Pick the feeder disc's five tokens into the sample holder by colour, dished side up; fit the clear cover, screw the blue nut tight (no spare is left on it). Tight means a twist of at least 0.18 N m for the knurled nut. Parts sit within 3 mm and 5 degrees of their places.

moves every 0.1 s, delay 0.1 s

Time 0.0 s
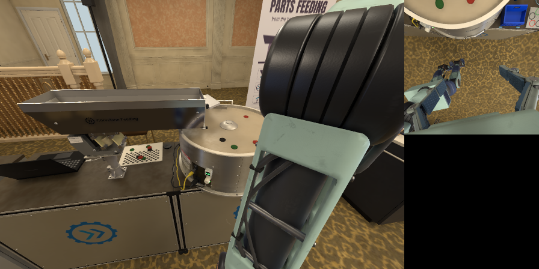C533 R585571345501600501590499543138e526511281

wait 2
B501497499
B502494499
B502491499
B503488498
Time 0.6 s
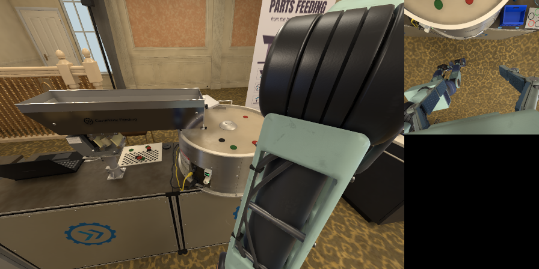C533 R585571345501600501590499543138e526511280

B503486497
B504483497
B505480496
B506477496
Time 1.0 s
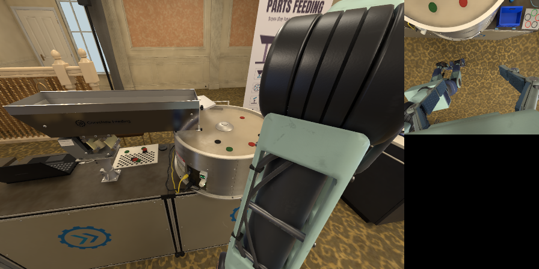C533 R585571345501600501590499543138e526511281

B506476495
B506474495
B507472495
B508469494
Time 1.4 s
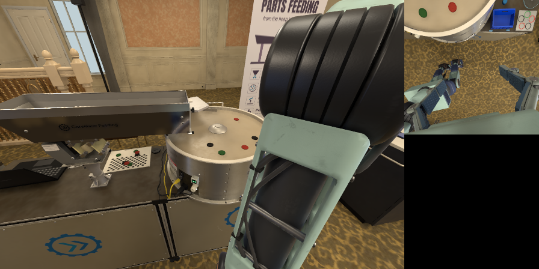C533 R585571345501600501590499543138e525511280

B508467494
B508466494
B508465493
B509463493
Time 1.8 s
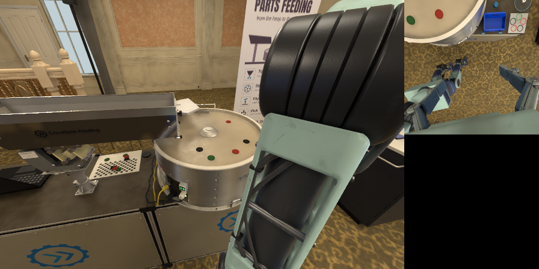C533 R585571345501600501590499543138e526511281

B509462493
B510462493
B510461492
B510460492
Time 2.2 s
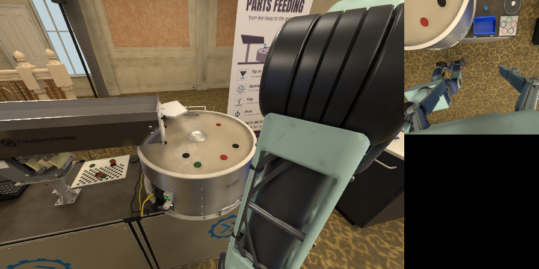C533 R585571345501600501590499543138e525511279

B509460493
B509460493
B510460492
B510461492
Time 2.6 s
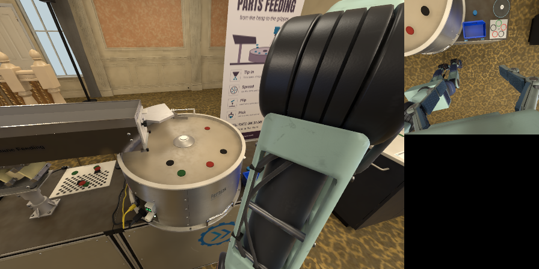C533 R585571345501600501590499543138e524511279

B510461493
B509463493
B509463493
B509464493
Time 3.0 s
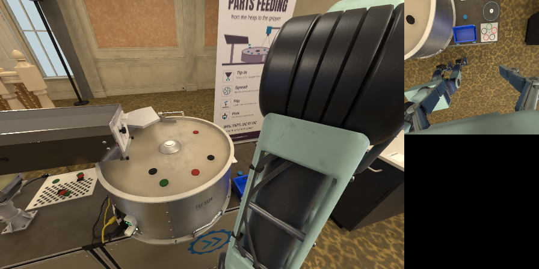C533 R585571345501600501590499543138e525511279

B508466494
B507468494
B507470494
B507471494
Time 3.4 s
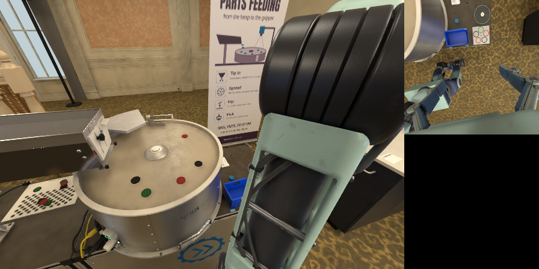C533 R585571345501600501590499543138e525511280

B507473495
B506475496
B506478496
B505481496
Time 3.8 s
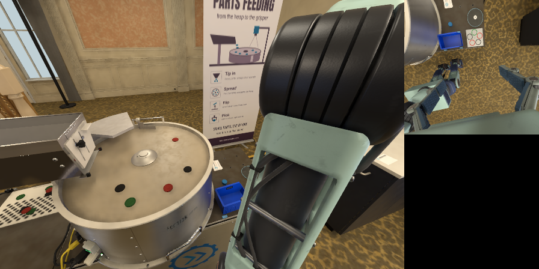C533 R585571345501600501590499543138e525511280

B504483497
B503485497
B503489498
B503492498
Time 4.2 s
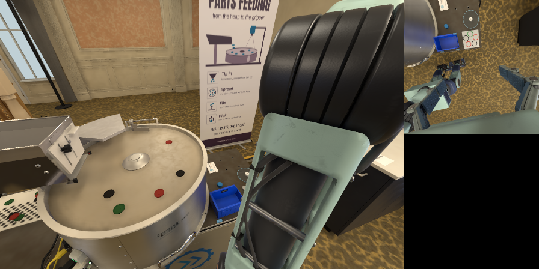C533 R585571345501600501590499543138e525511280

B502494499
hold
hold
hold
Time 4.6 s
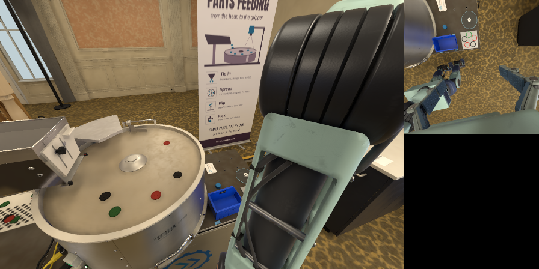C533 R585571345501600501590499543138e526511281

hold
hold
R490502505500500500460
R478505511500500500460
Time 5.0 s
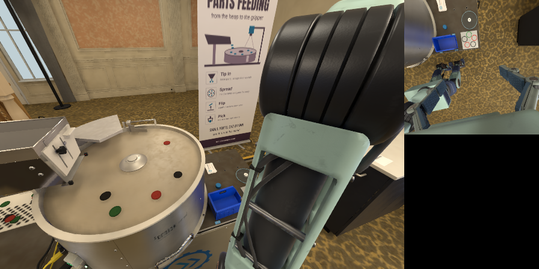C533 R584572346501600501591499543138e526511281

R465507517500500500460
R456509521500500500460
R449511521500500500460
R447512520500500500460
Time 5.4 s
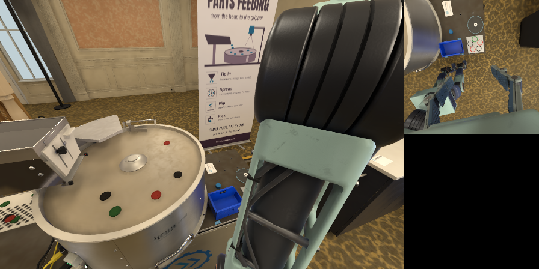C533 R569575353501600501591499543099e524511279

R447512517500500501460
R446512514500500501469
R446513511
R445513508
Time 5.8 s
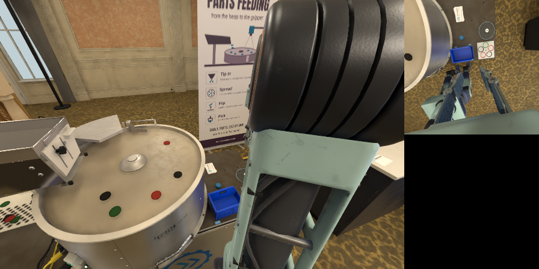C533 R546580361501600500591499542046e521511277

R445514506
R446513503
R445514500
R446514497
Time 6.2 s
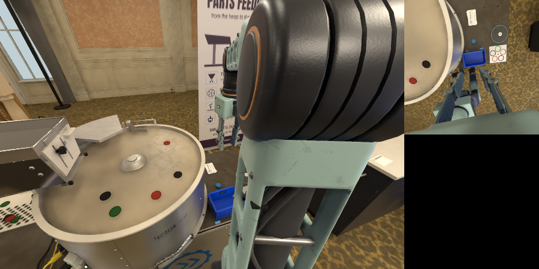C533 R522586363501600501591499542046e518510276

R446516495
R447516492499500501500
R448517489
R448518488
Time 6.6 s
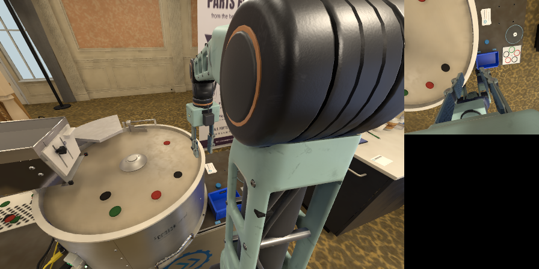C533 R498593361501600500591499542046e516510276

R452519486
R458520486
R471520490
R484517494
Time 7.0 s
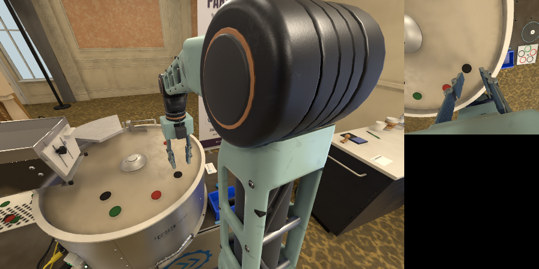C533 R478602355501600500591499542046e513511278

R494510498
hold
hold
R501504500
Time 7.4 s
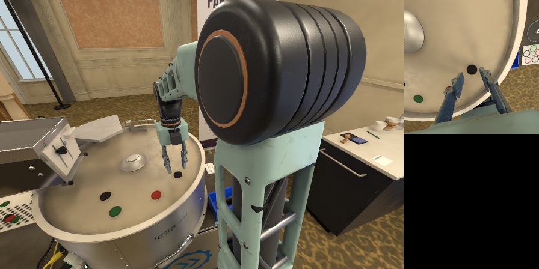C533 R476605354500600500591500542046e512511279

R501510500
R501515500
R500516501
R500514500
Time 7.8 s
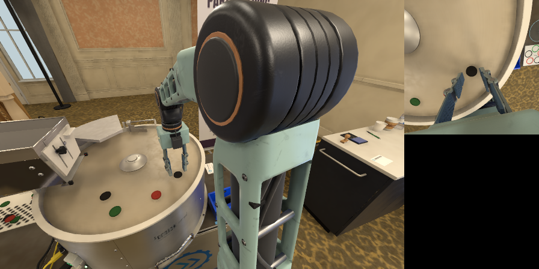C533 R476609354500600500591500542046e511511280

R500509500
R500505500
hold
hold
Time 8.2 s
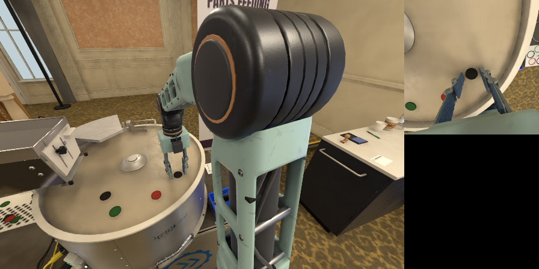C533 R476614355500600500591500543047e511512282

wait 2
R500500500500500500460
R500500500500500500460
R500500500500500500460
R500500500500500500464
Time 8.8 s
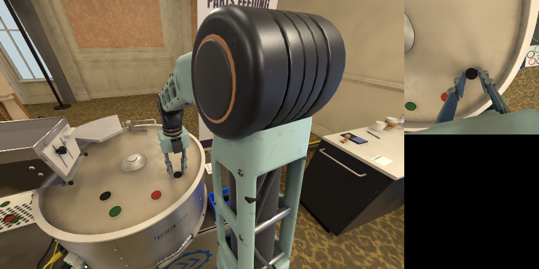C533 R476614355500600500591500543034e511511282

hold
hold
hold
hold
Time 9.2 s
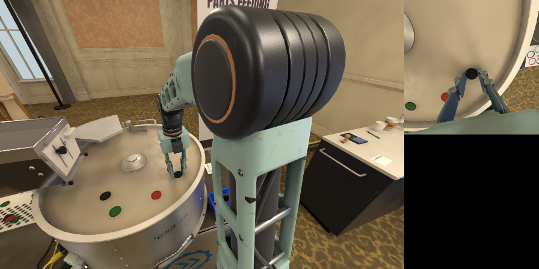C533 R476614355500600500591500543033e511511282

R502490500
R506480501500501500500
R517475503500502500500
R530476505500503500500
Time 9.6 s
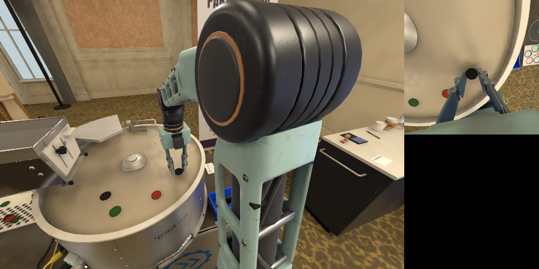C533 R478608355500600500591500542033e512511280

R543482507500504500500
R549489508500504500500
R552496509500504499500
R554502508500505499500
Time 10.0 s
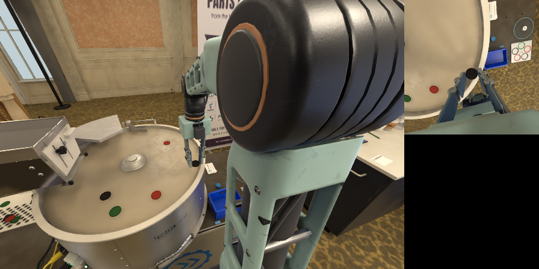C533 R497601358499600500593501537033e515510275

R555506508500506499500
R554509508500506499500
R552512508500506499500
R552514508500506499500
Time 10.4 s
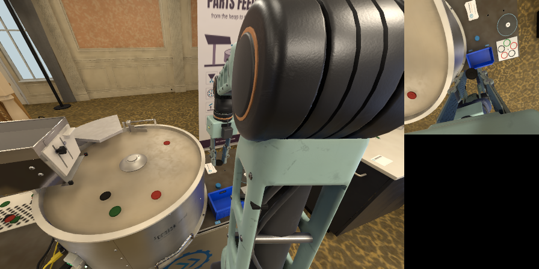C533 R520604361499600500596501529033e518510277

R551516508500506499500
R550519508500507499500
R549522508501507499500
R549524508501506499500
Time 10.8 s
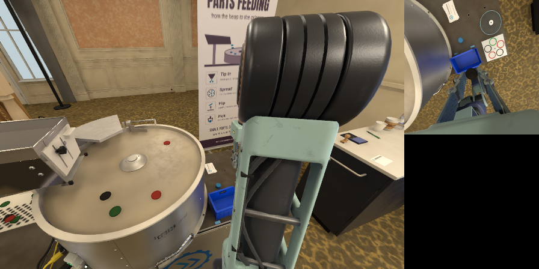C533 R542612364499600499598501519033e520512285

R546526507500506500500
R544530507500506500500
R543533507501506499500
R540535505501506499500
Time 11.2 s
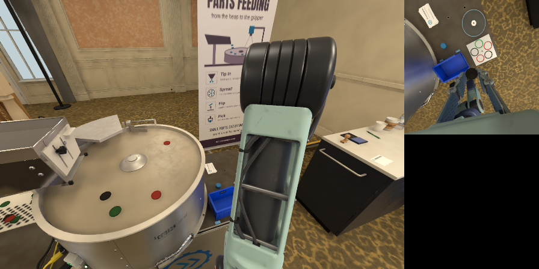C533 R563624367499600499599501510033e525516297

R537539505501506499500
R533543505501505499500
R527546504501505499500
R520548503501504499500
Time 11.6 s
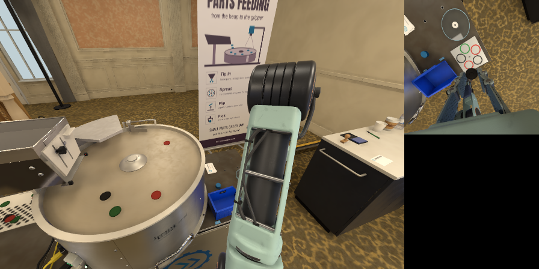C533 R578642369499600500600501502033e532523311

R513550502500504499500
R507548502500503500500
R503539501501502500500
R500526500
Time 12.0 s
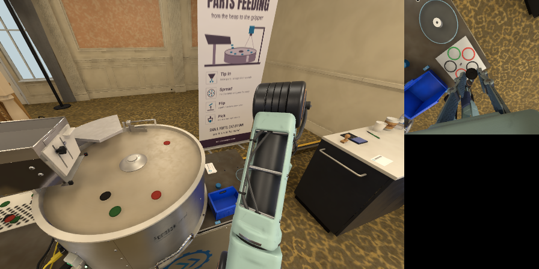C533 R584663370499600499600501497033e540533322

R499513499
hold
hold
hold
R500504500
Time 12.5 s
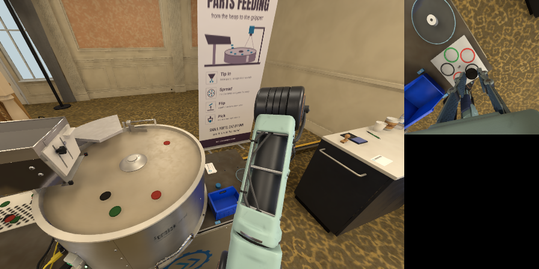C533 R584668370500600500600500496033e542536325

R500509499
R500513499
R500514499
R500511500
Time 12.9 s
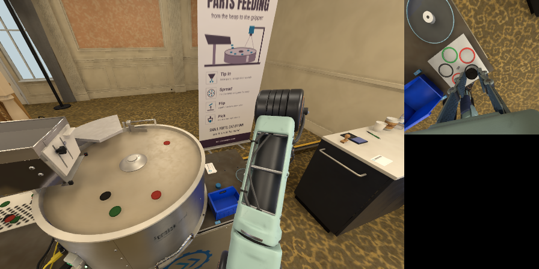C533 R584672370500600500600500496033e543538326

R500508500
R500505500
hold
hold
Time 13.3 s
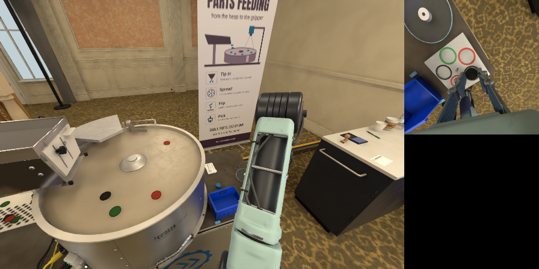C533 R584675370500600500600500496033e544540328

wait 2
R501500500
R501501500
R501501500
hold
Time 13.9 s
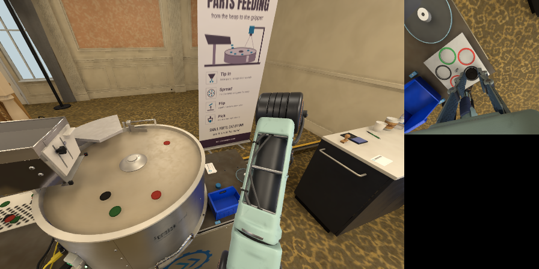C533 R584675370500600500600500496033e544540328

hold
hold
hold
R500500500500500500513
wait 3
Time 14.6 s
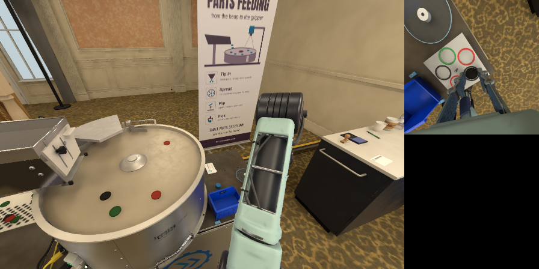C533 R584675370500600500600500496039e544540328

hold
hold
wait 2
R500489500500499500500
R499476500
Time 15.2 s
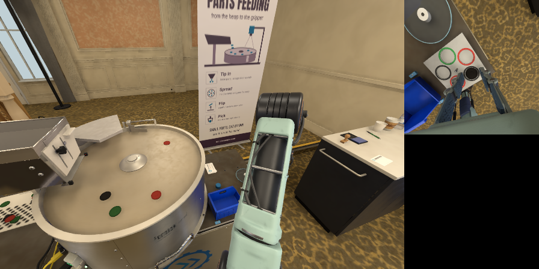C533 R584675370500600500600500496046e544540328

R496463499500497500500
R493454499500496500500
R488450498500495500500
R483448497499494500500
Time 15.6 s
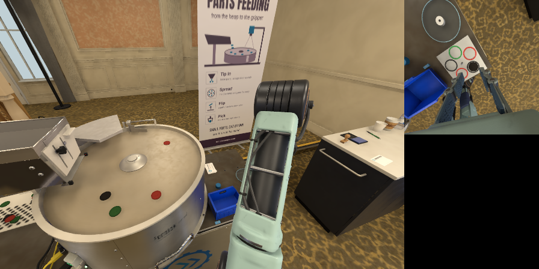C533 R582658369500600501600500501046e540532321

R478452495499494500500
R474455494499493500500
R469457493499493501500
R465460492499493501500
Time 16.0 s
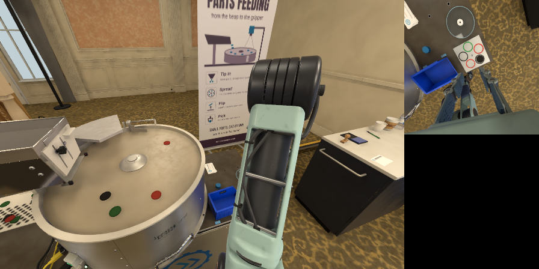C533 R572637367501600501599499511046e531521308

R462463491499492500500
R460466490499492500500
R457468489499492501500
R456472488499492501500
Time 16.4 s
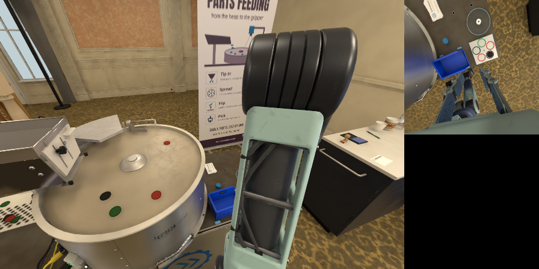C533 R555621363501600501597499522046e524514292

R454475488499491501500
R453478487499491501500
R451479486500492501500
R451482485500492500500
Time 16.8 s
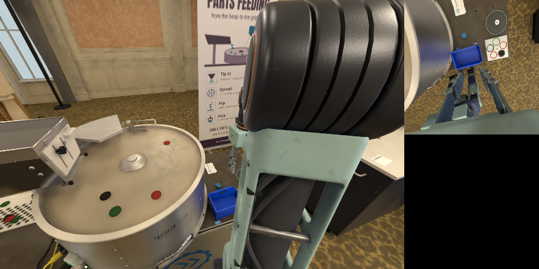C533 R535610357500600501594499535046e520511278

R450484485499491501500
R449486485499491501500
R449488484499492501500
R449489482499492501500
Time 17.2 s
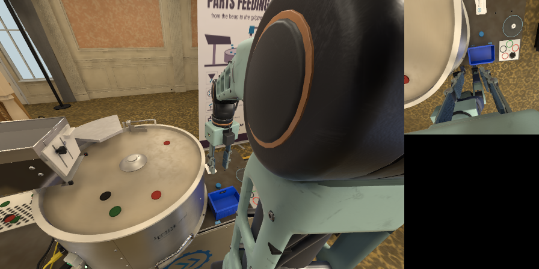C533 R513603351501600501589499546046e518510268

R450492482499493501500
R449494482500493501500
R449497482500493501500
R449499481499493501500
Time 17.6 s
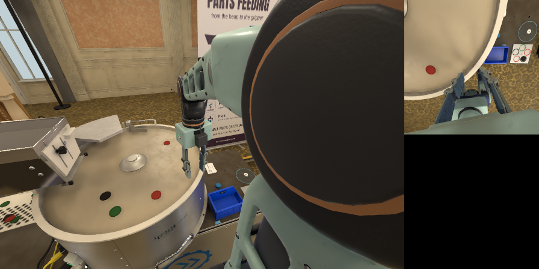C533 R491600343501600501583499556046e518510263

R449502481499494501500
R450505481500494501500
R455511482500495501500
R462515484499496501500
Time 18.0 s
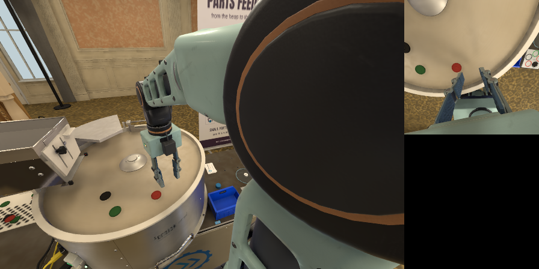C533 R470601335500600501578499563046e517510264

R474518489499497501500
R487516495
R496510498500499501500
hold
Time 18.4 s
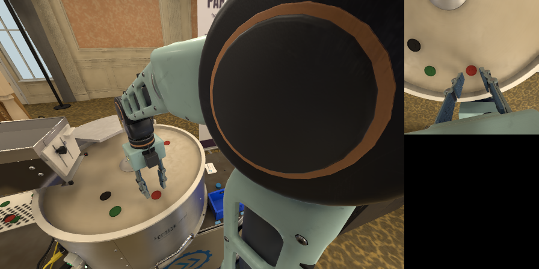C533 R460608331500600500575500566046e514510269

hold
hold
R500506501
R500511501
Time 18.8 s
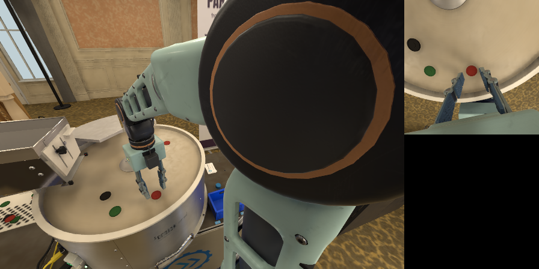C533 R460609331500600500575500566046e514510269

R500512500
R500510500
R500506500
R500503500
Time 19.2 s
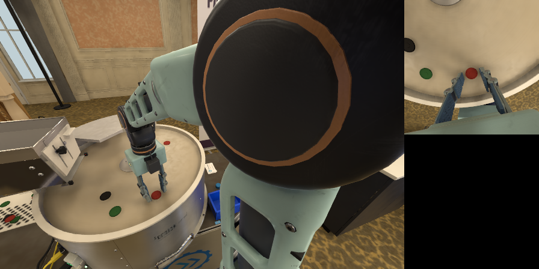C533 R460614331500600500575500566046e513510271

hold
hold
hold
R500500500500500500460
R500500500500500500460
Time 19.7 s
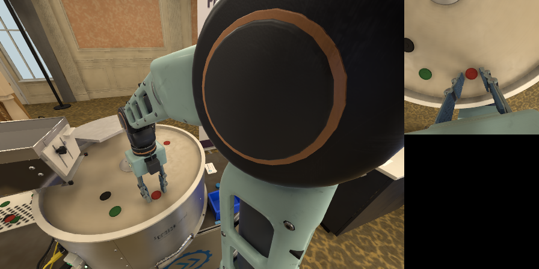C533 R460614331500600500575500566046e513510271

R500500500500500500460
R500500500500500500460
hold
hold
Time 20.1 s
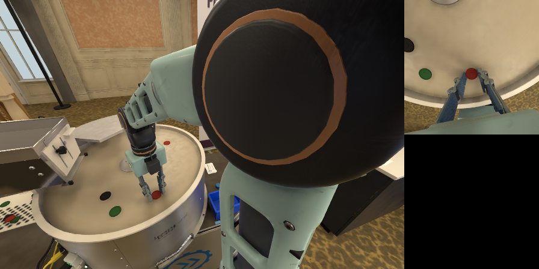C533 R460614331500600500575500566034e513510271

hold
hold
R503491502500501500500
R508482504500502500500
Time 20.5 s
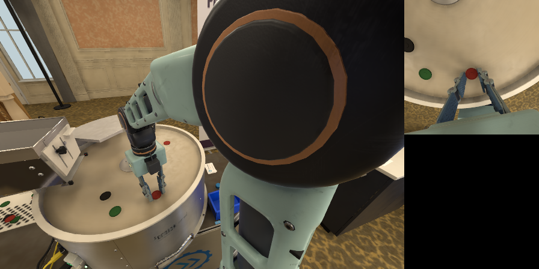C533 R460614331500600500575500566033e513510271

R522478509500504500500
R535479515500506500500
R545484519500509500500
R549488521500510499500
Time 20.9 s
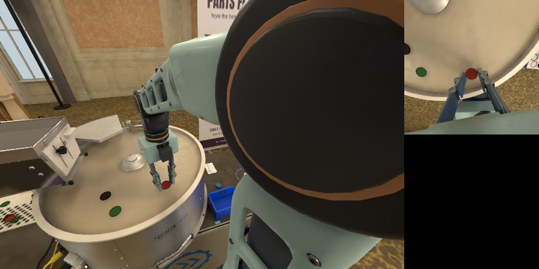C533 R471605336499600500580501560035e516510266

R550493521500510499500
R552495522500511499500
R551498521500512499500
R551501521500512499500
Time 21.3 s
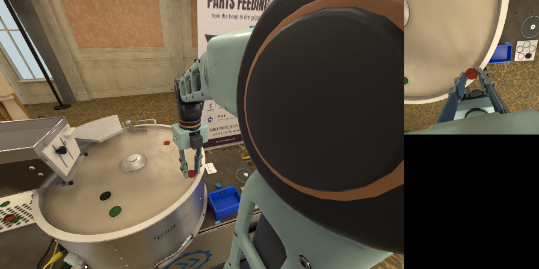C533 R493602345499600500588501547033e518510264

R552503522500513499500
R552505522500513499500
R551507522500513499500
R550509521501514499500
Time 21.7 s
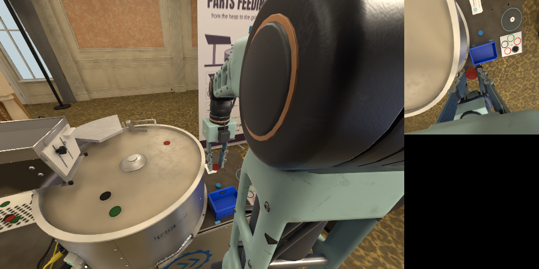C533 R516603354499600499596502529033e518510270

R550512521501514499500
R551514521501514499500
R550516522500514499500
R547519521501514499500
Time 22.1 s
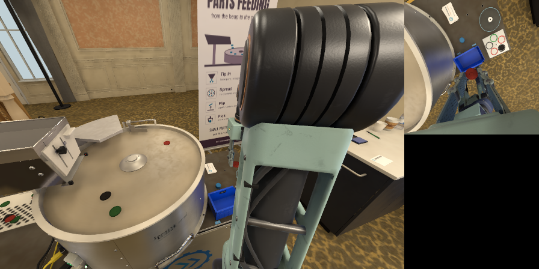C533 R538608363499600499600501508033e519511281

R546522520501514499500
R546525519501514499500
R544529518500514499500
R542532518501514499500e518516534
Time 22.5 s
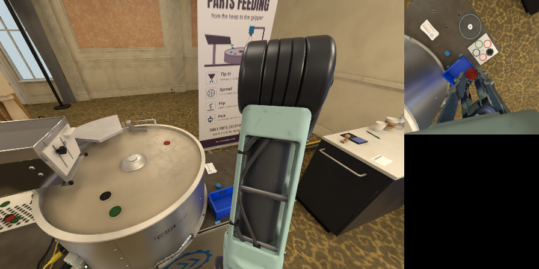C533 R558618371499600499599501487033e523515297

R539536517501513499500
R535540515501512499500
R530545513501511499500
R526548512501511499500
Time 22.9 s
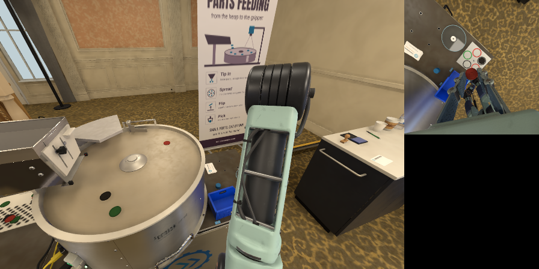C533 R575634378500600499595500468033e531524312

R521550509501510500500
R514552507501509500500
R508552504501508499500
R504550502501507499500
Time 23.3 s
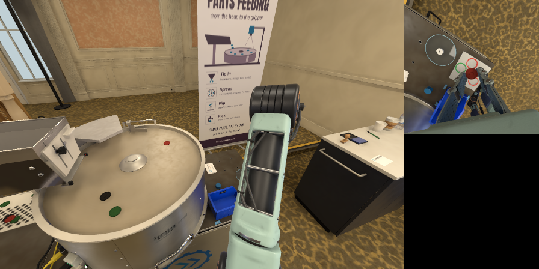C533 R584656381499600499589500455033e539535325

R500541501
R499528501
R499513500
hold
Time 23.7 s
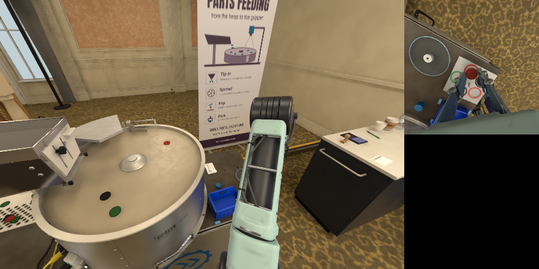C533 R585672382500600500587500451033e542544332

hold
hold
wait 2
R500504501
R500507501
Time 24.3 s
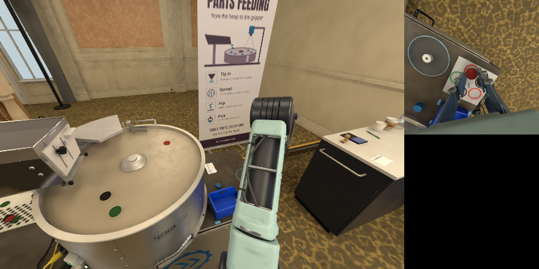C533 R584672382500600500587500451033e543544332

R500507500
R500505500
R500504500
hold
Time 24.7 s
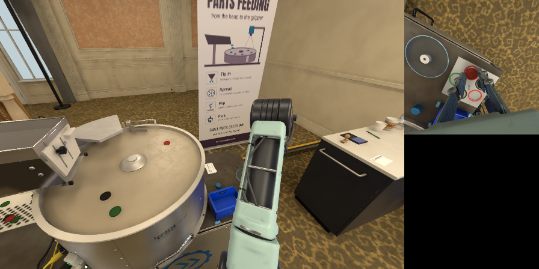C533 R584675382500600500587500451033e543546333

R500501500
hold
hold
R500500500500500500513
hold
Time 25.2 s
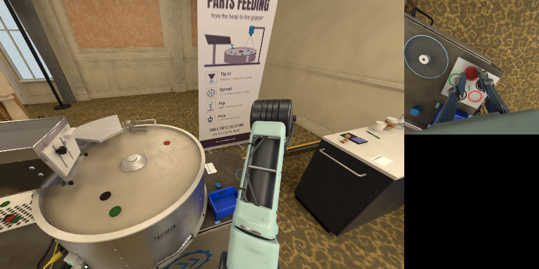C533 R584675382500600500587500451033e543546333

hold
hold
hold
hold
R500488500
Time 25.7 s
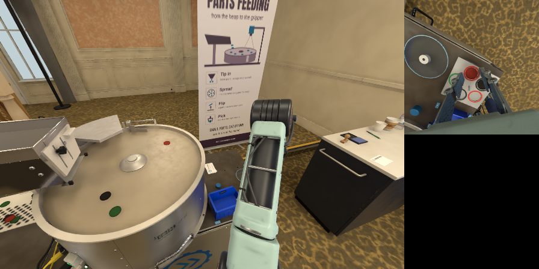C533 R584675382500600500587500451047e543546333

R500475500
R498461501500498500500
R495452502500496500500
R490448503500494500500
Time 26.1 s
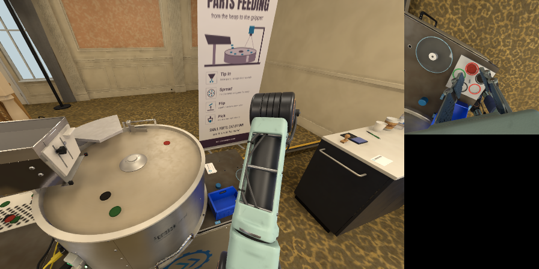C533 R584663382500600501588500453046e541541329

R486448503499493500500
R480449504499492500500
R474452505499492500500
R469455507500491501500
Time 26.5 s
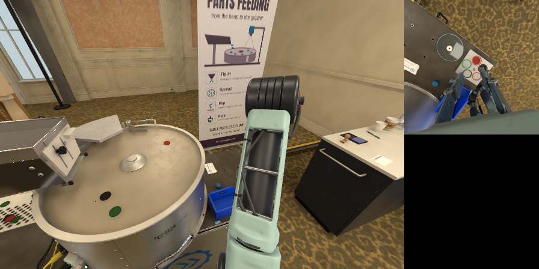C533 R577640384501600501593500462046e535530320

R465457508500491501500
R460461508499490500500
R458466508499490500500
R455469509499490501500
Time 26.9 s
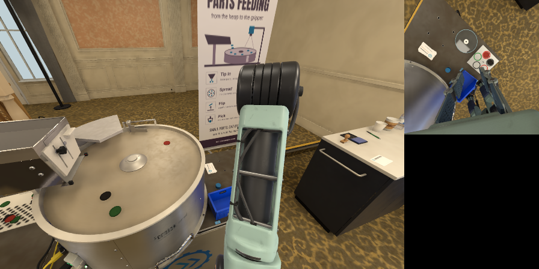C533 R561622387501600500597500476046e527524313

R453471509499490501500
R451474510500490500500
R450478510500489500500
R449481510500489501500
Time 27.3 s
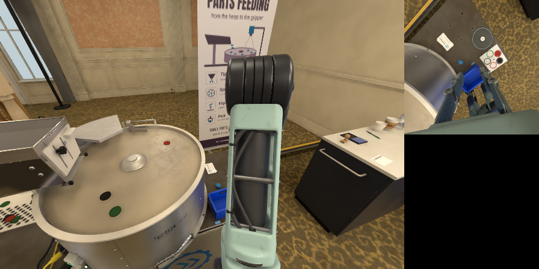C533 R543611390500600500599500488047e521521309

R447483511500489501500
R447485511500489500500
R448488510500490500500
R446489510500490501500
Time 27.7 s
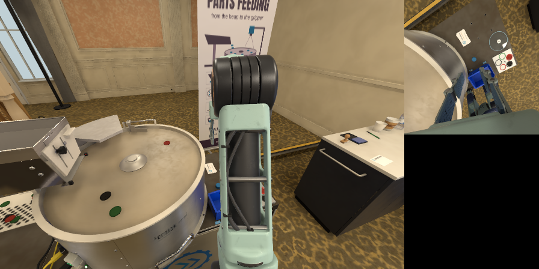C533 R518603396501600500600499507046e515521309

R446491510500490501500
R447494511500490500500
R445496511500490500500
R445499511500491501500
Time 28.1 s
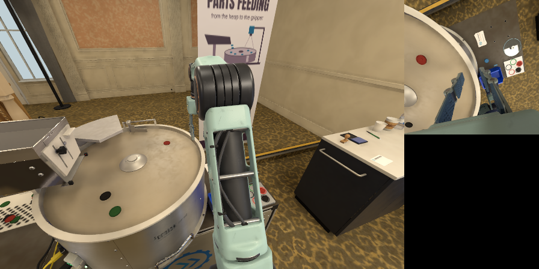C533 R494599400501600500598499522047e508524313

R445501510500492501500
R446504510500492500500
R446507510500493501500
R451513510500494501500
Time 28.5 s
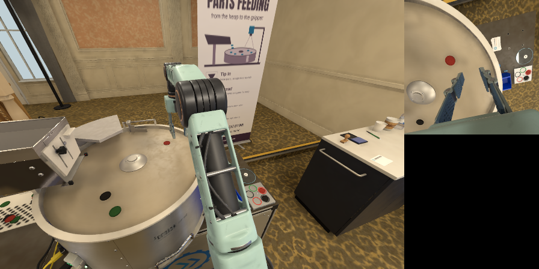C533 R470600405501600500594500534047e499532321

R458517509501495501500
R470519506501496500500
R485517502
R496510501500499501500
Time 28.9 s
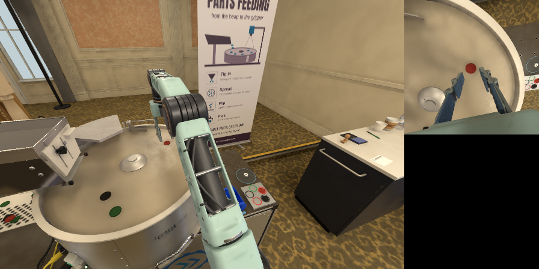C533 R455607408501600500592499540046e490542328

hold
hold
R500500500
R500501500
R501505502
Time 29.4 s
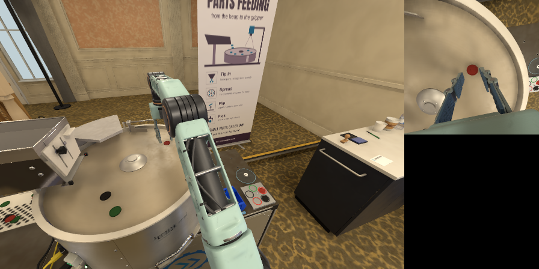C533 R454609408500600500591500541046e489542329

R501509504
R501510503
R501509501
R500506500
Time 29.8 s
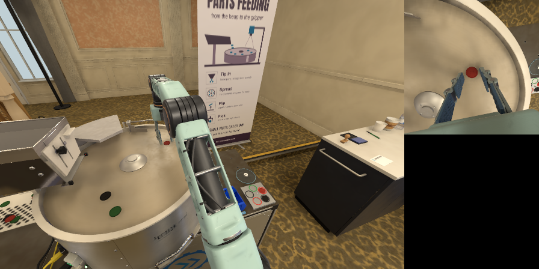C533 R454612409500600500591500541046e489543329

R500503500
hold
hold
hold
R500500500500500500460
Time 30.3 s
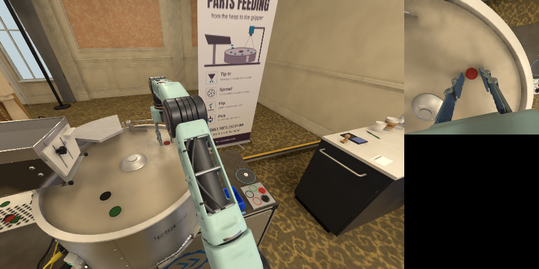C533 R454613409500600500591500541047e489543330

R500500500500500500460
R500500500500500500460
R500500500500500500464
hold
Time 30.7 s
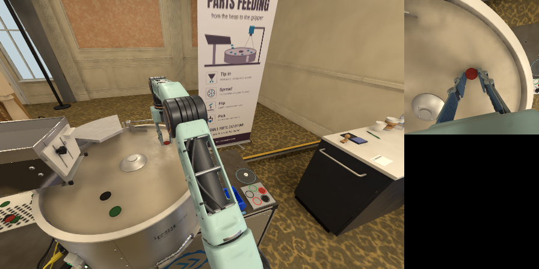C533 R454613409500600500591500541034e489543329

hold
hold
hold
R502490500500501500500
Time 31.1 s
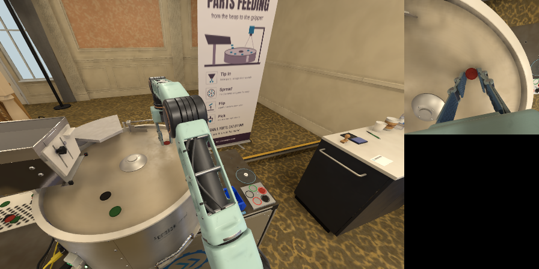C533 R454613409500600500591500541033e489543329

R506480498
R517474494500503500500
R529474490500505500500
R539478485500506500500
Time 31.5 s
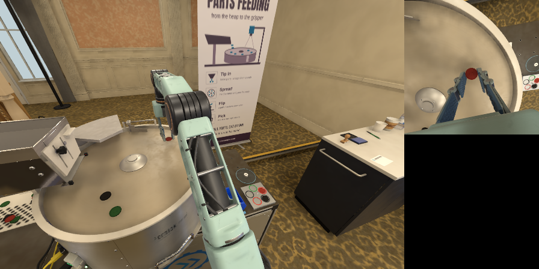C533 R459605408500600500593500538033e491540327

R546483483499506500500
R549490482499507500500
R550495482499508499500
R550499482499508499500
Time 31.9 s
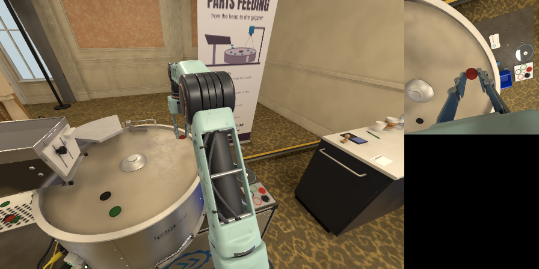C533 R479599400499600500596501528033e501528317

R550502482500509499500
R550505482500509500500
R550507482499509500500
R550509483499510499500
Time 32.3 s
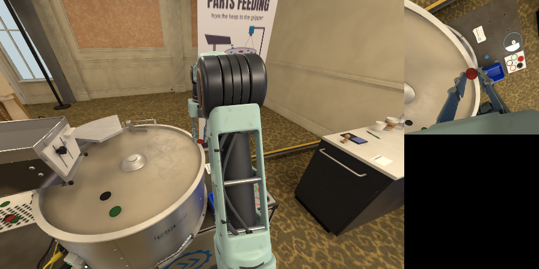C533 R501601392499600501599501515033e509520307

R549511483500510499500
R549515482500510499500
R548517482500510500500
R546519484499510500500
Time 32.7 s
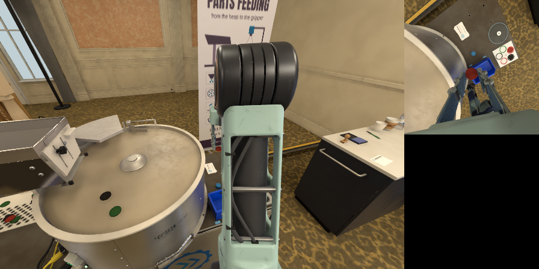C533 R522606384499600501600501500033e515517300

R547522484499511499500
R545525484500511499500
R544528484500510499500
R541530485500509499500
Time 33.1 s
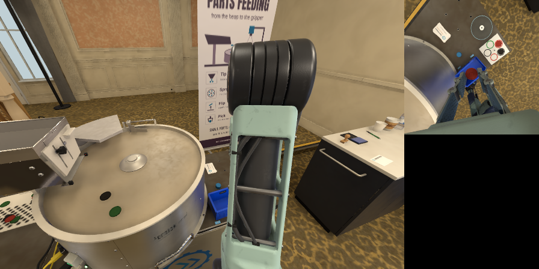C533 R542617377499600500599501484033e520516299

R539534486500510499500
R536537487500509500500
R533539488500509500500
R530543488500509499500
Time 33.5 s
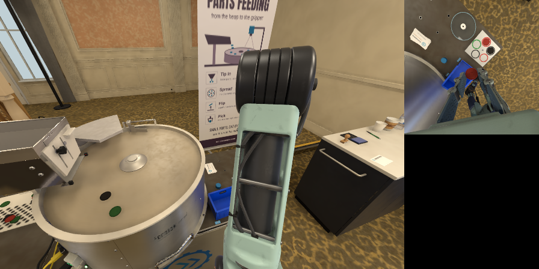C533 R559632371499600499596501471033e524518303

R526546490501508499500
R521548492501508499500
R518550493500507499500
R512550495500506499500
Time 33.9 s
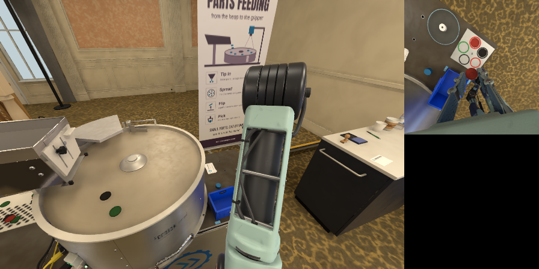C533 R569652367500600500591500459033e530524313

R507547497501505500500
R503538498501504500500
R502525499
R500511500500501500500
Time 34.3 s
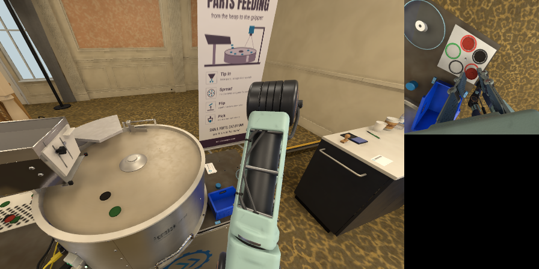C533 R572670366500600500588500453033e536533323

R500503500
hold
hold
R499503500
R499506500
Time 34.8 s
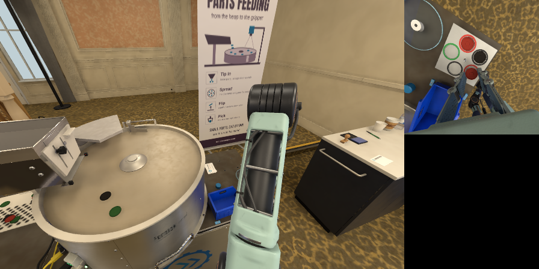C533 R573672366500600500588500452033e537535324

R499506500
R500505500
R500503500
hold
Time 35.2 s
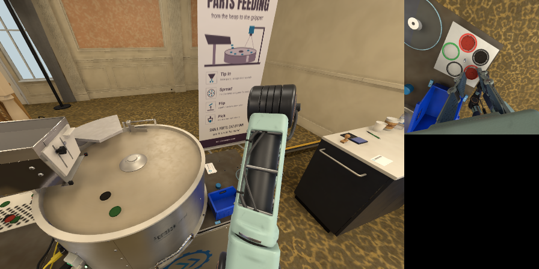C533 R572675366500600500588500453033e538536326

R500501500
hold
hold
hold
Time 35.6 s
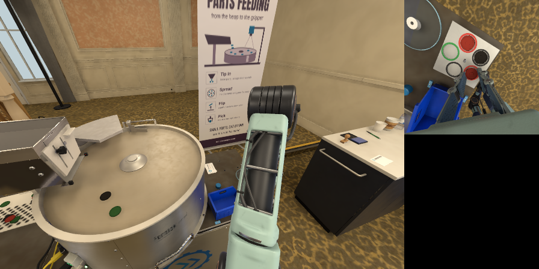C533 R572675366500600500588500452033e538536326

R500499500500500500513
hold
hold
hold
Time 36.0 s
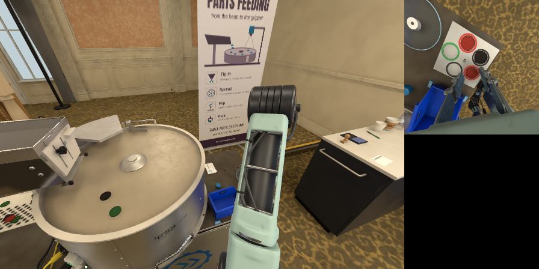C533 R572675366500600500588500452046e538536326

hold
hold
R500489500
R500477500
R500463500500499500500
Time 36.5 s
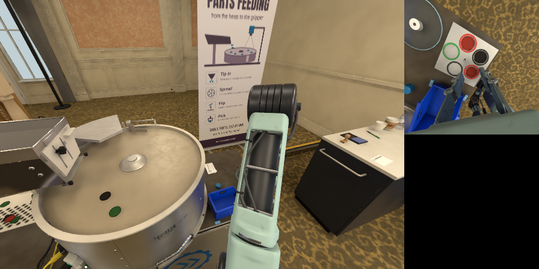C533 R572672366500600500588500452046e537535325

R499453500500497500500
R495448500500494500500
R490448499500492500500
R485449498499490500500
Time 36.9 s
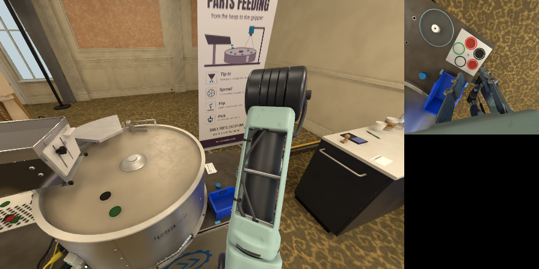C533 R571652366500600501591500458046e532526315

R479450496499489500500
R473453495499488500500
R468456494500488500500
R463461492500487501500
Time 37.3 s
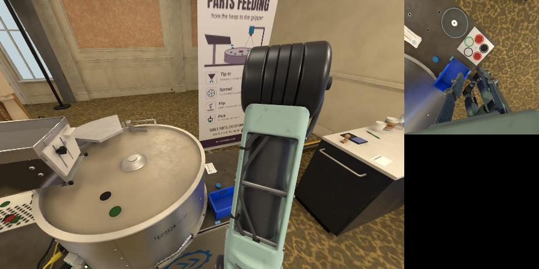C533 R561630364500600501596500473046e526517300

R460464490499486501500
R456467490499485500500
R455471490499486500500
R453474488499485501500
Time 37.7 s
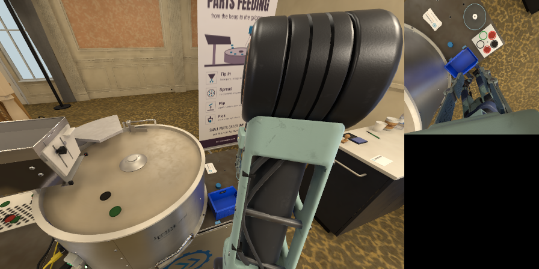C533 R543615360501600501600499494046e521512284

R453477487499485501500
R451480486499484501500
R449482485499484501500
R449484484499484501500
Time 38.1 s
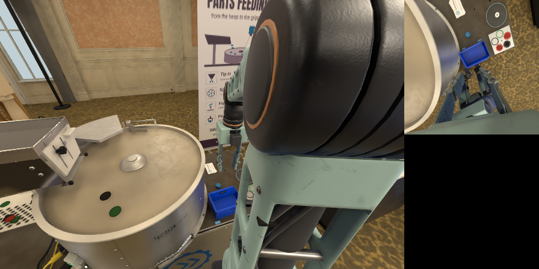C533 R523606354501600501599499517046e519510272

R449486484499484501500
R449488483499484501500
R450491482500484501500
R450492482500485501500
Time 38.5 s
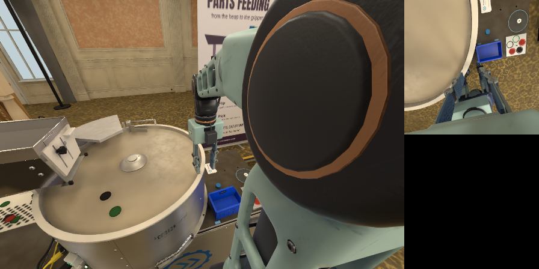C533 R500600347501600500592499540046e518510265

R450494480499485501500
R449495480499485501500
R449497480500485501500
R450499479500486501500
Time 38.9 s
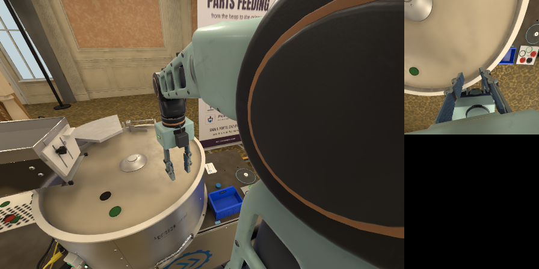C533 R481597340500600500582500558046e518510263

R451501478499487501500
R451502478499488501500
R450504477500488501500
R452507476500488501500
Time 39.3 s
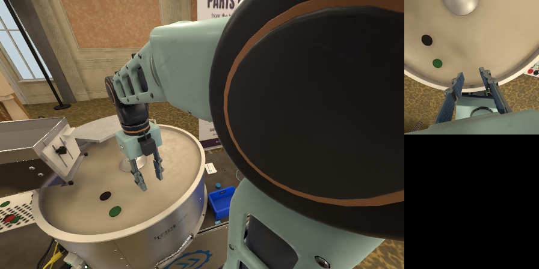C533 R457597329501600500567500574046e515510266

R452510475500489501500
R456514477499491501500
R463517481499492501500
R476519488500495501500
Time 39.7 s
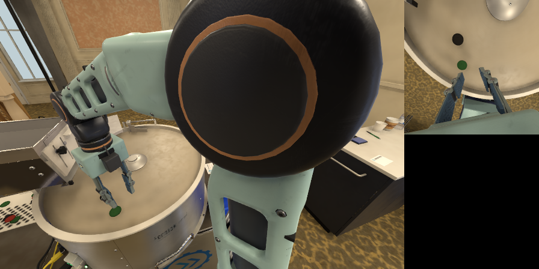C533 R439601320501600500556500583046e509511273

R489517493500497501500
R496510497
hold
hold
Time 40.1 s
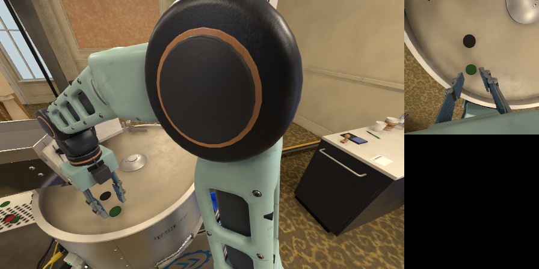C533 R432608316500600500551500586046e505511277

hold
R499507501
R498513502
R498514501
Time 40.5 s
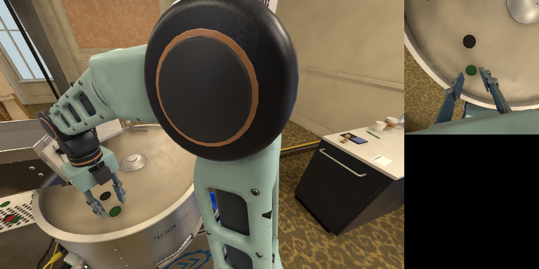C533 R431610317500600500551500586046e504512278

R499510500
R500506500
R500503500
hold
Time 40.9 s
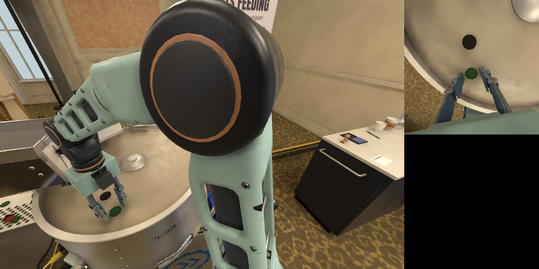C533 R431614317500600500551500586046e503512279

R500501500
hold
hold
R500500500500500500460
R500500500500500500460
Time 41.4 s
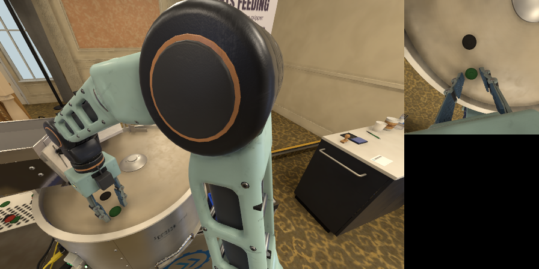C533 R431614317500600500551500586046e503512279

R500500500500500500460
R500500500500500500465
hold
hold
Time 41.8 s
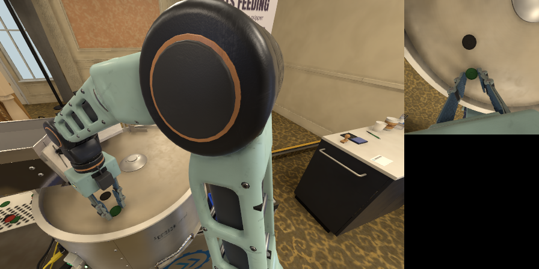C533 R431614317500600500551500586034e503512279

hold
hold
R502490501500501500500
R507479504500502500500
R519473510500505500500
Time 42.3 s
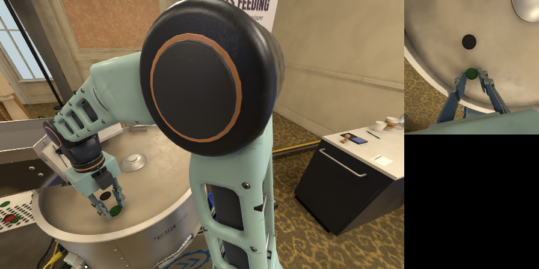C533 R431614317500600500551500586033e503512279

R532474516500507500500
R542478521500508500500
R546484523500509499500
R548489525500510499500
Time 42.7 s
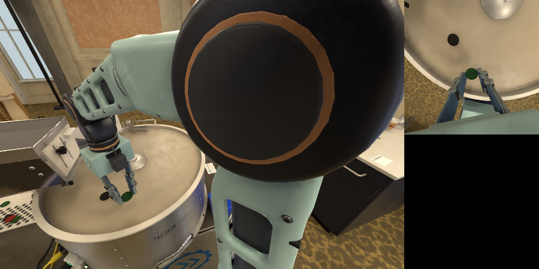C533 R444602323499600500559500581033e511510271

R549492525500511499500
R550495525500512499500
R550498525500512499500
R550500526500513499500
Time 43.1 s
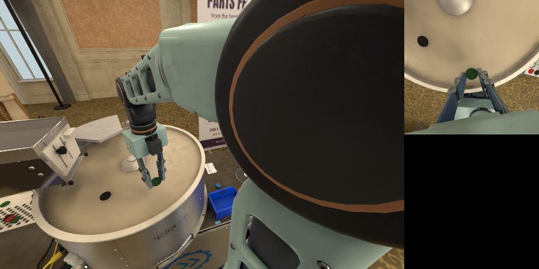C533 R465598334499600500571501570033e516510265

R550502525500513499500
R549504524500513499500
R549506525501514499500
R549507525501514499500
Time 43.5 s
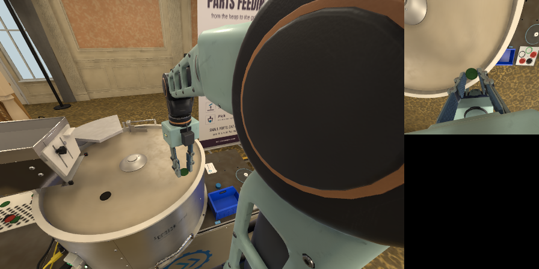C533 R487599344499600499584501555033e517510265

R550509525500514499500
R549511525500515499500
R548512524501515499500
R548514524501514499500
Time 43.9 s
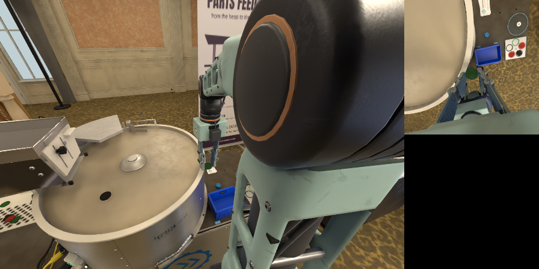C533 R508603355499600499594501535033e517510272

R547516524501514499500
R547519524500515499500
R547521523500515499500
R546524523501514499500
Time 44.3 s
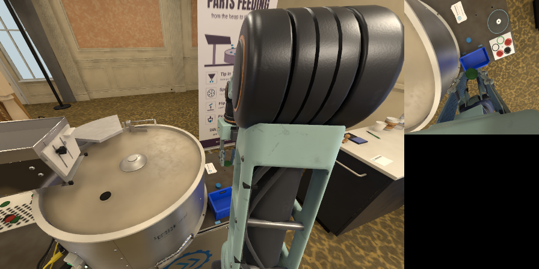C533 R529609365499600499599501514033e518512284

R544527522501513499500
R541530521501513499500
R540532521501513499500
R538536520501513499500
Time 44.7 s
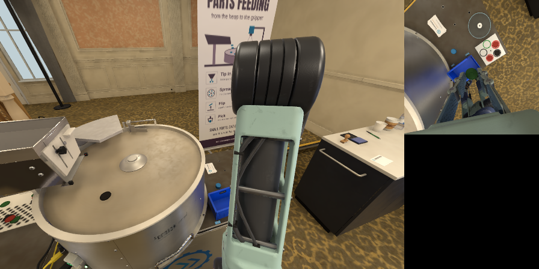C533 R549621374499600499600501493033e522517300

R536540518501512499500
R531544516501512500500
R526546514501511500500
R522550511501510499500
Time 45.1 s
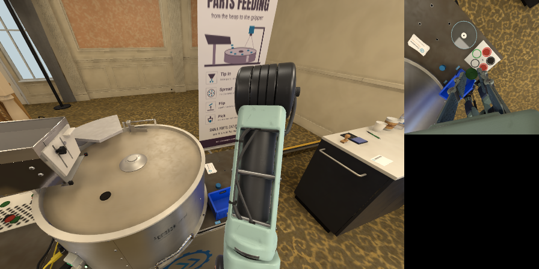C533 R563635381500600499597500477033e528526315

R516551509501509499500
R509552506501508499500
R505551504501507500500
R501539501501504500500
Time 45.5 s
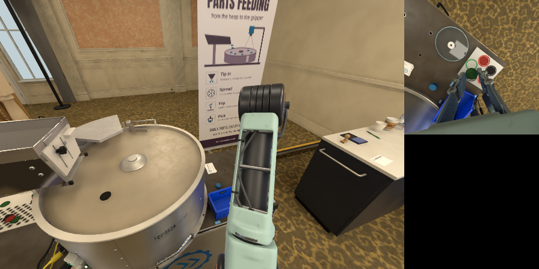C533 R572660386500600499592500462033e533537329

R499527500
R498513500
hold
hold
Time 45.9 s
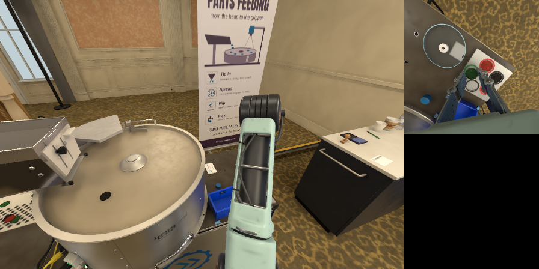C533 R573672386500600500591500458033e536544333

R500500500
R500501500
R500504500
R500506501
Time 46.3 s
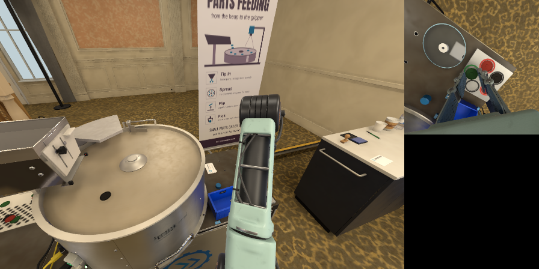C533 R573672386500600500591500459033e536544334

R500506501
R500505500
hold
R500502500
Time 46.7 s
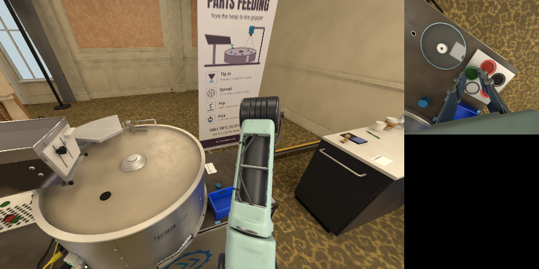C533 R573675386500600500591500459033e536545335

R500501500
hold
hold
hold
R500500500500500500513
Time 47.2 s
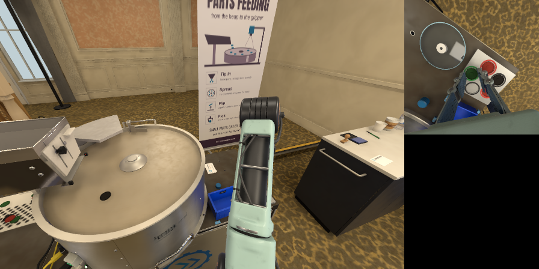C533 R573675386500600500591500459033e537545335

hold
hold
hold
hold
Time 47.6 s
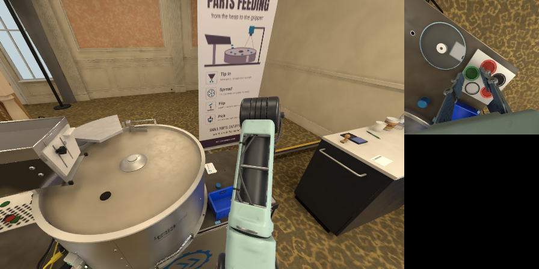C533 R573675386500600500591500459047e537545335

hold
R499489500500499500500
R499475500500497500500
R497461500500495500500
R495452498500493500500
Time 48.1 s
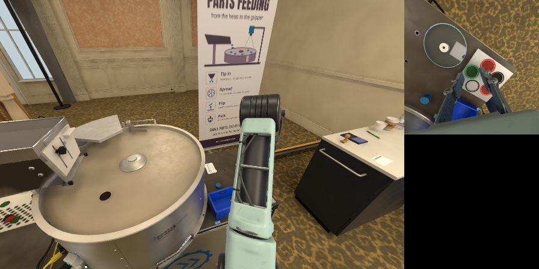C533 R572670386500600500592500460047e536542332

R491447497500492500500
R488447495499491500500
R483447494499490500500
R479450493500489500500
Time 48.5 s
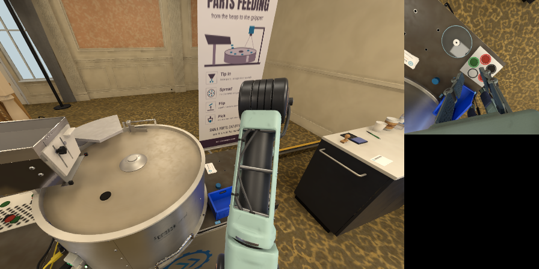C533 R569648385500600500596500471047e531531322

R474452491500488500500
R469454490499488501500
R466458488499488501500
R463461487499487500500
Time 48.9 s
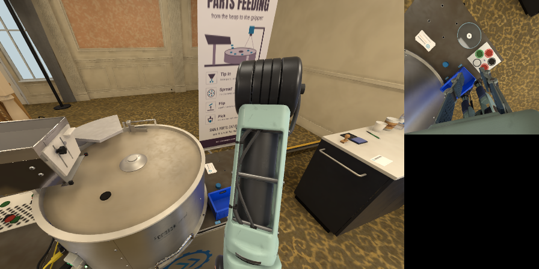C533 R558627381500600501599500488047e525521308

R459465485499486500500
R457468485499486501500
R456471485499486501500
R454475484499486500500
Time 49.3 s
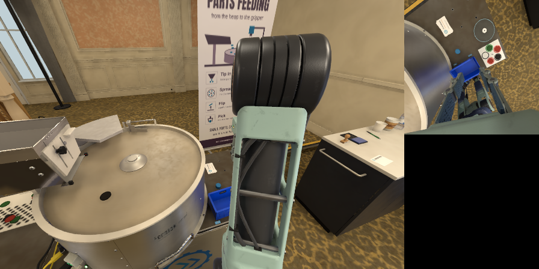C533 R541611375500600501600500509047e520514294

R451477483499485500500
R451480482499485501500
R449483481499485501500
R449486482499485501500
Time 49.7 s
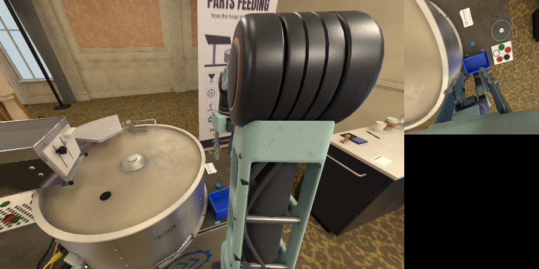C533 R523602368501600501596499527047e517511282

R448488481499485501500
R449490482500486501500
R448492481500486500500
R448494481499486500500
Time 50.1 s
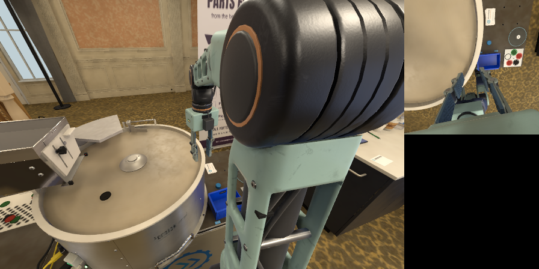C533 R498596359500600500586500550047e516510275

R448496482499486501500
R447498481499486501500
R447499480500487501500
R447501481500487501500
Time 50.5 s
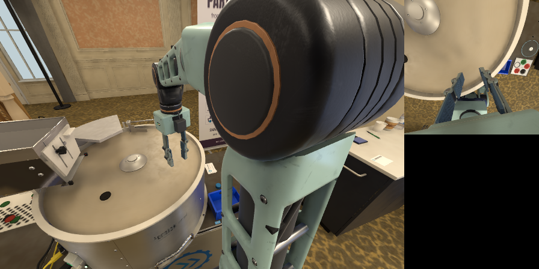C533 R475594351501600500574499568047e513510275

R448503481500487501500
R448505481500488501500
R447507481500489501500
R448509481499489501500
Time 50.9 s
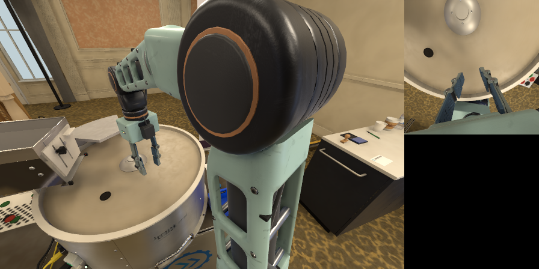C533 R452595343501600501560499580047e509511278

R449511481499490501500
R450514482500490501500
R454518483500491501500
R460521485500493501500
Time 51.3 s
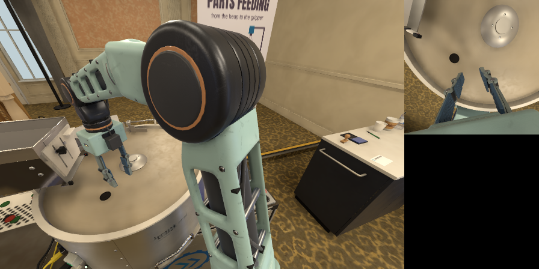C533 R429599335501600500546500589047e499514286

R472521490500495501500
R486518494500497501500
R495510498
hold
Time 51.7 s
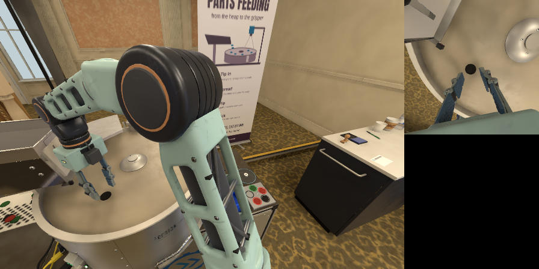C533 R417608331501600500539500592047e491518291

hold
hold
R499505501
R498510502
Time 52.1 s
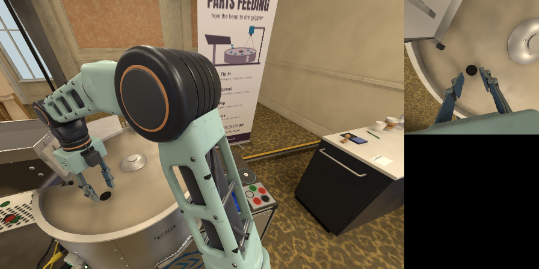C533 R416609330500600500539500592047e491518291

R498512502
R499509501
R500506500
hold
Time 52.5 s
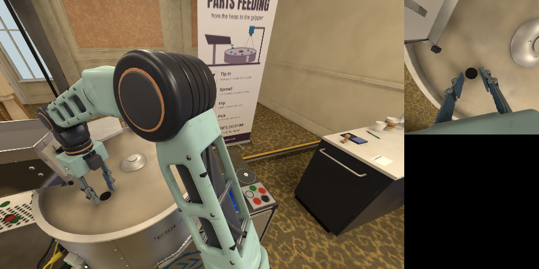C533 R415613331500600500539500592047e490519293

R500501500
hold
hold
R500500500500500500460
R500500500500500500460
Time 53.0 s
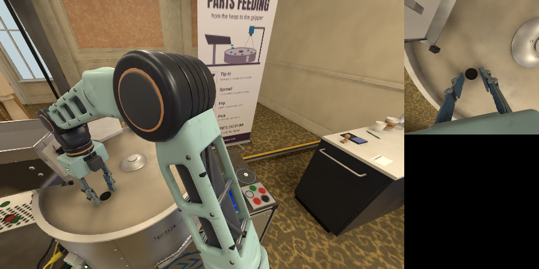C533 R415614331500600500539500592047e490519293

R500500500500500500460
R500500500500500500464
hold
hold
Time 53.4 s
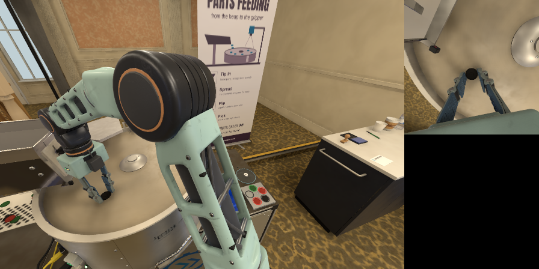C533 R415614331500600500539500592034e490519293

hold
hold
R505493501500501500500
R511485503500502500500
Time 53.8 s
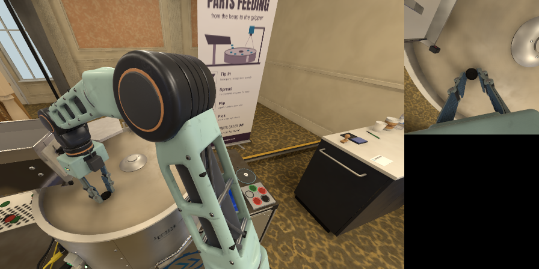C533 R416614331500600500539500592033e490519293

R525480508500505500500
R537480512500507500500
R546482515500509500500
R550485515500511499500
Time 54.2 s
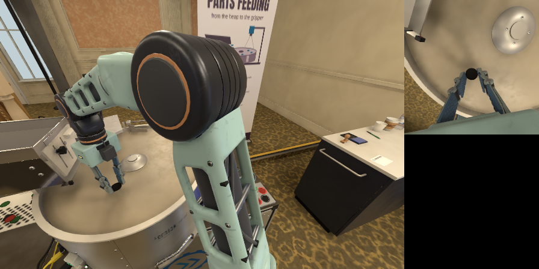C533 R428605335499600500546500589033e497515288

R551487516499512499500
R552489517499512499500
R553491517500513499500
R553493517500514499500
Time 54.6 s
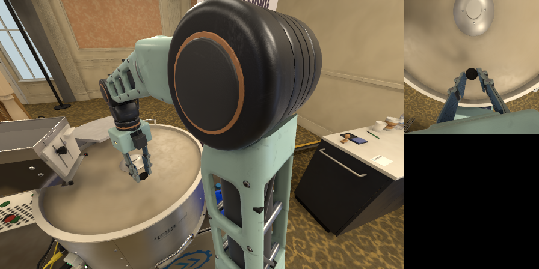C533 R451600342499600500562501579033e507511280

R553494517500515499500
R553496517500516499500
R553498516500516499500
R554500517500516499500
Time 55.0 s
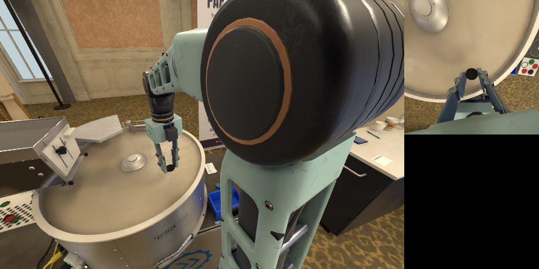C533 R474598349499600500578501562033e513510274

R553502517500516499500
R553504517500517498500
R552507517500517498500
R553509517501517499500
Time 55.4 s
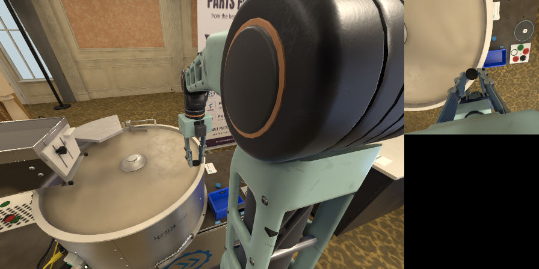C533 R497599356500600499591501541033e516510273

R553511517501517500500
R552514516500517499500
R551518516500517499500
R550521516500517499500
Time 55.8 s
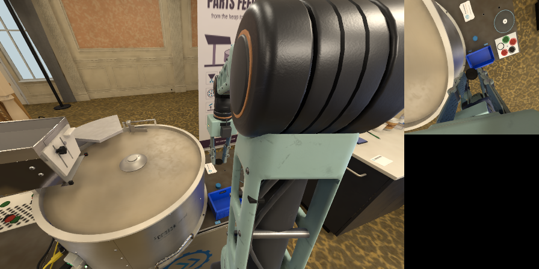C533 R520605363499600499599501517033e517511278

R548524515501517499500
R546528515501516499500
R544532514501516499500
R540536513501516499500
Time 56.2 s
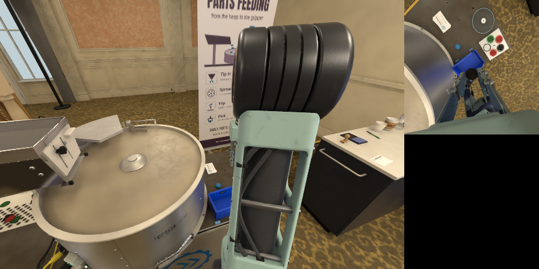C533 R541616369499600499600501492033e519513290

R537541511500515499500
R533544510500514499500
R528547509501514499500
R523550507501514499500
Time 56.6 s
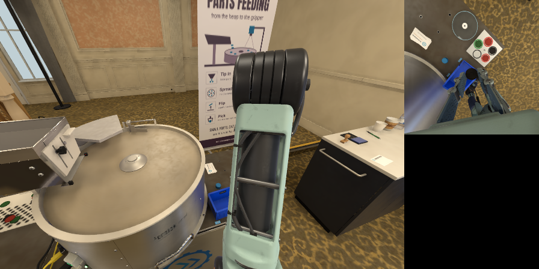C533 R556634374500600499595500470033e523519305

R518553505501513500500
R514553505501511500500e514522529
R509553503501510499500e513523528
R505549502501509499500
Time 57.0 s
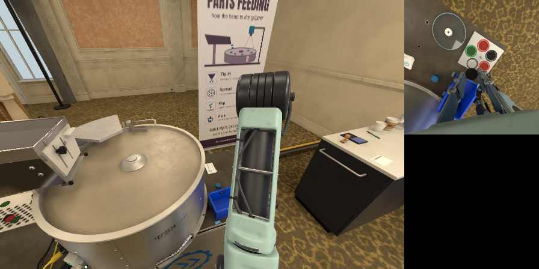C533 R564656376500600499588500453033e529528319

R502540500501506500500
R500528500501504500500
R499514500
hold
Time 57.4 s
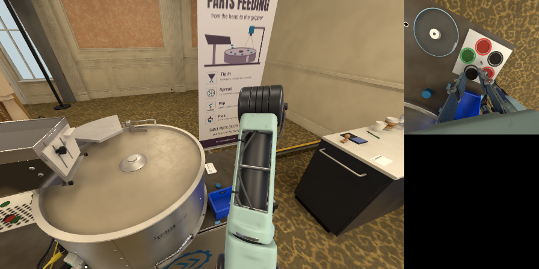C533 R565672376500600500584500445033e533537328

hold
hold
R500503500
R499507500
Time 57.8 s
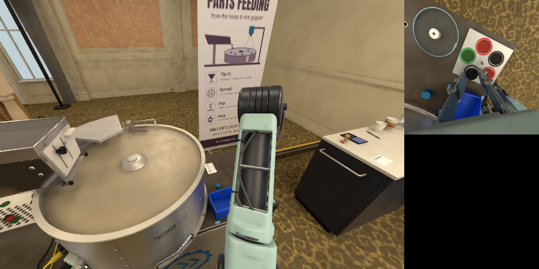C533 R565672376500600500584500445033e533537328

R499507500
R500505500
R500503500
hold
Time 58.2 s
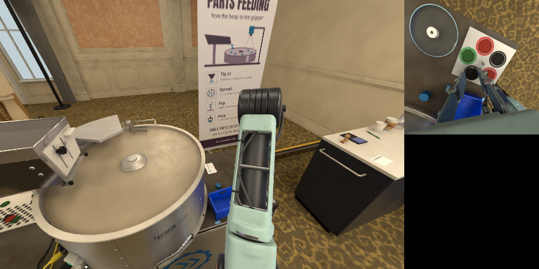C533 R565675376500600500584500445033e533539330

R500501500
hold
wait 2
R500500500500500500513
hold
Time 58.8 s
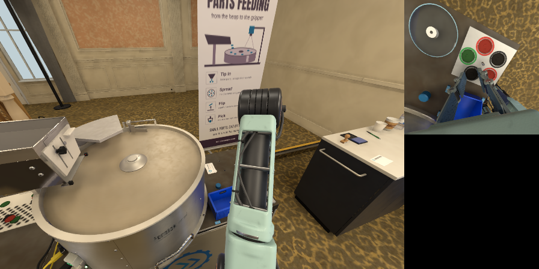C533 R565675376500600500584500445033e533539330

hold
hold
hold
hold
R500490500
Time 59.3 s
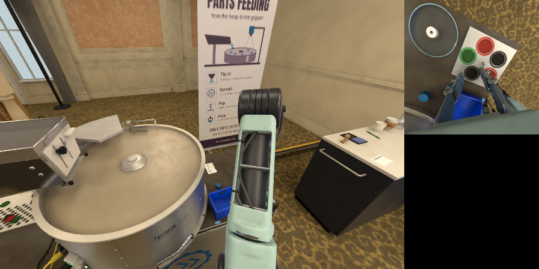C533 R565675376500600500584500445046e533539330

R501482501
R501480506500499500500
R501486513500498500500
R502492527500495500500
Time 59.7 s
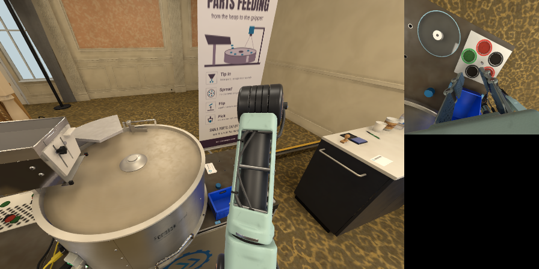C533 R565669378500600500584500446046e532536328

R504497540500492500500
R505502548499490500500
R506505550500489500500
R505508548501490500500
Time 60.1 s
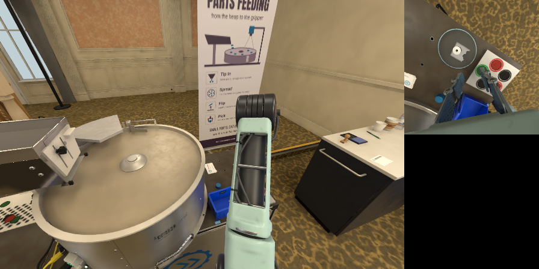C533 R567667396500600499590500457046e533543334

R504510542501492500500
R503511529501495500500
R502510516
R501506506501499500500
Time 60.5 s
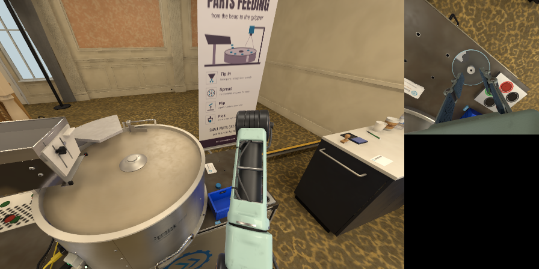C533 R569672411500600499594500466046e536558343

hold
hold
hold
R500504500
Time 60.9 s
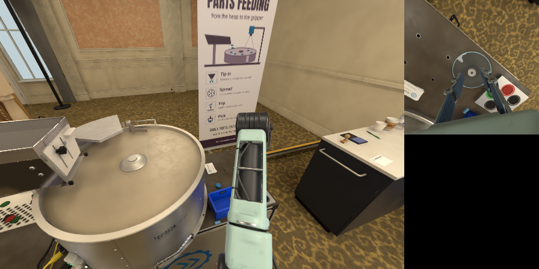C533 R569673412500600500594500467046e537560344

R501509499
R501510499
R500508500
R499505500
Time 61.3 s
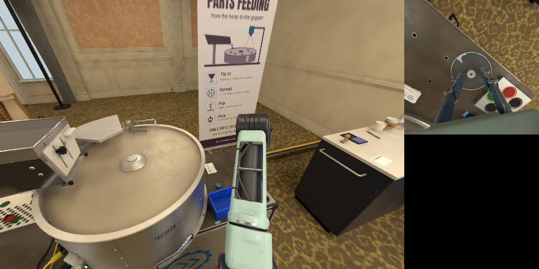C533 R569676412500600500594500467046e537561344

R500503500
R500501500
hold
hold
R500500500500500500460
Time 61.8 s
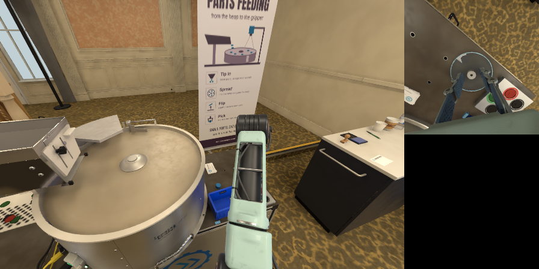C533 R569677412500600500594500467046e538562345

R500500500500500500460
R500500500500500500460
R500500500500500500465
hold
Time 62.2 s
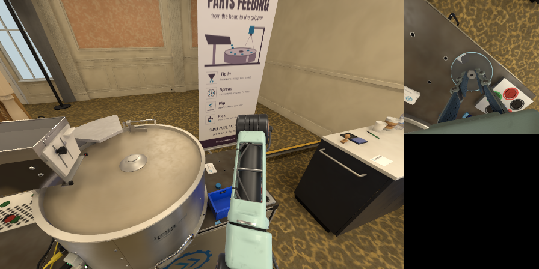C533 R569677412500600500594500467023e538562345

hold
hold
hold
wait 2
R500490500
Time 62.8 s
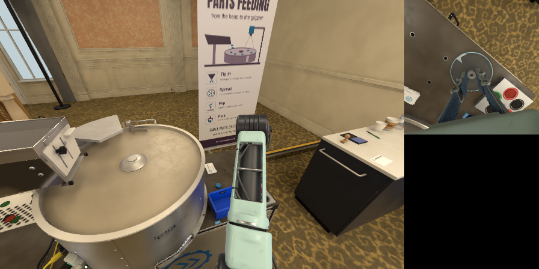C533 R569677412500600500594500467023e538562345

R501479498500501500500
R502469491500502500500
R503466483500503500500
R505470473500504500500
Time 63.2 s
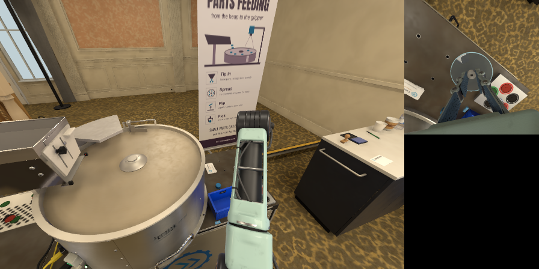C533 R570671411500600500594500466023e537556342

R507479462499505500500
R509492454499505501500
R509500452499505501500
R509508453499505500500
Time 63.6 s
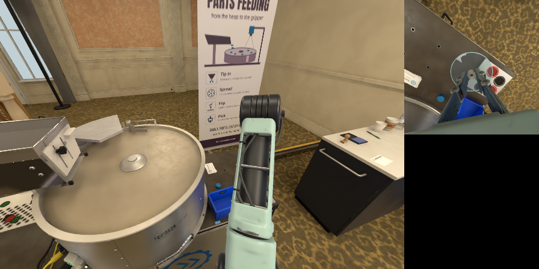C533 R572660395500600501591500459023e536542332

R508512459499504500500
R505513472
R503512485499501500500
R501507494
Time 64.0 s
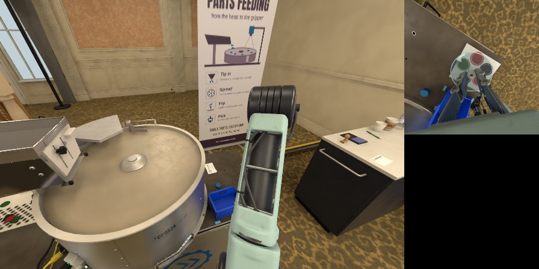C533 R576665378500600501589501454023e538536326

hold
hold
hold
R500504501
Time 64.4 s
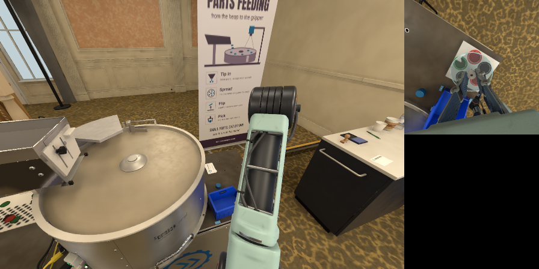C533 R576667376500600500589500454023e538537326

R500509500
R500512500
R500511500
R500510500
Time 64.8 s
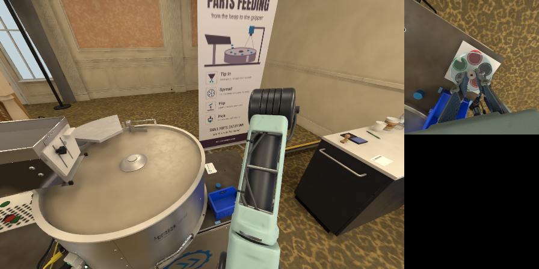C533 R576670376500600500589500454023e539538328

R500508500
R501505500
hold
R500500500
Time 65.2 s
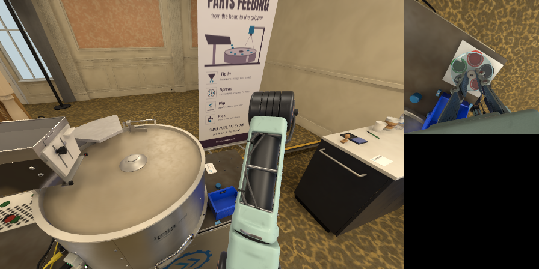C533 R576674376500600500589500454023e540540329

hold
hold
R500500500500500500523
hold
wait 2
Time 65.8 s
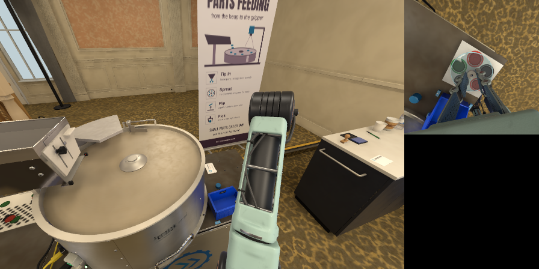C533 R576674376500600500589500454030e540540329

hold
hold
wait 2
R499489500500499500500
R496477501500498500500
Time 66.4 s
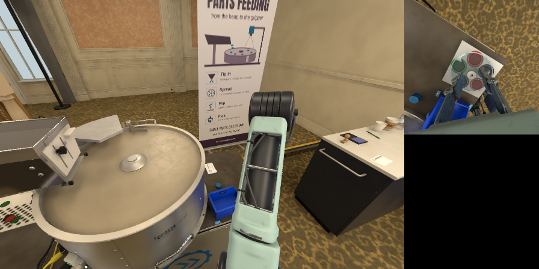C533 R576674376500600500589500454046e540540329

R487469504500496500500
R476469507500493500500
R462474511500491500500
R452482514500489500500
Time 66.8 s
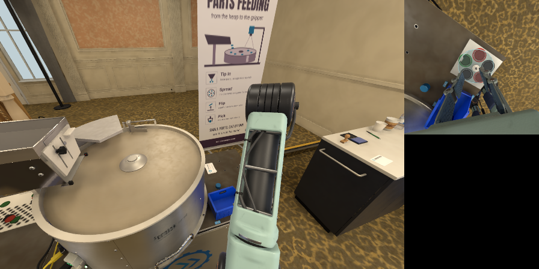C533 R571662378500600500591500460046e535534324

R447493515499488500500
R447502515499488500500
R447509515500487500500
R449513514500488501500
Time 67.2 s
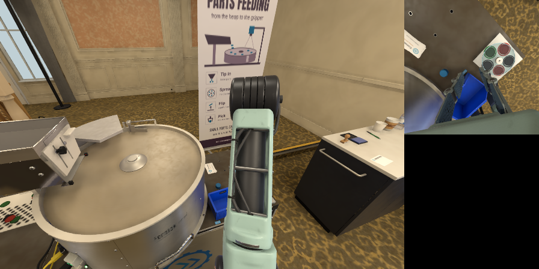C533 R549658384500600500597500476046e525531323

R452519513500490501500
R457524512500491500500
R472524508501494500500
R485521504501497501500
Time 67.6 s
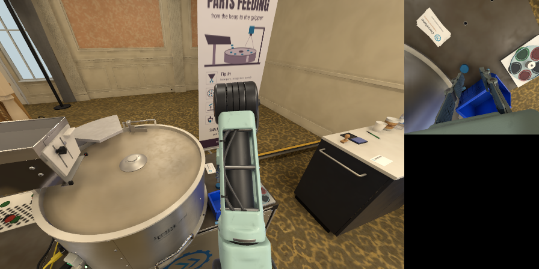C533 R528666390501600500600499492046e517536329

R496512501
hold
R500499500500500500500
hold
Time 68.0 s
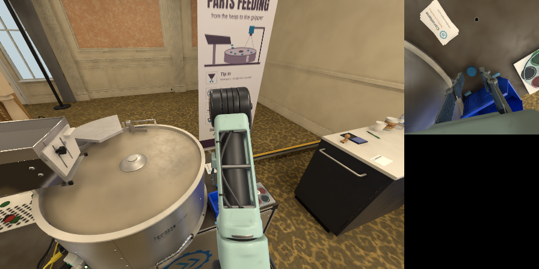C533 R524672391500600500600500495046e516539332

R501500500
hold
hold
R500504500
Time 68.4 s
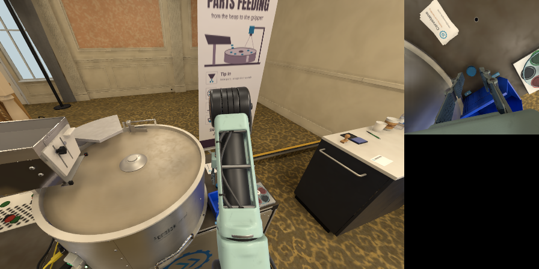C533 R524671391500600500600500495046e516539332

R500508500
R500512500
R500513500
R500510500
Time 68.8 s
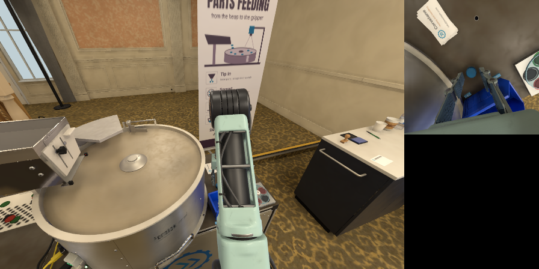C533 R524675391500600500600500495046e516541333

R500507500
R499504500
hold
hold
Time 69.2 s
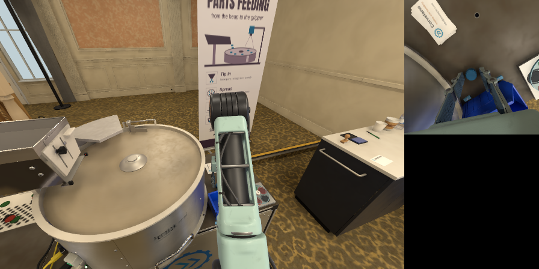C533 R524678391500600500600500495046e516542335

R500500500
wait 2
R500500500500500500460
R500500500500500500460
R500500500500500500460
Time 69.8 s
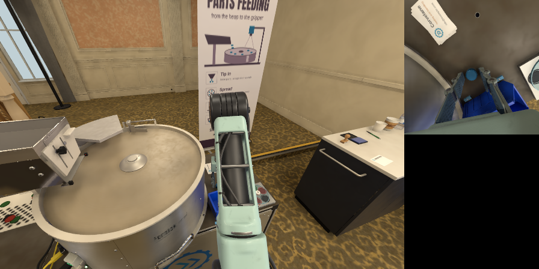C533 R524678392500600500600500495041e516543335

R500500500500500500464
hold
hold
hold
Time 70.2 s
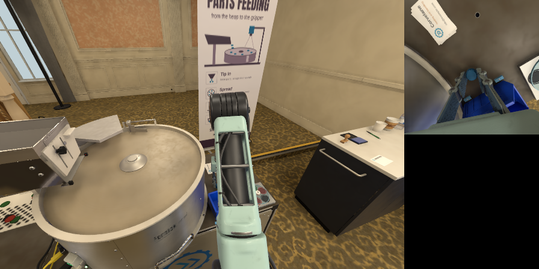C533 R524678392500600500600500495029e516543335

hold
R501490500500494500500
R502478500500486500500
R507466498500473500500
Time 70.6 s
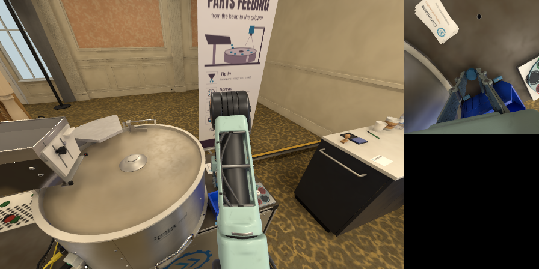C533 R524675391500600500600500501029e516542334

R513461496500461501500
R521464495500455501500
R528472493500452501500
R532481491500450501500
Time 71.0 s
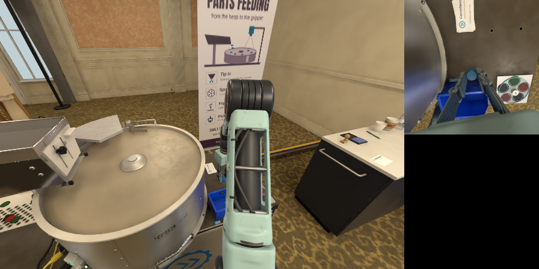C533 R531660390500600501582500557029e524533325

R533489491500451500500
R534494491500450500500
R534499490500451500500
R535503490500450501500
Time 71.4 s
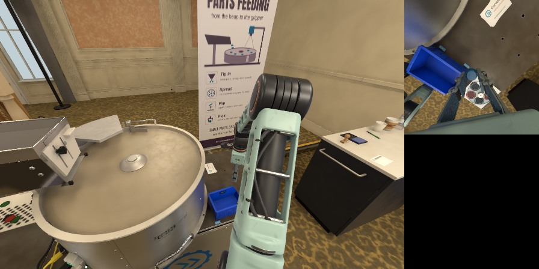C533 R546655385500600500522500598029e536530319

R535506490500450501500
R537508490501450500500
R537512490501451500500
R537516489501453500500
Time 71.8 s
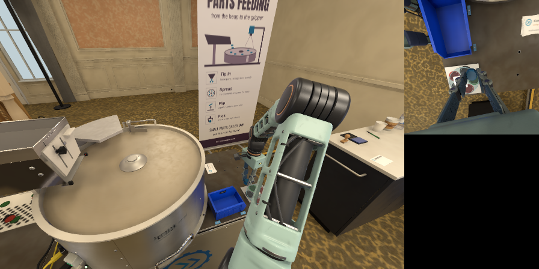C533 R562658381500600500450500587029e550532315

R537519489501457500500
R527518493501470500500
R515516496500483500500
R505510499500493500500
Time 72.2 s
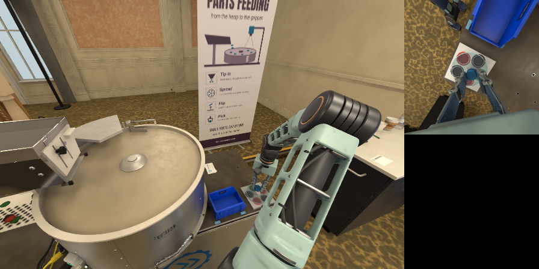C533 R575666377500600500412500548029e563538312

hold
hold
hold
R501502499500499500500
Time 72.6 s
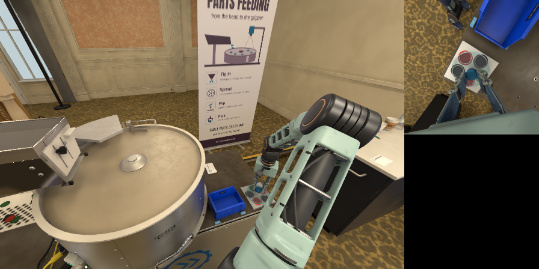C533 R576668377500600500411500545029e565539313

R502504498
R502504498
R501503499
R500503500
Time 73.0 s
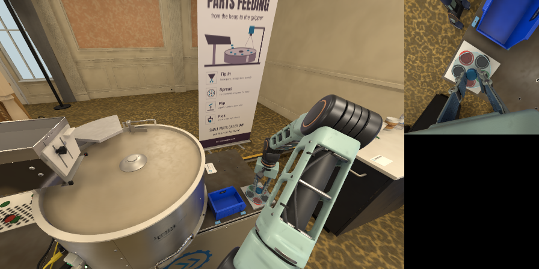C533 R576669376500600500410500544029e566540313

R500503500500503500500
R500502500499517499500
R500501500499533499500
R500501500499546499500
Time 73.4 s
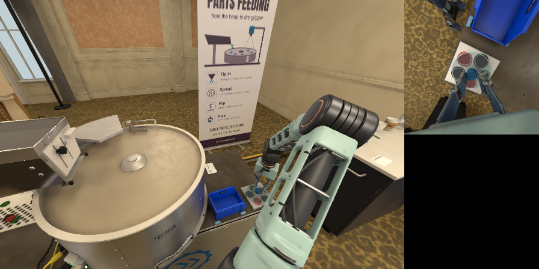C533 R576670376499600500420499560029e565540314

R500501500499553499500e479496512
R500501500498556499500
R500501500498558499500
R500501500498558499500
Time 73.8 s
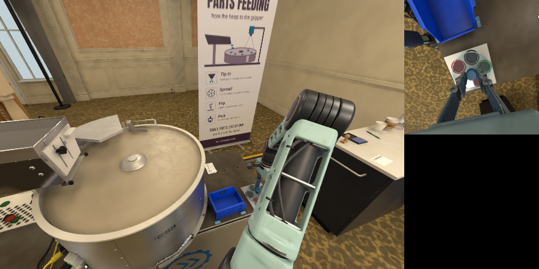C533 R576670376500600501486499599029e558538317

R500501500498557499500
R500501500498557500500
R500501500498558500500
R500501500498558500500
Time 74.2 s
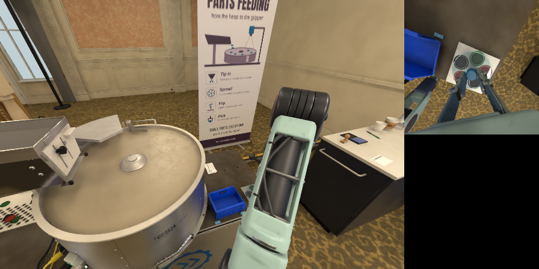C533 R576670376500600501566499575029e550537321

R500501500498558500500
R500501500499557500500
R500501500499557500500
R500501500499558500500
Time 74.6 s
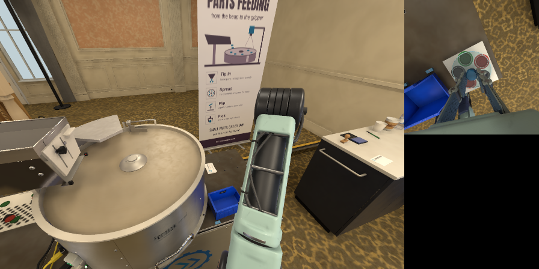C533 R576670376500600501600500498029e542537326

R500501500499557500500
R500501500499557500500
R500501501499557499500
R501501501499557499500
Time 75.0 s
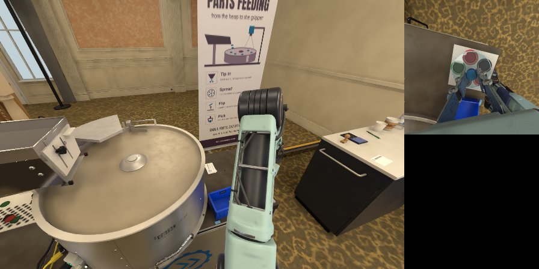C533 R576670376500600500564501423029e534539330

R501501501499558499500
R501501501499558499500
R501501501499557499500
R501501501499557499500
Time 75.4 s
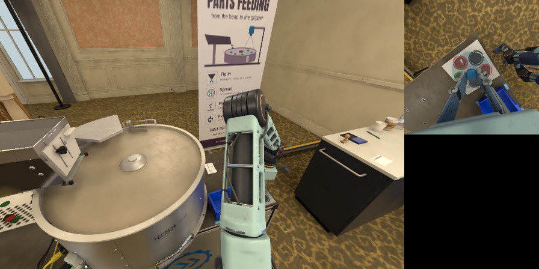C533 R576670376499600501483501401029e527542334

R501501501499557499500
R501501501499557499500e478515512
R501501501499557499500
R502501501499558499500
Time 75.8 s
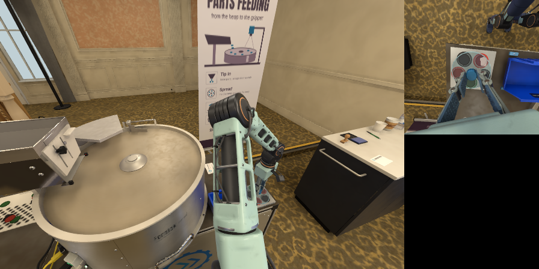C533 R576670376499600501421500439029e519546338

R502501501499557499500
R502501501499557499500
R502501501499557499500
R502500501500551499500
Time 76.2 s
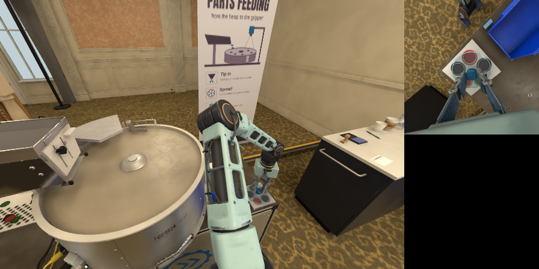C533 R576670376499600500405499530029e511553342

R503500501500542499500
R503500501500524499500
hold
hold
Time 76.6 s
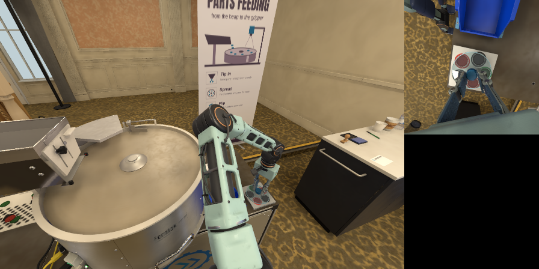C533 R576670376499600500431499573029e508557344

hold
R502500501500500499512
hold
hold
R501501499
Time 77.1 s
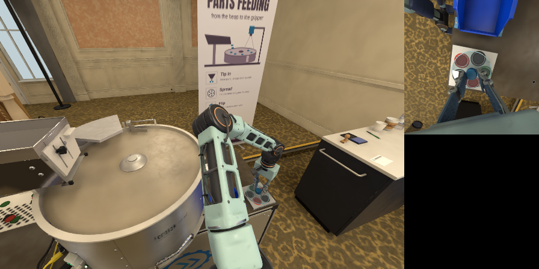C533 R576670377500600501432499573035e507557344

hold
hold
R499500500500490500500
R498500500500474500500
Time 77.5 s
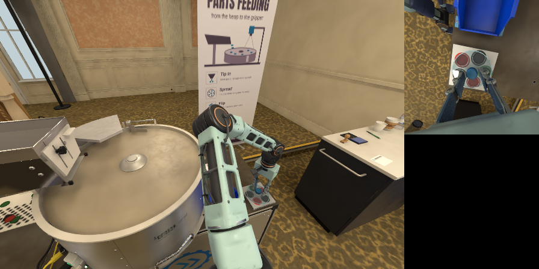C533 R576670376500600500431500573041e507557344

R498499499500460500500e506491496
R499499499500450501500
R500500500500444501500
R500500501500444500500
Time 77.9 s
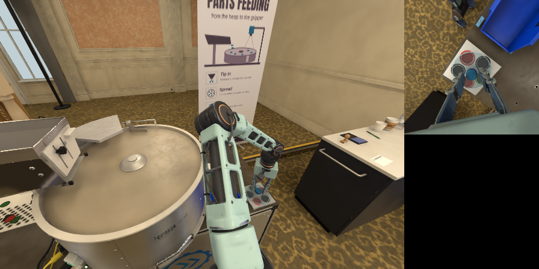C533 R575670376500600500403500526041e510553342

R500500500500443500500
R500500500500442501500
R501500500500442501500
R500500500500441501500
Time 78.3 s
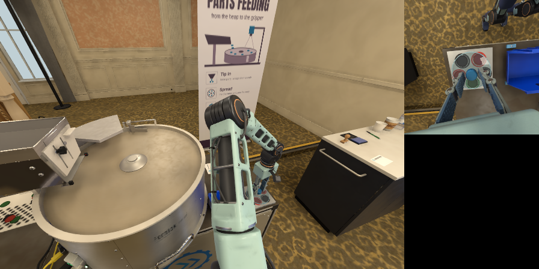C533 R576670376500600500416500445041e517547339

R499500500500442501500
R500499500501442501500
R501500500501444501500
R500500500500444500500
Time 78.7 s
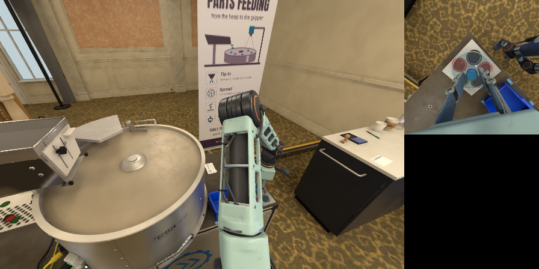C533 R576670376500600500489500401041e525543335

R500500500500444500500
R500500500500443501500
R500500500500442501500
R500500501501442501500
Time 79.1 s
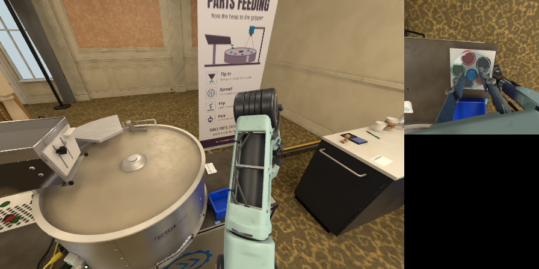C533 R576670376500600500567500426041e533540331

R500500500500443501500e516497492
R500500499500443501500
R500500500501444501500
R500500500501444501500
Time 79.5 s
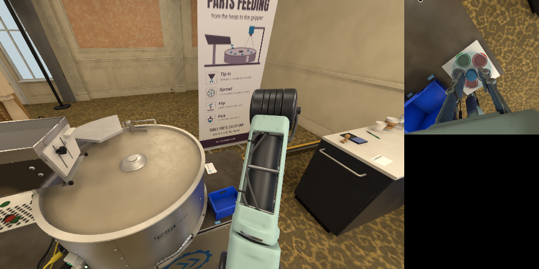C533 R576670376500600500600500504041e541538327

R500500500500443500500
R500500500500442500500
R500500500501443501500
R500500499501443501500
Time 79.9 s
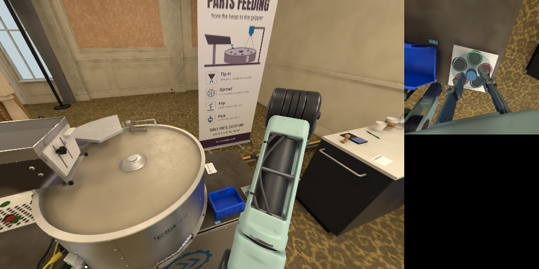C533 R576670376500600500562500578041e549537323

R500500499501443501500
R500500500500443501500
R500500500501443500500
R500500500501443500500
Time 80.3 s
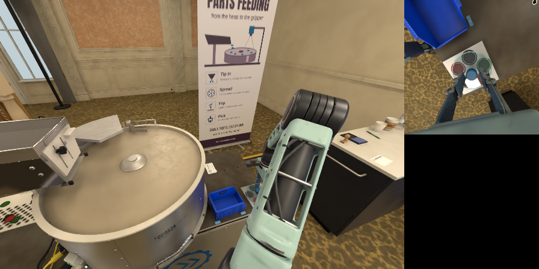C533 R576670376500600500481500598041e557538318

R500500499501446501500
R500500500500453501500e513504493
R500500500500468500500
R499500500500484500500
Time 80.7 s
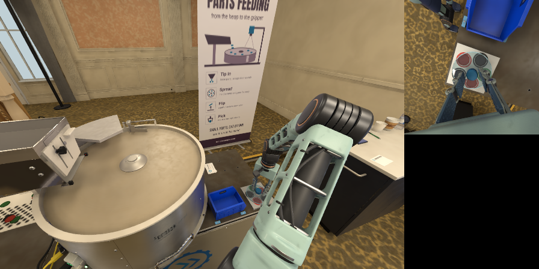C533 R576670376500600500417500556041e563540315

hold
R501500500
hold
R500500500500501500460
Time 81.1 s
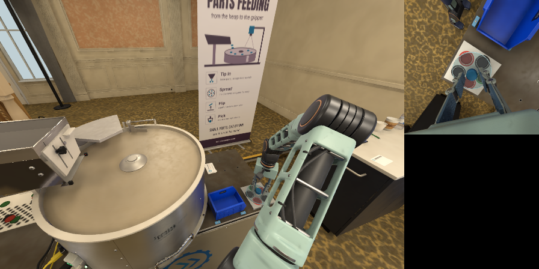C533 R576670376500600500410500544041e565540314

hold
hold
hold
hold
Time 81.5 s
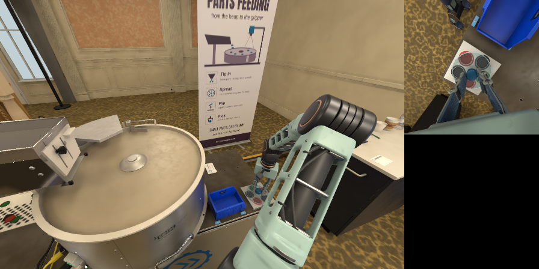C533 R576670376500600500411500545029e565540314

hold
hold
hold
R500500500500509500500
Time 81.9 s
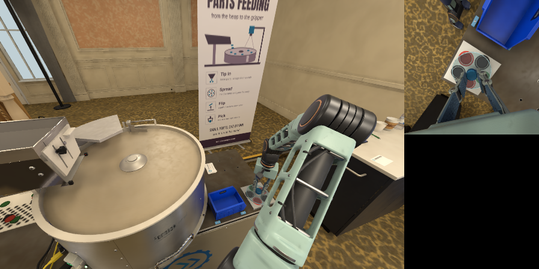C533 R576670376500600500411500545028e565540314

R500500500500525500500
R500501500500540500500
R500501500499550500500
R500501501499556499500
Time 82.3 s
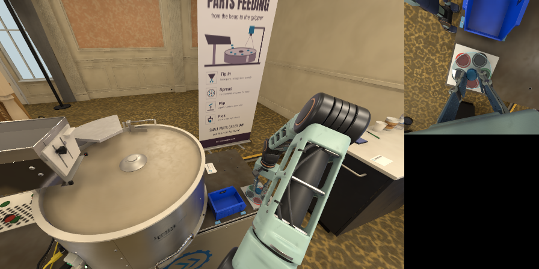C533 R576670376500600500430500572028e562539315

R500501501499557499500
R500501501499557499500
R500501501498558499500
R500501501498557500500
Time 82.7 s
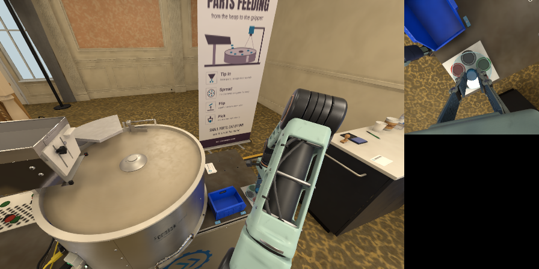C533 R576670376500600501508499600028e554537319

R500501501498557500500
R500501501498556500500
R500501501498558500500
R500500501499557500500
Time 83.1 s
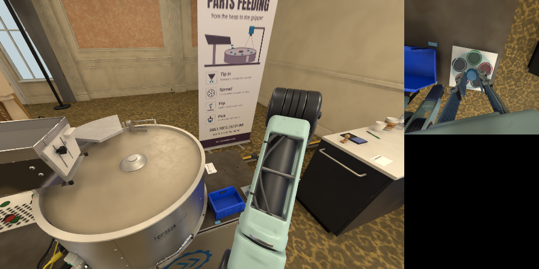C533 R576670376500600501581500559028e547537324

R500500501499556500500
R500500501499558500500
R500500501499558499500
R500500501499556499500
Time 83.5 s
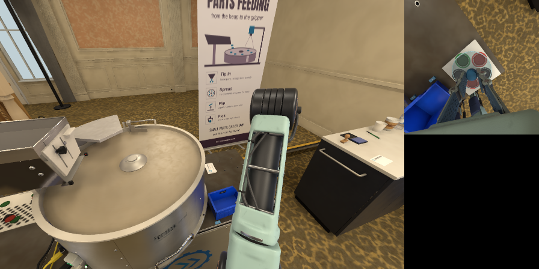C533 R576670376500600501599500487028e539538328

R500500501499557499500
R500500501499558499500
R500500501499557499500
R500500501499557499500
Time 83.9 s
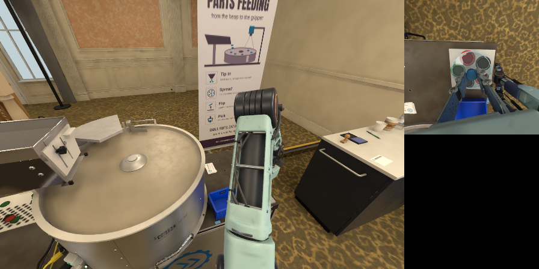C533 R576670376499600501546501411028e531540332

R500500501498557499500
R500500501498557499500
R500500501499558499500e477514512
R500500501499558499500
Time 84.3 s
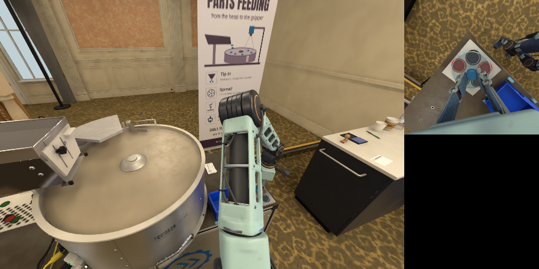C533 R576670376500600501463500407028e523544336

R500500501499557499500
R500500501499558499500
R500500501499557499500
R500500501500557499500
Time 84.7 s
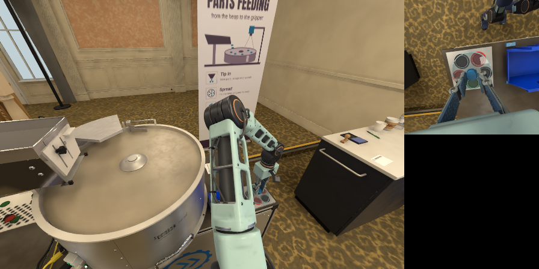C533 R575670376500600500405500468028e515549340

R500500501500557499500
R500500501500554499500
R500500501500546499500
R500500501499533499500
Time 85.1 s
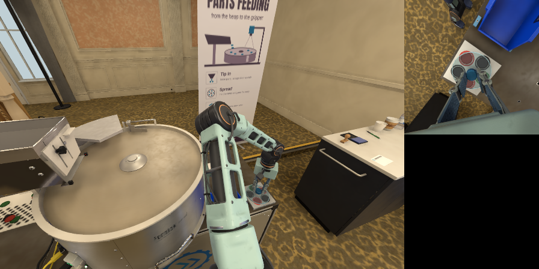C533 R575670376499600500413499549028e509555343

R500500501499515499500
hold
hold
R500500500500499499513
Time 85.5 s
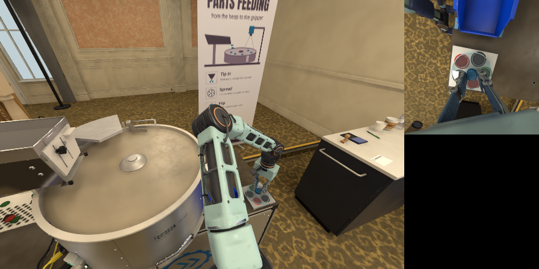C533 R575670376499600500432499573028e507557344

hold
hold
R500501499
R500501500499497500500
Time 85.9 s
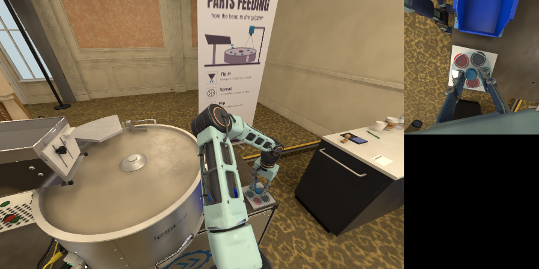C533 R575670376500600501431499573041e507557344

R500500500499483500500
R500500500500467500500e506494498
R500500500500453501500
R500500500500447501500
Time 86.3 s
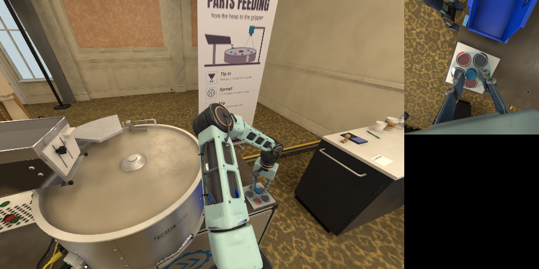C533 R575670376500600500415500553041e508556343

R501500500500444501500
R500499500500442501500
R500499500501442500500
R500500500501442500500
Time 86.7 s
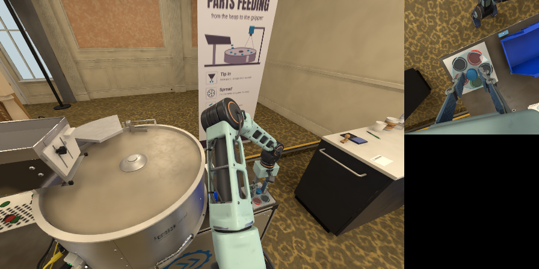C533 R576671376500600500401500484041e515550340

R500500500500443501500
R500500500500444501500
R500500500500443501500
R500500500500443500500
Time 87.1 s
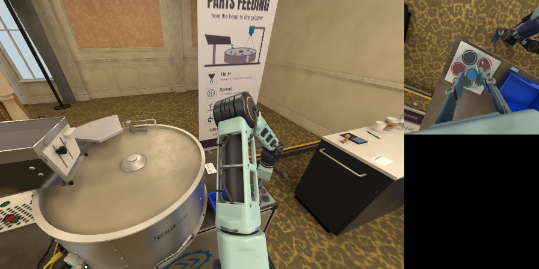C533 R576671376500600500458500409041e522544336

R500500501500442501500e515493492
R500500500500443501500
R500500500500444501500
R500499499501443501500
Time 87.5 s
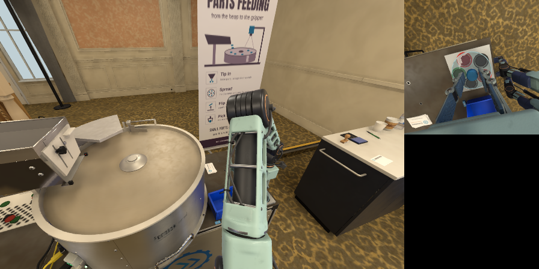C533 R576670376500600500541500409041e530541333

R500500500501442501500
R500500500500443501500
R500500500500443500500
R500500500501444501500
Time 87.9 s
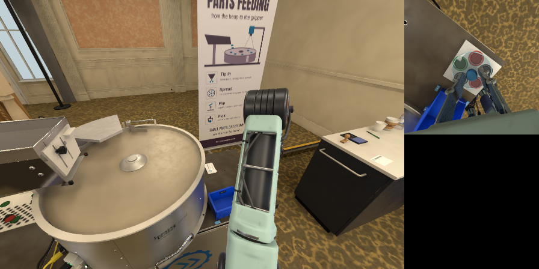C533 R576670376500600500596500472041e538539329

R500500499501444501500
R501500500501443500500
R500500500500442500500
R499500500500443501500
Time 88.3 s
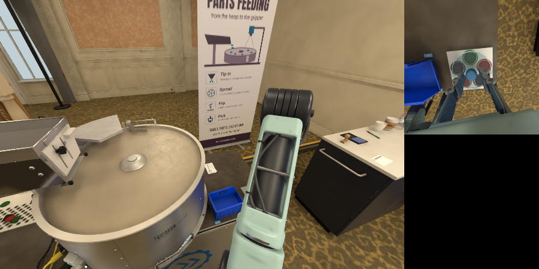C533 R576670376500600500584500555041e546537324

R500500500500443501500
R500500500501443501500
R500500500501443501500
R500500499501442501500
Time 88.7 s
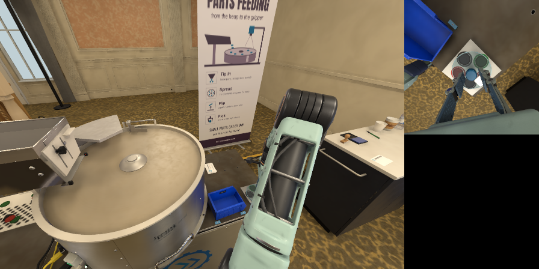C533 R576670376500600500524500597041e554538320

R500500500501444500500e514502492
R500500500501444500500
R500500500501450501500
R500500499500459501500
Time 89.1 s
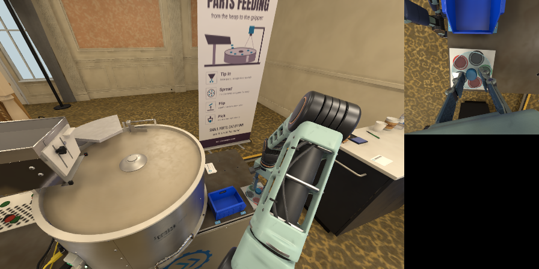C533 R576670376500600500434500575041e561539316

R500500500500476500500
hold
hold
hold
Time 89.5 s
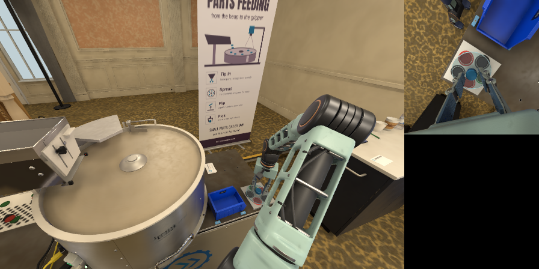C533 R576670376500600500410500544041e565540314

R500500500500500500460
hold
hold
hold
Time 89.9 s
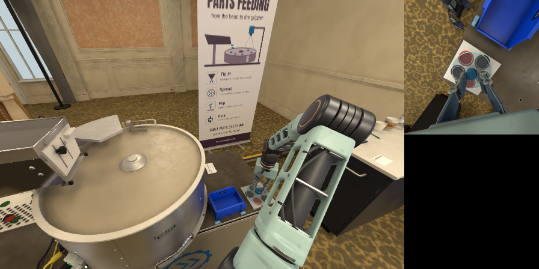C533 R576670376500600500410500544029e564540314

hold
hold
R500501500500509500500
R500501500500525500500
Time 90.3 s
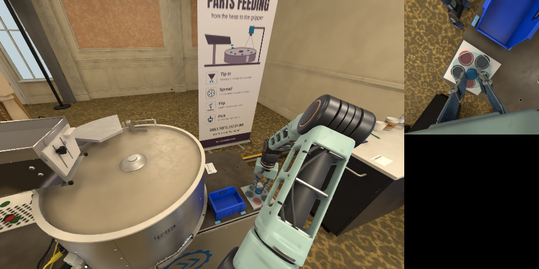C533 R576670376500600500411500545028e564540314

R500501500500541500500
R500501500499551500500
R500501500499556500500
R500501500499556499500
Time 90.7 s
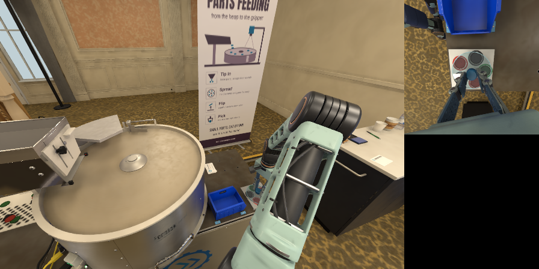C533 R576670376500600500447500585028e560539317

R499501500499558499500
R500501500498557499500
R500501501498558499500
R500501501498557499500
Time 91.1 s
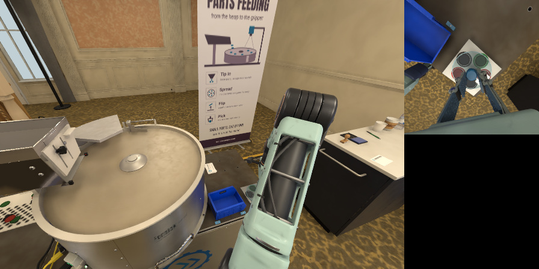C533 R576670376500600501539499592028e552537321

R500501501499558500500
R500501501499557500500
R500501501499558500500
R500501501499558500500
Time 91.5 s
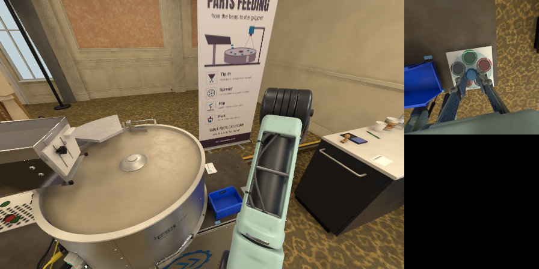C533 R576670376500600501595500531028e544537325

R500501501499558500500
R500501501499558500500
R500501501499557500500
R501501501499557499500
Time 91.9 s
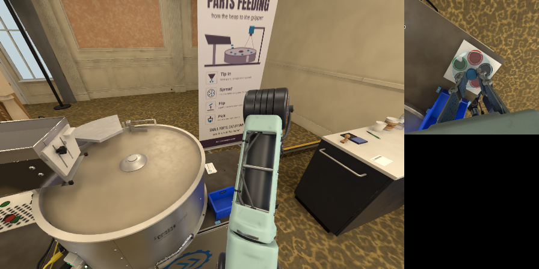C533 R576670376500600500585500448028e537539329

R501501501499558499500
R501501501499556499500
R501501501499557499500e477510512
R501501501499558498500
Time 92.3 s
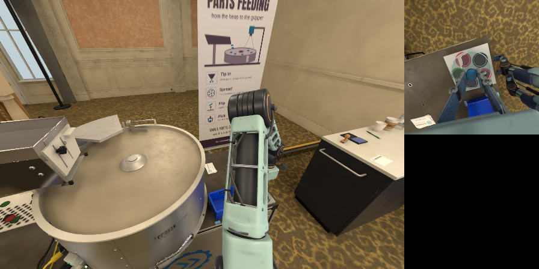C533 R576670376499600500527501404028e529541333

R501501501499557498500
R501501501499556499500
R501501500499558499500
R500501500499557499500
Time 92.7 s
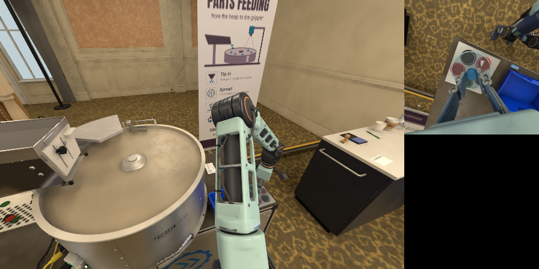C533 R575671376499600501435500424028e521545337

R500501500499556499500
R500501500499556499500
R500501500499557500500
R500501500499558500500
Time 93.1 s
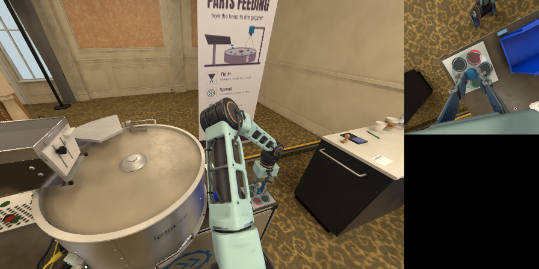C533 R575671376500600500400500499028e513551341

R500501500499553499500
R499501500500547499500
R499501500500533499500e489511504
R499501500500515500500
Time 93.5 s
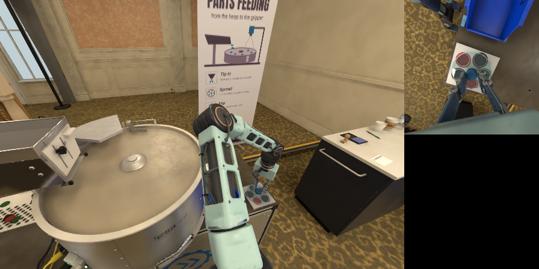C533 R575671376500600501426499567028e508556344

hold
R499500500499500500500
hold
hold
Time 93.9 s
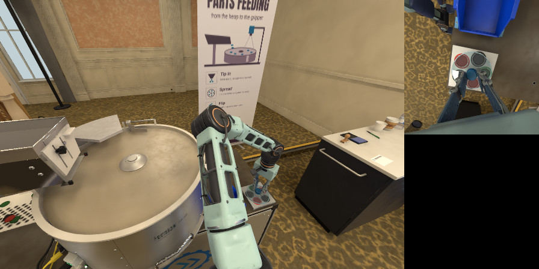C533 R575670376500600500431499573028e506558344

R499500500500500500513
hold
hold
hold
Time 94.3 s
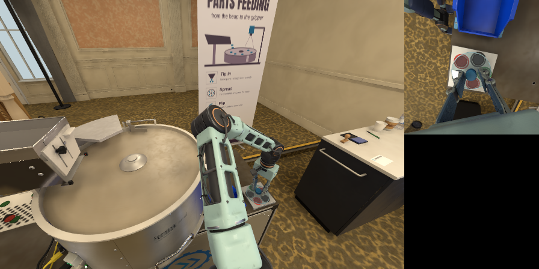C533 R575670376499600500431499573042e506558344

R501500500500491500500
R500500500500475500500
R500500500500459500500
R501500500500449500500
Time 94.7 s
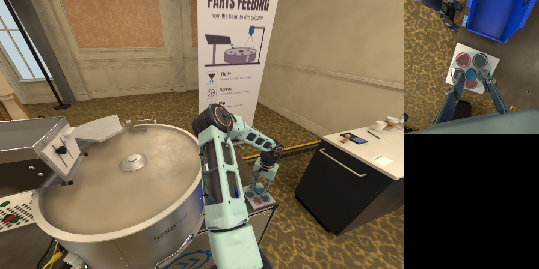C533 R575670376500600500416500554041e507556344

R501500500500444500500
R501500500500443500500
R500499500500442501500e514488493
R500499500500442501500
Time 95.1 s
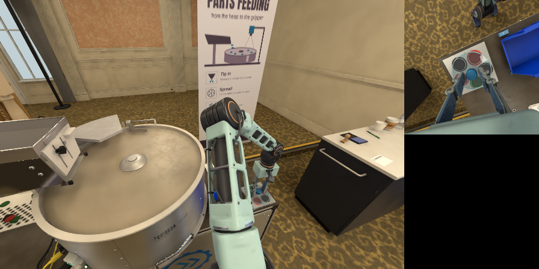C533 R575671376500600500403500474041e513550341

R500500500500442501500
R500500500500442500500
R500500501501442501500
R500500500500443501500
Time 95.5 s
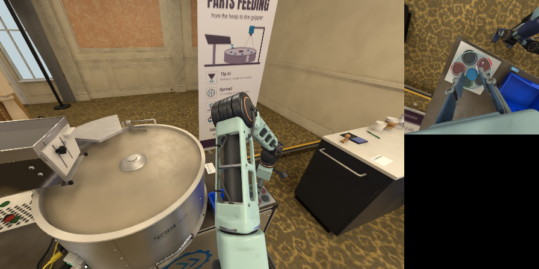C533 R575670376500600500458500409041e520545337

R501500500500443501500
R500500500500443501500
R500500500501442501500
R500499500501443501500
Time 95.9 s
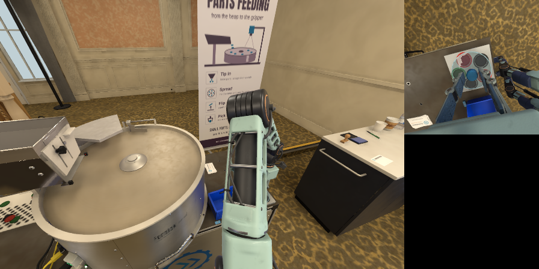C533 R576670376500600500541500409041e529542333

R500500499500443500500
R500500500500443500500
R500500500500442501500
R500500500500442501500
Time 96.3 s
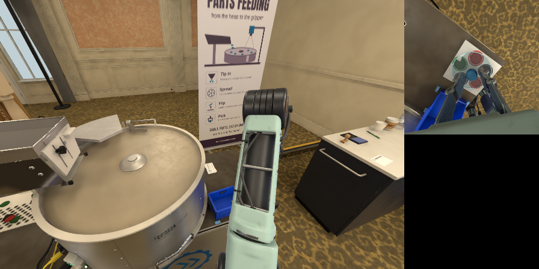C533 R576670376500600500596500472041e537539329

R500500500501443501500
R500500500501443501500
R500500500501442501500
R500500500500442501500e515499493
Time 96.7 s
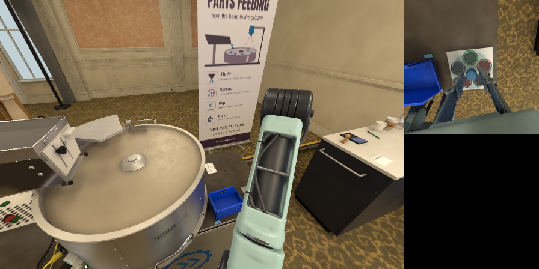C533 R576670376500600500584500554041e545538325

R500500500500442500500
R500501500501444500500
R500500499501444501500
R500500499501443501500
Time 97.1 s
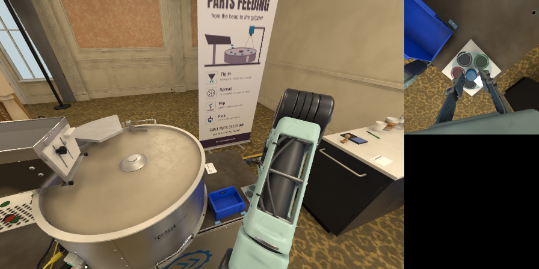C533 R576671376500600500513500599041e552538321

R500500500501444501500
R500500500501443501500
R500500500501447500500
R500500499500453500500
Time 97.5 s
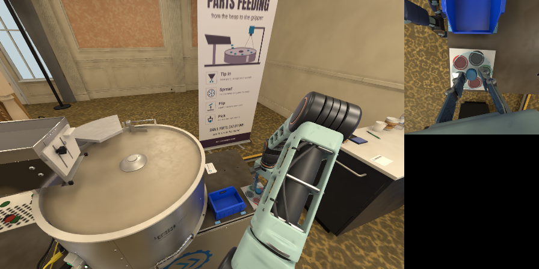C533 R576671376500600500434500575041e560539317

R499500500500468500500
R500500501501485500500
hold
hold
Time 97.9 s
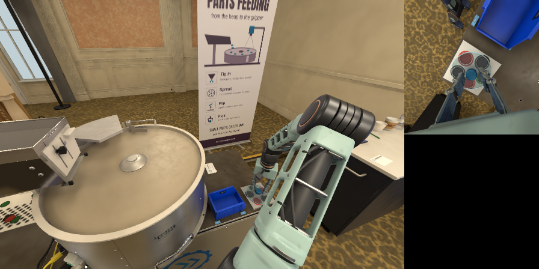C533 R576671376500600500410500544041e564540314

hold
R500500500500501500460
hold
hold
hold
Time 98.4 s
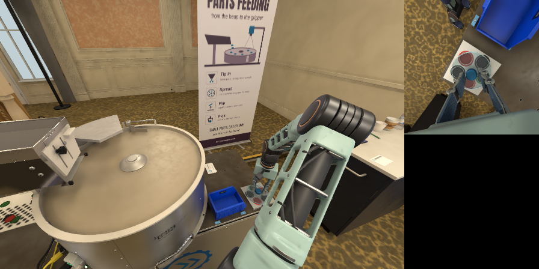C533 R576671376500600500410500545031e564540314

hold
hold
R500500500499509500500
R500500500499525500500
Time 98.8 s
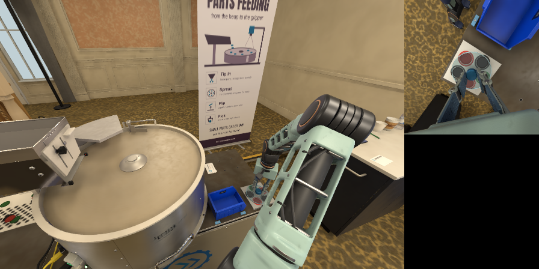C533 R576671376500600500411500545028e564540314

R500500500499540500500
R500500500499551500500
R500500500499556500500
R500500500499557499500
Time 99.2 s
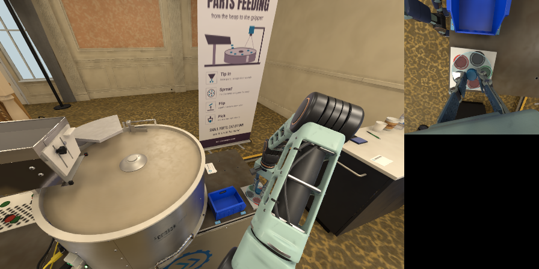C533 R576671376500600500446499584028e560539317

R500500500498558499500
R500500501498558499500
R500500501498558499500
R500500501498557500500
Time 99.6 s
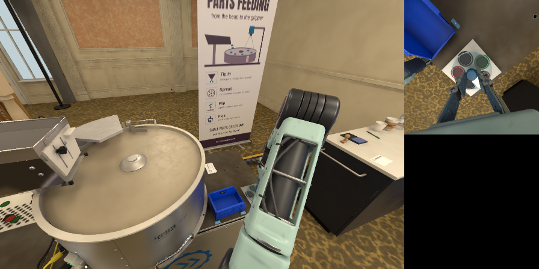C533 R576671376500600501519499598028e552538321

R500500501499557500500
R500500501499558500500
R500500501499557500500
R500500501499556500500
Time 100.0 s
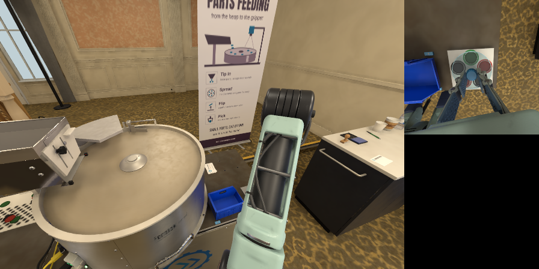C533 R576671376500600501592500539028e544538325

R500500501499558500500
R500500501499558500500
R500500501499557499500
R500500501499557499500
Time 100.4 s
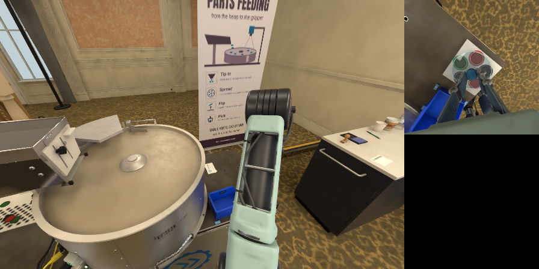C533 R576671376499600500590501456028e537539329

R500500501499558499500
R500500501499558499500
R500500501499557499500
R500500501498558499500
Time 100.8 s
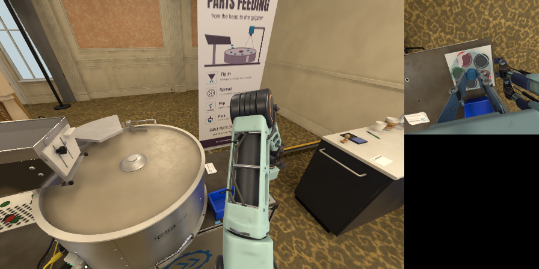C533 R576671376499600501526501403028e529541333

R500500501498557499500
R500500501499558499500
R500500501499557499500
R500500501499557499500
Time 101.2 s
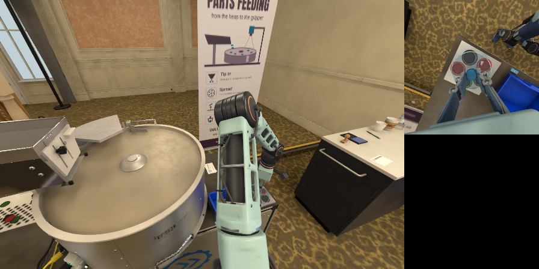C533 R575671376500600501442500418028e521545337

R500500501499557499500
R500500500500559499500
R500500500500555499500
R500500500500551499500
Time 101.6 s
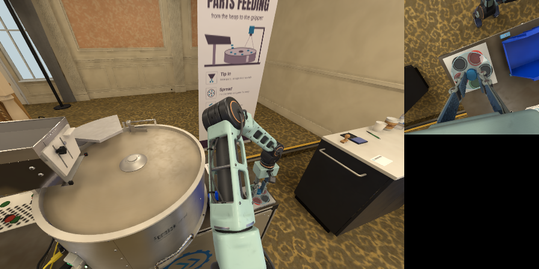C533 R575671376500600500400500490028e514550341

R500500500499544499500
R500500500499537499500
R499500500500531499500
R499500500500525499500e491509504
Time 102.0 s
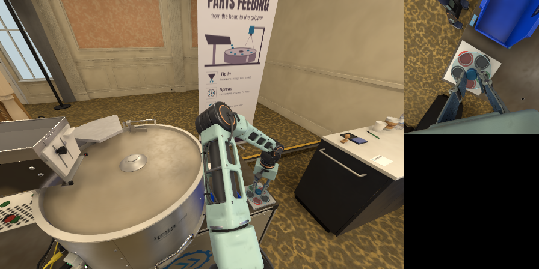C533 R575671376500600500415500552028e509555343

R499500499500516500500
R499500500500508500500
hold
hold
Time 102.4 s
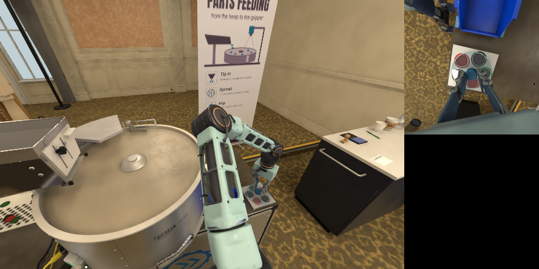C533 R575671376500600501430500572029e507557344

R499500500499501501512
hold
hold
hold
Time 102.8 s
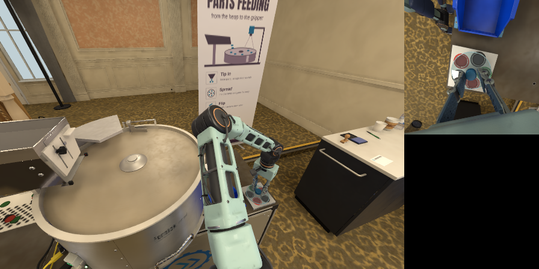C533 R575671376500600500431500572040e507558344

hold
hold
R500492499500500500529
R500481499
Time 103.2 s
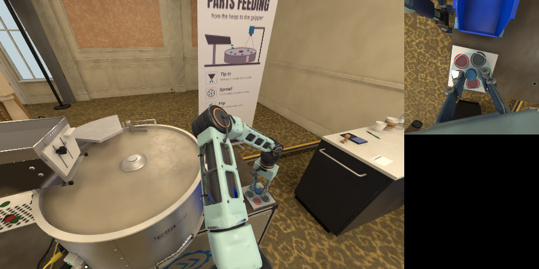C533 R575671376500600500431500573041e507558344

R500468500
R500460501
R500458501
R500459501
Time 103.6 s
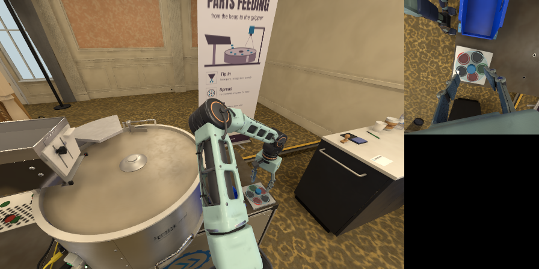C533 R575656376500600500431500573070e505551340

R500467500500500500500
R500478500
R500489500
hold
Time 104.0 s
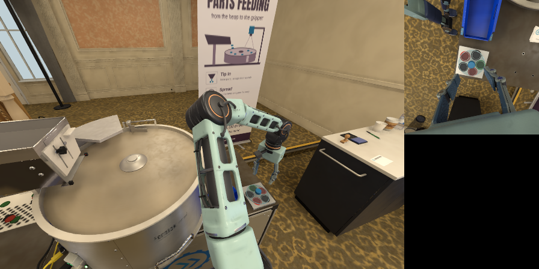C533 R575644376500600500431500573070e504545335

hold
hold
hold
hold
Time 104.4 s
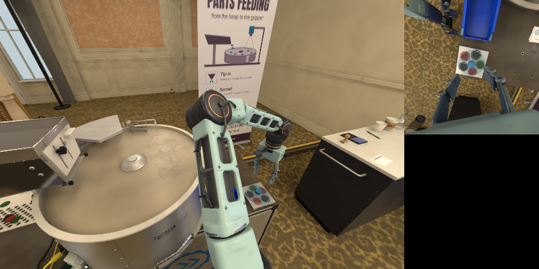C533 R575644376500600500431500573070e504544335

hold
hold
hold
hold
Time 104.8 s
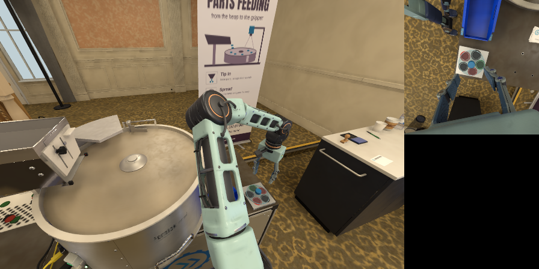C533 R575644376500600500431500573070e504545335

done
